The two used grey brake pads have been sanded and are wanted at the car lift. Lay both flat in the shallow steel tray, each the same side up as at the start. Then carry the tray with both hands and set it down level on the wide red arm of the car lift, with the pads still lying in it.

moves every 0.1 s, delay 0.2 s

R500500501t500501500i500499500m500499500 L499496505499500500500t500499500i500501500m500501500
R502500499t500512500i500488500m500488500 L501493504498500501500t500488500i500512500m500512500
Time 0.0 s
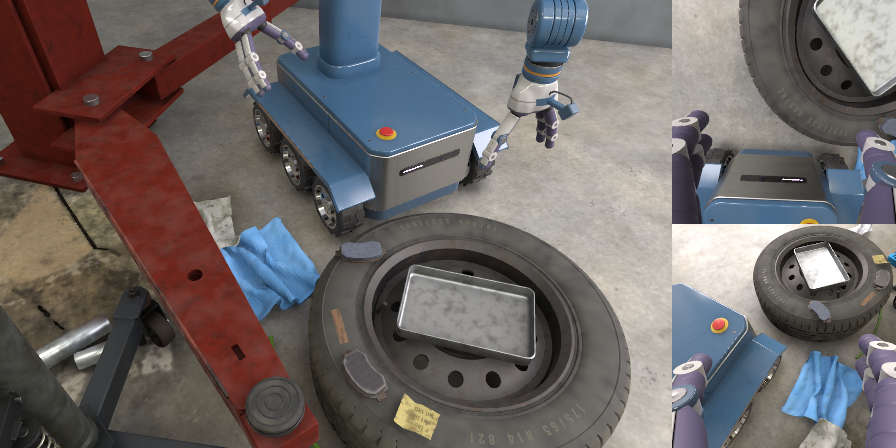C544 R474611474561573471454503411126t500425646i512574647m488574647e434500452 L585633441500600500413500450126t500575645i512426647m488426647e584511495

R506499497500499500500 L507489505497498503500
R512498494499497501500t500511499i500489499m500489499 L512483504495496505500t500489500i500511500m500511500
R517497491499496501500t500507499i500490499m500490499 L511476501493495507500t500493499i500511499m500511499
R522495487499495501500t500506500i500489500m500489500 L510469497491494510500t500494500i500511500m500511500
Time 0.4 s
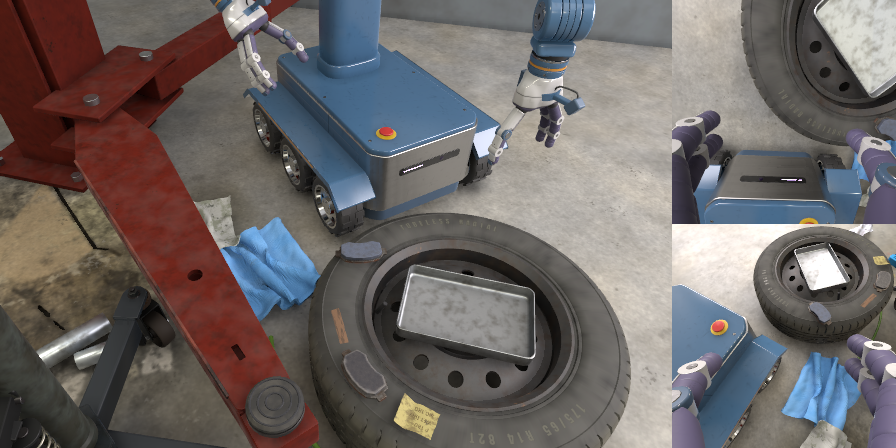C544 R476610473561573471455502411109t500436646i512563647m488563647e434499452 L587630441497600497414496448110t500564646i512437647m488437647e586507494

R525494483499494502500t500506500i500488500m500488500 L510465496489493511500t500494500i500511500m500511500
R526493481498493502500t500506500i500488500m500488500 L510463496489492512500t500494500i500512500m500512500
R526492478498492502500t500507500i500489500m500489500 L509461496489492513500t500493500i500512500m500512500
R525491477499493502500t500508500i500495500m500495500 L507462496488492513500t500492500i500512500m500512500
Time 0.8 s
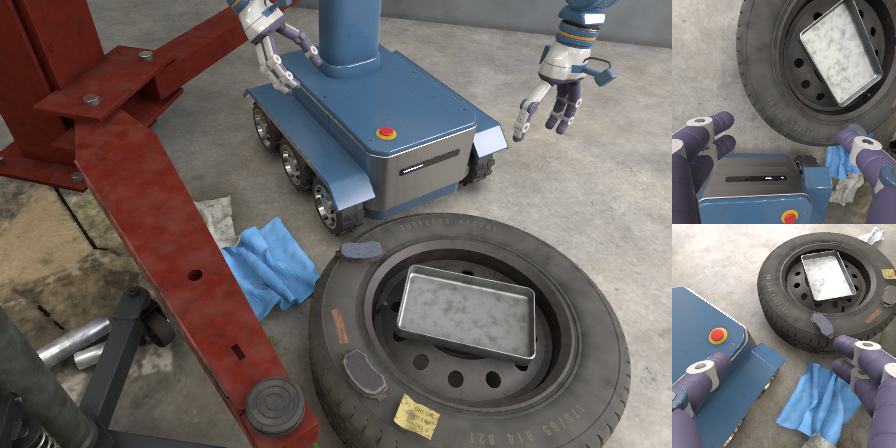C544 R486609467562575475462500407089t500443646i512550647m488550647e435495450 L592618439486597483421478442091t500557646i512449647m488449647e592491491

R525489473499492502500t500509500i500496500m500496500 L507459494487491513500t500491500i500505500m500505500
R524487470498491502500t500509500 L508456492486491514500t500491500i500505500m500505500
R522485467498491503500t500502500i500494500m500494500 L507455490486491514500t500491500
R520484466498491503500i500499500m500499500 L505455488486491513500t500501500i500501500m500501500
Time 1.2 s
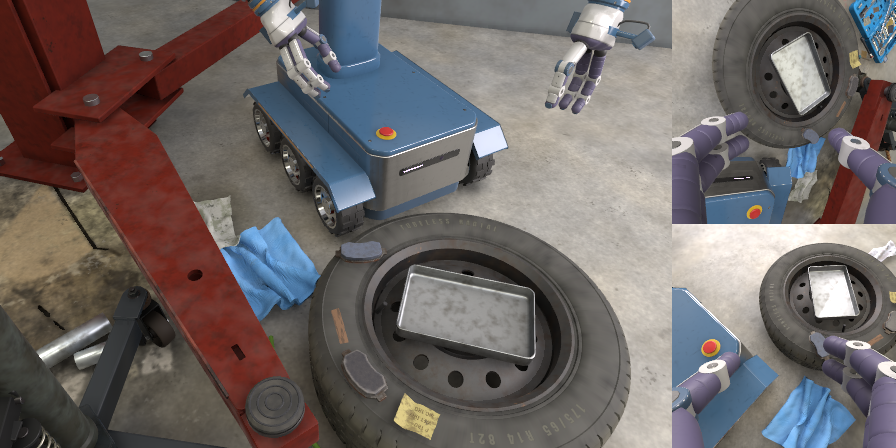C544 R497605457562576481474497404072t500453646i512542647m488542647e439488446 L596602435473589464435455439070t500548646i512460647m488460647e598477492

R516484466498491502500t500503500i500497500m500497500 L503456487487491512500t500495499i500507499m500507499
R513484466498492502500t500514499i500492499m500492499 L501457486488491512500t500497500i500501500m500501500
R510484468498493502500t500502500i500501500m500501500 L499460486489493511500t500495500
R507485470498493502500t500499500i500503500m500503500 L497463486490494510500t500497500
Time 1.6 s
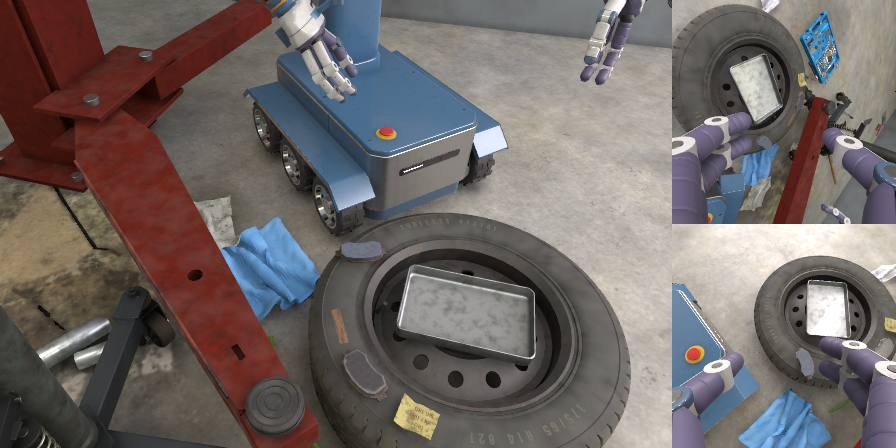C544 R506600442561578487487494401066t500456646i512539647m488539647e443478443 L599583428464574443453433442061t500542645i512465646m488465646e603466495

R504487474498494502500 L496468488492495508500
R503489479499495502500i500503500m500503500 L495473490493496506500
R502491483499496501500 L495477491495497505500
R501492486499497501500 L496481492496498504500
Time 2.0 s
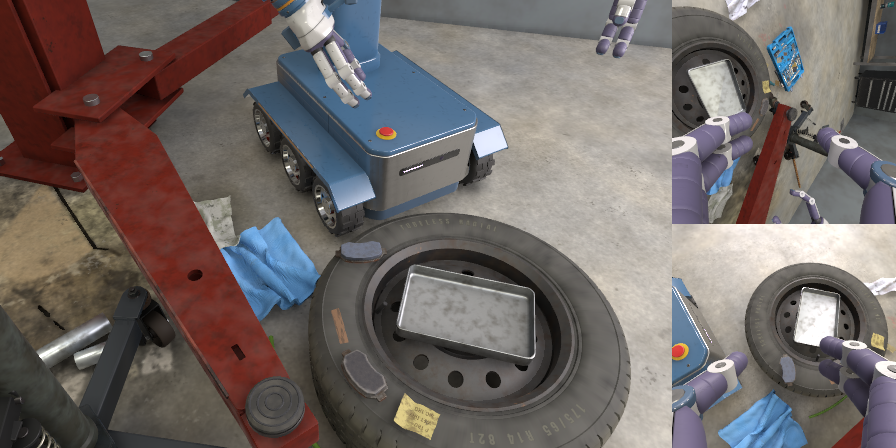C544 R510594429560580491497491400065t500458646i512540646m488540646e447471442 L598568422461561431467421448058t500539645i512464647m488464647e603459496

R500494490 L496486495497498503500
R499495494499499501500 L496491498
R498497497 L497494499
R498498500
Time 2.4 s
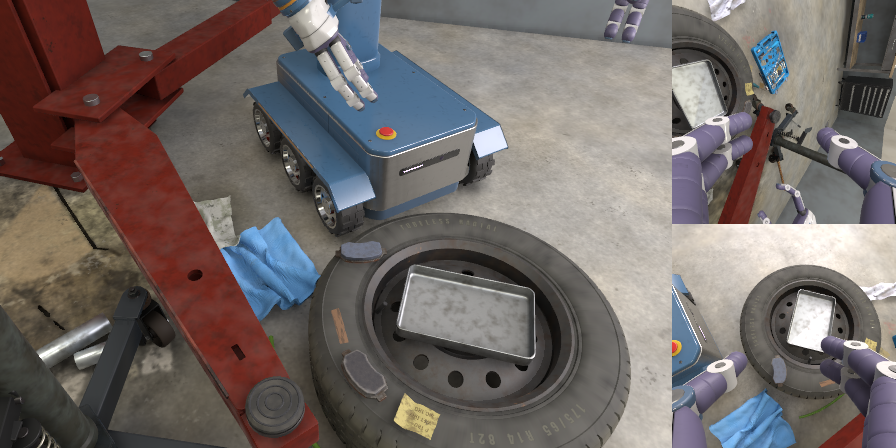C544 R511592423559580493501491400066t500458646i512541646m488541646e450468441 L597561418461556427473417451058t500538645i512464647m488464647e601456497

hold
hold
hold
hold
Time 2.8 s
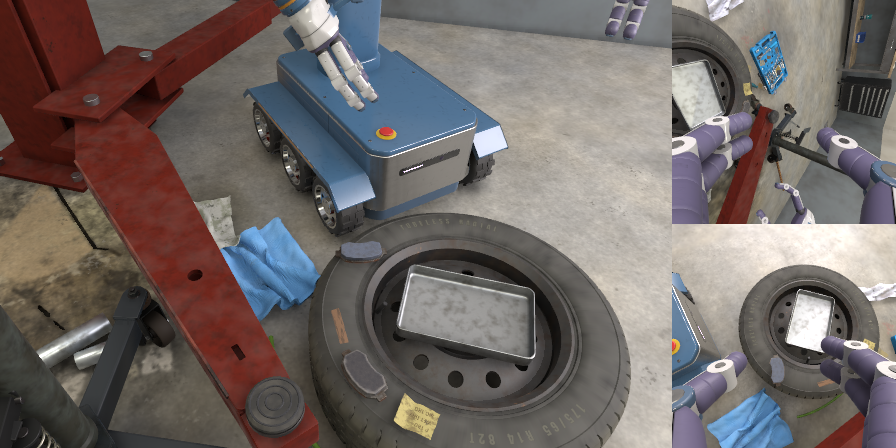C544 R511592423559580493502490400066t500458646i512541646m488541646e450468441 L597561417461555427473417452058t500538645i512464647m488464647e601455497

R498498502 L498499503
R497498503500500500500 L497498503
L497498503
hold
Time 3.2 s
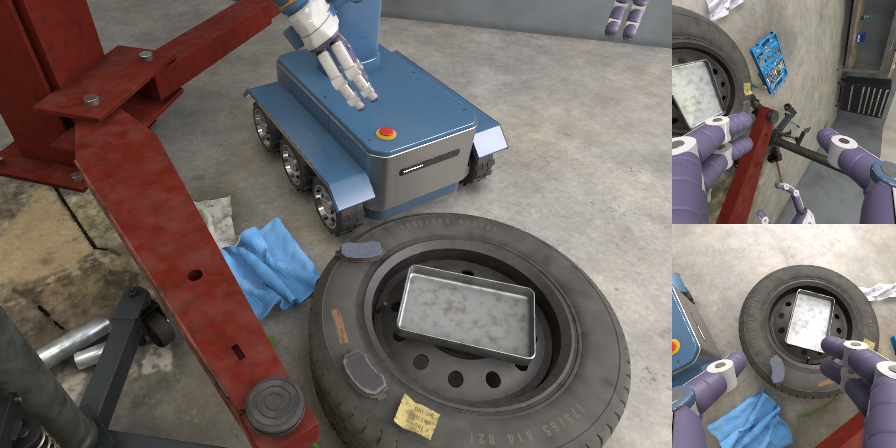C544 R511591423559580493502490400066t500458646i512541646m488541646e450468441 L597561418461555427473417452058t500538645i512464647m488464647e601455497

hold
hold
R498500501 L498500502
R498503501e520506492 L498503502e507519497
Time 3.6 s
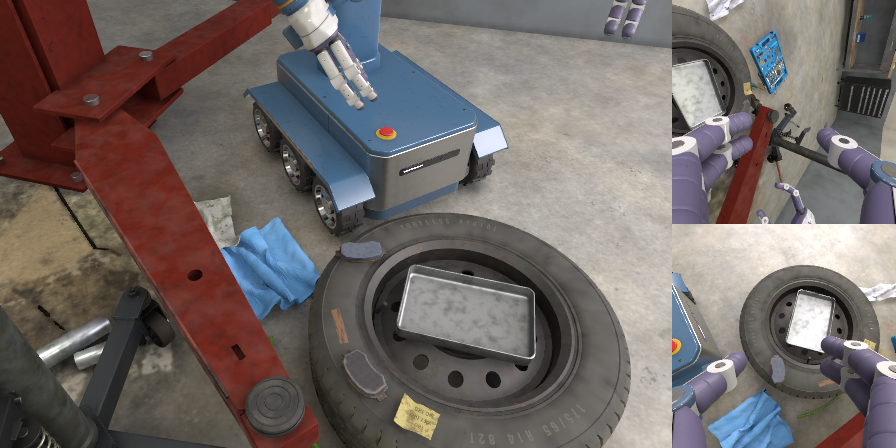C544 R510591423559580494502490400066t500458646i512541646m488541646e449468441 L597560418461555427473417452058t500538645i512464647m488464647e600455497

R498508502e519511492 L499508501e507523498
R498512502e519515492 L499513501e507528498
R499515501e520518492 L498516502e507530497
R499520501e521522491 L498520502e506535497
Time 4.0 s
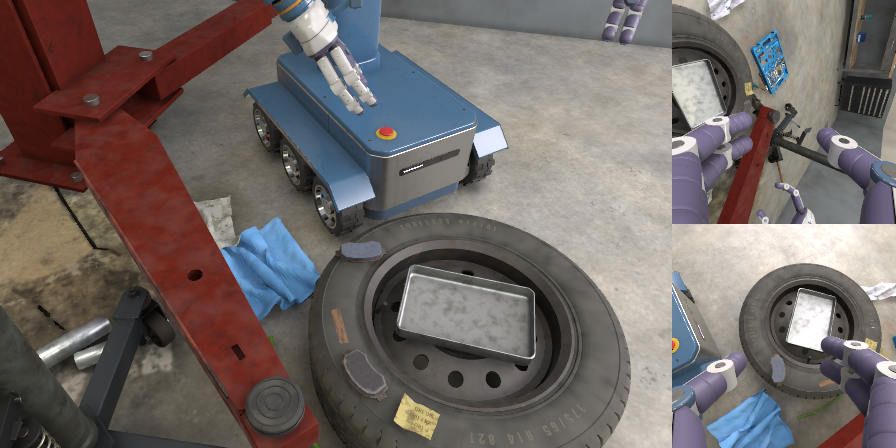C544 R510594423559580494502491400066t500458646i512541646m488541646e450470441 L597563418461555427473417452058t500538645i512464647m488464647e600457497

R499523501e522525491 L498522501e507537497
R498526502e524527490 L498525501e508539497
R498526502e524527490 L498526502e508540497
R498522502e521525491 L499523502e507537497
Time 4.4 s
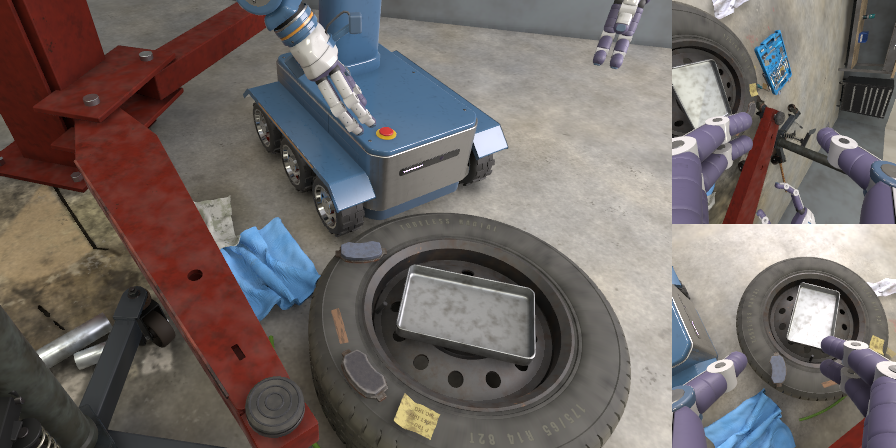C544 R510604423559580494502491400066t500458646i512541646m488541646e451478441 L597573418461555427473417452058t500538645i512464647m488464647e601466497

R499520502e519523492 L499520502e507535497
R499519501e518523493 L498519502e506534498
R499520501e518524493 L498520502e506535498
R498521501e517525493 L498521501e506535497
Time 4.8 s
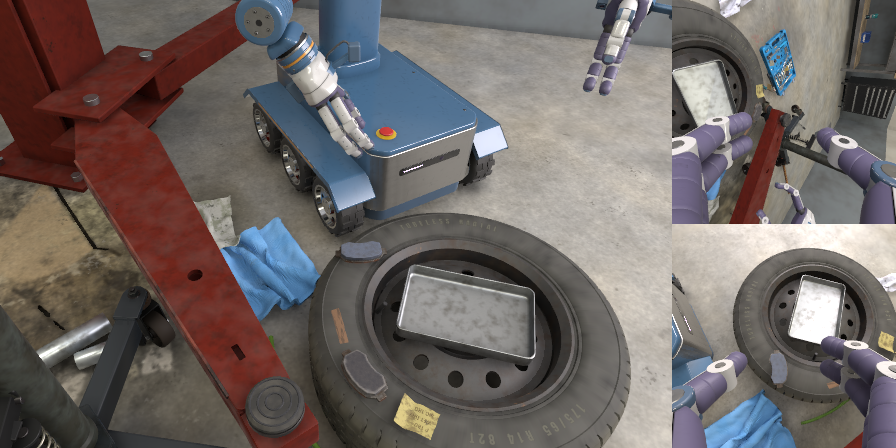C544 R510614423559580493502490400066t500458646i512541646m488541646e452488440 L597583418461555427473417452058t500538645i512464647m488464647e601476497

R498520502e516524493 L499520501e506534498
R499520502e517524493 L498521502e506535498
R499519502e517524493 L498520502e506534498
R499519502e517523493 L498519502e506533498
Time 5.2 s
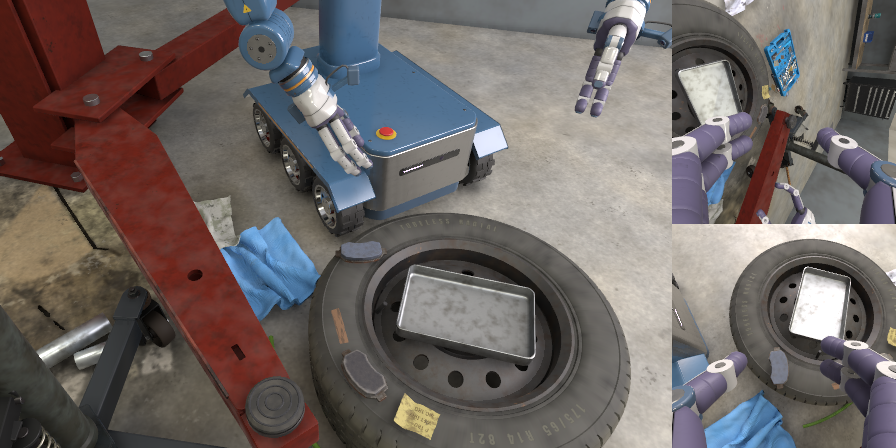C544 R510623423559580493502490400066t500458646i512541646m488541646e452498440 L597592418461555427473417452058t500538645i512464647m488464647e601486497

R499520501e518524493 L499520501e506534498
R499521501e518525493 L499521501e506535498
R498521501e516525494 L499521501e506535498
R499520501e516524493 L499520501e506534498
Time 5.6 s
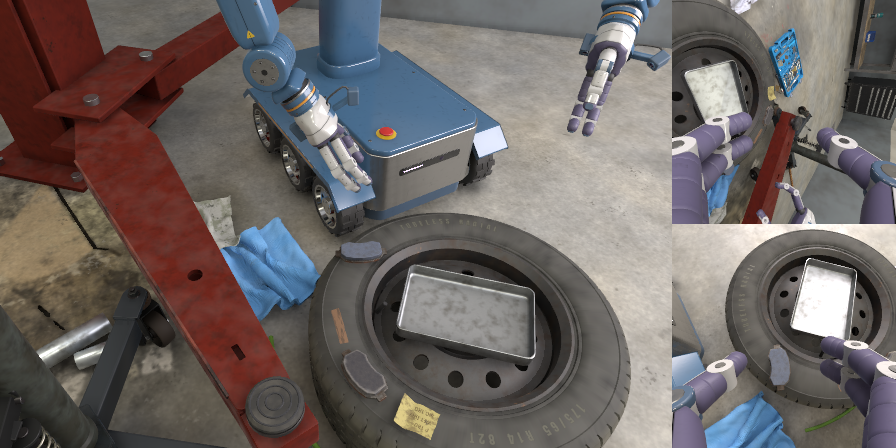C544 R510632423559580493502490400066t500458646i512541646m488541646e452506440 L597601418461555427473417452058t500538645i512464647m488464647e601495497

R499521502e517525493 L498521502e506534498
R499522502e517526493 L498522502e505535498
R499521501e516525494 L499521501e505534498
R499520501e515524494 L499520501e505534498
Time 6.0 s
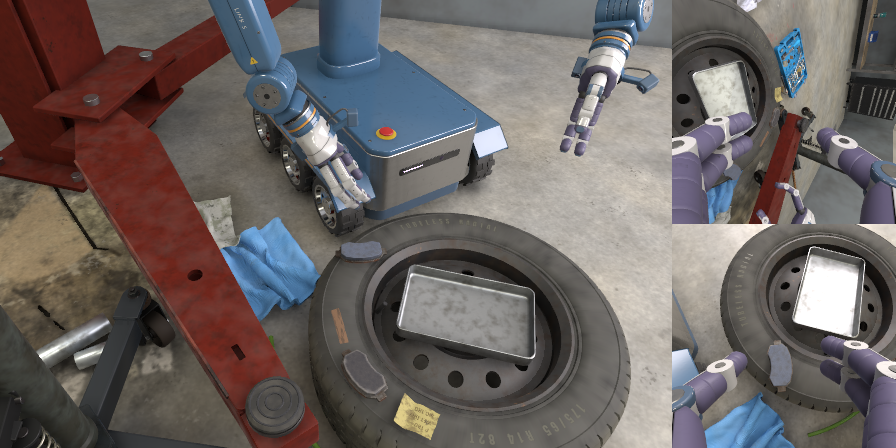C544 R510642423559580493502490400066t500458646i512541646m488541646e453516440 L597611418461555427473417452058t500538645i512464647m488464647e601504496

R499520501e515524494 L499520502e505534498
R499521501e515525494 L498521502e505534498
R499521501e515525494 L499522501e505535498
R499521501e515525494 L499521501e505535498
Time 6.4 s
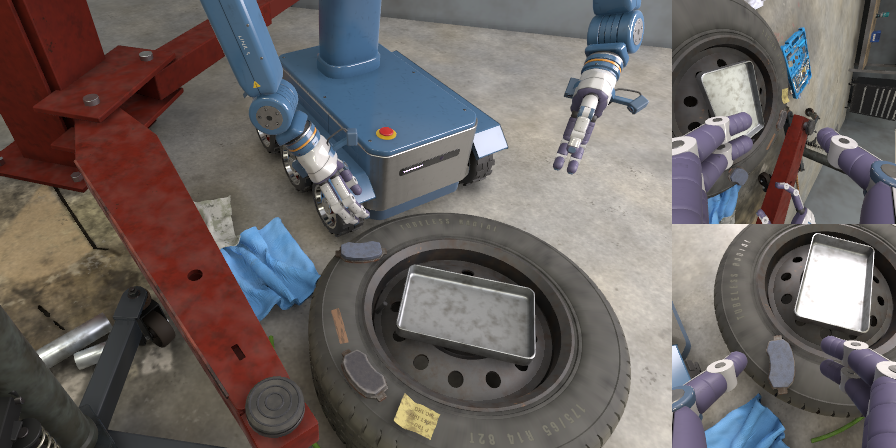C544 R510651423559580493502490400066t500458646i512541646m488541646e453525440 L597620418461555427473417452058t500538645i512464647m488464647e601514497

R499522502e515526494 L499521502e505534498
R499521502e514525494 L499521502e505534498
R499518501e511523496 L499518501e504532498
R499514501e508520497 L499514501e504528499
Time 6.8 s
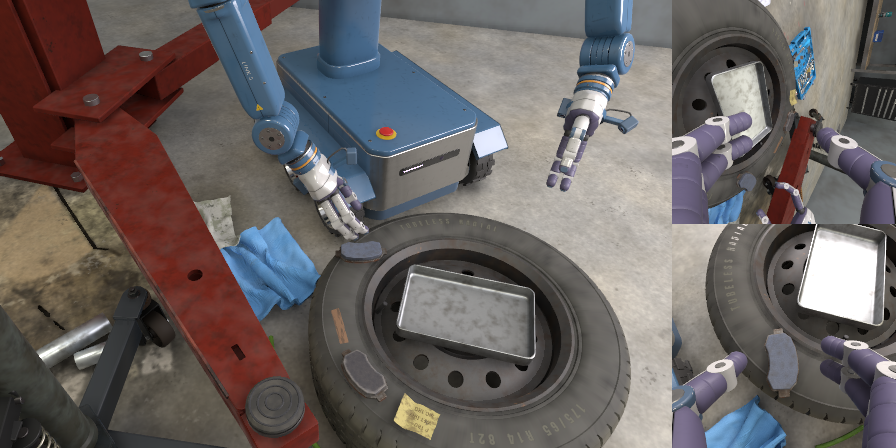C544 R510661423559580493502490400066t500458646i512541646m488541646e453535440 L597630418461555427473417452058t500538645i512464647m488464647e601524497

R498510501e510515496 L498510501e504523498
R498505501e513509494 L498505501
Re515505493 L499502501
R499500501
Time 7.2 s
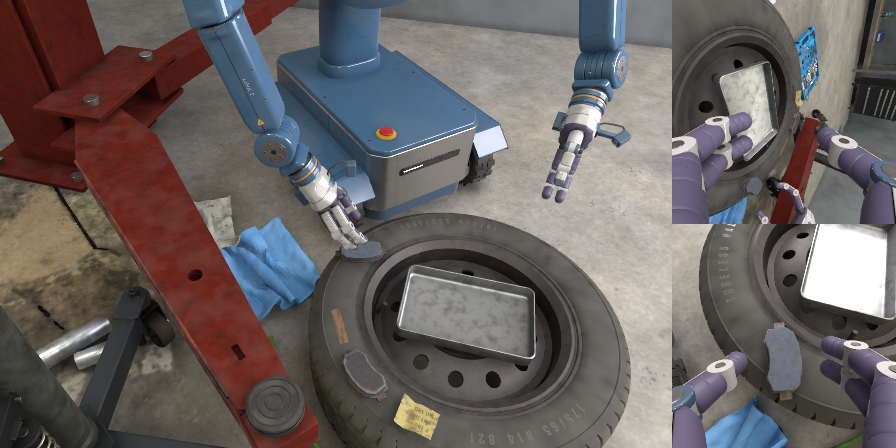C544 R510667423559580493502490400066t500458646i512541646m488541646e451543441 L597636418461555427473417452058t500538645i512464647m488464647e601531497

hold
hold
R499500501
R501504501
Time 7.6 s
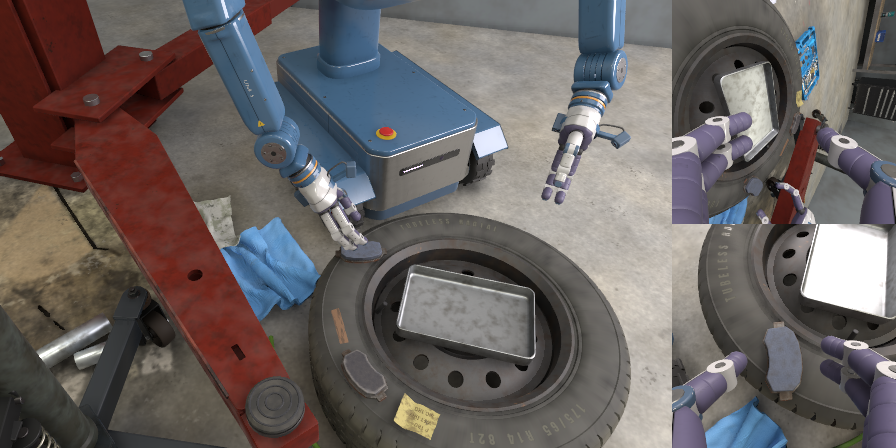C544 R510667423559580493502490400066t500458646i512541646m488541646e451543441 L597636418461555427473417452058t500538645i512464647m488464647e601531497

R504508500
R506515500500501500500
R507520500
R506521500
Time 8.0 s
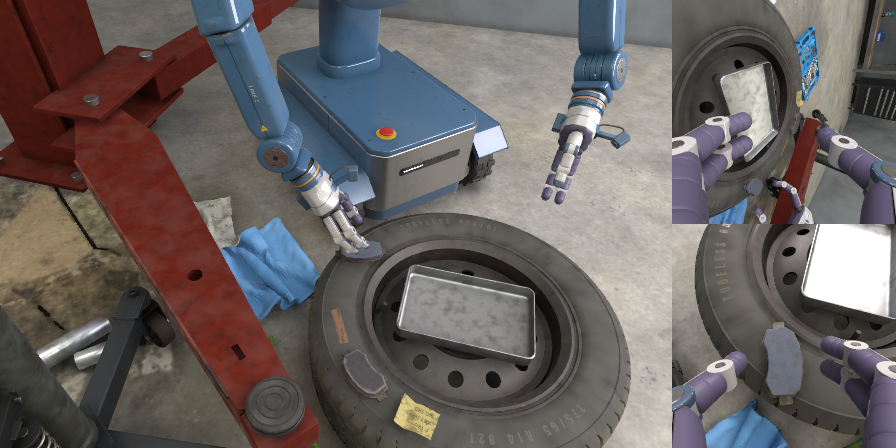C544 R511669423559580493502491400066t500458646i512541646m488541646e455544439 L597636418461555427473417452058t500538645i512464647m488464647e601531497

R503518500
R501513501
R500509502
hold
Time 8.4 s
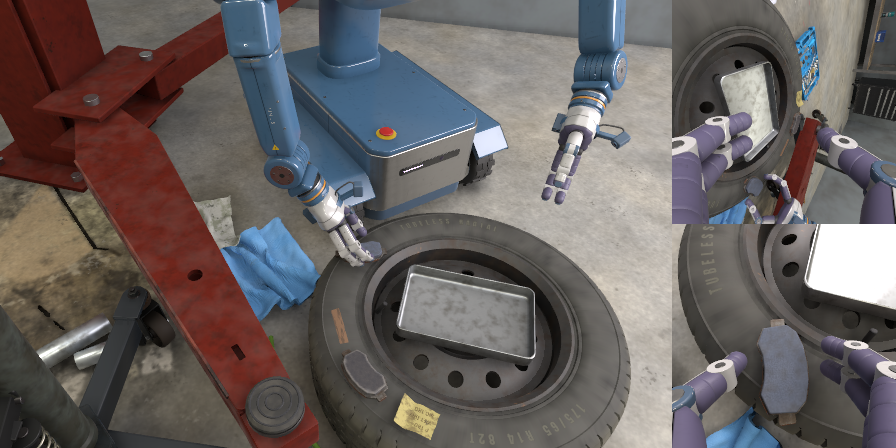C544 R514678422559580493501491400066t500458646i512541646m488541646e467550435 L597636418461555427473417452058t500538645i512464647m488464647e601531497

R499500501
hold
Rt500505500i500495500m500495500
hold
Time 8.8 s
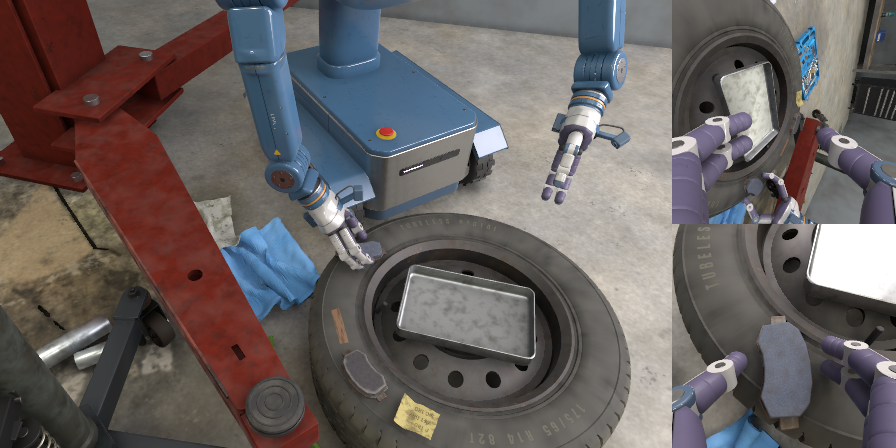C544 R514680423559580493501490400066t500458646i512541646m488541646e470552435 L597636418461555427473417452058t500538645i512464647m488464647e601531497

Rt500505500i500495500m500495500
Rt500505500i500495500m500495500
Rt500505500i500495500m500495500
Rt500505500i500495500m500495500
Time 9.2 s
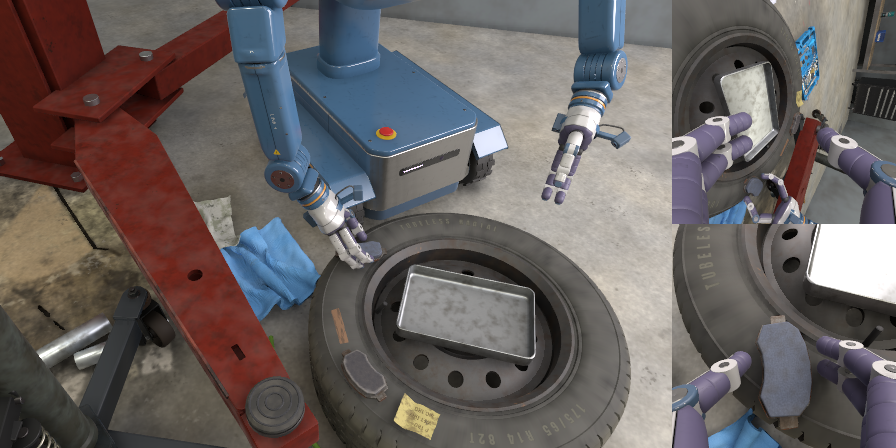C544 R514680422559580493501490400058t500462646i512536646m488538646e469552435 L597636418461555427473417452058t500538645i512464647m488464647e601531497

Rt500505500i500495500m500495500
Rt500505500i500495500m500495500
Rt500506500i500495500m500495500
Ri500495500m500499500
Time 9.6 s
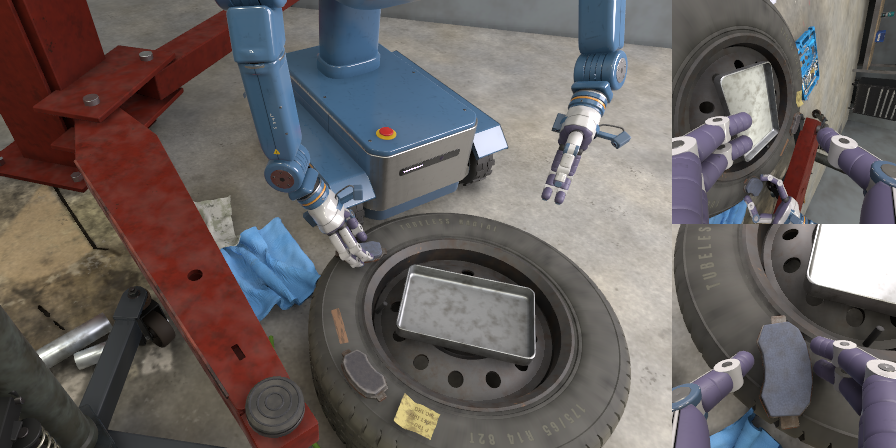C544 R514680423559580493501491400051t500464646i512531647m488534647e469552435 L597636418461555427473417452058t500538645i512464647m488464647e601531497

Rt500506499i500495500m500501500
Rt500506499i500495500m500501500
Rt500506499i500495500
Ri500495500
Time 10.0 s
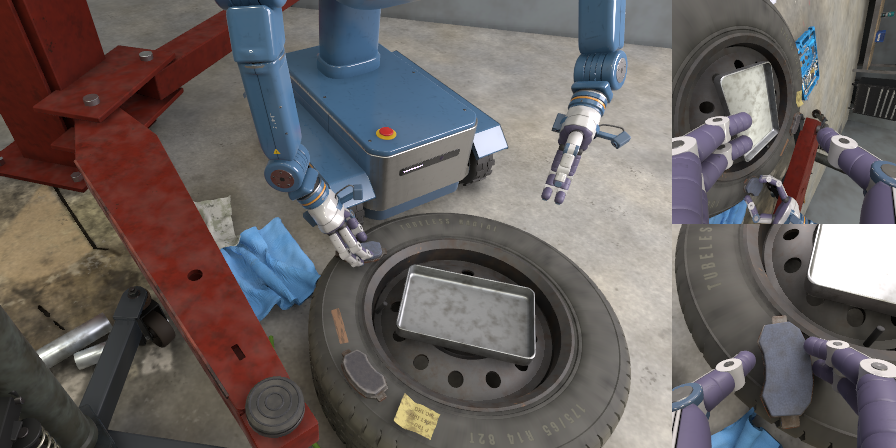C544 R514680423559580493501491400046t500466646i512525647m488533647e469552435 L597636418461555427473417452058t500538645i512464647m488464647e601531497

Rt500501500i500499500
Rt500511498i500492498m500492499
Rt500522493i500484494m500484496
Rt500529489i500477491m500477494
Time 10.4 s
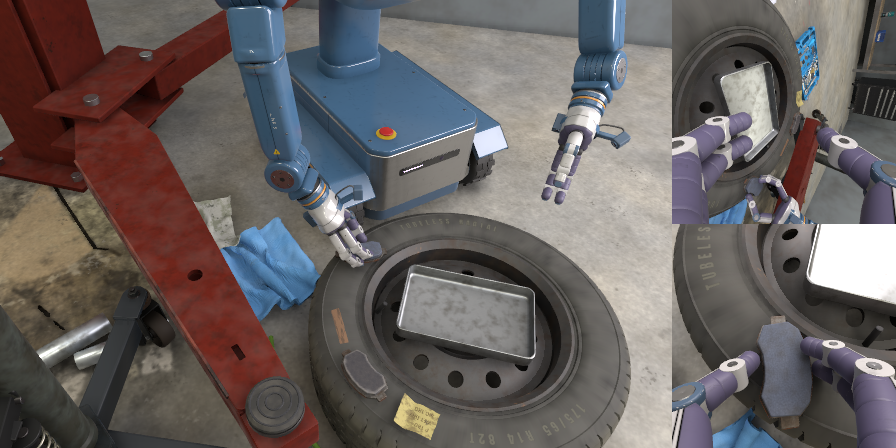C544 R514680423559580493501490400041t500470646i512523647m488533646e469552435 L597636418461555427473417452058t500538645i512464647m488464647e601531497

Ri500476490
Rt500528488i500474489m500478494
Rt500528489
hold
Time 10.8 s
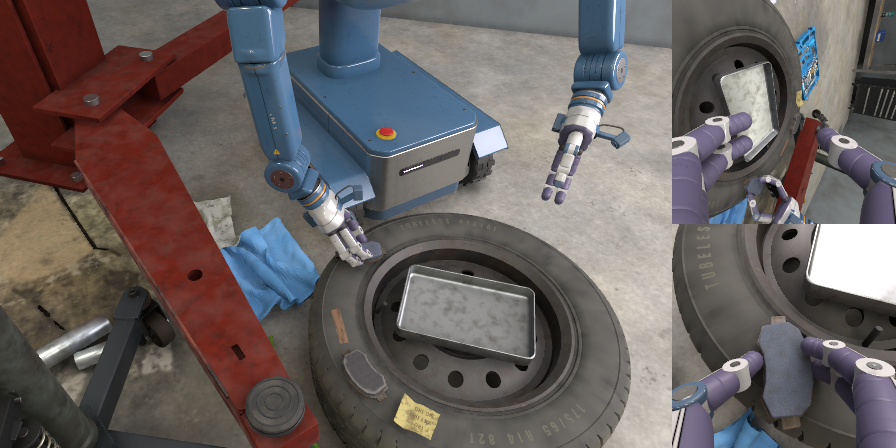C544 R514680422559580493501490400037t500472645i512523647m488530646e469552435 L597636418461555427473417452058t500538645i512464647m488464647e601531497

hold
R497494501
R496486501
R498477495500502499500
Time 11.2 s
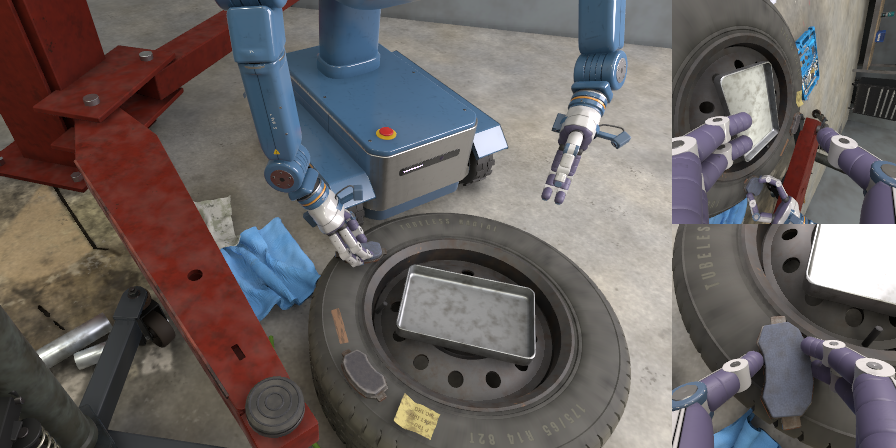C544 R514680423559580493501490400037t500473645i512523647m488530646e469552435 L597636418461555427473417452058t500538645i512464647m488464647e601531497

R501472489500504500500
R510480482500510500500
R520491476500515500500
R524500475500518500500
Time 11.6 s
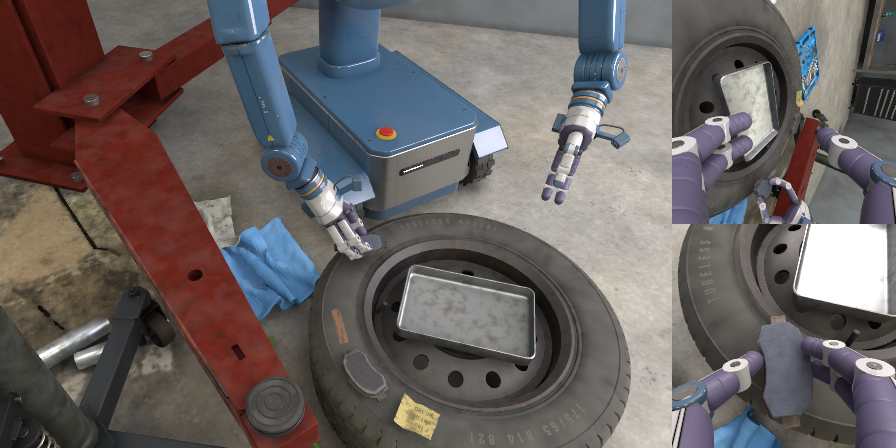C544 R514671419559580490496491401037t500473645i512523647m488530646e462546437 L597636418461555427473417452058t500538645i512464647m488464647e601531497

R525502475499519500500
R523502477499519500500
R523502477499519500500
R524502476499519500500
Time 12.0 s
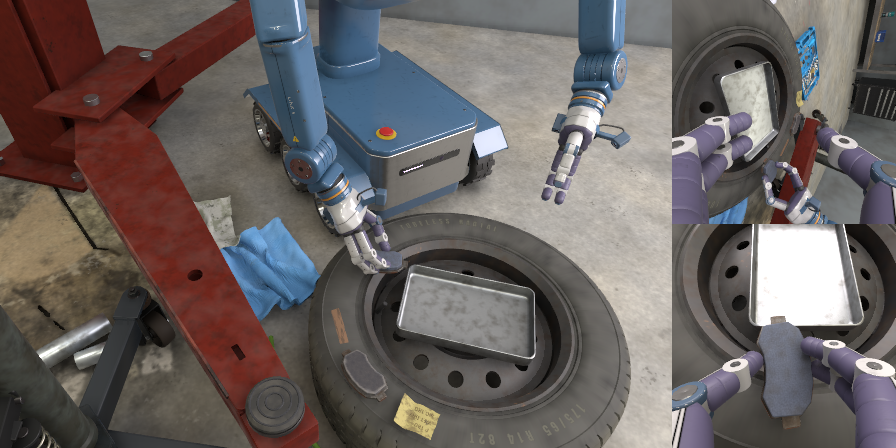C544 R524672408554580476471491405037t500473645i512523647m488530646e477544435 L597636418461555427473417452058t500538645i512464647m488464647e601531497

R524503478500518500500
R523502478500518499500
R522502478499517500500
R519501480499515500500
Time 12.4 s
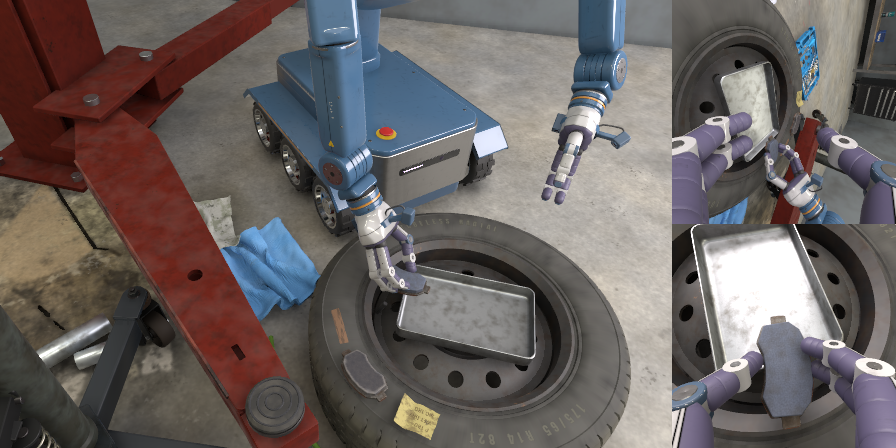C544 R534674397546581462447491416037t500473645i512523647m488530646e495546435 L597636418461555427473417452058t500538645i512464647m488464647e601531497

R517501484500513500500
R513500487500511500500
R511500490499509500500
R508499493499506500500
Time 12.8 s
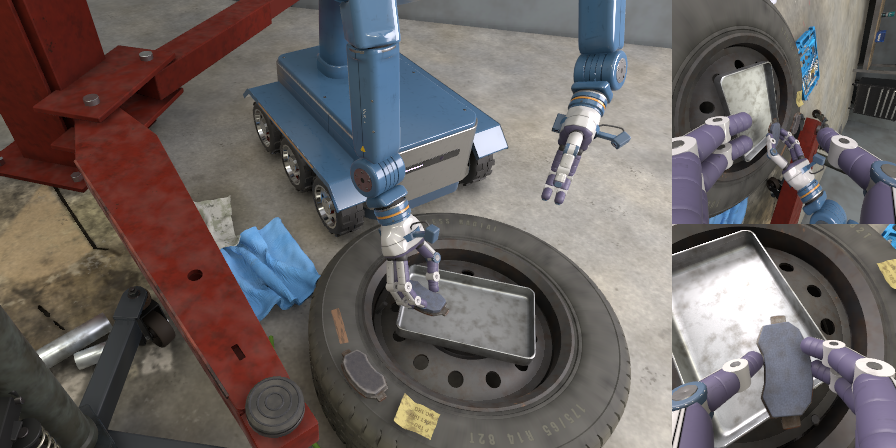C544 R541675389537581454430491429036t500473645i512523647m488530646e508549438 L597636418461555427473417452058t500538645i512464647m488464647e601531497

R505499496500504500500
R502498498
R501498500500501500500
R500497501
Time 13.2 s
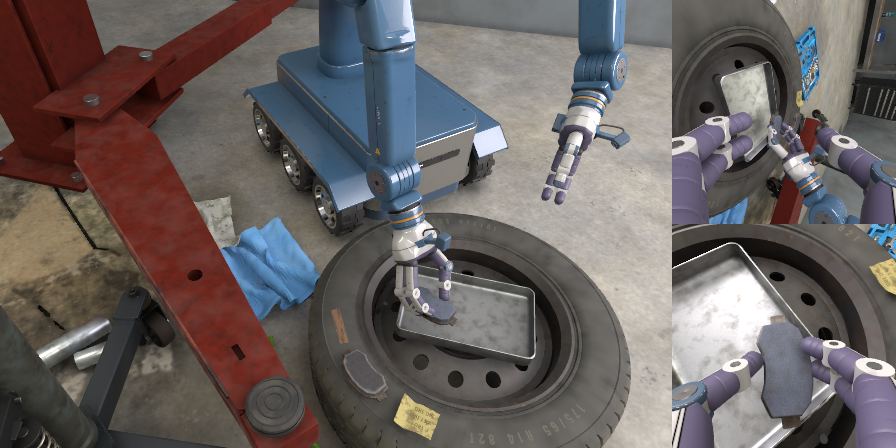C544 R544676386533580450424491435036t500473645i512523647m488530646e513551440 L597636418461555427473417452058t500538645i512464647m488464647e601531497

hold
R499499501
R501503501
R502507501500501500500
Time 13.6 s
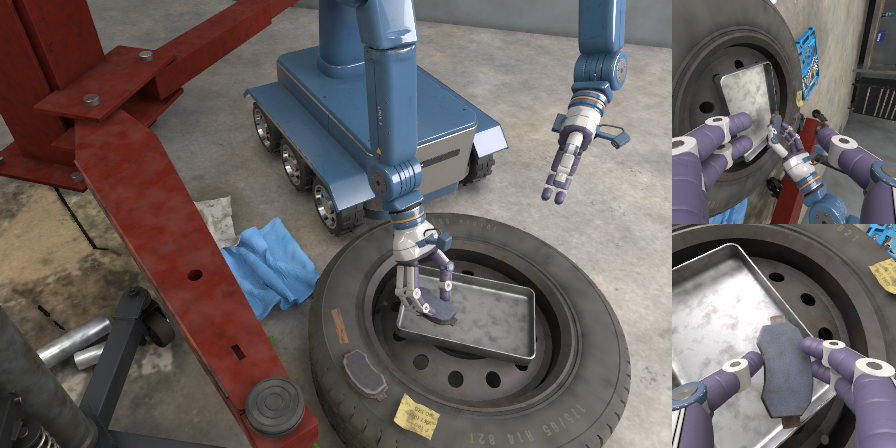C544 R545675386532580450424491435036t500473645i512523647m488530646e513551440 L597636418461555427473417452058t500538645i512464647m488464647e601531497

R502511501i500473488
R502513501500501500500
R502512500
R501510501499501500500
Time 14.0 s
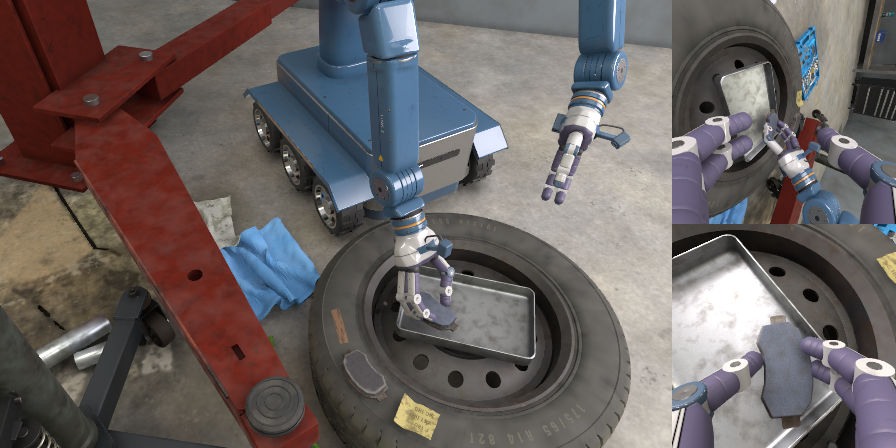C544 R545679385532581450424491436036t500473645i512523647m488530646e514554440 L597636418461555427473417452058t500538645i512464647m488464647e601531497

R500507502
R500505501t500521493i500479492m500484496
Rt500507498i500493498m500494499
Rt500499500i500501500m500501500
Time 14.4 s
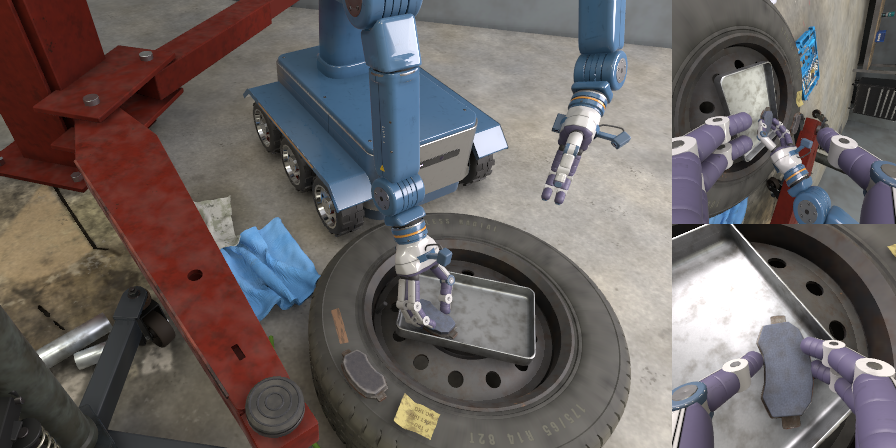C544 R546684385531580449423490437036t500473645i512523647m488530646e515560441 L597636418461555427473417452058t500538645i512464647m488464647e601531497

Rt500497500i500504500m500503500
Rt500495500i500506500m500505500
Rt500493500i500511500m500506500
Rt500495500m500504500
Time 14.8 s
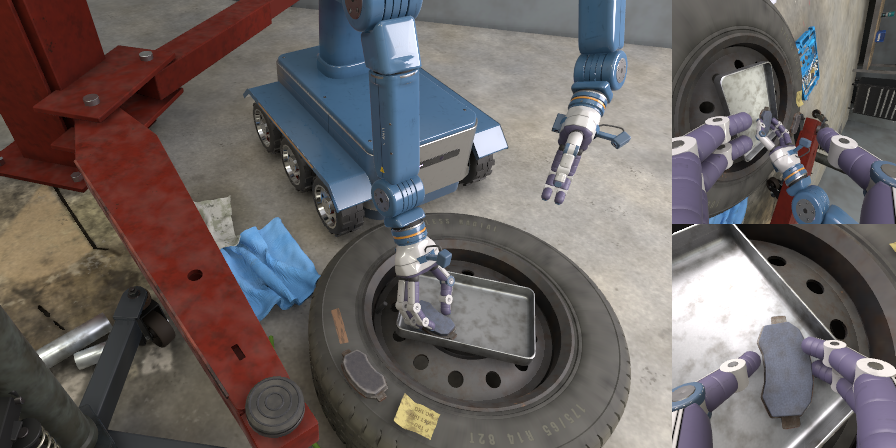C544 R546685385531580449423490437041t500470645i512525647m488532646e515561441 L597636418461555427473417452058t500538645i512464647m488464647e601531497

Rt500498500m500499500
hold
Ri500500499
hold
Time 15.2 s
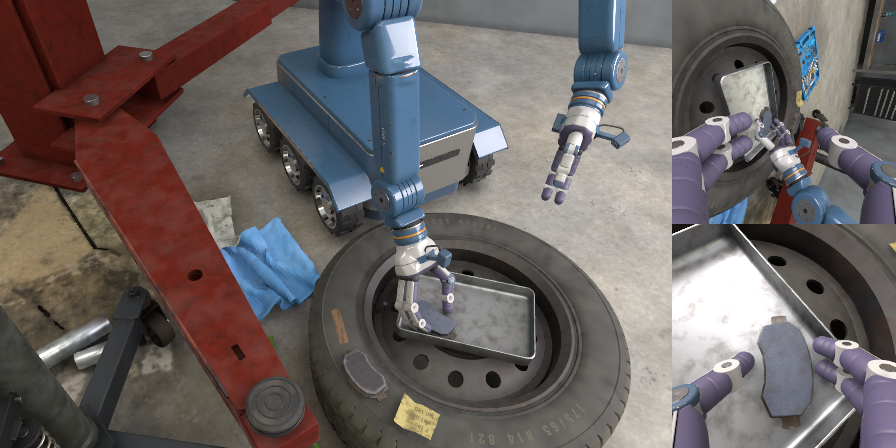C544 R546685385531580449423490437053t500465645i512534647m488536646e515561441 L597636418461555427473417452058t500538645i512464647m488464647e601531497

hold
hold
hold
hold
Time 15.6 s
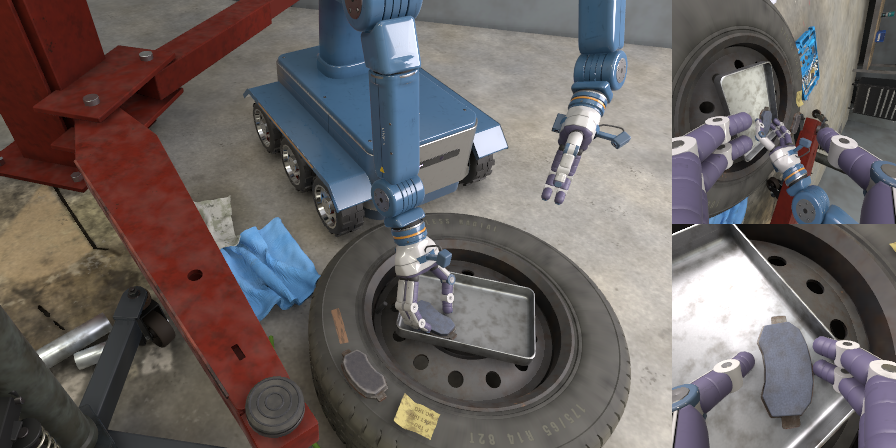C544 R546685385531580449423490437052t500465645i512533646m488534646e515561441 L597636418461555427473417452058t500538645i512464647m488464647e601531497

R501498501
hold
hold
hold
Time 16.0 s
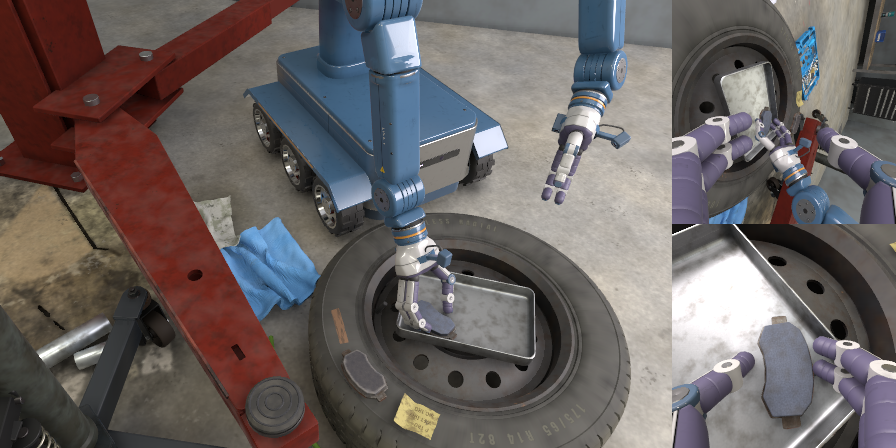C544 R546685385531580449423490437052t500465645i512533646m488534646e515561441 L597636418461555427473417452058t500538645i512464647m488464647e601531497

R498493503
R497485505
R495474508
R491467508t500494500i500507500m500506500
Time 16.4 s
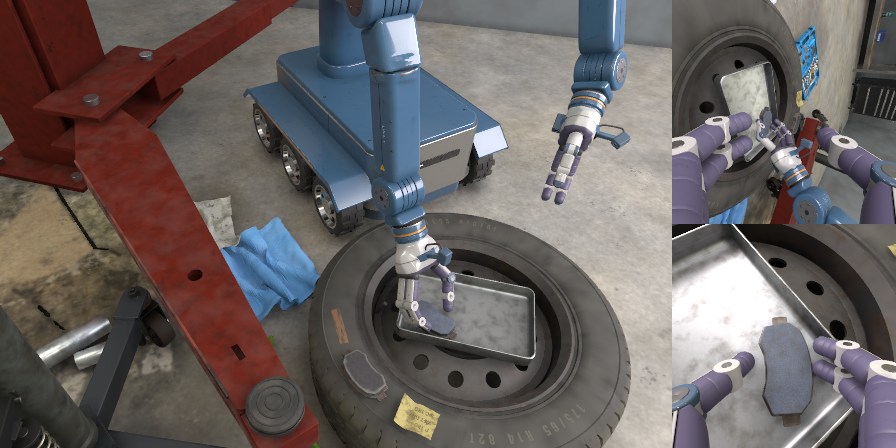C544 R546683386531580449423490437052t500465645i512533646m488534646e515560441 L597636418461555427473417452058t500538645i512464647m488464647e601531497

R481465498499502499500t500493500m500507500
R471470487498504499500
R465482475498505499500i500503500
R463493466498505499500
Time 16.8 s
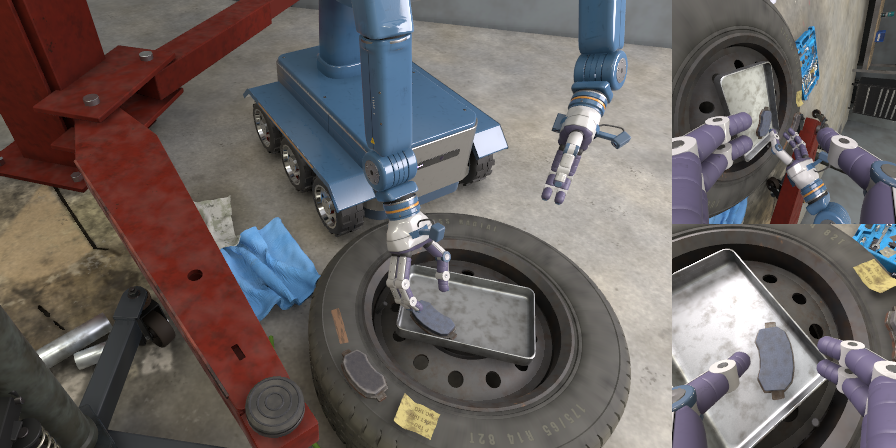C544 R540670386531579448422490439062t500460645i512539646m488539646e511547440 L597636418461555427473417452058t500538645i512464647m488464647e601531497

R463498463498506499500
R463499465497506499500
R468498470497505499500
R472498473498504499500
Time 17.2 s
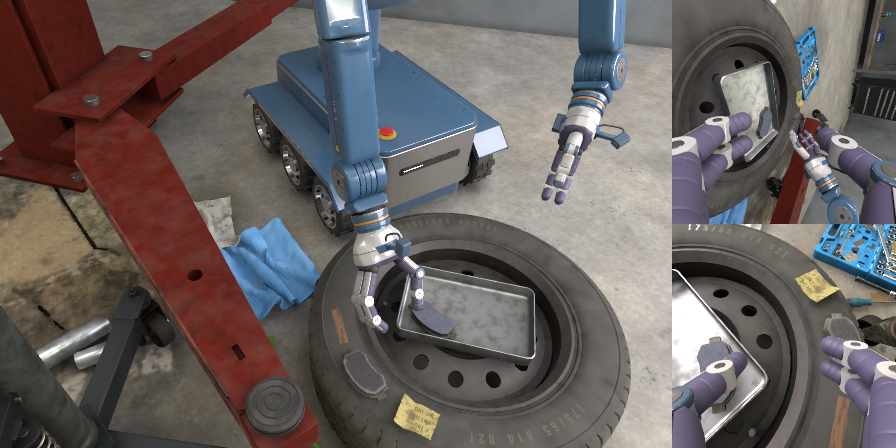C544 R525667372528577443417490445065t500458645i512540646m488541646e497546436 L597636418461555427473417452058t500538645i512464647m488464647e601531497

R477498479498503499500
R482498484498503500500
R487498489499502500500
R491498494
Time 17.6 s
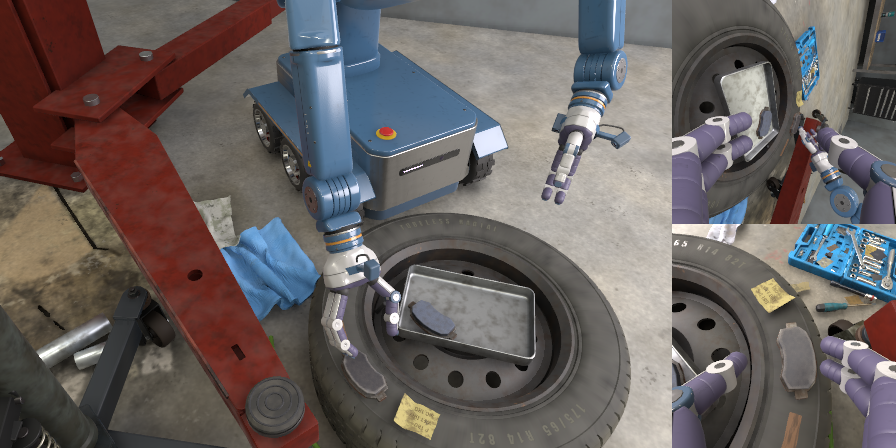C544 R514667360527575440414490450065t500458645i512540646m488541646e489550434 L597636418461555427473417452058t500538645i512464647m488464647e601531497

R495498498
hold
hold
hold
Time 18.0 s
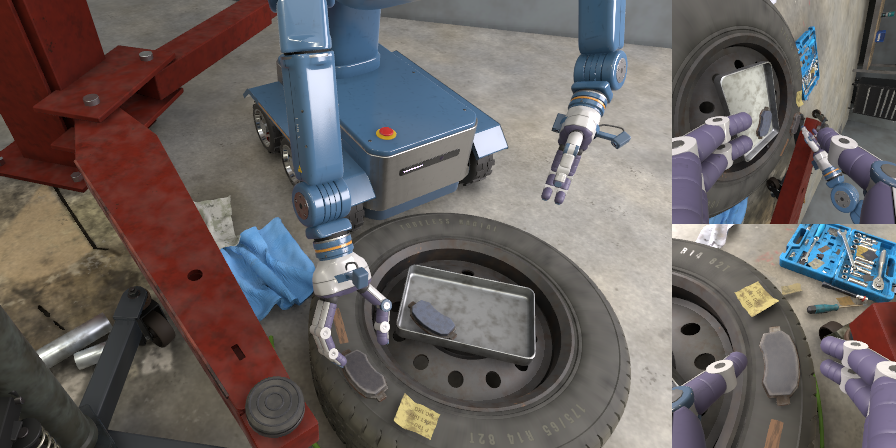C544 R511667357526575439413490451065t500458645i512540646m488541646e486552434 L597636418461555427473417452058t500538645i512464647m488464647e601531497

R501503501
R503508499
R504514498
R504518497
R503519499
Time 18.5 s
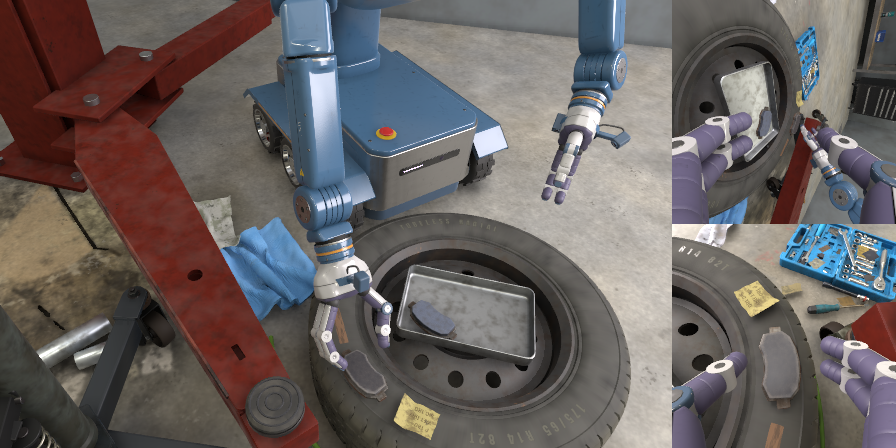C544 R511669356526575439414490451065t500458645i512540646m488541646e488554434 L597636418461555427473417452058t500538645i512464647m488464647e601531497

R502516501
R501511502
R501507503
R500503504
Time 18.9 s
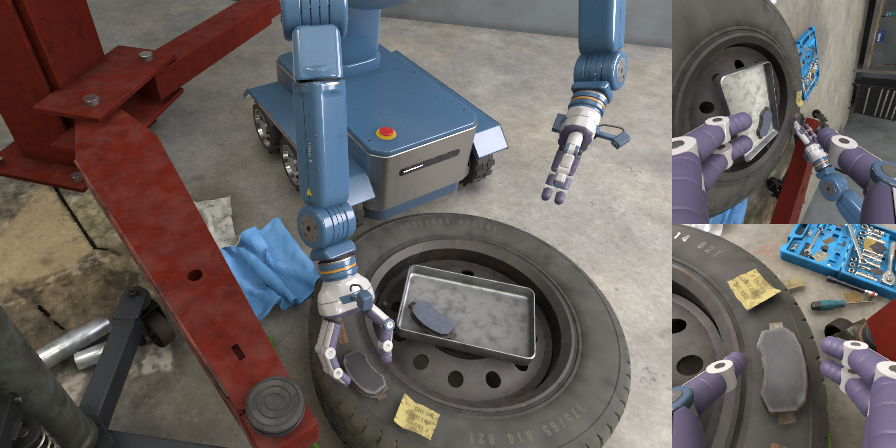C544 R512677355526575439413490451065t500458645i512540646m488541646e491564434 L597636418461555427473417452058t500538645i512464647m488464647e601531497

hold
hold
Rt500505500i500495500m500495500
hold
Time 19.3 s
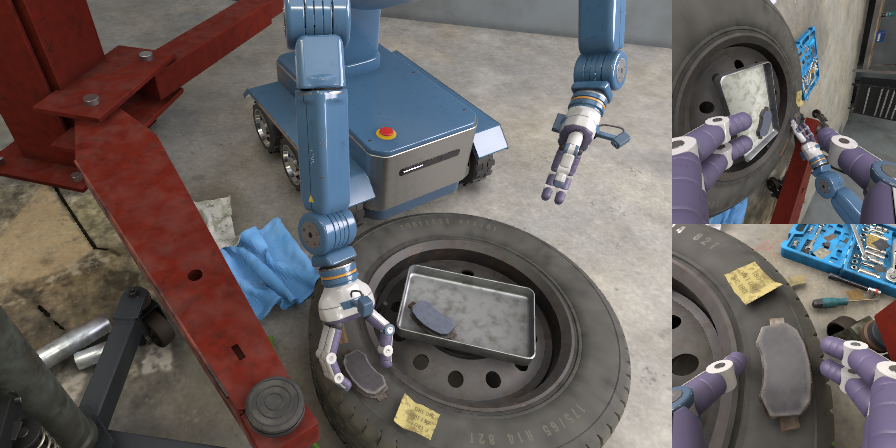C544 R513680354526575439413490451065t500458645i512540646m488541646e492567435 L597636418461555427473417452058t500538645i512464647m488464647e601531497

Rt500505500m500495500
Rt500505500i500495500m500495500
Rt500505500i500495500m500495500
Ri500495500m500495500
Rt500504500i500495500m500495500
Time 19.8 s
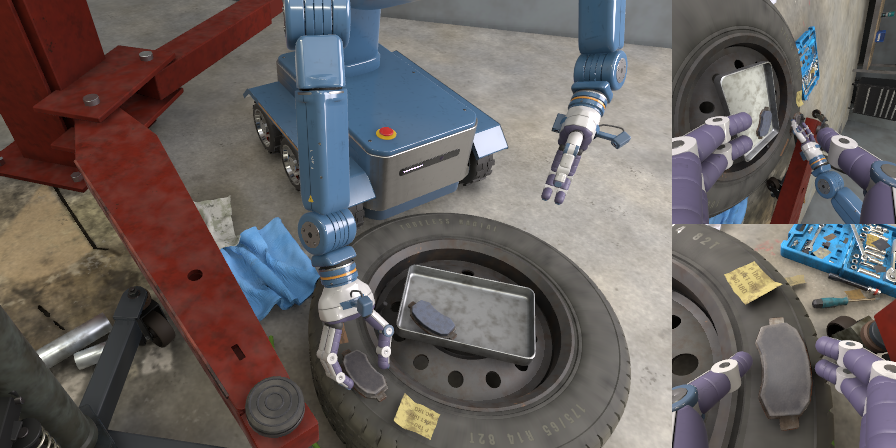C544 R513680354526575439413490451055t500463645i512535646m488535646e492566435 L597636418461555427473417452058t500538645i512464647m488464647e601531497

Rt500504500i500495500m500495500
Rt500504500i500495500m500495500
Rt500499500i500495500m500501500
Ri500495500m500501500
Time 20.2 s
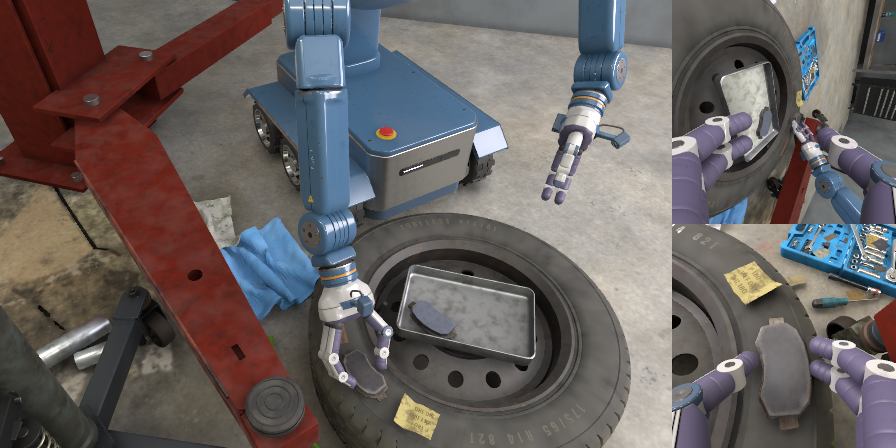C544 R513680354526575439413490451045t500468645i512530646m488530646e492566435 L597636418461555427473417452058t500538645i512464647m488464647e601531497

Ri500496500
Ri500496500
Ri500496500
Ri500496500
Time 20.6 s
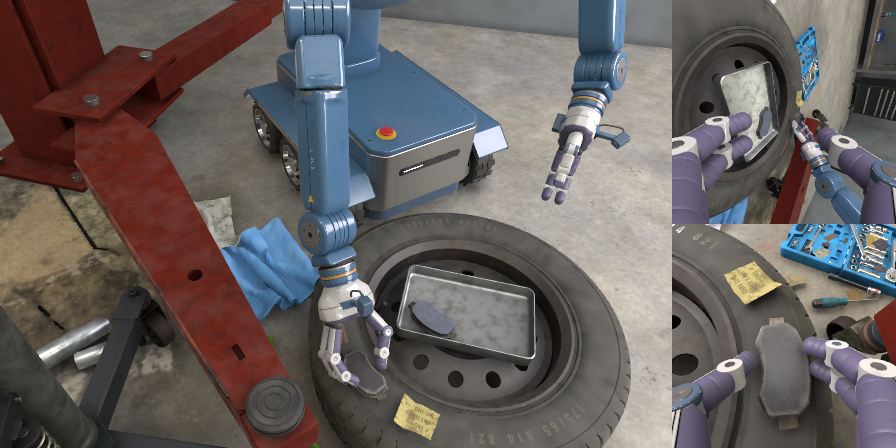C544 R513680354526575439413490451043t500467645i512524646m488531647e492566435 L597636418461555427473417452058t500538645i512464647m488464647e601531497

Ri500496500
Ri500496500
Ri500496500
Ri500496500
Ri500496500
Ri500496500
Ri500496500
Rt500510499i500494498m500492499
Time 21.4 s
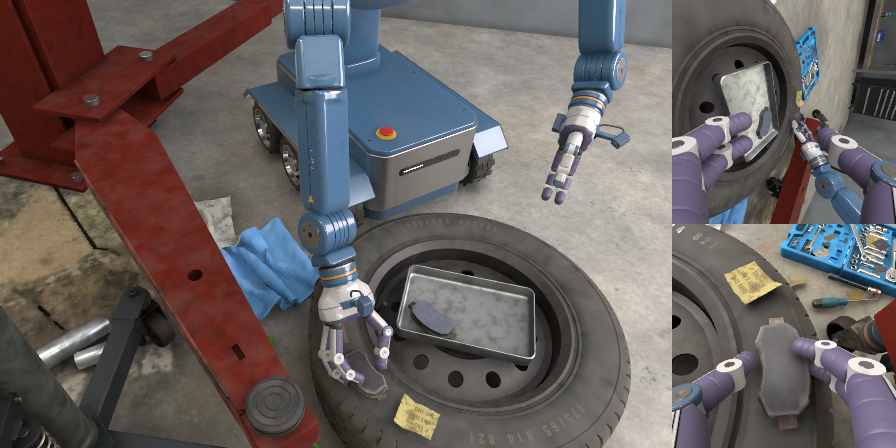C544 R513680354526575439413490451038t500467645i512515646m488531647e492566435 L597636418461555427473417452058t500538645i512464647m488464647e601531497

Rt500517496i500490496m500487497
Rt500514497i500493497m500489498
Rt500513497i500494498m500488498
Rm500486497
Rt500512497m500485497
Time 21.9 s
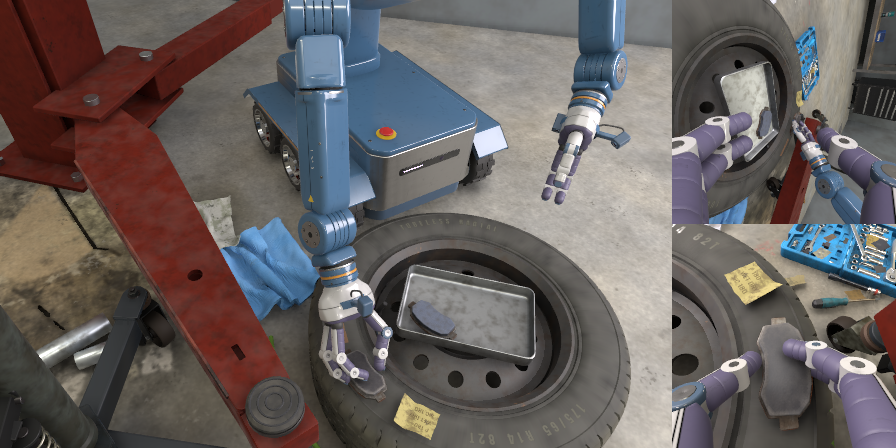C544 R513680354526575439413490451029t500472645i512506644m488530646e492566435 L597636418461555427473417452058t500538645i512464647m488464647e601531497

Ri500498500
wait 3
R500498503t500512497m500484497
hold
hold
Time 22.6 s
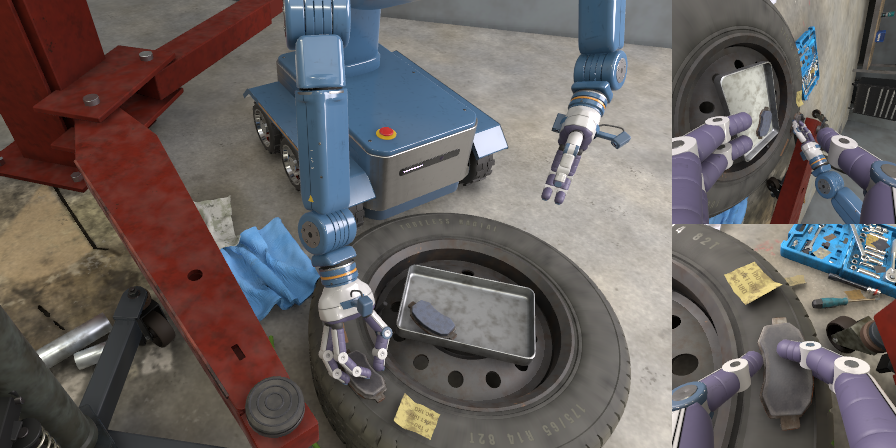C544 R513680354526575439413490451027t500472645i512502643m488530647e492566435 L597636418461555427473417452058t500538645i512464647m488464647e601531497

hold
hold
hold
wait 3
Rt500506499m500491499
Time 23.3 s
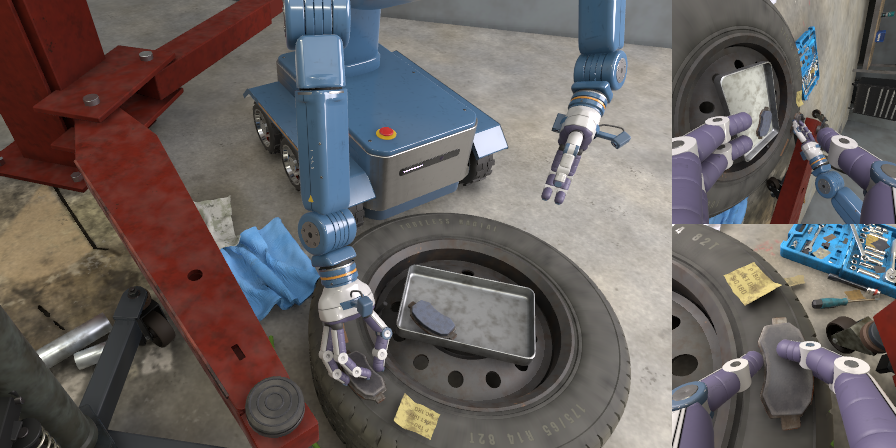C544 R513680354526575439413490451026t500473645i512502643m488531647e492567435 L597636418461555427473417452058t500538645i512464647m488464647e601531497

Rt500499500m500499500
Rt500498500i500502500m500502500
Rt500496500i500505501m500504500
Rt500492500i500517502m500509500
Rt500491500i500525503m500509499
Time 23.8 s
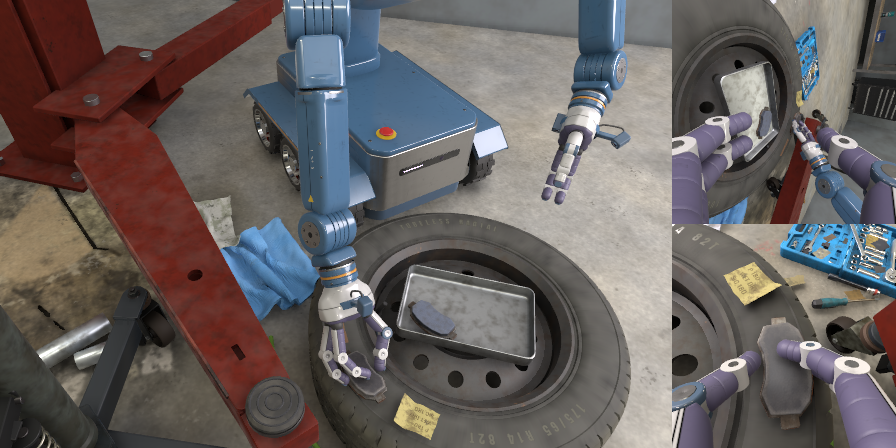C544 R513680354526575439413490451030t500470645i512503643m488532647e492566435 L597636418461555427473417452058t500538645i512464647m488464647e601531497

Rt500496500i500524502m500503499
Rt500501500i500517501m500496499
Rt500505500i500497501m500495500
Rt500505500i500496501m500495500
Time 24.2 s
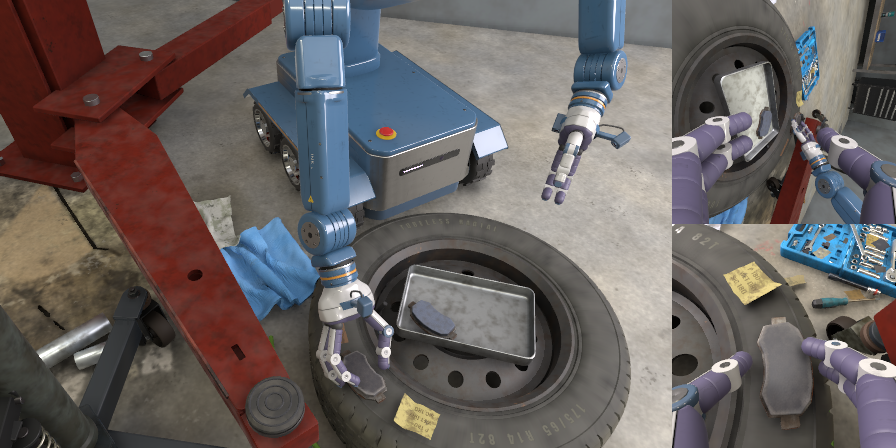C544 R513680354526575439413490451053t500463645i512526646m488539647e492567435 L597636418461555427473417452058t500538645i512464647m488464647e601531497

Rt500505500m500495500
Rt500505500i500495500m500495500
Rt500505500i500494500m500495500
Rt500505500m500499500
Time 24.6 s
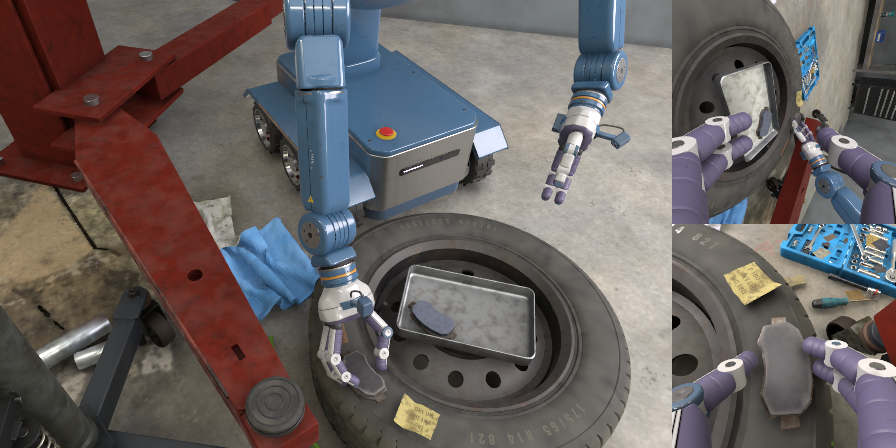C544 R513680354526575439413490451043t500468645i512525647m488533647e492567435 L597636418461555427473417452058t500538645i512464647m488464647e601531497

Rt500499500i500494500
Rt500499500i500494500
Ri500494500
Ri500494500
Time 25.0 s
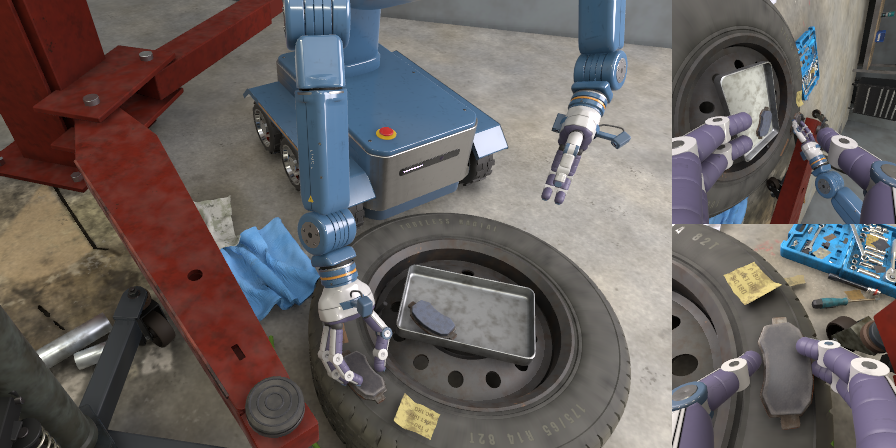C544 R513680354526575439413490451038t500470646i512518647m488532647e492567435 L597636418461555427473417452058t500538645i512464647m488464647e601531497

Ri500494500
Ri500494500
R500499504i500494500
Ri500494500
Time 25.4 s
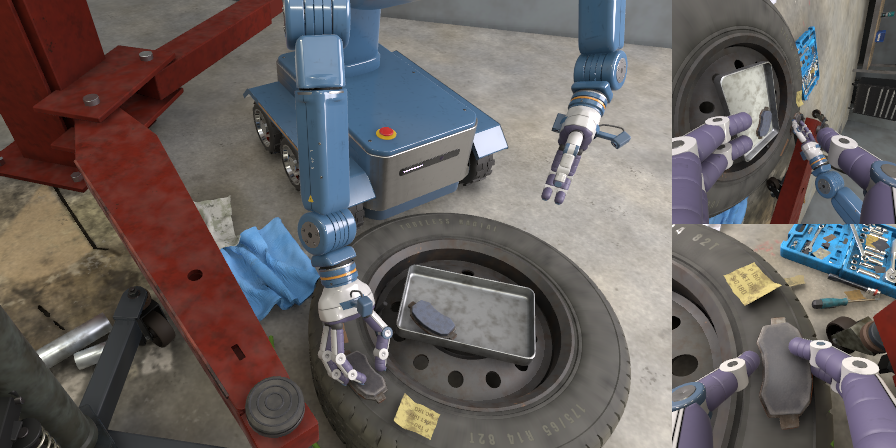C544 R513680354526575439413490451035t500469646i512512647m488532647e492567435 L597636418461555427473417452058t500538645i512464647m488464647e601531497

Rt500506499i500495498m500496500
Rt500518495i500488494m500488497
Rt500528490i500482490m500480495
Rt500529488i500483490m500478493
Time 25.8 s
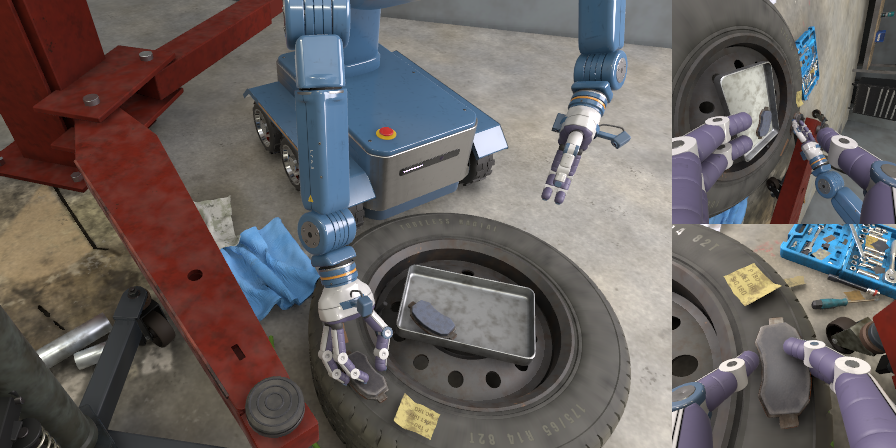C544 R513680354526575439413490451032t500470646i512507647m488530647e492567435 L597636418461555427473417452058t500538645i512464647m488464647e601531497

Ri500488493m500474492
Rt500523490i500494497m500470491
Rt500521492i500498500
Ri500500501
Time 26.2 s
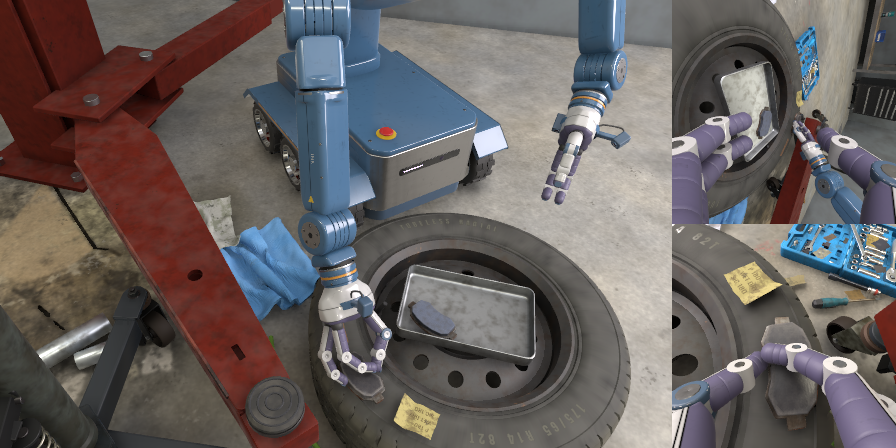C544 R513680354526575439414490451017t500477643i512489636m488534647e492567435 L597636418461555427473417452058t500538645i512464647m488464647e601531497

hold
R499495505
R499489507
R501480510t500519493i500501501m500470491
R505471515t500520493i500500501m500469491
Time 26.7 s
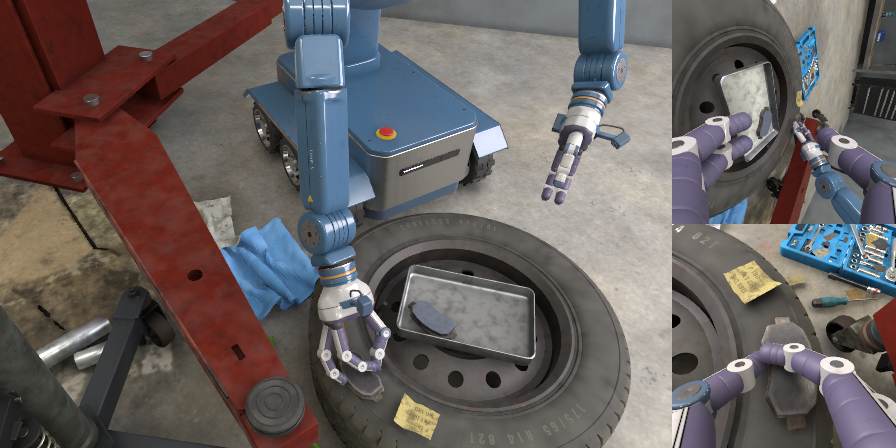C544 R512680355525575439413490451016t500478644i512488637m488534647e492566435 L597636418461555427473417452058t500538645i512464647m488464647e601531497

R516474522499499500500t500521492i500499500m500468490
R531484527499498500500i500498499m500467490
R542495530500496500500i500498499
R544501529500496500500
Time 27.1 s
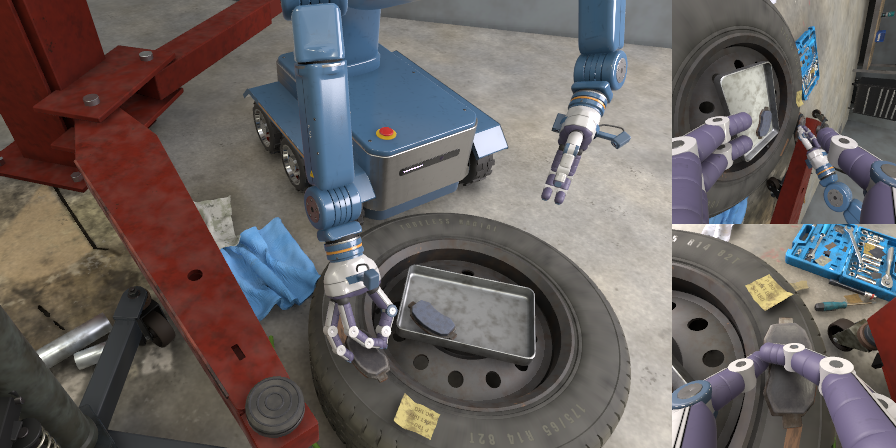C544 R517671361526574439414489451016t500478644i512488638m488534647e491555434 L597636418461555427473417452058t500538645i512464647m488464647e601531497

R546503529500496500500
R546503528500495500500
R545503528500495499500
R543503527500496499500
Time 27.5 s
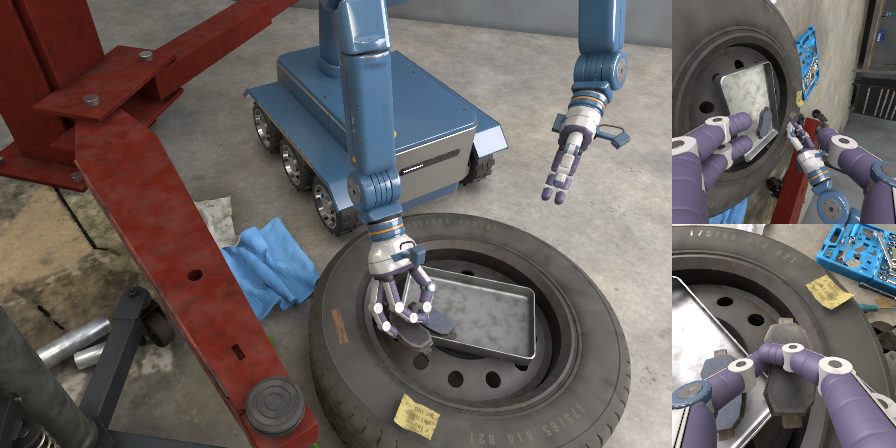C544 R536672373529575440417489446015t500478644i512488638m488534647e504552437 L597636418461555427473417452058t500538645i512464647m488464647e601531497

R540503526500496500500
R534502522500496500500
R529501519500497499500
R524500515500497499500
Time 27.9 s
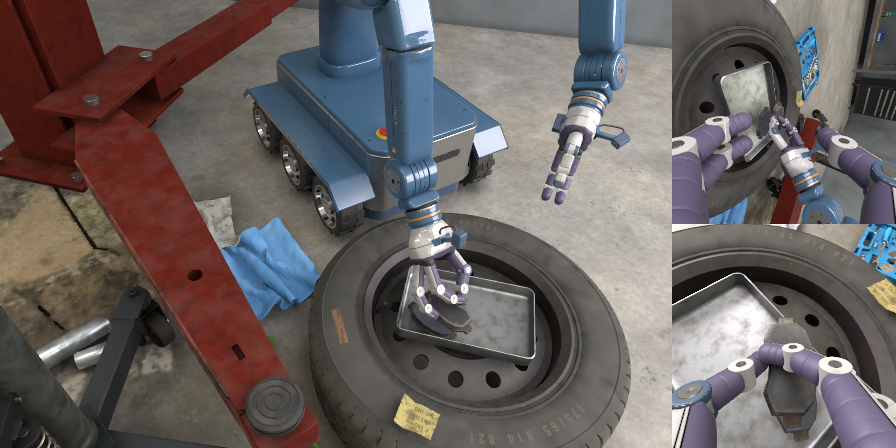C544 R553674384532575442420489441015t500478644i512487638m488534647e519553443 L597636418461555427473417452058t500538645i512464647m488464647e601531497

R518500512
R511499508
R507499505500499500500
R503498502
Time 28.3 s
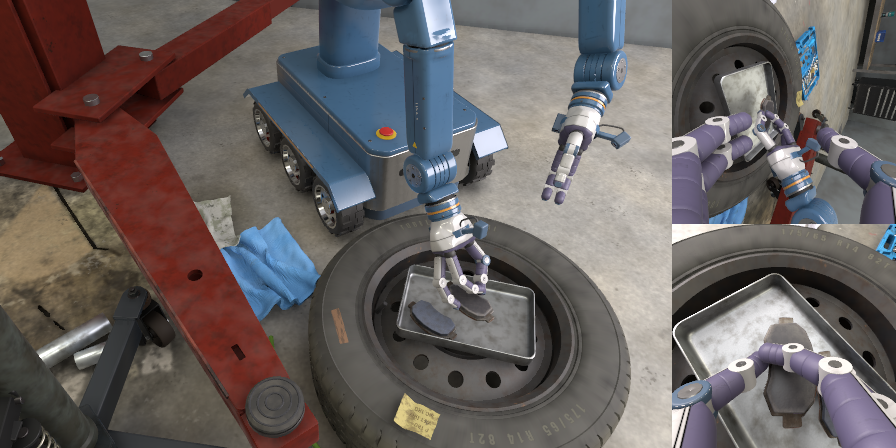C544 R563675390535574443422489438015t500478644i512487638m488534647e527554447 L597636418461555427473417452058t500538645i512464647m488464647e601531497

hold
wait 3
R499497501
Rm500466489
hold
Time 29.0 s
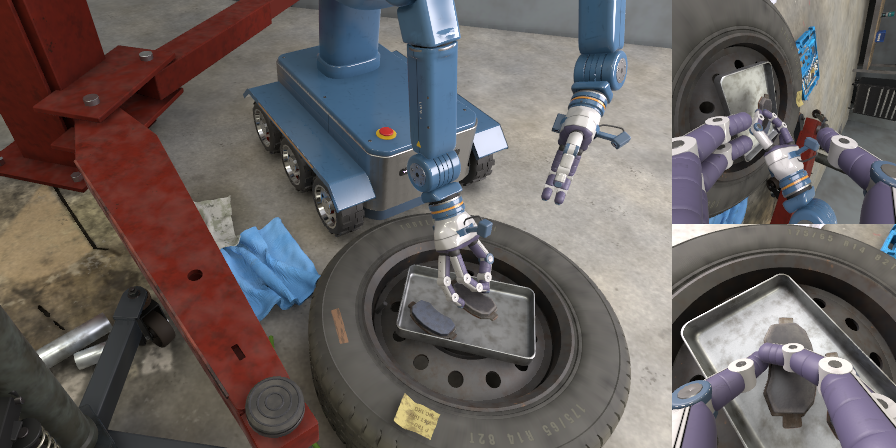C544 R564675391535575443422489438015t500478644i512487638m488534647e528554448 L597636418461555427473417452058t500538645i512464647m488464647e601531497

hold
R500502503500498500500
R501507504500496500500
R501512505500494500500
R501514505500493500500
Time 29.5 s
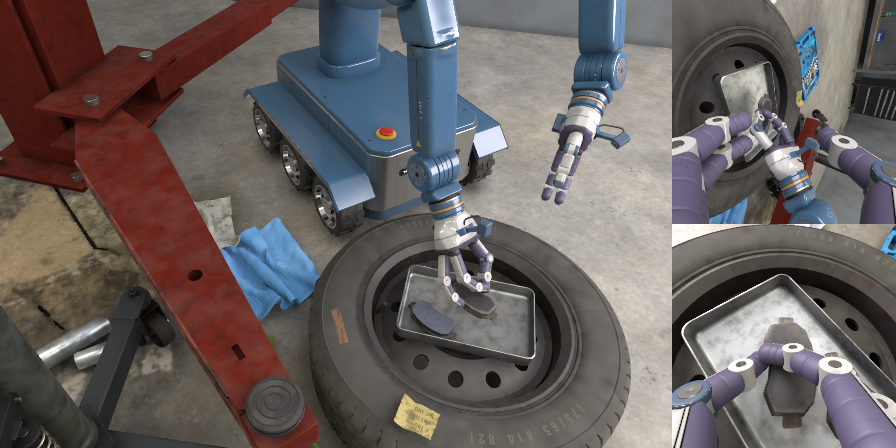C544 R564675391536575444423489437015t500478644i512487638m488534647e528554448 L597636418461555427473417452058t500538645i512464647m488464647e601531497

R501512504
R500510503
R500507502
R500505501t500516495m500474493
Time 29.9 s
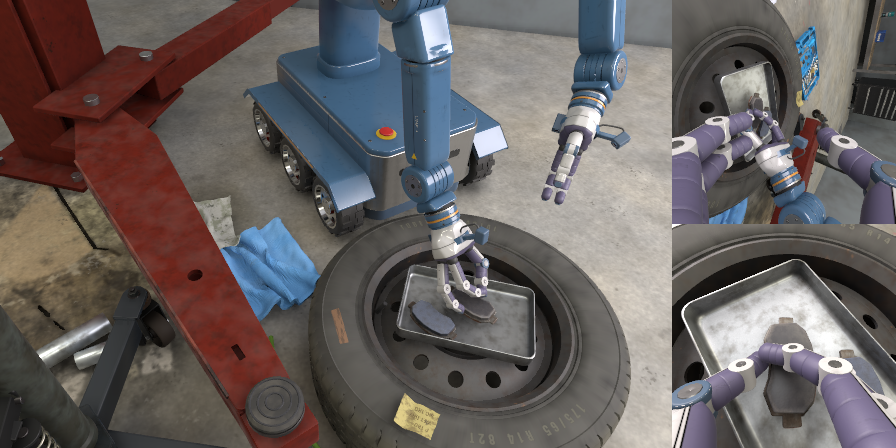C544 R565681393540575447428489431015t500478644i512487638m488534647e527560447 L597636418461555427473417452058t500538645i512464647m488464647e601531497

R500502501t500505499m500491499
Rt500499500i500501500m500501500
Rt500497500i500504501m500503500
Rt500496499i500506501m500505500
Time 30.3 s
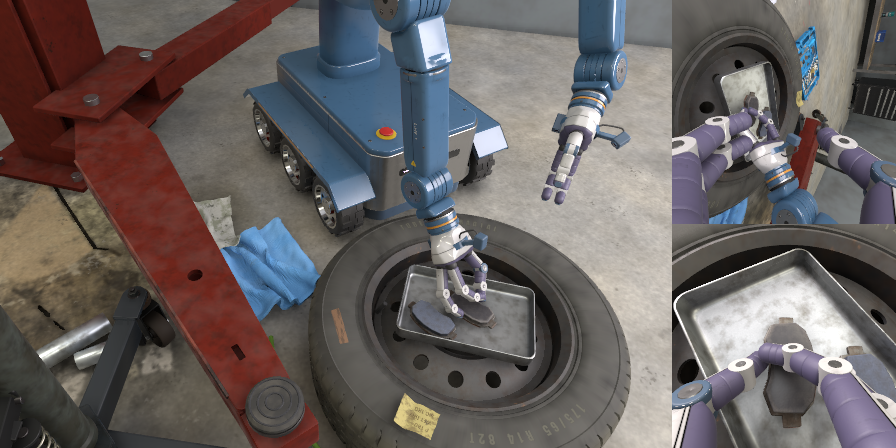C544 R565685393540575447428489431016t500477645i512487637m488534647e526563447 L597636418461555427473417452058t500538645i512464647m488464647e601531497

Rt500486500i500531507m500513500
Rt500489501i500538508m500510500
Rt500494501i500533507m500503500
Ri500523503m500495500
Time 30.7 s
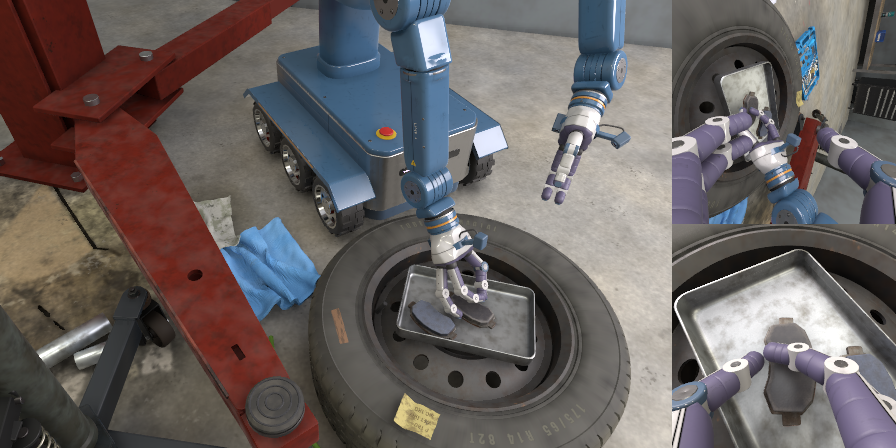C544 R565684393540575447428489431029t500472644i512496639m488540647e527563447 L597636418461555427473417452058t500538645i512464647m488464647e601531497

Rm500491499
Ri500507500m500490499
hold
Ri500502500m500496500
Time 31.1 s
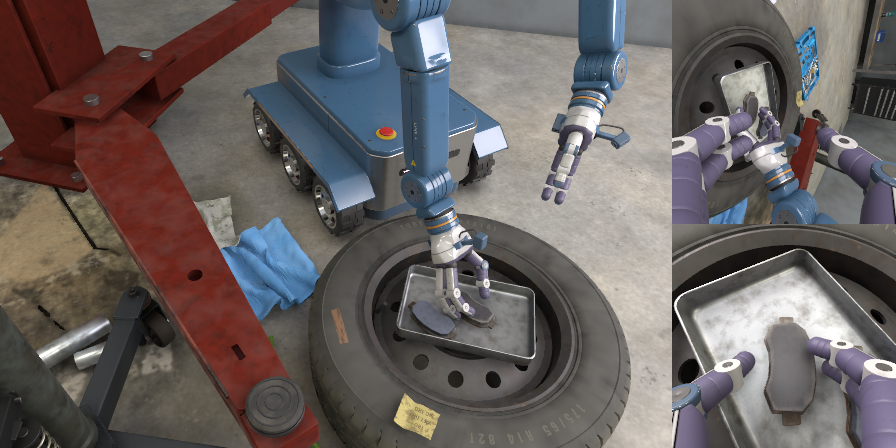C544 R565684393540575447428489431053t500465645i512530646m488541647e527563447 L597636418461555427473417452058t500538645i512464647m488464647e601531497

hold
Rt500499500
R499498501m500498500
R498492500
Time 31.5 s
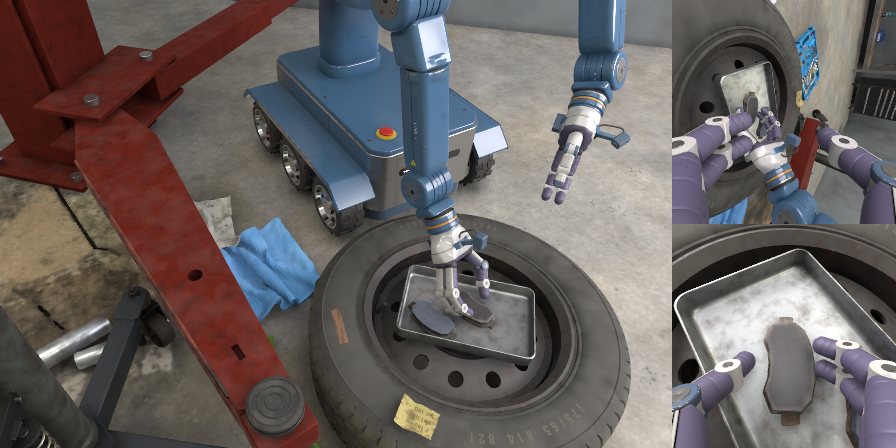C544 R565684393540575447428489431052t500465645i512533646m488535646e527563447 L597636418461555427473417452058t500538645i512464647m488464647e601531497

R497484499
R496473499
R493465498
R486458495m500501500
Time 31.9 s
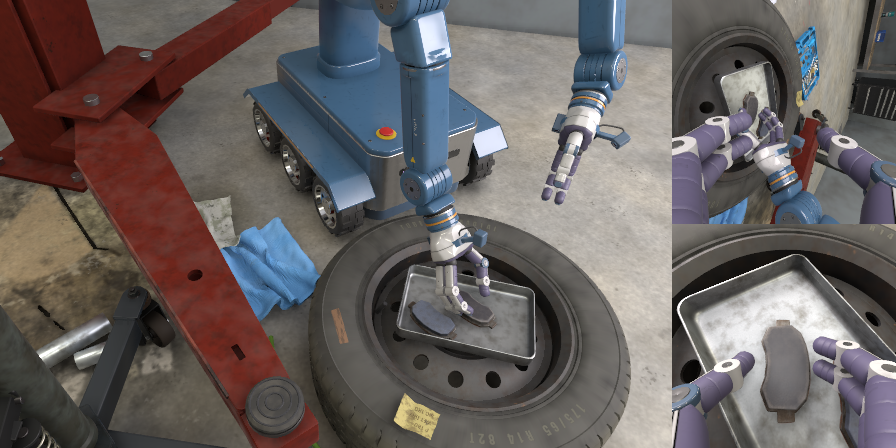C544 R564681393540575447428489431052t500465645i512534646m488534646e526560447 L597636418461555427473417452058t500538645i512464647m488464647e601531497

R478455492t500494500i500507500m500506500
R469458488500501499500t500482500i500518500m500518500
R462467485500501498500t500470500i500528500m500528500
R456477483500502498500t500475500i500524500m500524500
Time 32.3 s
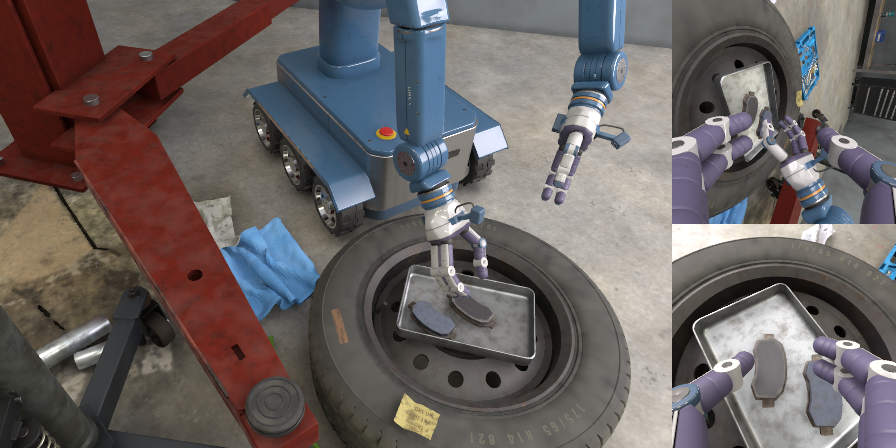C544 R559665390540575447428489431054t500464645i512535646m488535646e522543445 L597636418461555427473417452058t500538645i512464647m488464647e601531497

R451484482500503498500i500518500m500518500
R449490481500503498500t500491499m500509499
R450495481500502498500
R449498481500502498500
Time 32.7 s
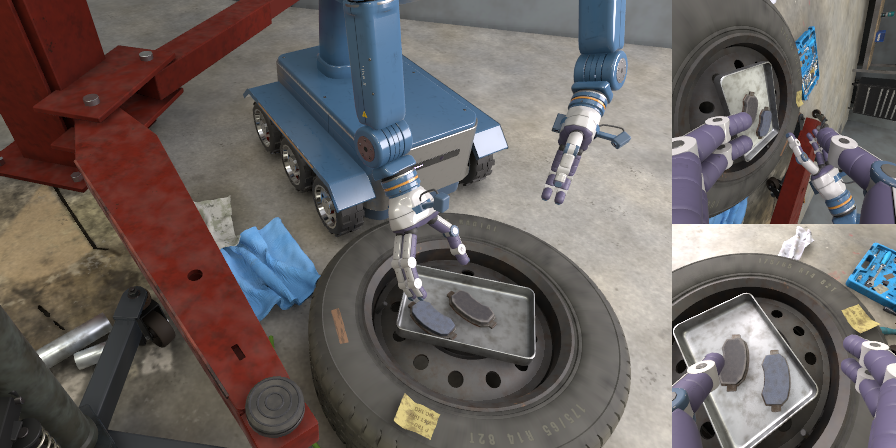C544 R541654383541573446426492433110t500435646i512562647m488562647e501534440 L597636418461555427473417452058t500538645i512464647m488464647e601531497

R448499481500503498500t500501500m500501500
R448499481500503498500t500501500
R448498481500503498500
R448498482500503498500
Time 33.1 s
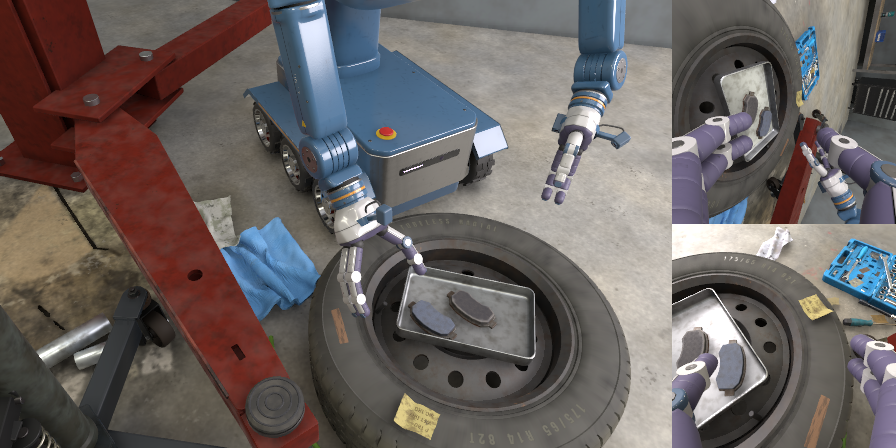C544 R520653375542572445424495435119t500431645i512567647m488567646e478536436 L597636418461555427473417452058t500538645i512464647m488464647e601531497

R450498482500503498500
R450499482500503498500
R449499482500502498500
R450499482500502499500
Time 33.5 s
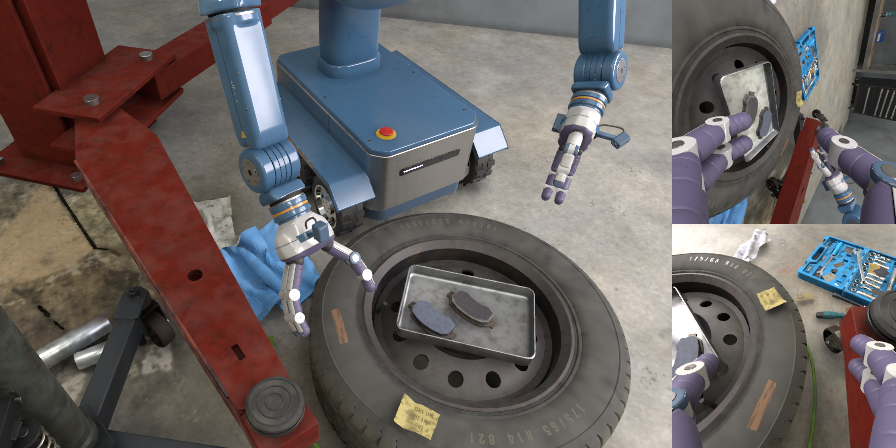C544 R498653366543571443421498438118t500432645i512567647m488567647e459541438 L597636418461555427473417452058t500538645i512464647m488464647e601531497

R453499483500502499500
R458500485
R463501488
R473506491
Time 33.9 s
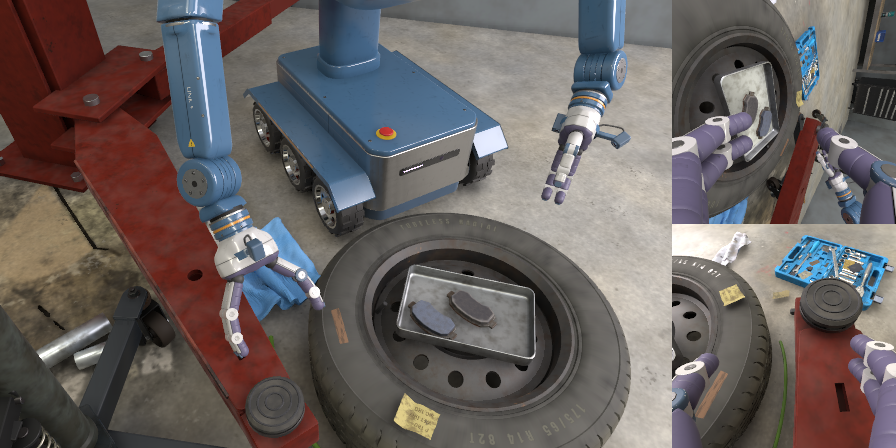C544 R478654357543570442420500440118t500432645i512567647m488567647e450547441 L597636418461555427473417452058t500538645i512464647m488464647e601531497

R482511494
R491513498
R497510501
R500504502
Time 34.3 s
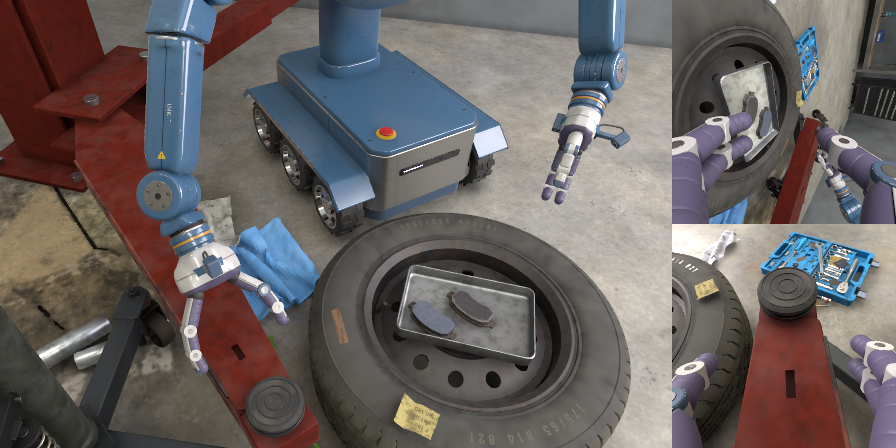C544 R466657352543570443420500440118t500432645i512567647m488567647e450555440 L597636418461555427473417452058t500538645i512464647m488464647e601531497

hold
hold
hold
R499503501
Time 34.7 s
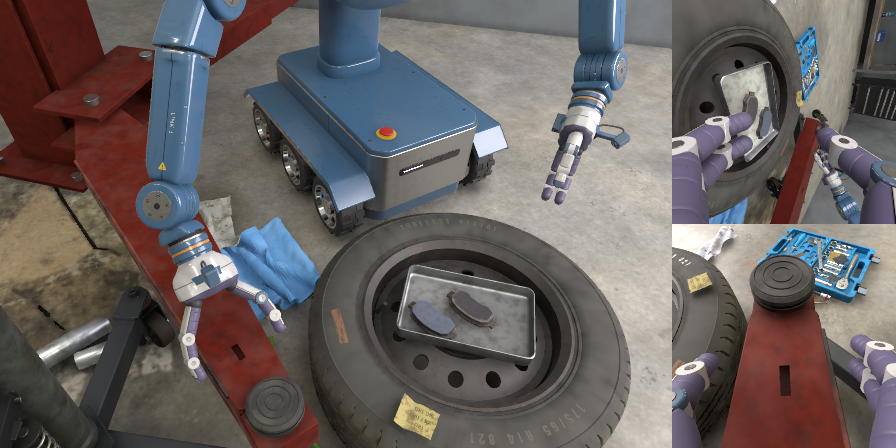C544 R465660352543570442420500441118t500432645i512567647m488567647e452558439 L597636418461555427473417452058t500538645i512464647m488464647e601531497

R499509502
R500513502500499500500
R501514502
R501515503500498500500
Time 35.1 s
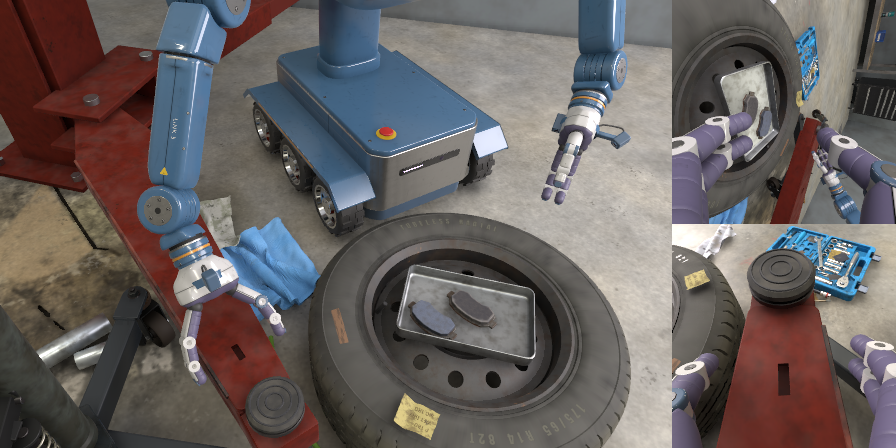C544 R465663352543570442420500441118t500432645i512567647m488567647e453560439 L597636418461555427473417452058t500538645i512464647m488464647e601531497

R502514505
R507509507500499500500
R511503509
R513500511499499500500
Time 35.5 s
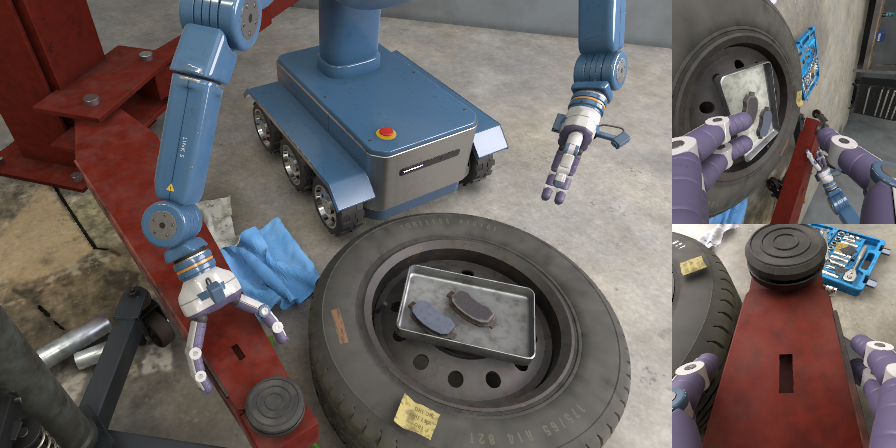C544 R465669352544570444421501439118t500432645i512567647m488567647e457568438 L597636418461555427473417452058t500538645i512464647m488464647e601531497

R514499513500498500500
R516499514m500491503
R518499516500499500500i500492502m500484506
R520499516i500488503m500479508
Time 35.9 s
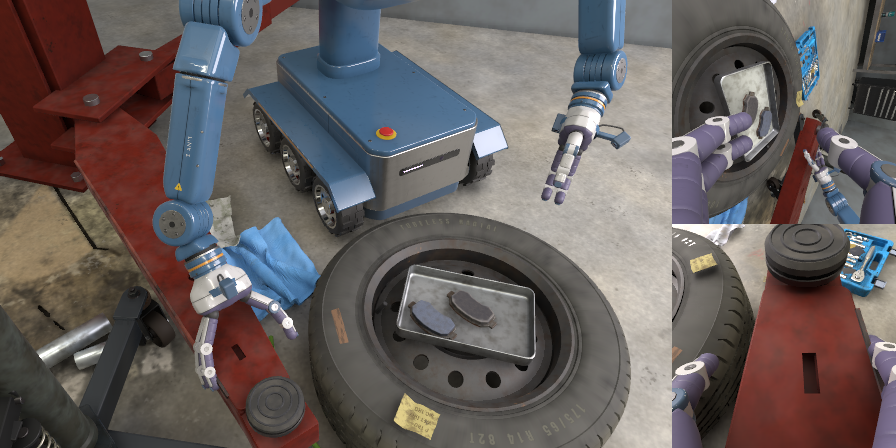C544 R470670355546569444422500437126t500432645i512575644m488581640e458566438 L597636418461555427473417452058t500538645i512464647m488464647e601531497

R519499516500500500500i500486504m500475509
R518499515500500500500i500485504m500474509
R517499515500500500500i500485504m500473509
R515500514500500500500i500485504m500472509
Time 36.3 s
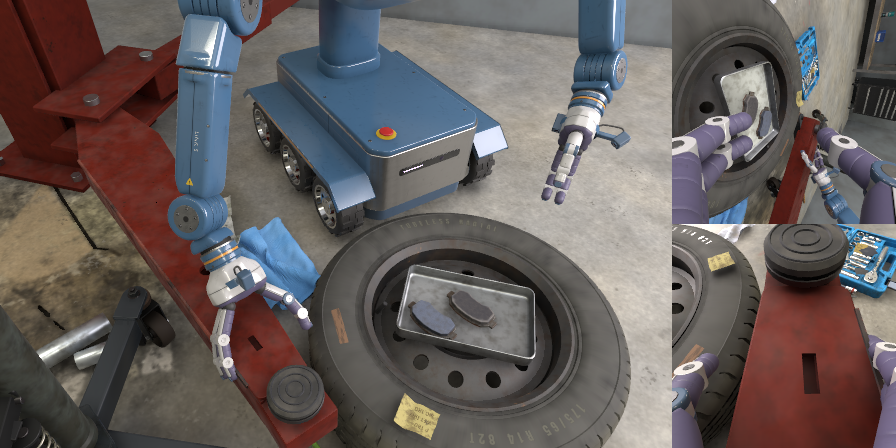C544 R476670360547570445424500435126t500432645i512573645m488578642e458562437 L597636418461555427473417452058t500538645i512464647m488464647e601531497

R513500512i500485503m500472508
R511500510i500487503m500473507
R509501509i500488502m500474506
R507501507500500499500
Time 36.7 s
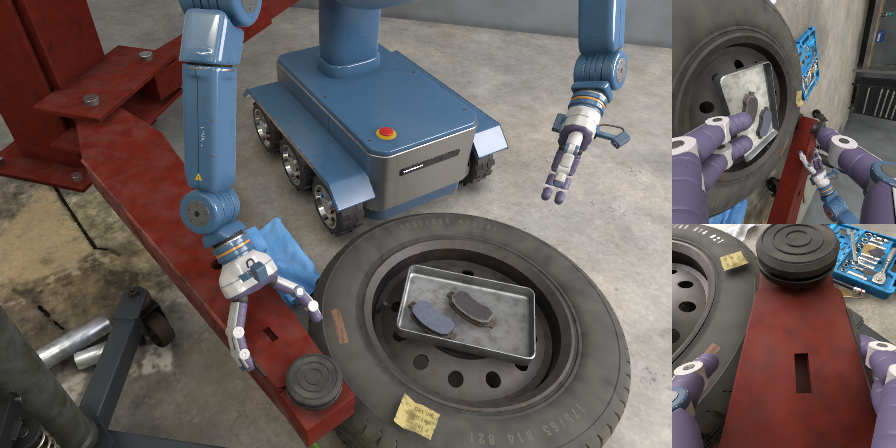C544 R480670363547570446425500434119t500432645i512567646m488570645e458559437 L597636418461555427473417452058t500538645i512464647m488464647e601531497

Ri500490502m500476505
Rm500477505
Ri500492502
hold
R506501506
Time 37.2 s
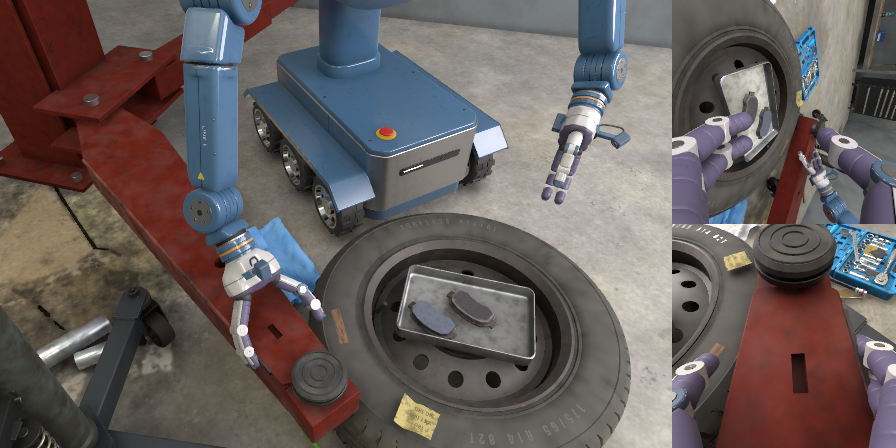C544 R481670364547570446425500434116t500432645i512565647m488566646e458558437 L597636418461555427473417452058t500538645i512464647m488464647e601531497

R507501507i500493502
R508501508m500478505
R508501508i500493502
R508501508i500494502m500479505
R507501507
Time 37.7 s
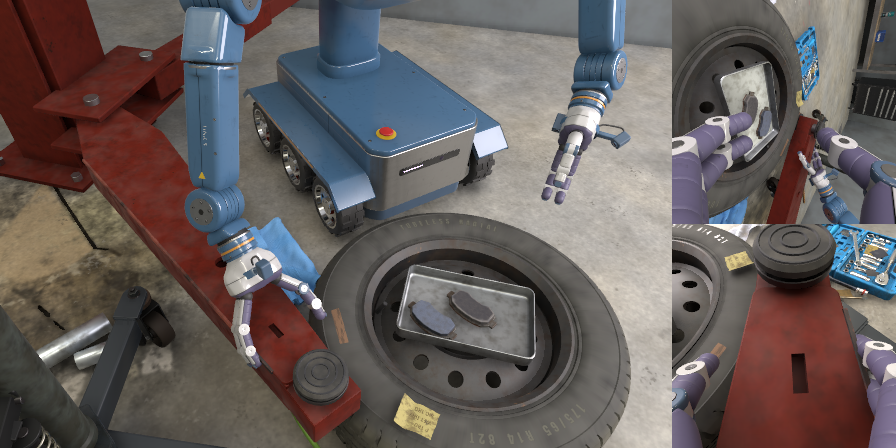C544 R481670364547569446425500434117t500432645i512565647m488566646e458558437 L597636418461555427473417452058t500538645i512464647m488464647e601531497

R507501507
hold
Ri500493501m500476505
Rm500475506
R505501506
R503501504m500474506
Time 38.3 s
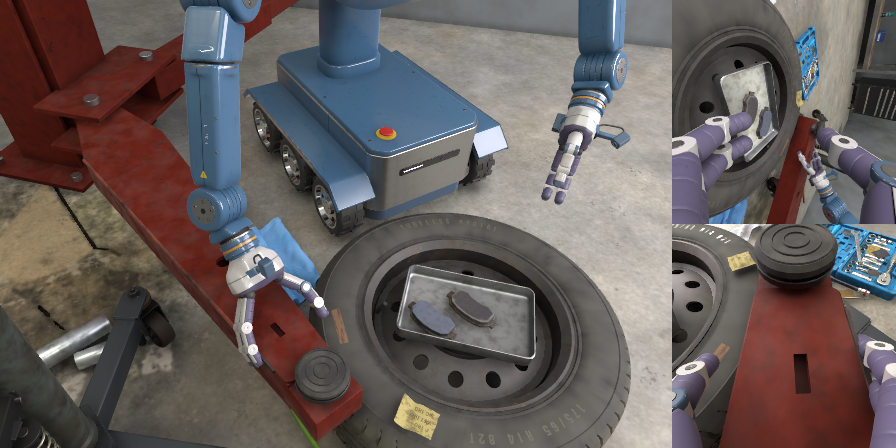C544 R482670365548569446425500434119t500432645i512567647m488569646e458558437 L597636418461555427473417452058t500538645i512464647m488464647e601531497

R500500501
R497496499m500474505
R495490498t500506500i500498500m500490502
R497481498t500512500i500503499m500503499
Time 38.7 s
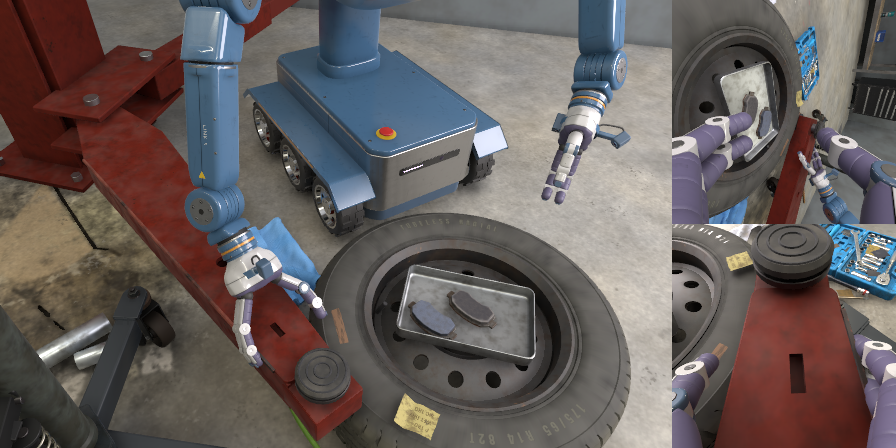C544 R481669364548570446425500434114t500432645i512563647m488563648e458558437 L597636418461555427473417452058t500538645i512464647m488464647e601531497

R499472500t500512500i500505499m500509498
R500467501t500509500m500509498
R501468502500501501500t500507500
R508473506t500506500
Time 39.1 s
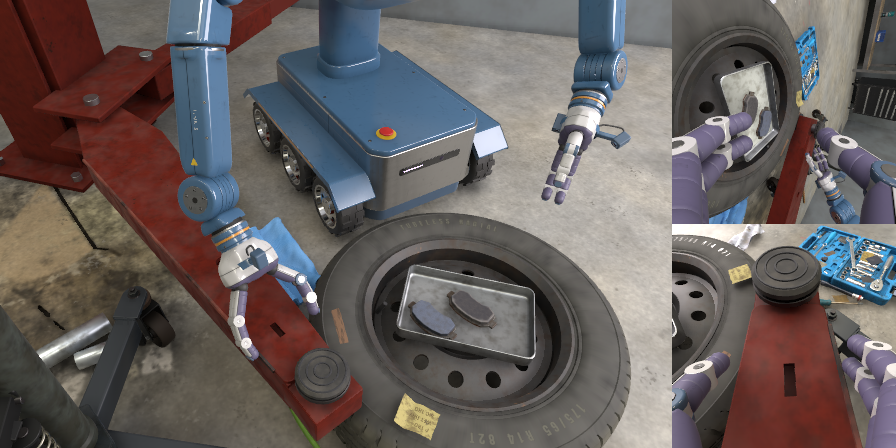C544 R480661363548569446425500434104t500443645i512565647m488564648e454553439 L597636418461555427473417452058t500538645i512464647m488464647e601531497

R517479510501501501500t500506500m500502499
R524488513501501501500
R527496514501501501500
R528499516501501502500
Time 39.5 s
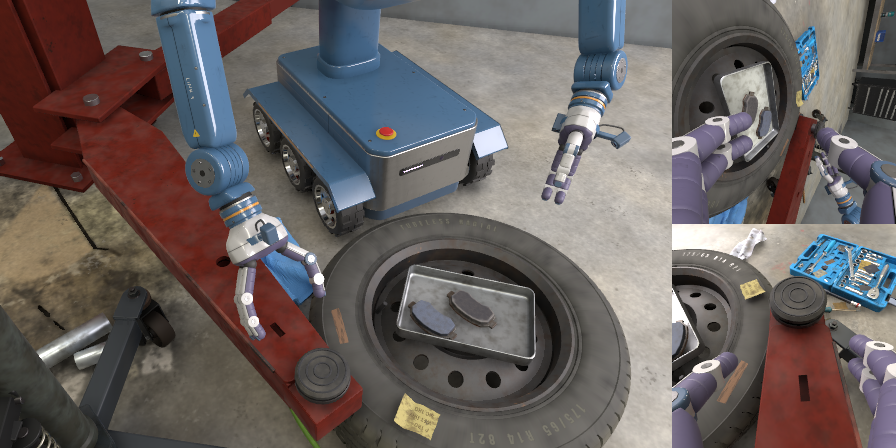C544 R486652365546570446424500435099t500450645i512566647m488567647e446544443 L597636418461555427473417452058t500538645i512464647m488464647e601531497

R527499515501501502500t500501500
R524499513t500497500m500499500
R519499512t500497501i500494501m500493502
R514498509501501500500t500494500i500496500m500495500
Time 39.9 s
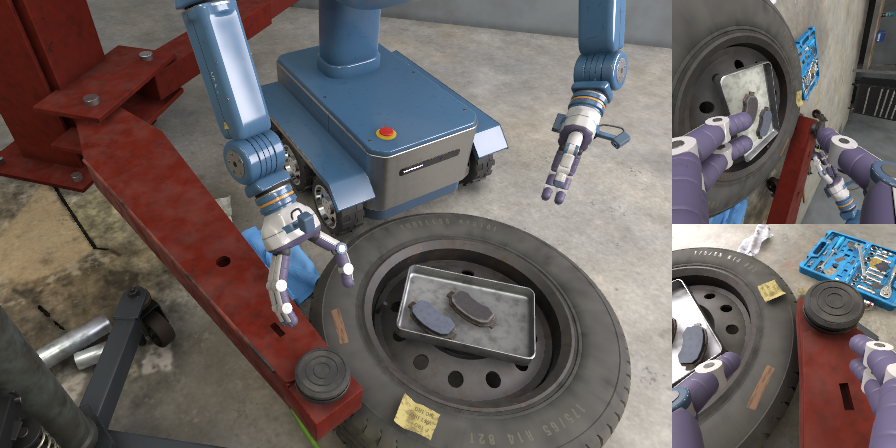C544 R497652371543572446423499436098t500452645i512566647m488568646e452539441 L597636418461555427473417452058t500538645i512464647m488464647e601531497

R509498507t500503500i500489500m500488500
R505498505i500490499m500490499
Rt500504500i500490500m500490500
Rt500502500i500489500m500489500
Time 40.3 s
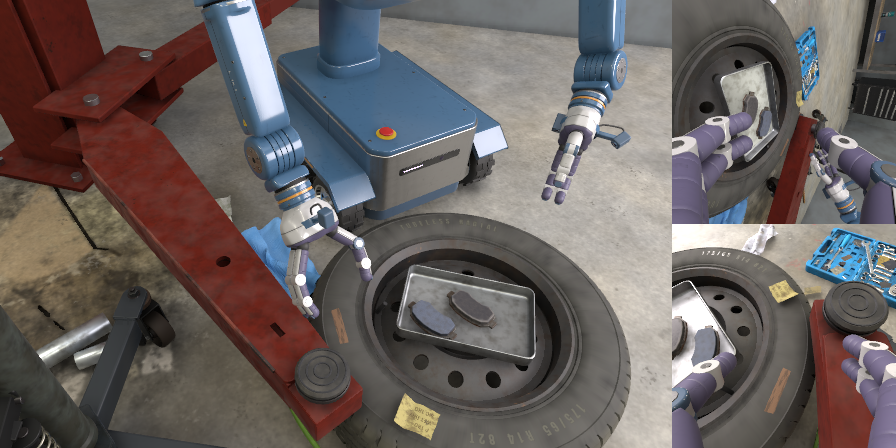C544 R503652374543573447422500437092t500449646i512558647m488559647e457537440 L597636418461555427473417452058t500538645i512464647m488464647e601531497

Rt500502500i500488500m500488500
Rt500503500i500489500m500489500
Rt500505500i500489500m500488500
R499498502t500507500i500488500m500488500
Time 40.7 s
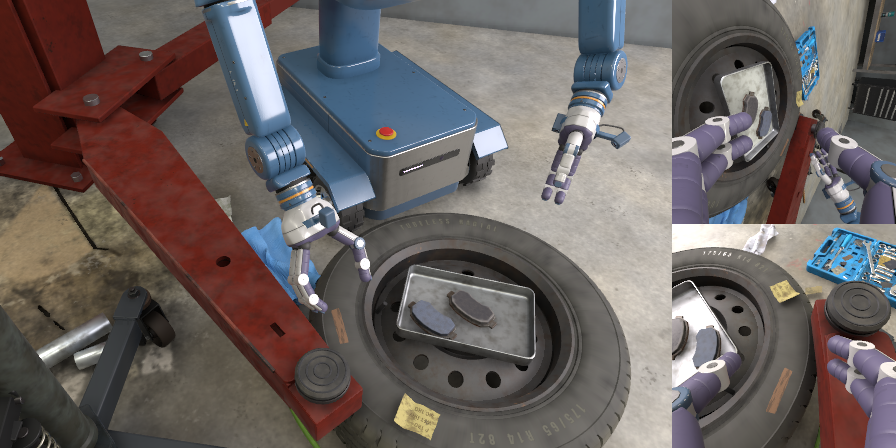C544 R503652374543573447422500437075t500453646i512545647m488546647e458537440 L597636418461555427473417452058t500538645i512464647m488464647e601531497

R500498502500500501500t500507500i500488500m500488500
R504499502502501503500t500510500i500488500m500488500
R510501501506502505500t500511500i500488500m500488500
R517501501509504508500t500512500i500489500m500488500
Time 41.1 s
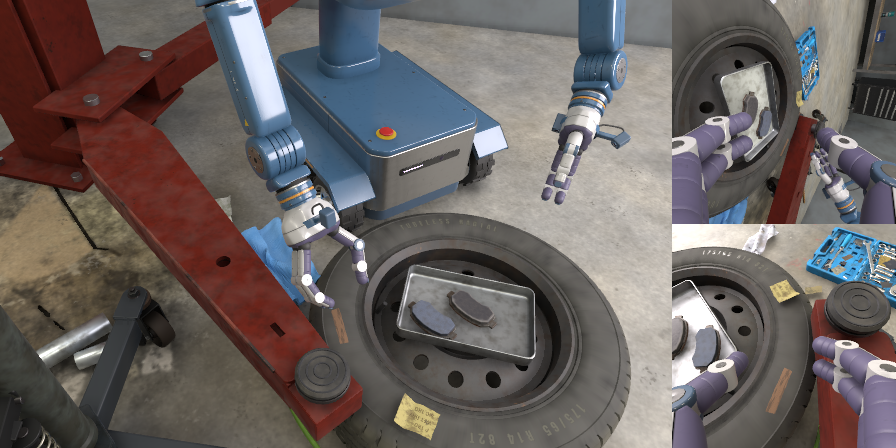C544 R503652374542574447422500437055t500460646i512532647m488532647e458537440 L597636418461555427473417452058t500538645i512464647m488464647e601531497

R523500503511505511500t500512500i500494500m500494500
R528499508512507513500t500508499i500497499m500498499
R531498511511509515500t500513496i500488497m500489497
R534496513509510515500t500505500i500498500m500498500
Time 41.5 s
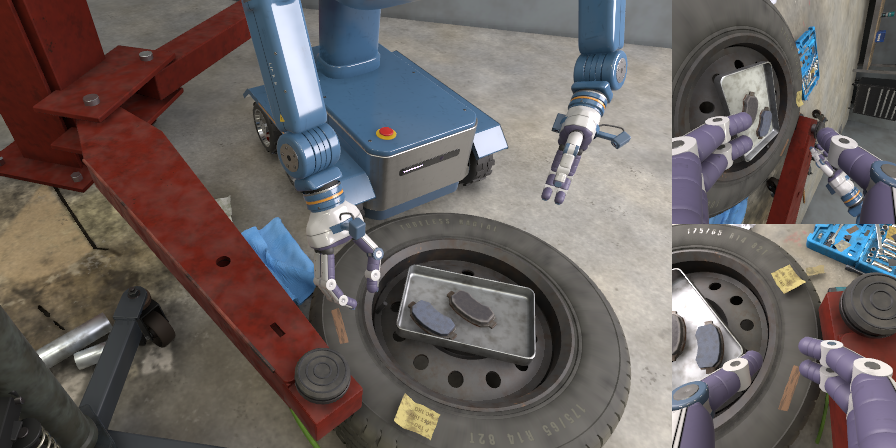C544 R511653373529585456419498441030t500474646i512521647m488521647e472533438 L597636418461555427473417452058t500538645i512464647m488464647e601531497

R533495516506510514500t500508498i500494498m500494498
R528495517504509510500t500499502i500504501m500503501
R521496514503507507500
R512497510502504504500
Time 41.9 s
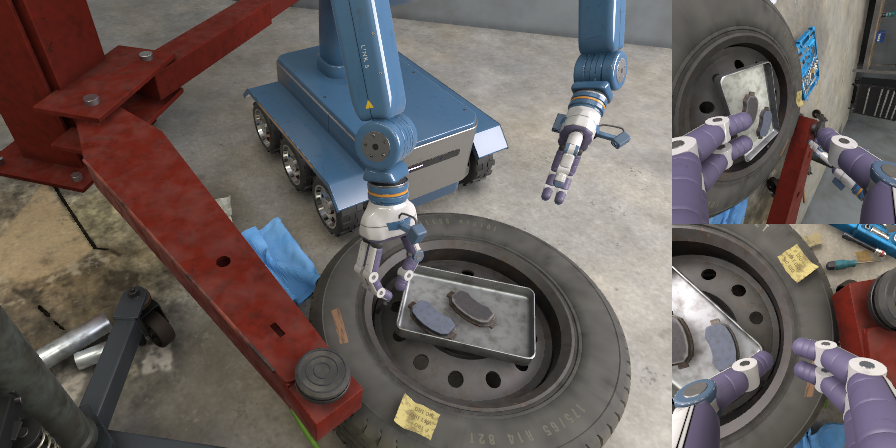C544 R525653376505593465413487452016t500483644i512515645m488516645e498530440 L597636418461555427473417452058t500538645i512464647m488464647e601531497

hold
hold
hold
hold
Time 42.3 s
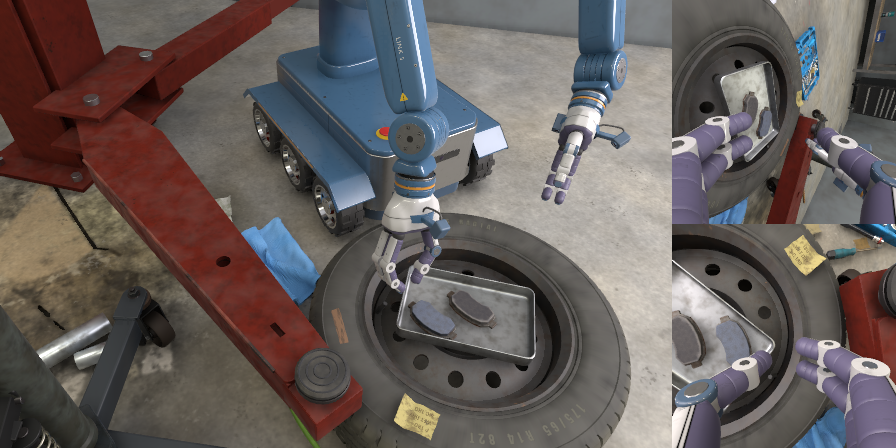C544 R529652379499594467412483456021t500480646i512518646m488518646e508530443 L597636418461555427473417452058t500538645i512464647m488464647e601531497

R498500502
R498504502e504518497 L499504501e505516498
R498512502e504525497 L499512501e505524498
R498520502e505532497 L499520501e505532497
R499525502e505537496 L499524501e506536497
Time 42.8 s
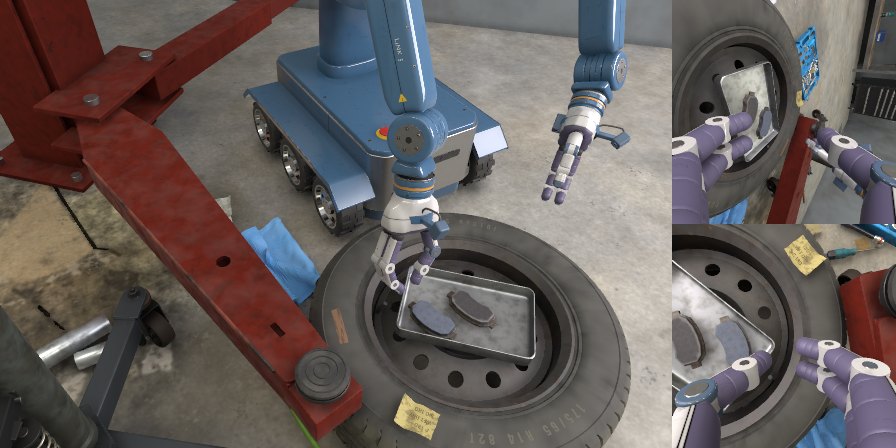C544 R529653379499594467412484456021t500480646i512519646m488519646e507531443 L597637418461555427473417452058t500538645i512464647m488464647e601532497

R499525502e505537497 L499524502e506536497
R499521502e505534497 L499522502e505534498
R499519502e504532498 L499519501e504532498
R499520503e504533498 L499520501e504533498
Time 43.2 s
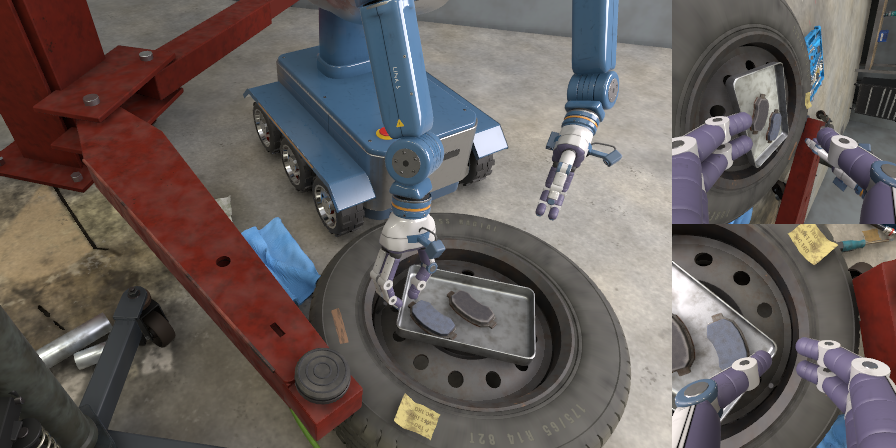C544 R529663379499594467412484456021t500480646i512519646m488519646e508541442 L597647418461555427473417452058t500538645i512464647m488464647e601542496

R498520503e504533498 L499520501e504532498
R498516502e503530498 L499517501e503530498
R499509502e502523499 L499510501e503523499
hold
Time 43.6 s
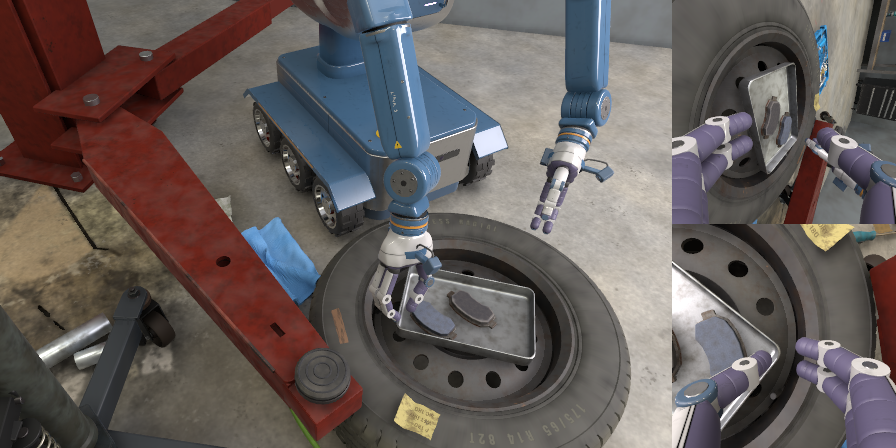C544 R529672379499594467412484456021t500480646i512519646m488519646e508550442 L597656418461555427473417452058t500538645i512464647m488464647e601551497

R499499502
L499498501
hold
hold
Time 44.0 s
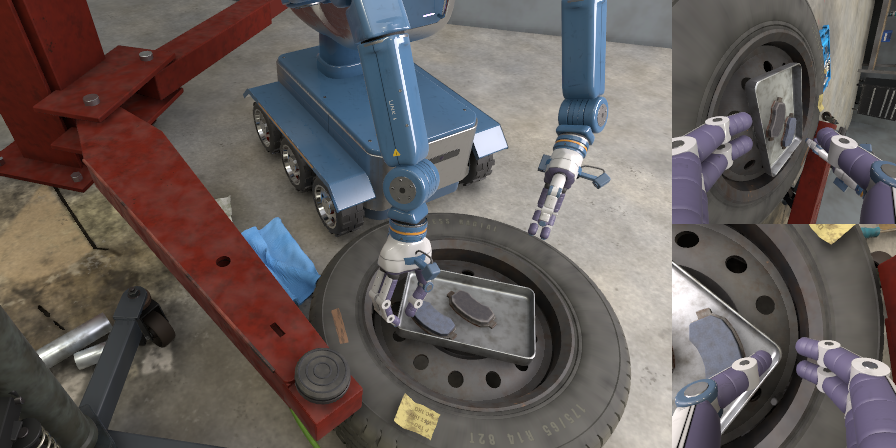C544 R529674379499594467412484456021t500480646i512519646m488519646e507553443 L597659418461555427473417452058t500538645i512464647m488464647e601554497

R498505502
R498511502
R498516503
R498517503499501500500
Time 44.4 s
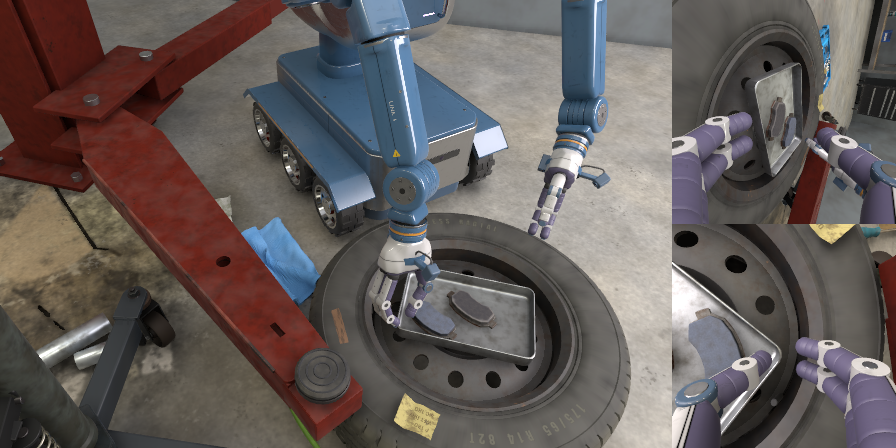C544 R529675379499594467412484456021t500480646i512519646m488519646e508553443 L597659418461555427473417452058t500538645i512464647m488464647e601554497

R498516503
R498514503499500500500
R499510502
R499506502
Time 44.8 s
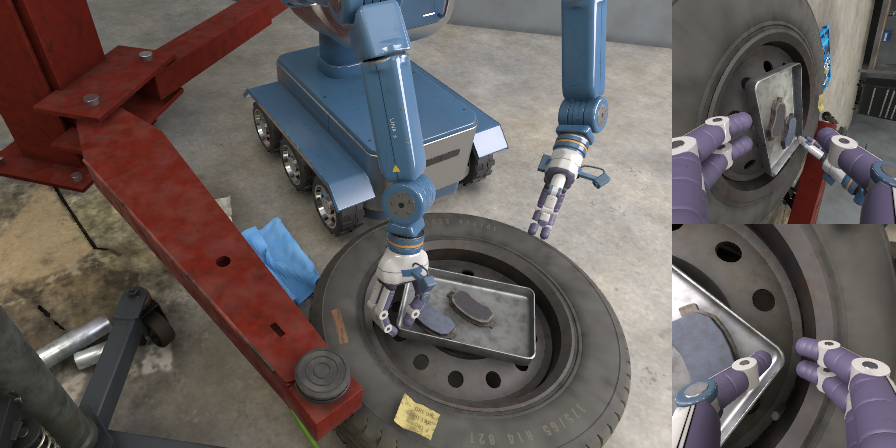C544 R529682379499594467411483457021t500480646i512519646m488519646e509559441 L597659418461555427473417452058t500538645i512464647m488464647e601554497

R499503503t500499500
hold
hold
Rt500502501i500496500m500496500
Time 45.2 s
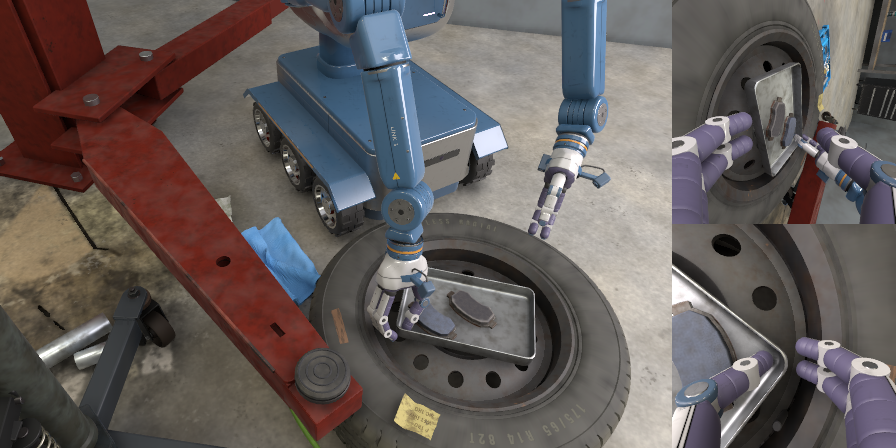C544 R529685379499594466412484456020t500482645i512519646m488519646e509562441 L597659418461555427473417452058t500538645i512464647m488464647e601554497

hold
Rt500503501i500495500m500496500
Rt500503500i500495500m500496500
Rt500504500i500495500m500496500
Ri500495500m500496500
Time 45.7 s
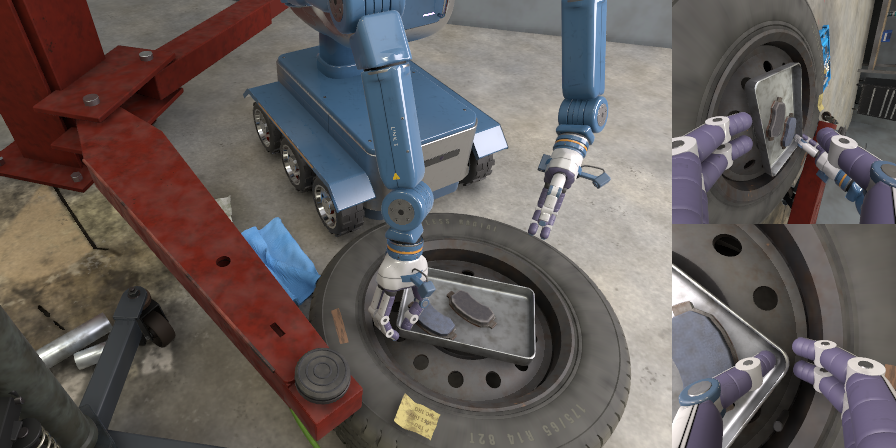C544 R529685379499594466411484456014t500484645i512515646m488515646e509562441 L597659418461555427473417452058t500538645i512464647m488464647e601554497

Rt500503501i500495500m500496500
Rt500503501i500495500m500496500
Rt500503501i500495500m500496500
Rt500504501i500499500m500495500
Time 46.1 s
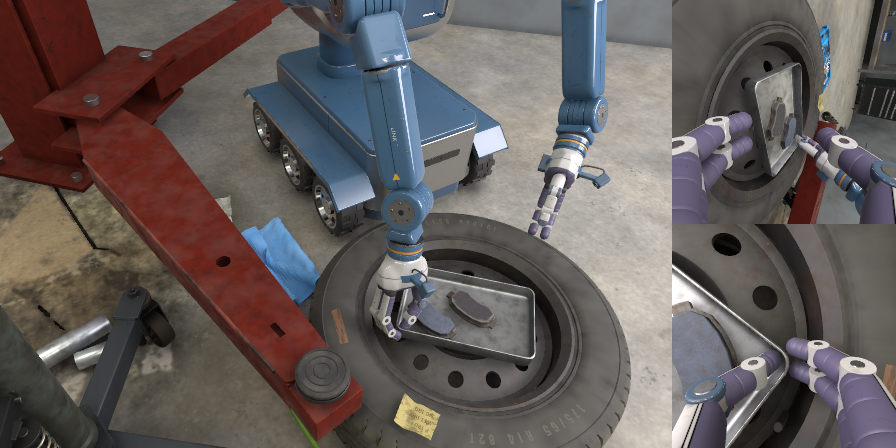C544 R529685379499594466412484456004t500489645i512510647m488511646e509562441 L597659418461555427473417452058t500538645i512464647m488464647e601554497

Rt500504500m500495500
Rt500508496i500492496m500494497
Rt500517490i500483492m500486493
Rt500524484i500477488m500480488
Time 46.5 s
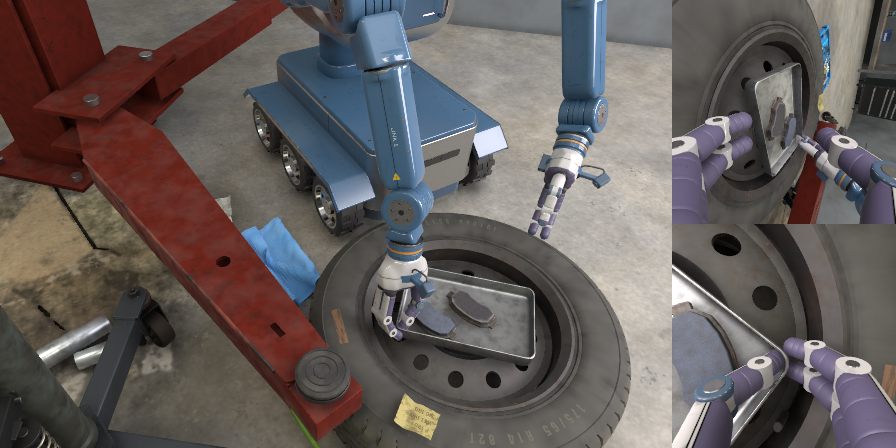C544 R529685379499594466412484456000t500493645i512508647m488507647e509562441 L597659418461555427473417452058t500538645i512464647m488464647e601554497

R498500503t500520487i500481490m500483491
R498502503t500515492i500485493m500487494
R498504503
R498507503t500516491i500484492m500486493
R498509503t500518489i500482491m500484492
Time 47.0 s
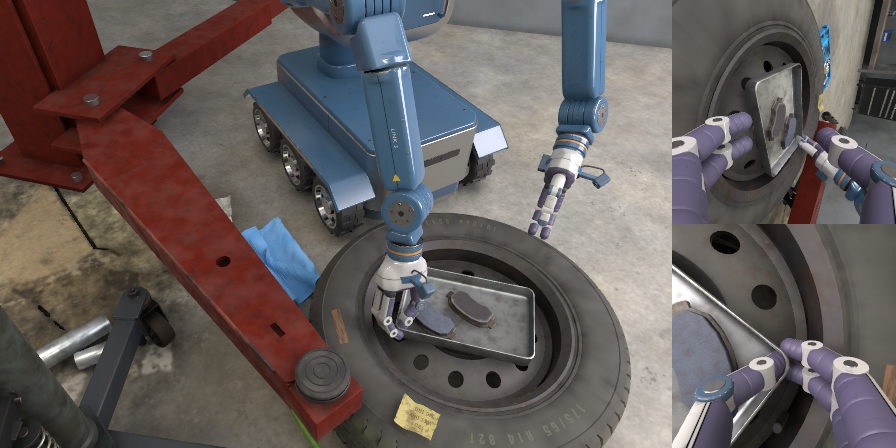C544 R529686379499594466412483456000t500496644i512505646m488505645e510562441 L597659418461555427473417452058t500538645i512464647m488464647e601554497

R498511504t500521487i500480489m500481490
R498512504t500521487i500479489
R498511504i500478488m500480489
R498510504t500521487i500478489m500480490
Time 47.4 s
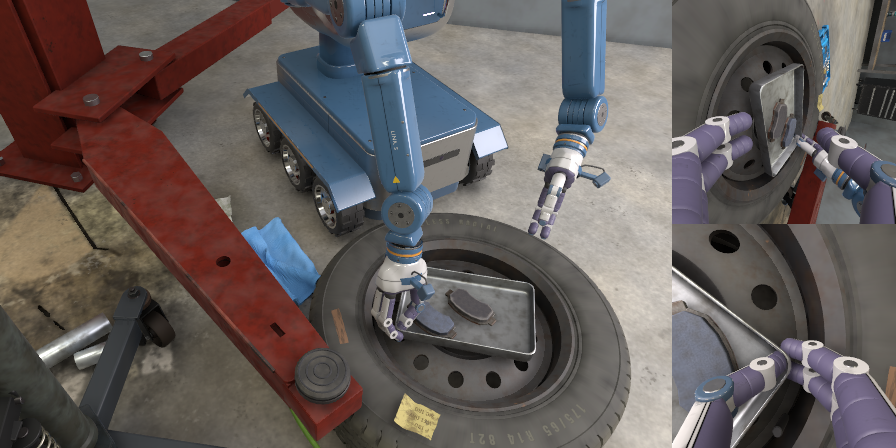C544 R529687379499594466412483456000t500497643i512505646m488506646e510564440 L597659418461555426473417452058t500538645i512464647m488464647e601554497

hold
hold
L498504495501500500500t500488500i500512500m500512500
L496509490502500500500
L494516483503500499500t500495500i500503500m500503500
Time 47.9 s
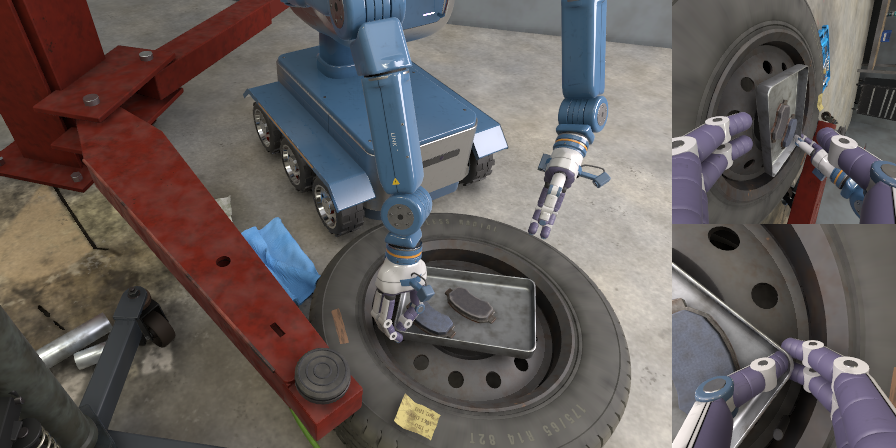C544 R529688379499594466412483456000t500497642i512506647m488506646e510564440 L597659418461555426473417452058t500538645i512464647m488464647e601554497

L493520479504500498500t500495499i500504499m500504499
L493523478504500498500t500497500i500503500m500503500
L493523480503500499500t500494499i500506499m500506499
L494525485502500499500t500490497i500509498m500509498
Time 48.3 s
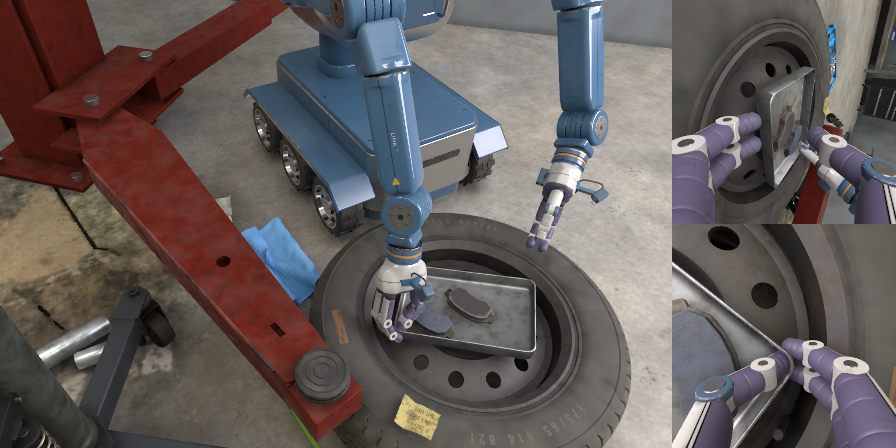C544 R529688379499594466412483456000t500498642i512506647m488506646e510564440 L595664411461558429472419449041t500529645i512472647m488472647e600561494

L496524490502500499500t500501500i500500501m500500501
L497523493t500502501i500498501m500498501
L496520494
L495515493
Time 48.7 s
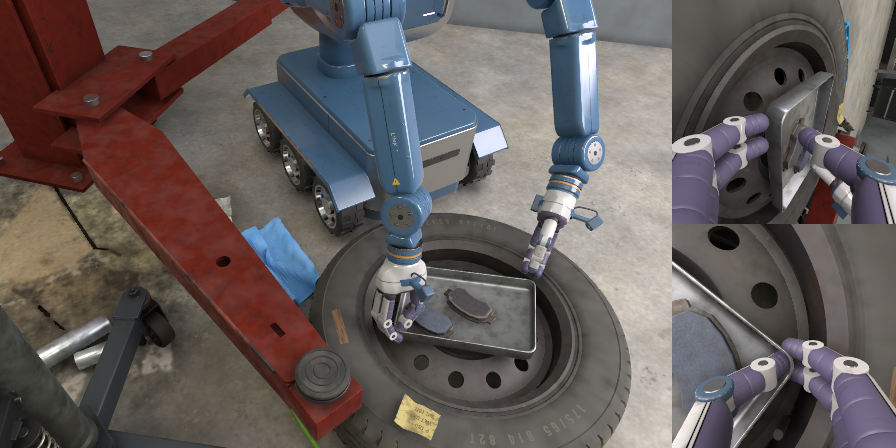C544 R529688379499594466412483456000t500498642i512506647m488506646e510564440 L593675404462562431471421446025t500521644i512479646m488479646e599573492

L494509491
L494507491
L493506491i500495501
L493506493i500493501
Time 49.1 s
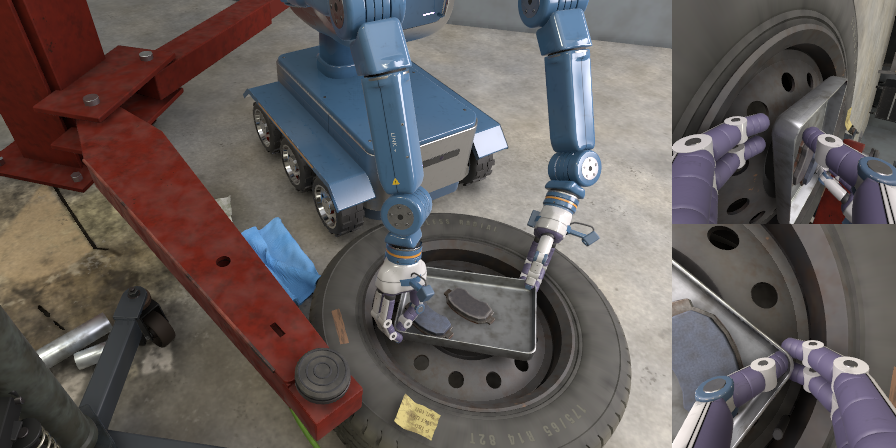C544 R529688379499594466412483456000t500498642i512506647m488506646e510565440 L592680400462562431470422445031t500525645i512480646m488476647e599581492

L495505496t500495500i500496501m500505500
R498509503 L497504499i500497501
Lm500505500
Lt500495500m500506500
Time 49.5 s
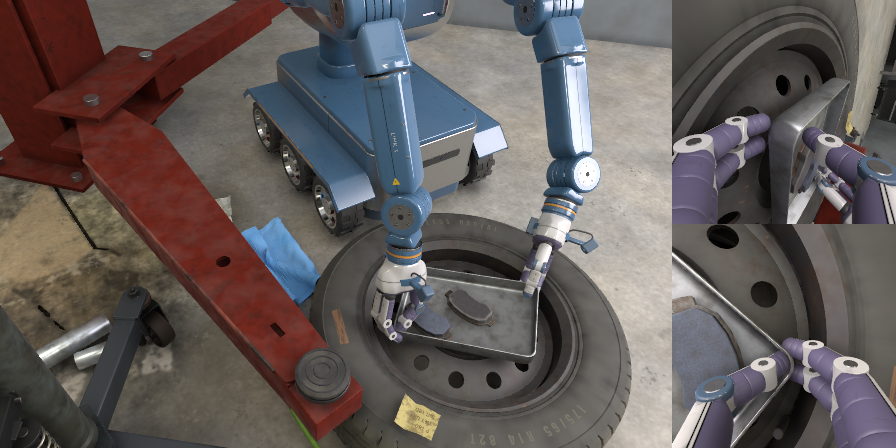C544 R529688379499594466412483456000t500498642i512506647m488506646e510565440 L591681396463563432470422445030t500525645i512480646m488476647e598585492

L498502502m500501500
Lt500496500
Lt500496500
Lt500496500
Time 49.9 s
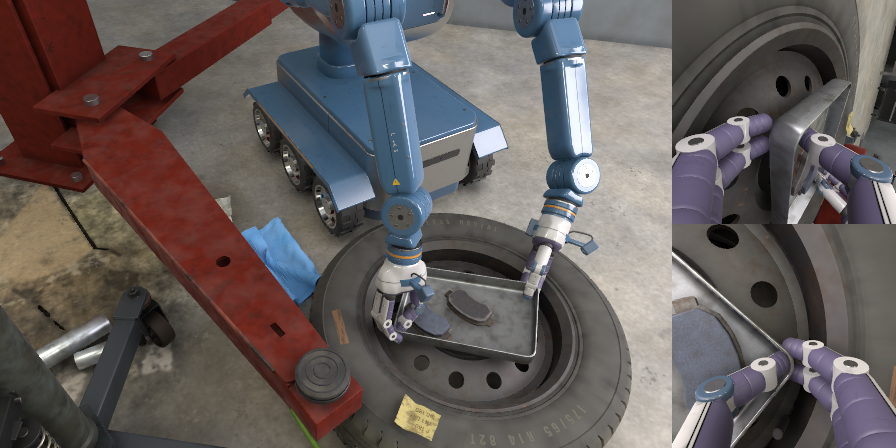C544 R529688379499594466412483456000t500498642i512506647m488506646e510565440 L591681396463563432470422445020t500518645i512482645m488481647e598586492

Lt500496500
Lt500496500
Lt500496500
Lt500496500
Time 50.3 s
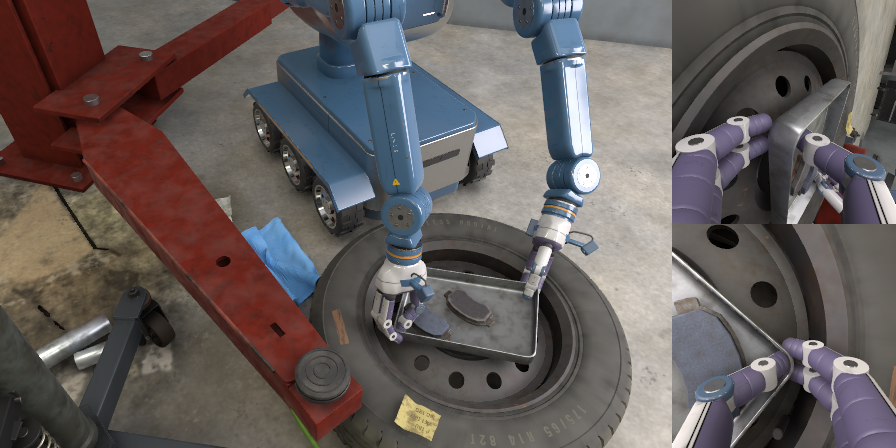C544 R529688379499594466412483456000t500498642i512506647m488506646e510565440 L591681396463563432470422445016t500514645i512481646m488479647e598586492

Lt500496500
Lt500496500
Lt500499500i500499501m500503499
Lt500496498i500502500m500506498
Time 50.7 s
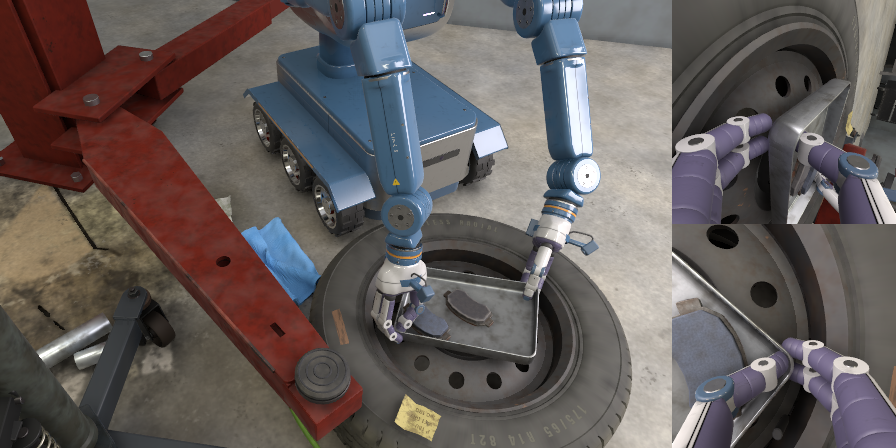C544 R529688378499594466412483456000t500498642i512506647m488506646e510565440 L591681396463563432470422445012t500509645i512481646m488479647e598586492

Lt500492495i500506498m500510496
Lt500488493i500508497m500512496
Lt500490495
Lt500495498i500503499m500508498
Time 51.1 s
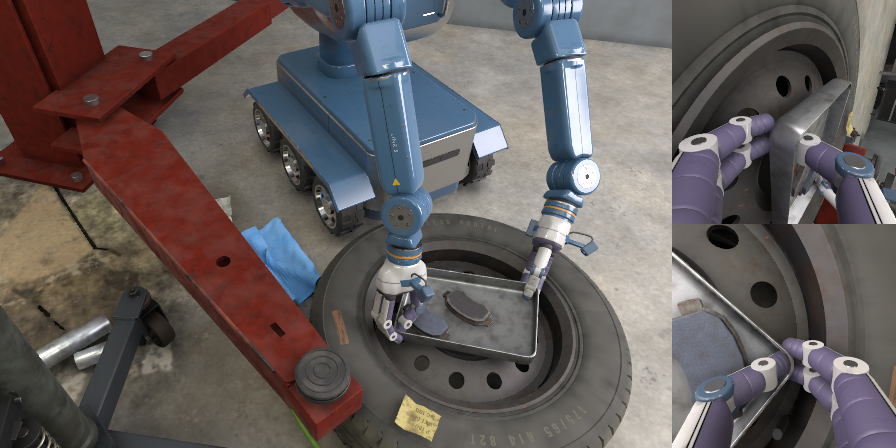C544 R529688378499594466412483456000t500498642i512506647m488506646e510565440 L591682396462563432470422445005t500505644i512484645m488482646e598586492

Lt500495498i500504499m500509497
Lt500497499i500503499m500508498
Lt500496499i500504499
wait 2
L499501503
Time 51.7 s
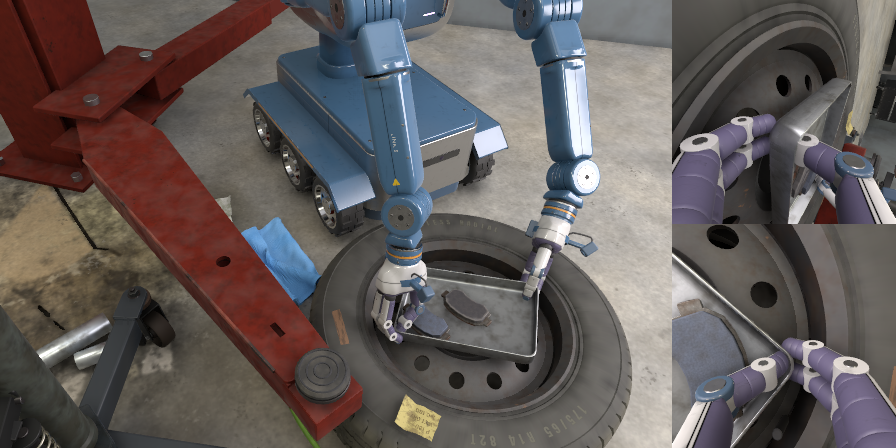C544 R529688378499594466412483456000t500498642i512506647m488506646e510565440 L591682396462562431470422445003t500504643i512485645m488483646e598587492

L499501502
Lt500494498i500505499m500510497
L499501503t500493497i500506498m500511496
Lt500491496i500507498m500512496
Li500507497
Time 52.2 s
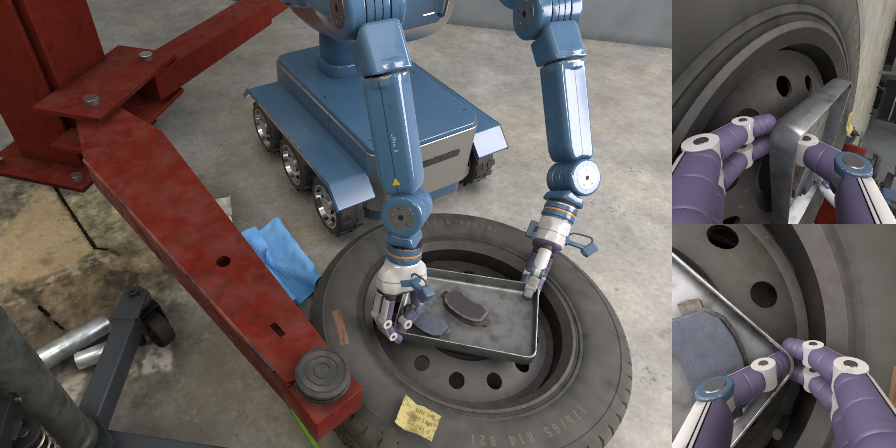C544 R529688378499594466412483456000t500498642i512506647m488506646e510565440 L591682396462562432470422445003t500504644i512485645m488483646e598587492

R498507505
R498502505 L498498503
R498496505 L498495502
R498488504 L498492502t500492497i500506498m500511496
R499480503 L498488502i500507497m500512495
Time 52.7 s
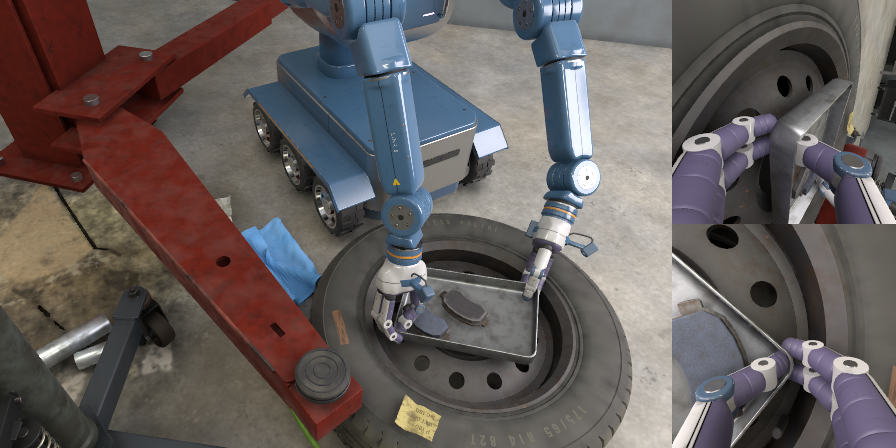C544 R529688378499594466412483456000t500498642i512506647m488506646e510564440 L591682396462563432470422445002t500503643i512486645m488484646e598587492

R500475502 L498486502i500508497m500514495
R500475502 L497487503t500493496
R500478503 L496489503i500509496
R500480502 L496490503
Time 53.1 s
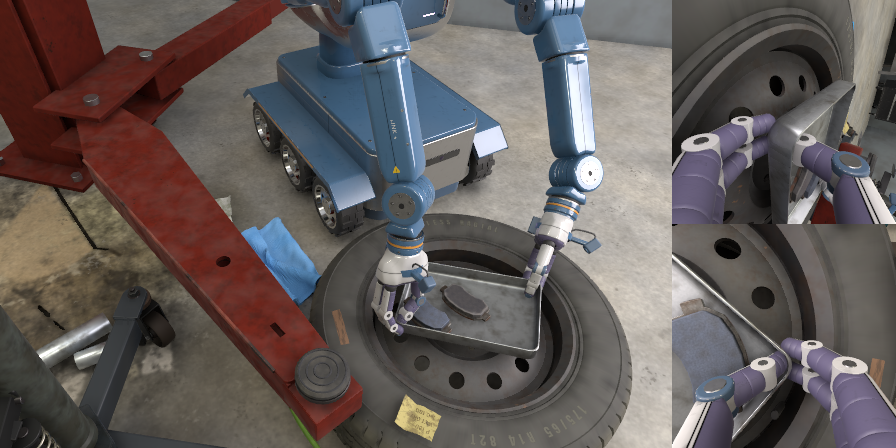C544 R529681379499594467412483456000t500497643i512505647m488505646e509559441 L591679395462562432470422445002t500502643i512485646m488483647e598584492

R500483502 L496492503
R500488502 L497493502t500495498i500511496
R500492502
L497497503
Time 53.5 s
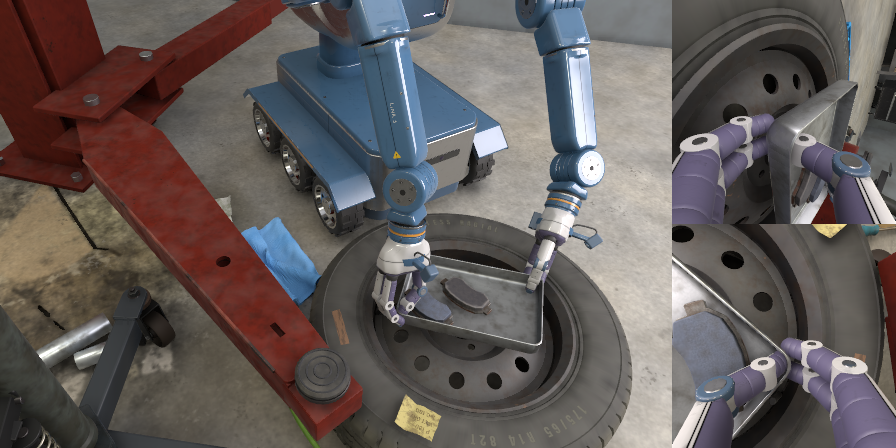C544 R529675379498594467412483456000t500497643i512505647m488506646e507553443 L591676395462562431471422445001t500502643i512484646m488483647e598580492

hold
hold
R498494500 L494495503499501501500
R494491499 L490492502499502502500
R489486497500499500500 L485488501498503503500
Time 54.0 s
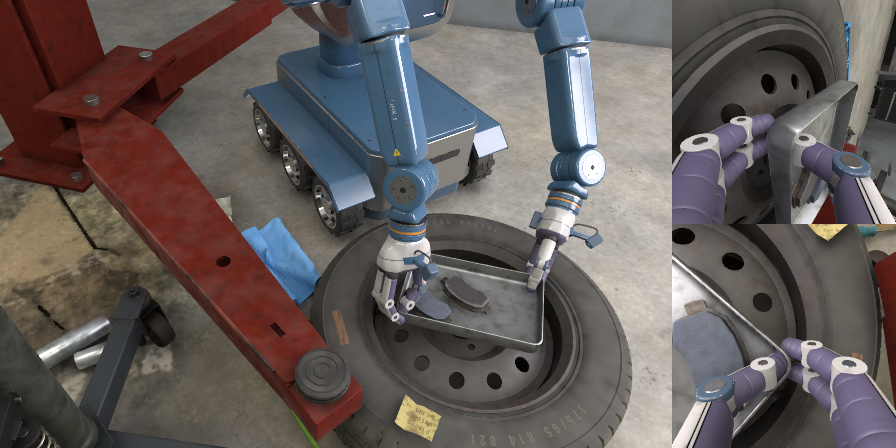C544 R529674379498594467412483456000t500497643i512505647m488506646e507552443 L591676395462562431471421446001t500502643i512484646m488483647e598580492

R486483495500498500500 L481485501497504505500
R481481492501497500500 L476483500496506506500
R477480491501497500500 L472481500495507507500
R474478491501497501500 L468479500494508508500
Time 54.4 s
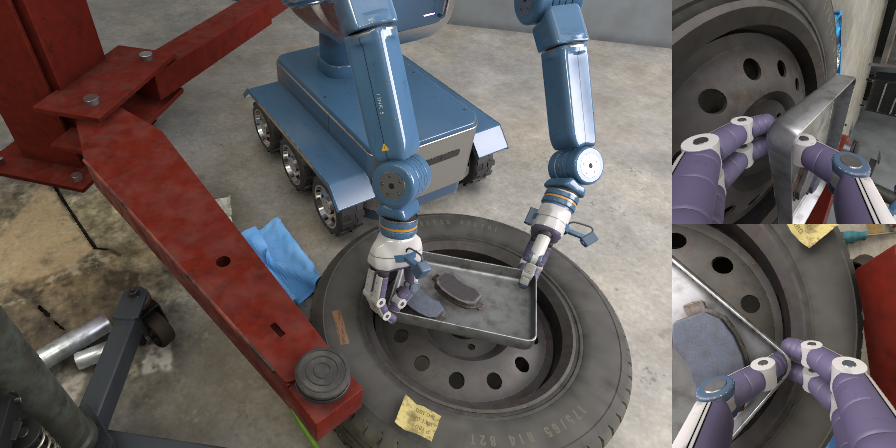C544 R524670376498595467413483455000t500497643i512505647m488506646e503550442 L585672395456557431473418449001t500502643i512485646m488483647e596579491

R474479492501497501500 L468480501494508509500
R473481492501497501500 L468482502493508509500t500496499m500514494
R474484492501497501500 L469485503493508509500
R475486494501497501500t500521486i500480489 L470487504494508509500
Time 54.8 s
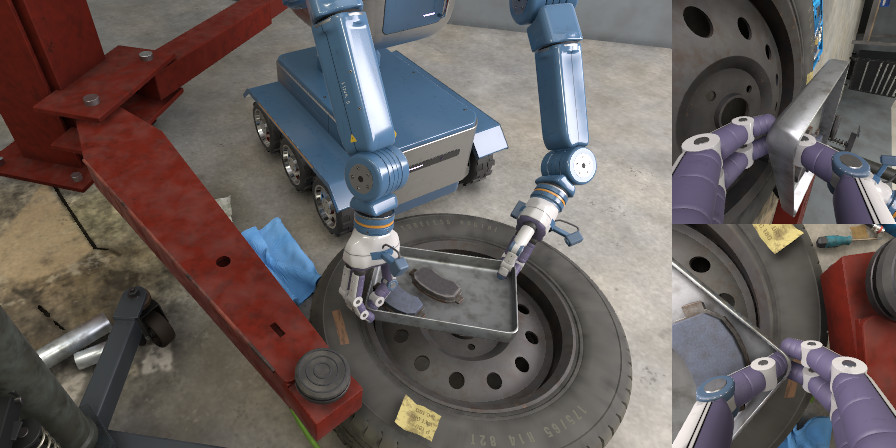C544 R513663372499595469415483450000t500497643i512505647m488506646e492546442 L573665394443547432477412459000t500501643i512486645m488483647e594578491

R475487495501497501500 L470489504494509510500
R476490496502497501500 L472491505493508510500
R478492497502497502500 L473493507493508509500
R479494498501497502500 L474495508494508509500t500494497i500507497
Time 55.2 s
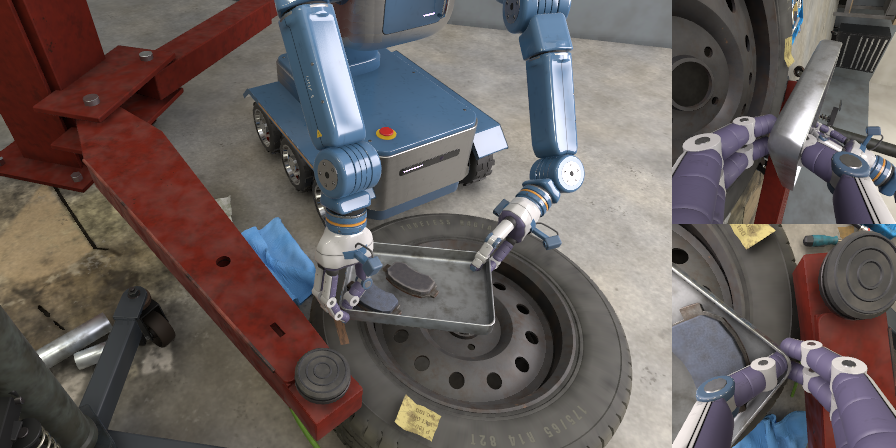C544 R503659369499596471418483446000t500497643i512505647m488506646e482545442 L561660394430533436484406469000t500503644i512487645m488484646e592583490

R480495499501498501500 L478495508494507509500
R482496500501498501500 L480496509495507508500
R485496500501498501500 L484496508495506507500
R488497501501498501500 L488495508496504506500
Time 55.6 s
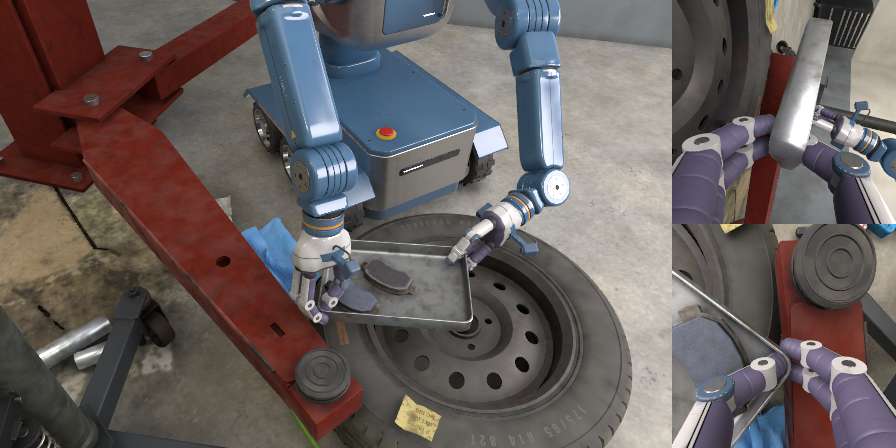C544 R495658367498596474420483442000t500497643i512505647m488506646e475546441 L551660396421519442492403478002t500504644i512486644m488484646e590592491

R490496501 L490496509496504506500
R493496502 L493495508497503505500
R495496502500500501500 L496496508498502504500
hold
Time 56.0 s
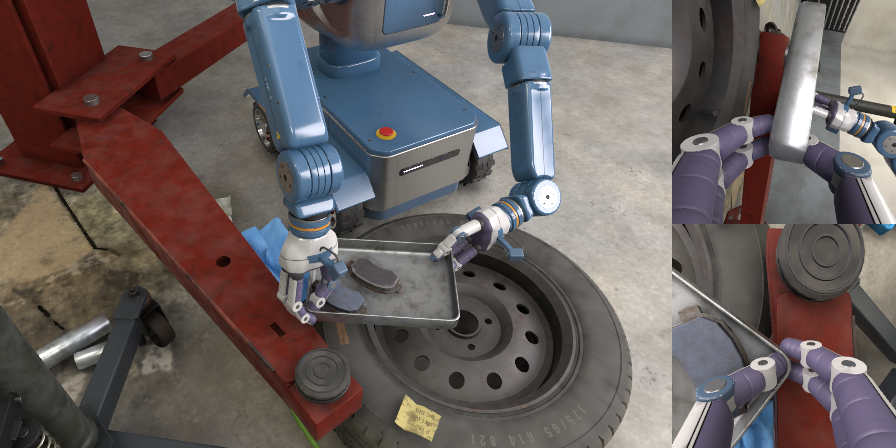C544 R491658367498597475422483440000t500497643i512505647m488506646e472547441 L545660398416511447497401484003t500505644i512485645m488484646e589600492

R498497502
hold
hold
R497500502 L500496506
R496503502i500482490 L498499506498500501500
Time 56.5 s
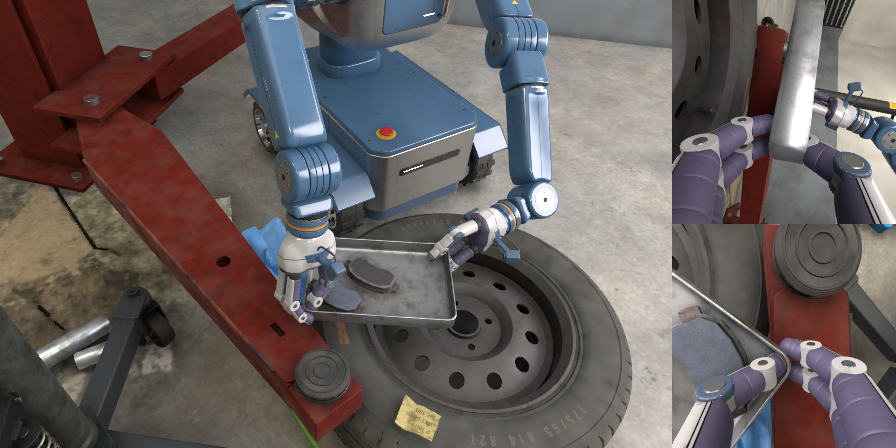C544 R490658367497597476422482440000t500497643i512505647m488506646e471547442 L544660398415510448498401484003t500505644i512485645m488484646e588603493

R495506503 L497502507
R495506503 L498502508497501501500
R496505503 L498501508
R496504503 L499500509498500501500
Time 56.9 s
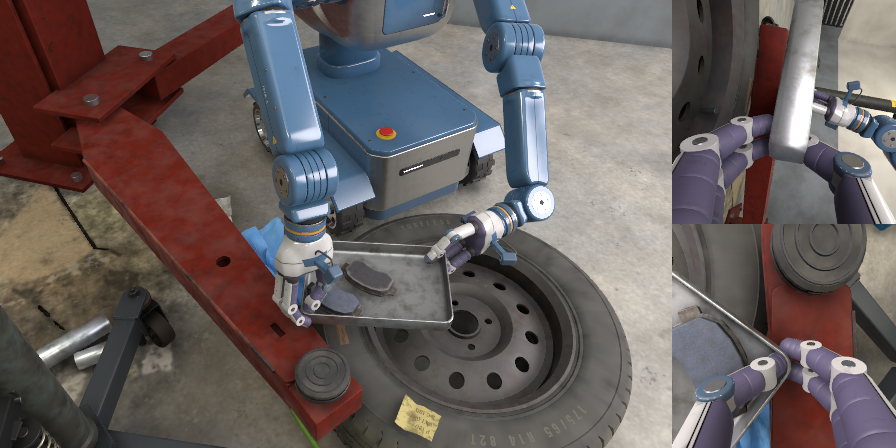C544 R489660367497597476422482440000t500497643i512505647m488506646e471548441 L543662398415510448498401486004t500505644i512485645m488483646e588606494

R497503503 L499498509
R497501503 L500497509499499500500t500494497i500507498m500510496
R497501503500500500500 L501496509499499501500t500498499i500502499m500504499
L500494508t500501500i500499500m500499500
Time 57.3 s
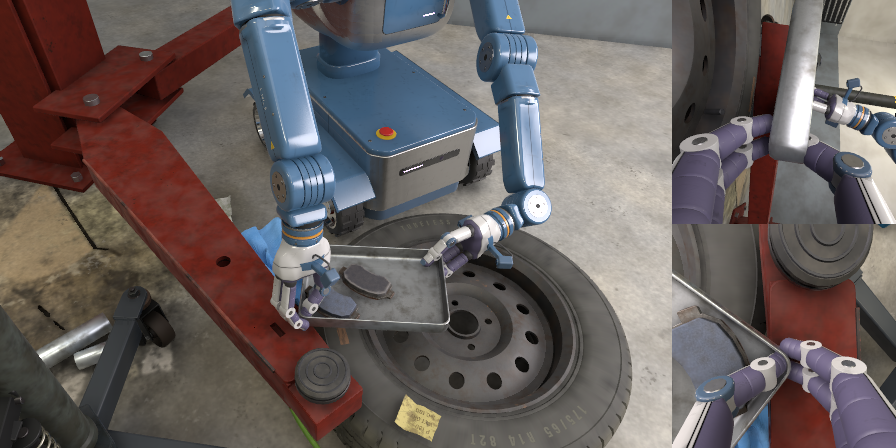C544 R488662367497597475422482440000t500497643i512505647m488506646e471549440 L542664399415509448497401488004t500505644i512485645m488483646e587612496

R497501504 L500495508498500502500t500503500i500497500m500497500
R496501505 L499494509497500502500t500501500i500499500m500500499
R495501506 L498495510496500503500t500502500i500499500m500499500
R495501506 L498495510496500503500t500509500i500496500m500496500
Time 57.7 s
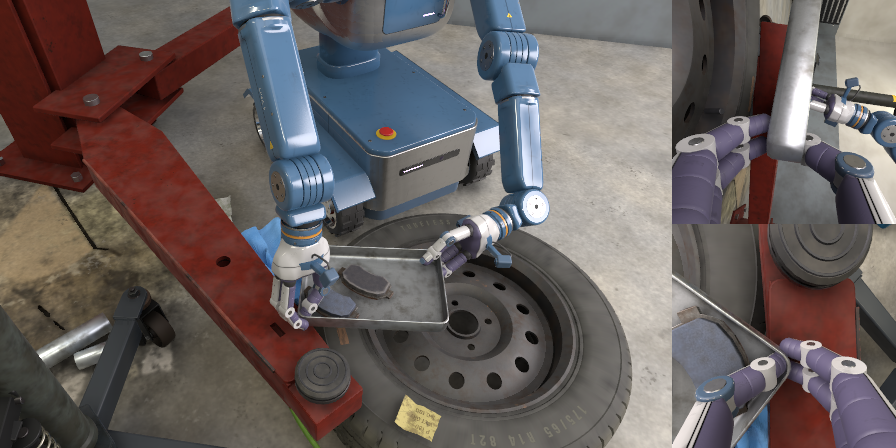C544 R488662368498597475422482439000t500497643i512505647m488506646e470549440 L542664399415507448498401490010t500507645i512481645m488479647e587611496

R495501506 L498495510496499503500t500519500i500490500m500492499
R496501506 L498492509496499503500t500515500i500492500m500494499
L498491508t500512500i500488500m500492499
L499493508499500501500i500491500m500495499
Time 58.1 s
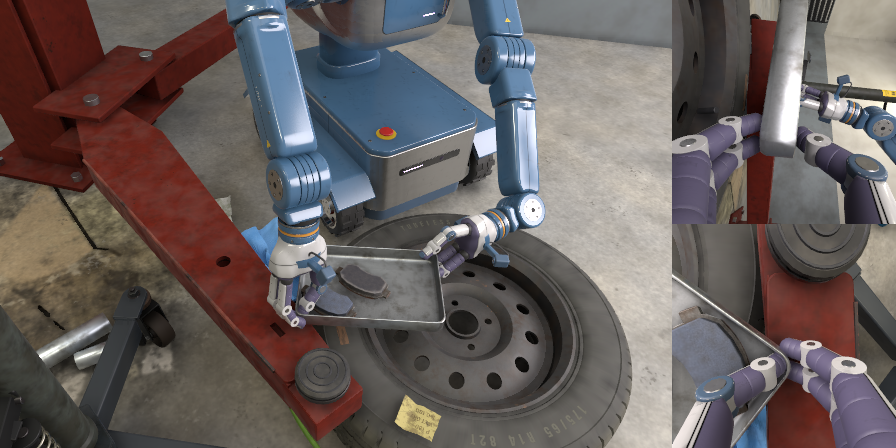C544 R486662369497597475422482439000t500497643i512505647m488506646e469549441 L541664401415501447502400496030t500519645i512473646m488472647e586614497

R497501504 Li500493500m500497499
Rt500522485i500483491m500480489 L499495506
Lm500504500
L499495506i500503501m500506500
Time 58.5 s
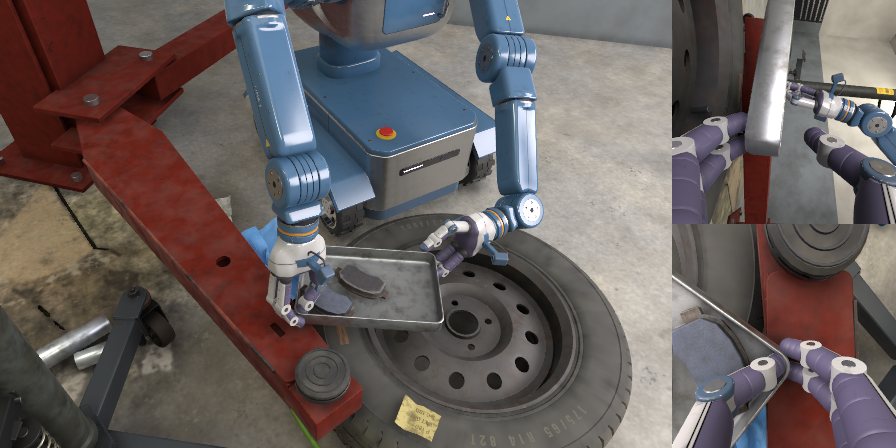C544 R486662369497597475422482439000t500497643i512504646m488506646e468549441 L541663401415498447504400497048t500527645i512462646m488462646e586613497

Li500505501m500507500
Lm500508500
Li500504500m500508500
Li500503500m500508500
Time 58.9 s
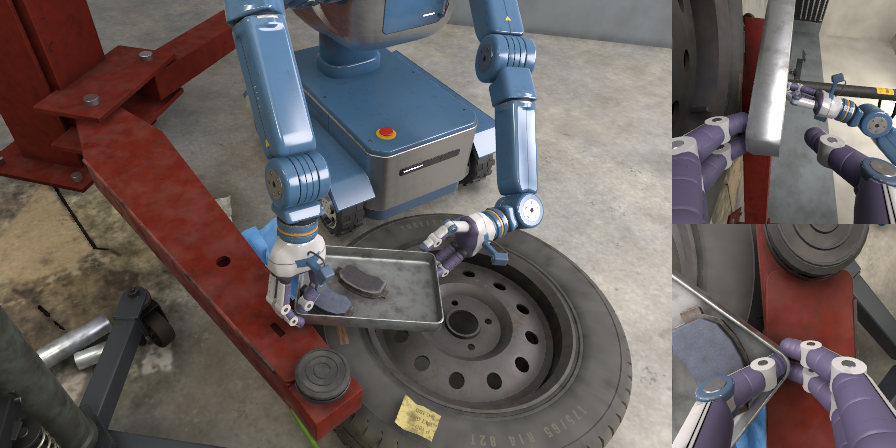C544 R486662369497597475422482439000t500497643i512505647m488506646e468549441 L541663401415498447503400497046t500527645i512464647m488464646e586613497

hold
Lm500507499
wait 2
Li500502500m500506499
Li500505500
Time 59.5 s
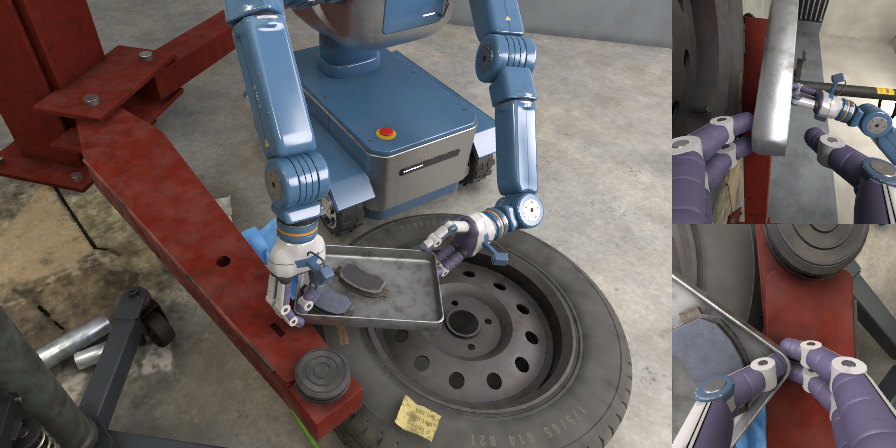C544 R486662369497597475422482439000t500497643i512505647m488506646e468549441 L541663401415499447503400497043t500527645i512467647m488468647e586613497

Li500507500m500506499
Lm500506499
Li500505499
R497501503502500499500 Li500505499
R494501501503500498500 Li500505499m500503500
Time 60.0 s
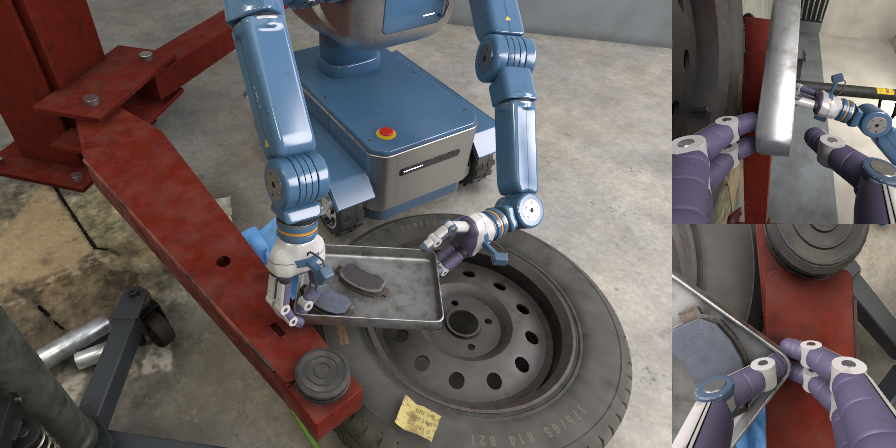C544 R486662369497597475422482439000t500497643i512505647m488506646e468549441 L541663401415499447503400497040t500527645i512471647m488470646e586613497

R492502500503500497500 Li500505499
R492504499503500497500 Lm500501500
R492506499503499498500i500484492m500480488
R492507500504499498500 Li500504499m500498500
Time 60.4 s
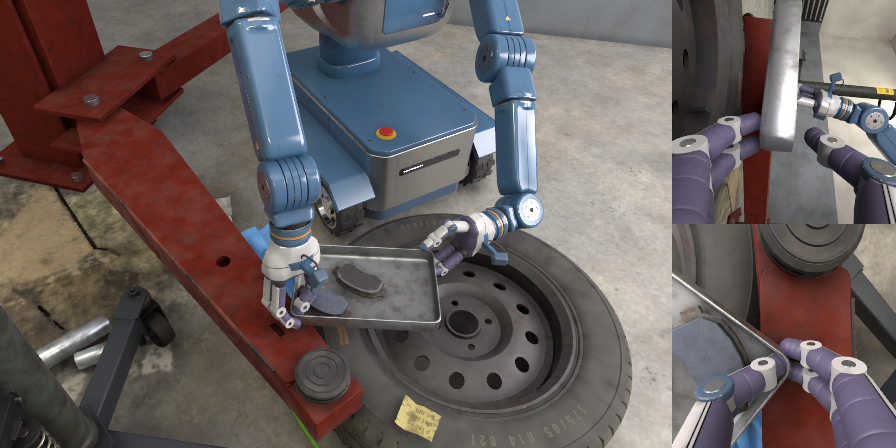C544 R484662368500597478422486439000t500497643i512505646m488506646e467550441 L541663401415498447504400497037t500527645i512473647m488472647e586613497

R492508500504500497500 Lm500497500
R492508501503500497500 Lm500497500
Rt500520488i500480489m500481490 Lm500501500
R495508503 Lm500504500
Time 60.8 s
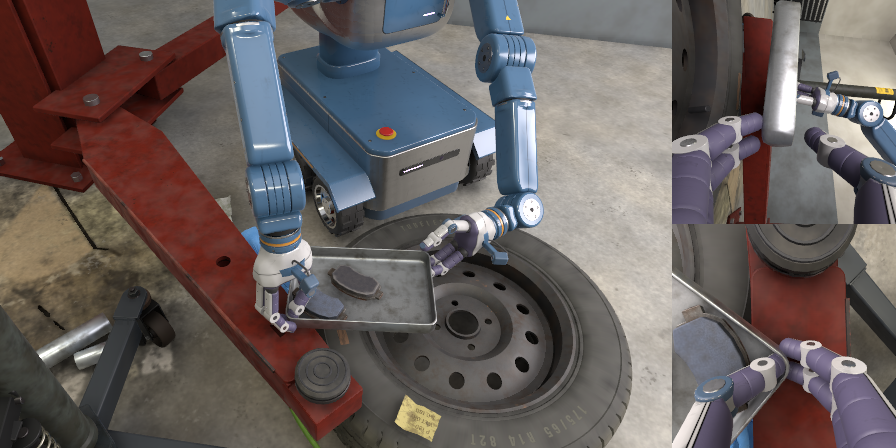C544 R483663366504598481422491437000t500497642i512504646m488506645e466553440 L541662401415498447504400497038t500527645i512474647m488470647e586613497

R496508503502500500500
hold
hold
R494508502
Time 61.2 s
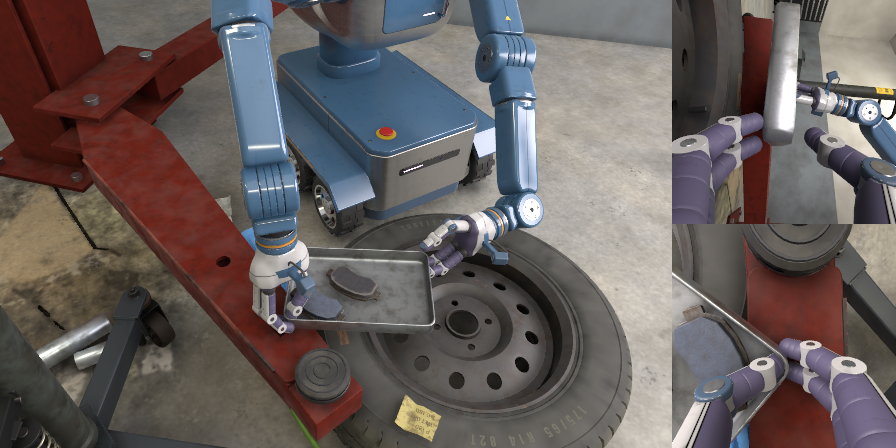C544 R482663366505598482423492437000t500497642i512504646m488506645e465553440 L541662401415498447504400497037t500527645i512474647m488473647e586613497

R490509501
R485508499 Lm500501500
R481507499
R478506499 Li500502500
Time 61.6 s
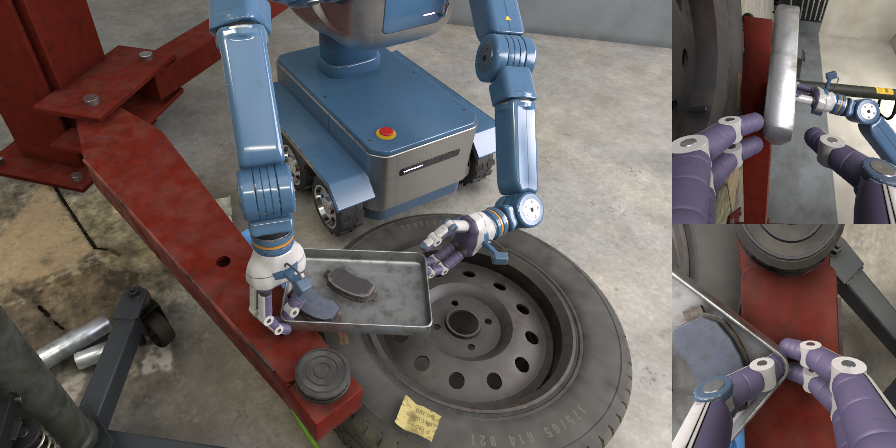C544 R480663365505598482423492437000t500497642i512504646m488506645e465554440 L541662401415498447504400497036t500527645i512474647m488473647e586613497

R477505500 Li500498500
R476504502 L500497506i500497501
R476503503 L501496507
R476502504 L503496508
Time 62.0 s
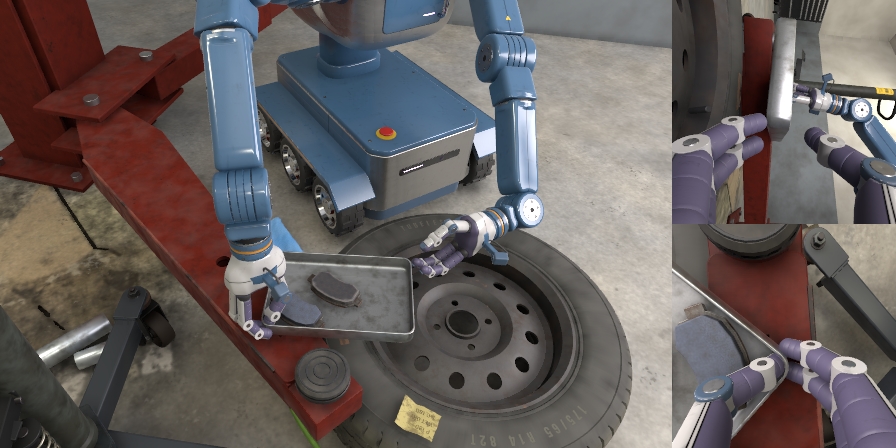C544 R472663363505598482423492437000t500497642i512504646m488506645e461556440 L541662401415498447504400497035t500527645i512476646m488474647e586613497

R476501504 L504495508500499500500i500499500
R476501504 L505495509
R477500504 L506494509
R477500505 L507495509
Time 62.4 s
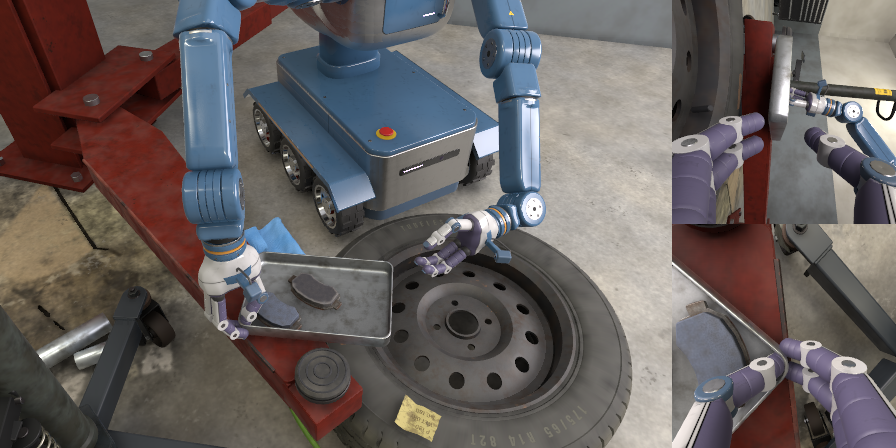C544 R463662363505598482423493437000t500496643i512504646m488505645e456558441 L543662402416498446504400497036t500527645i512474647m488474647e588610496

R477500505 L507495509
R476500504 L507495509
R477500504 L507494508500500499500
R478500504 L506495507
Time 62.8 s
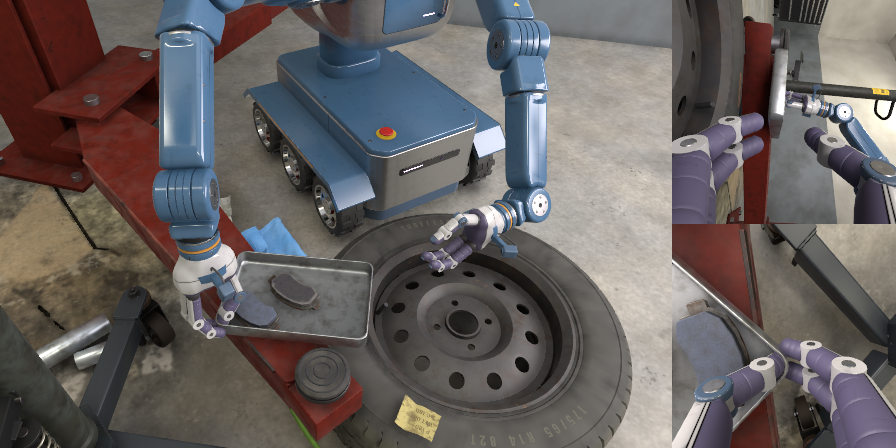C544 R454662363505598483422493437000t500496643i512504646m488505645e450559443 L546661404416498446504400497036t500527645i512474647m488474647e590604494

R478499505 L505496506
R481499505 L503497505
R484499504 L502497504
R488499504
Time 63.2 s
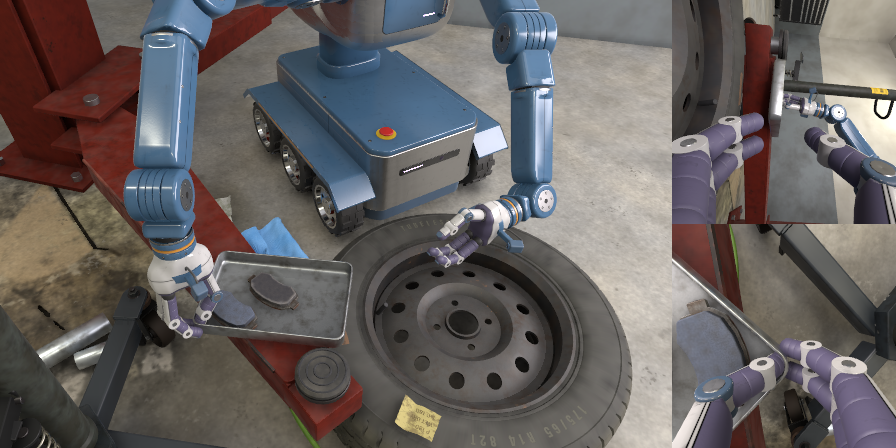C544 R445662364505598483422493437000t500496643i512504646m488505646e446562444 L549660406416499446503400497036t500527645i512474647m488474647e591600493

R492499503
R495499503
hold
hold
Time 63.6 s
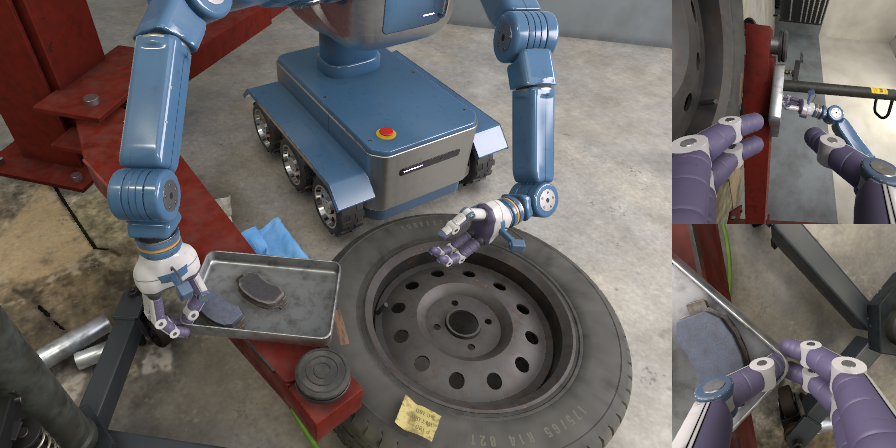C544 R441662364505598483422493437000t500496643i512504646m488505646e445563445 L549660406416499446503400497036t500527645i512474647m488474647e592599493

hold
hold
L499497503
L499496503
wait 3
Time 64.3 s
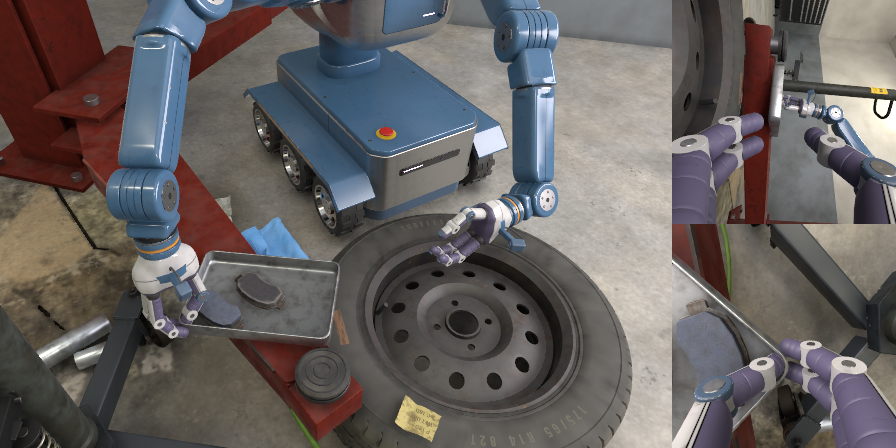C544 R441662364505598483422493437000t500496643i512504646m488505646e445563445 L549660406416499446503400497036t500527645i512474647m488474647e592599493

Rt500511494i500489495m500490496
Rt500499500i500499500m500499500
Rt500498500i500502500m500502500
R500499504t500496500i500504500m500504500
Rt500489501i500513500m500511500
R500497503t500486502i500514499m500513500
R500492503t500484502m500510500
R500485503t500486503i500504500m500504501
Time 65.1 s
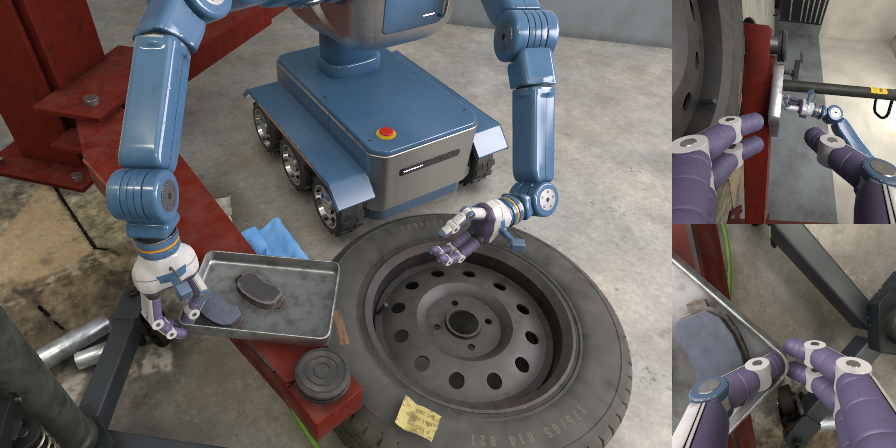C544 R441662364505598483423493437001t500492643i512510647m488510646e444563445 L549660406416499446503400497036t500527645i512474647m488474647e592599493

R501473503t500496501
R505466503t500503500
R520469501t500505500i500499500
R537477498498500501500i500499500
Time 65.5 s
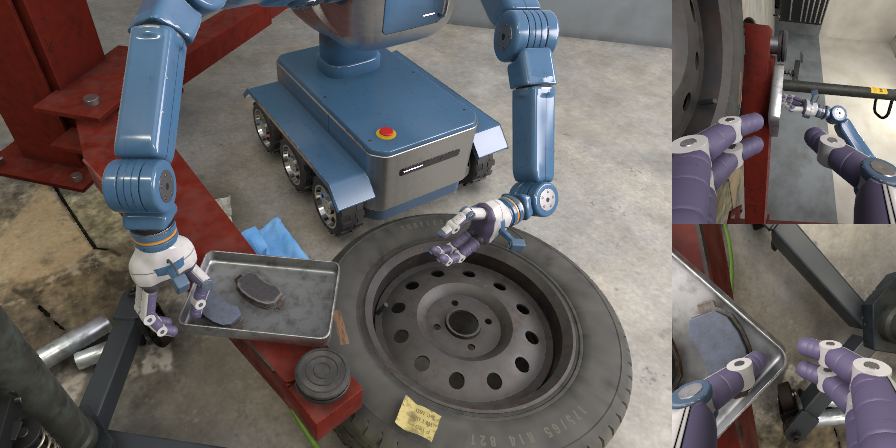C544 R441657364505598483423493437026t500476646i512519646m488519647e442560446 L549660406416499446503400497036t500527645i512474647m488474647e592599493

R547487497495499504500
R552495496492499505500t500501500m500499500
R552499497489499506500t500505499i500497499m500495499
R553500497488498506500t500503500i500497500m500497500
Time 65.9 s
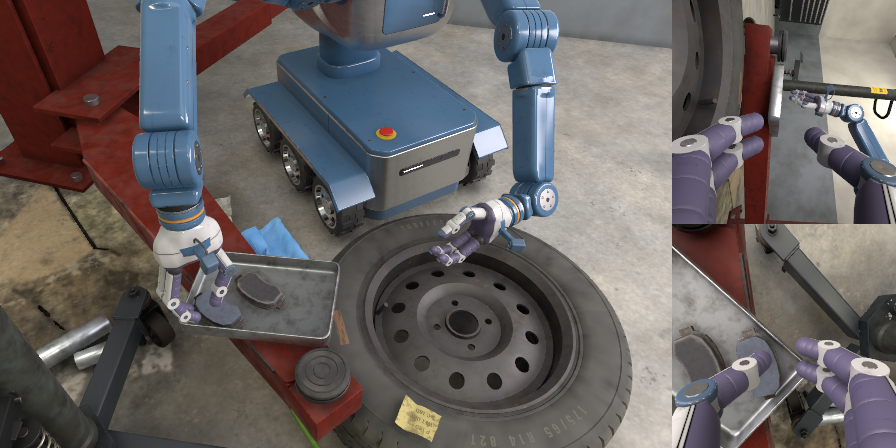C544 R455647362502598480423489437021t500480646i512518647m488518647e446552447 L549660406416499446503400497036t500527645i512474647m488474647e592599493

R553499497487498506500t500505498i500496499m500496498
R552500496487498507500t500499500i500501500m500499500
R554500496487498507500t500499500i500500501m500501500
R554500497487498507500i500500501
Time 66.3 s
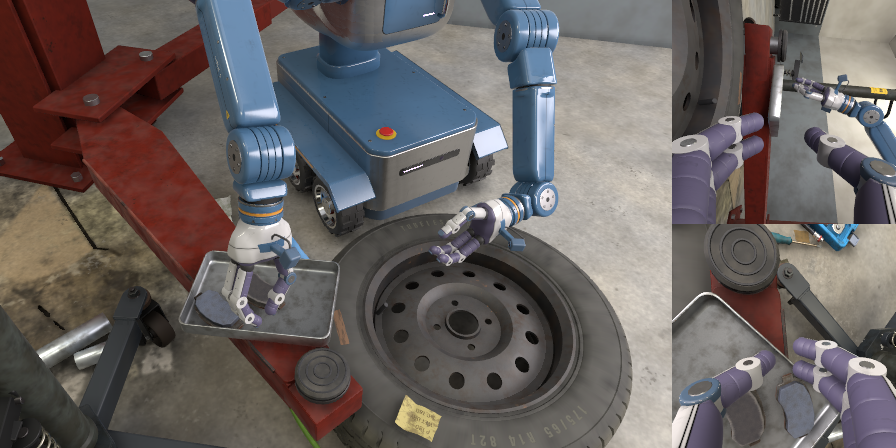C544 R477647359494593464427471439014t500484645i512516646m488515646e460545445 L549660406416499446503400497036t500527645i512474647m488474647e592599493

R553500497487499506500
R553501496486499506500
R550507496487498506500
R542513496489498505500
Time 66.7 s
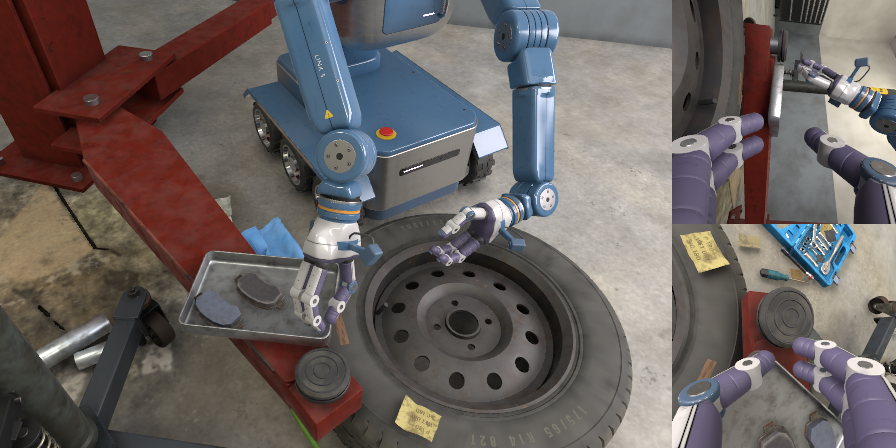C544 R500647356485583447432452444015t500483645i512516647m488516646e483542443 L549660406416499446503400497036t500527645i512474647m488474647e592599493

R527523497492499503500
R511530499495500501500
R500530500
R498523501499500500500
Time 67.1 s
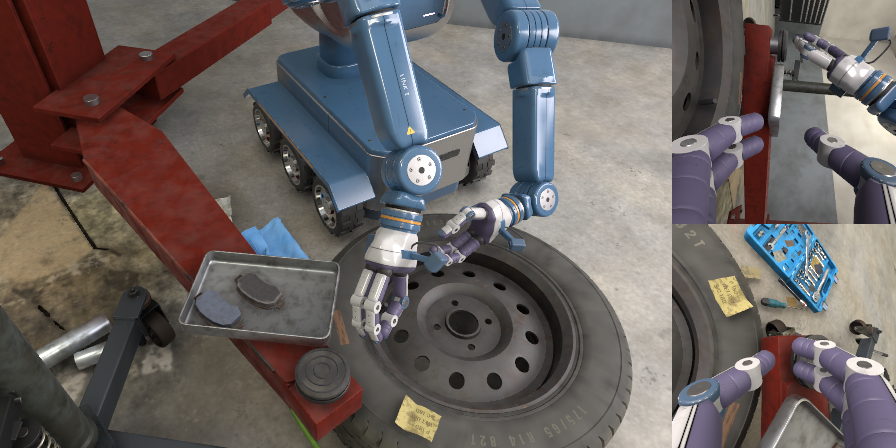C544 R517653354480573434438439451015t500483645i512515647m488516646e504549443 L549660406416499446503400497036t500527645i512474647m488474647e592599493

R497517501
R497511502
R498505502
hold
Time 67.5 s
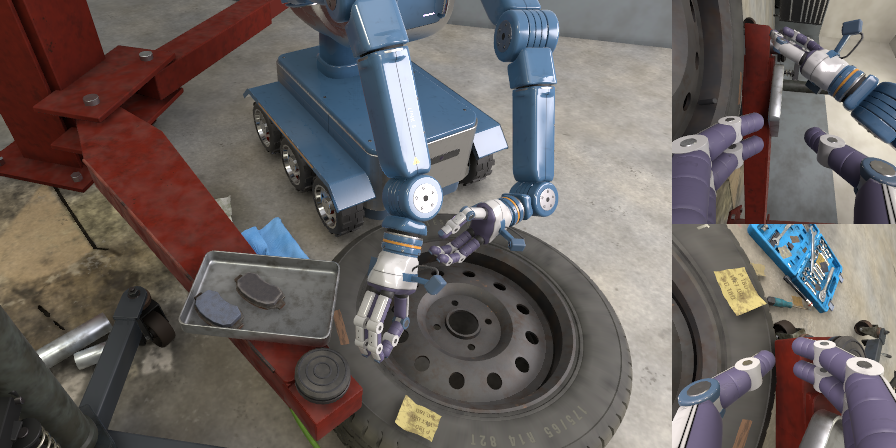C544 R518664353480571433438438452015t500483645i512515647m488516646e507558441 L549660406416499446503400497036t500527645i512474647m488474647e592599493

hold
hold
R498502502
R497507502
R497511501
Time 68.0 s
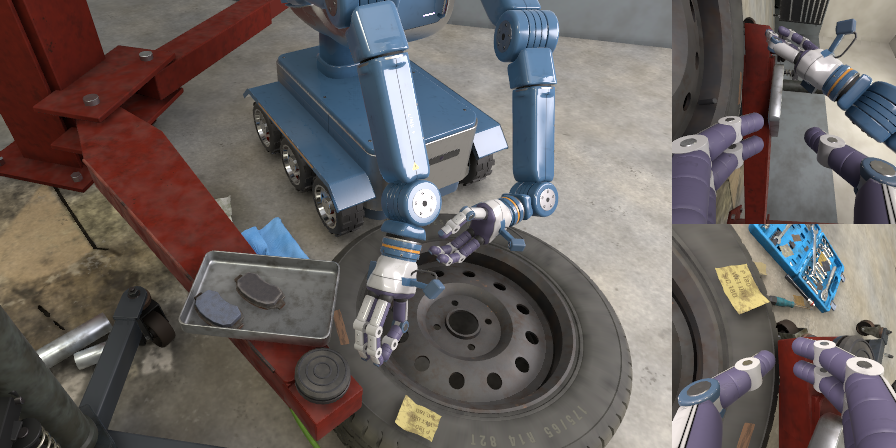C544 R518665353480571433438438452015t500483645i512515647m488516646e507559441 L549660406416499446503400497036t500527645i512474647m488474647e592599493

R497513501500501500500
R497513501
R496513501500501500500
R494511499
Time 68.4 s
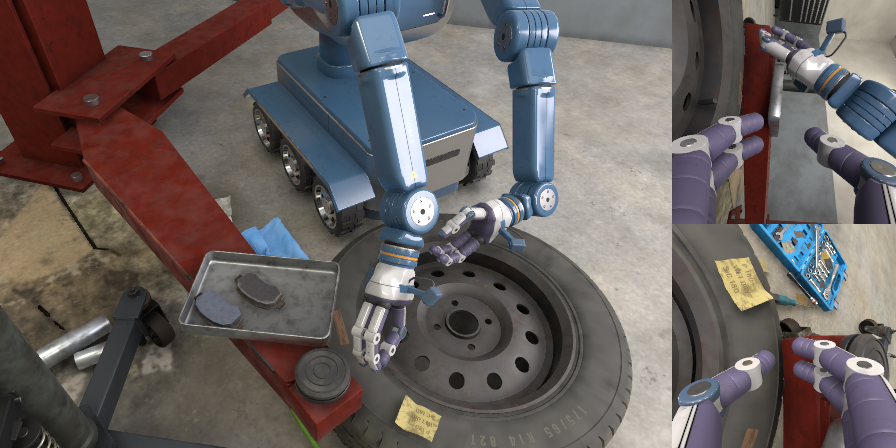C544 R517670353480571433438438453015t500483645i512515647m488516646e508563440 L549660406416499446503400497036t500527645i512474647m488474647e592599493

R491508497500501500500
R489504495
R488501494499501500500
R488499493
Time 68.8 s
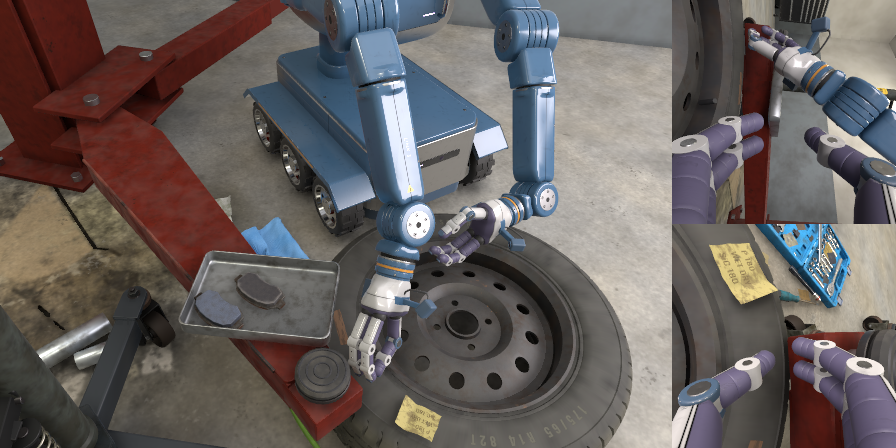C544 R515675352479572434437438453015t500483645i512515647m488516646e508568439 L549660406416499446503400497036t500527645i512474647m488474647e592599493

R485500492500501500500
R483502491501501500500m500511505
R481504490501501499500i500503501m500518507
R479506489501501499500i500507502m500524509
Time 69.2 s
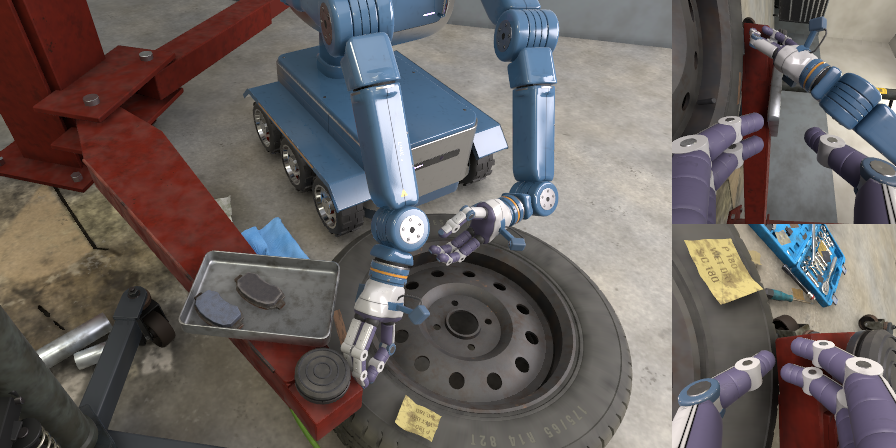C544 R512674349477571433437437455007t500483645i512512646m488502641e506570438 L549659406416499446503400497036t500527645i512474647m488474647e592599493

R480505490i500507502m500526509
R481504491i500504501m500526508
R482503492501501499500i500501500m500527507
R482502492m500527506
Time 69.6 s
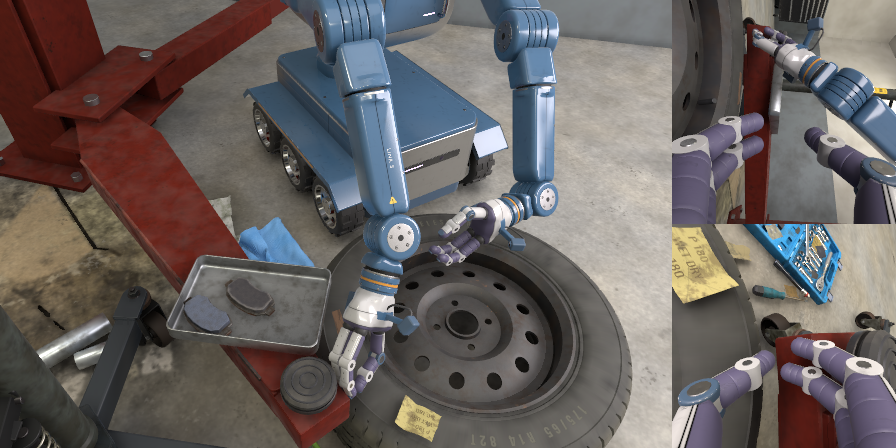C544 R507674344476571434437437456010t500483645i512515647m488505643e503572437 L549660406416499446503400497036t500527645i512474647m488474647e592599493

R482501492m500527505
R482501492500500499500m500527504
R483500493500501499500i500499500m500527504
R485499494m500527504
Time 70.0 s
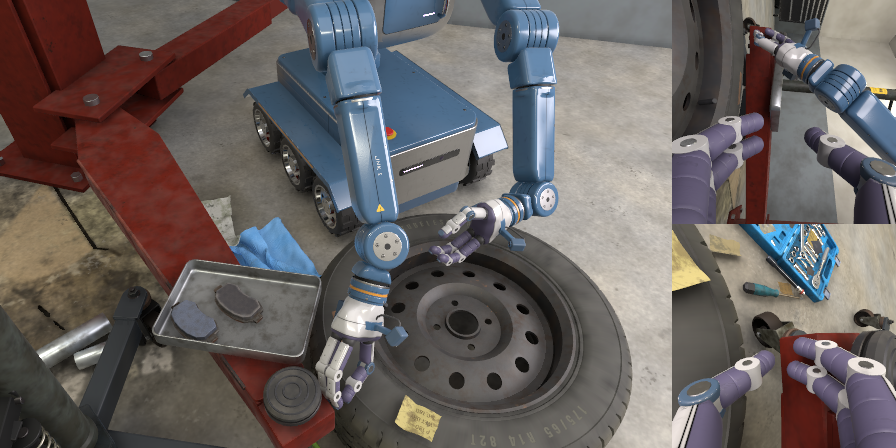C544 R503675341475571434436437456013t500483645i512516647m488510646e501575436 L549660406416499446503400497036t500527645i512474647m488474647e592599493

R486499496m500526503
R488498497
R489498499
R491498500
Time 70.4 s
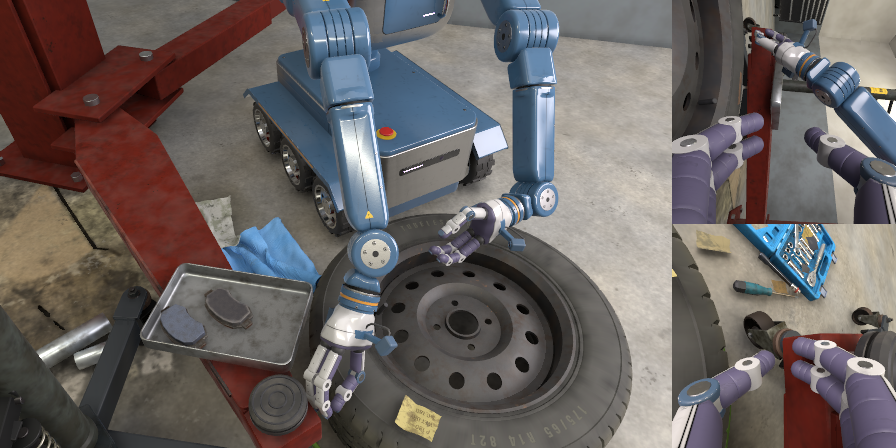C544 R499675338474571434435437457014t500483645i512516647m488514647e499578435 L549660406416499446503400497036t500527645i512474647m488474647e592599493

hold
hold
hold
R498497505
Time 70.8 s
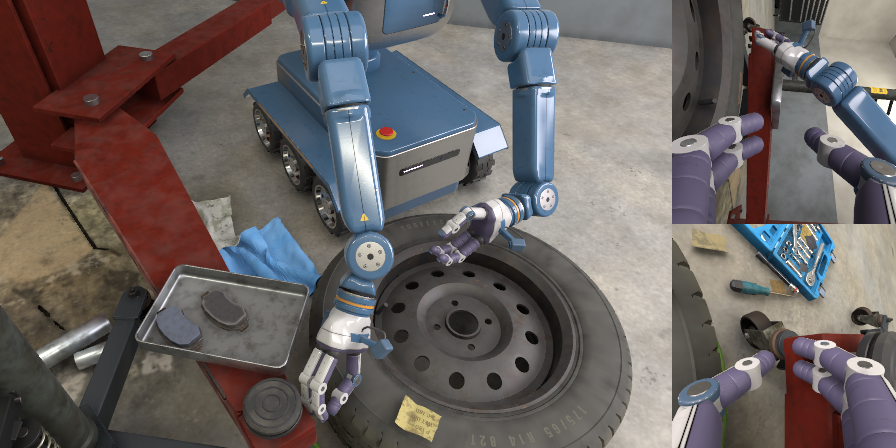C544 R498676337474571434435437457015t500483645i512516647m488515647e498579435 L549660406416499446503400497036t500527645i512474647m488474647e592599493

R503496508
R509494512m500520502
R515490516t500493501i500507500m500520500
R519479518500500499500t500484501i500516500m500520497
R519469518501500498500t500485500m500500497
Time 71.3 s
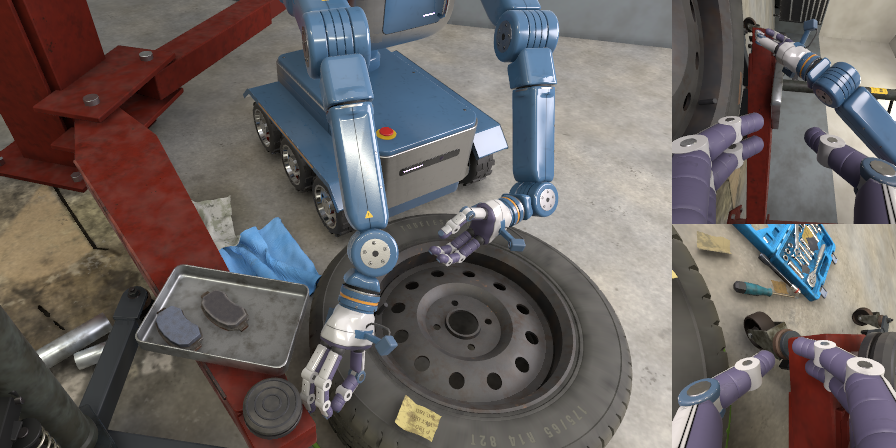C544 R500675338474571435435437457023t500483645i512516647m488531649e499577436 L549660406416499446503400497036t500527645i512474647m488474647e592599493

R516460516505499494500i500511500m500491498
R513455514508499490500m500487499
R510458512509499489500
R509463511508498490500
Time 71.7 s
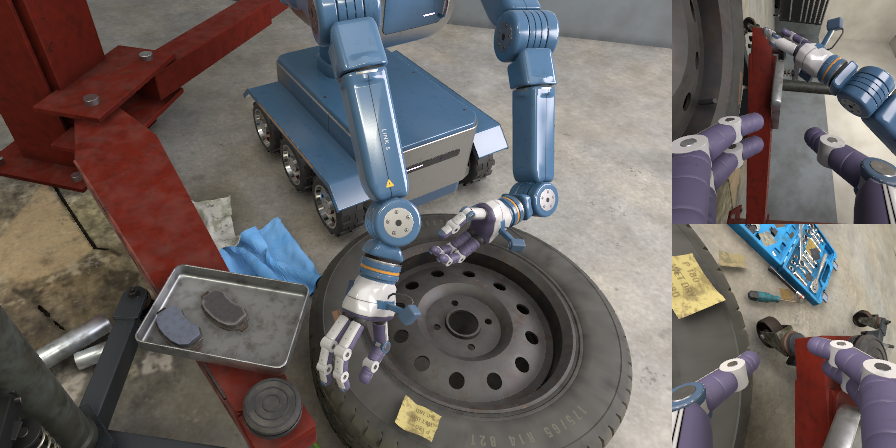C544 R508666344476573435434439456049t500469646i512529647m488543647e501562438 L549660406416499446503400497036t500527645i512474647m488474647e592599493

R508470509507499492500
R506476507505499493500
R504483506504499495500
R502488505503500497500
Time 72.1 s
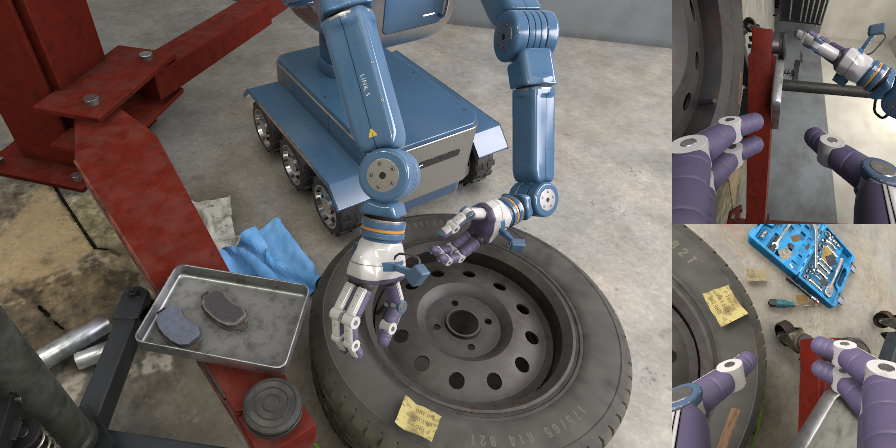C544 R513648348490583445427457448048t500467645i512532647m488533646e495548441 L549660406416499446503400497036t500527645i512474647m488474647e592599493

R500493503
R499497502500500499500
hold
hold
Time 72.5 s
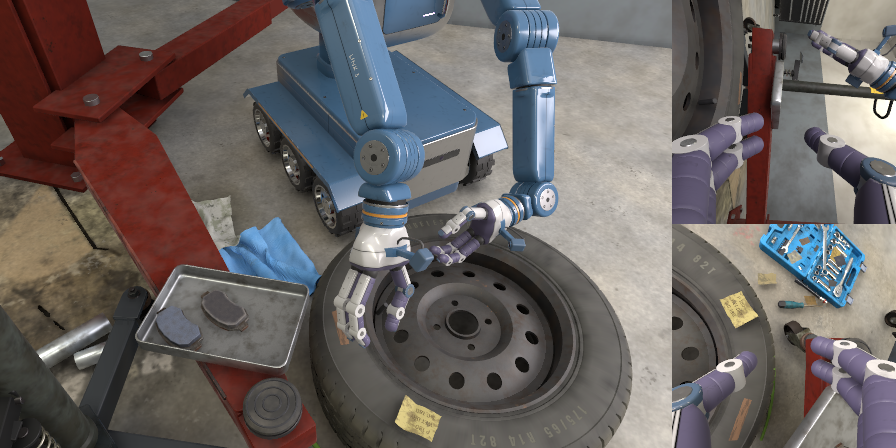C544 R515643349495586449425463445048t500467645i512532647m488532646e493544443 L549660406416499446503400497036t500527645i512474647m488474647e592599493

hold
hold
hold
R498500503
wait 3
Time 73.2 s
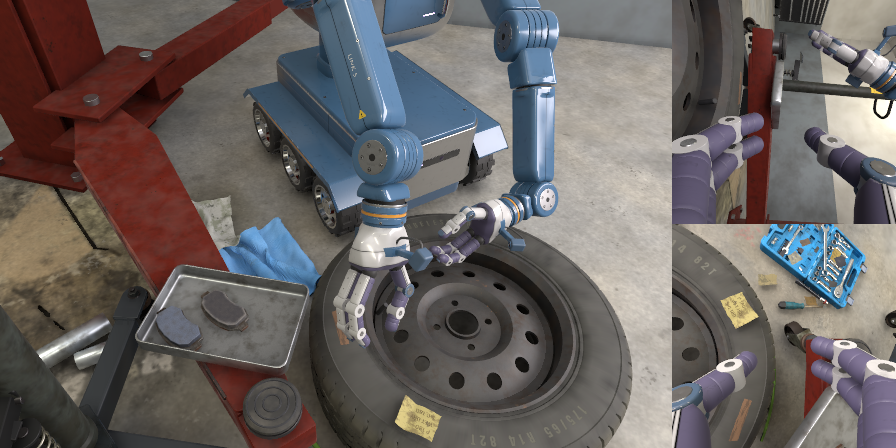C544 R515643349496586449425463445048t500467645i512532647m488532646e493544443 L549660406416499446503400497036t500527645i512474647m488474647e592599493

hold
hold
hold
hold
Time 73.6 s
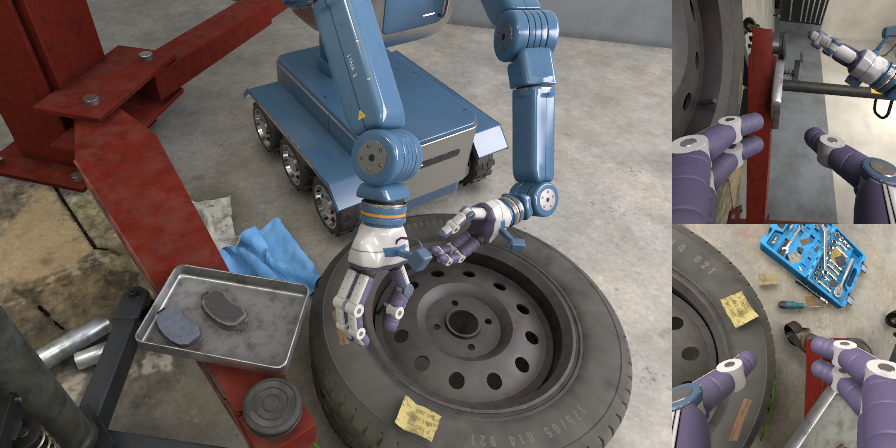C544 R515643350496586449425463445048t500467645i512532647m488532646e493544443 L549660406416499446503400497036t500527645i512474647m488474647e592599493

hold
hold
hold
hold
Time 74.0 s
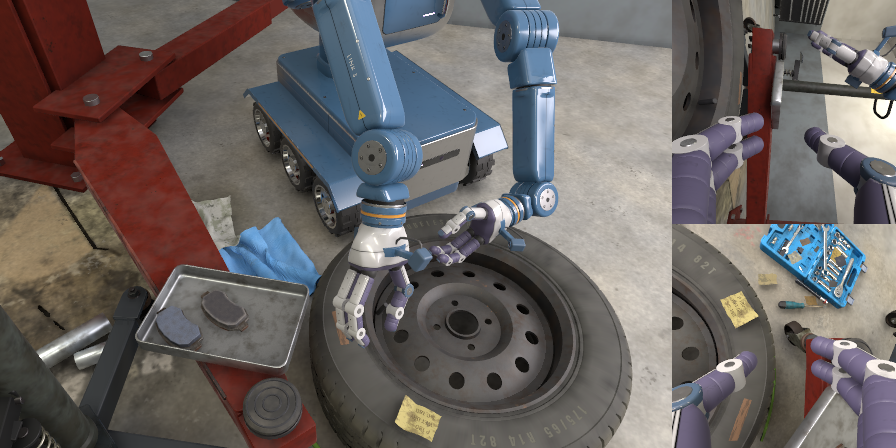C544 R515643349496586449425463445048t500467645i512532647m488532646e493544443 L549660406416499446503400497036t500527645i512474647m488474647e592599493

done
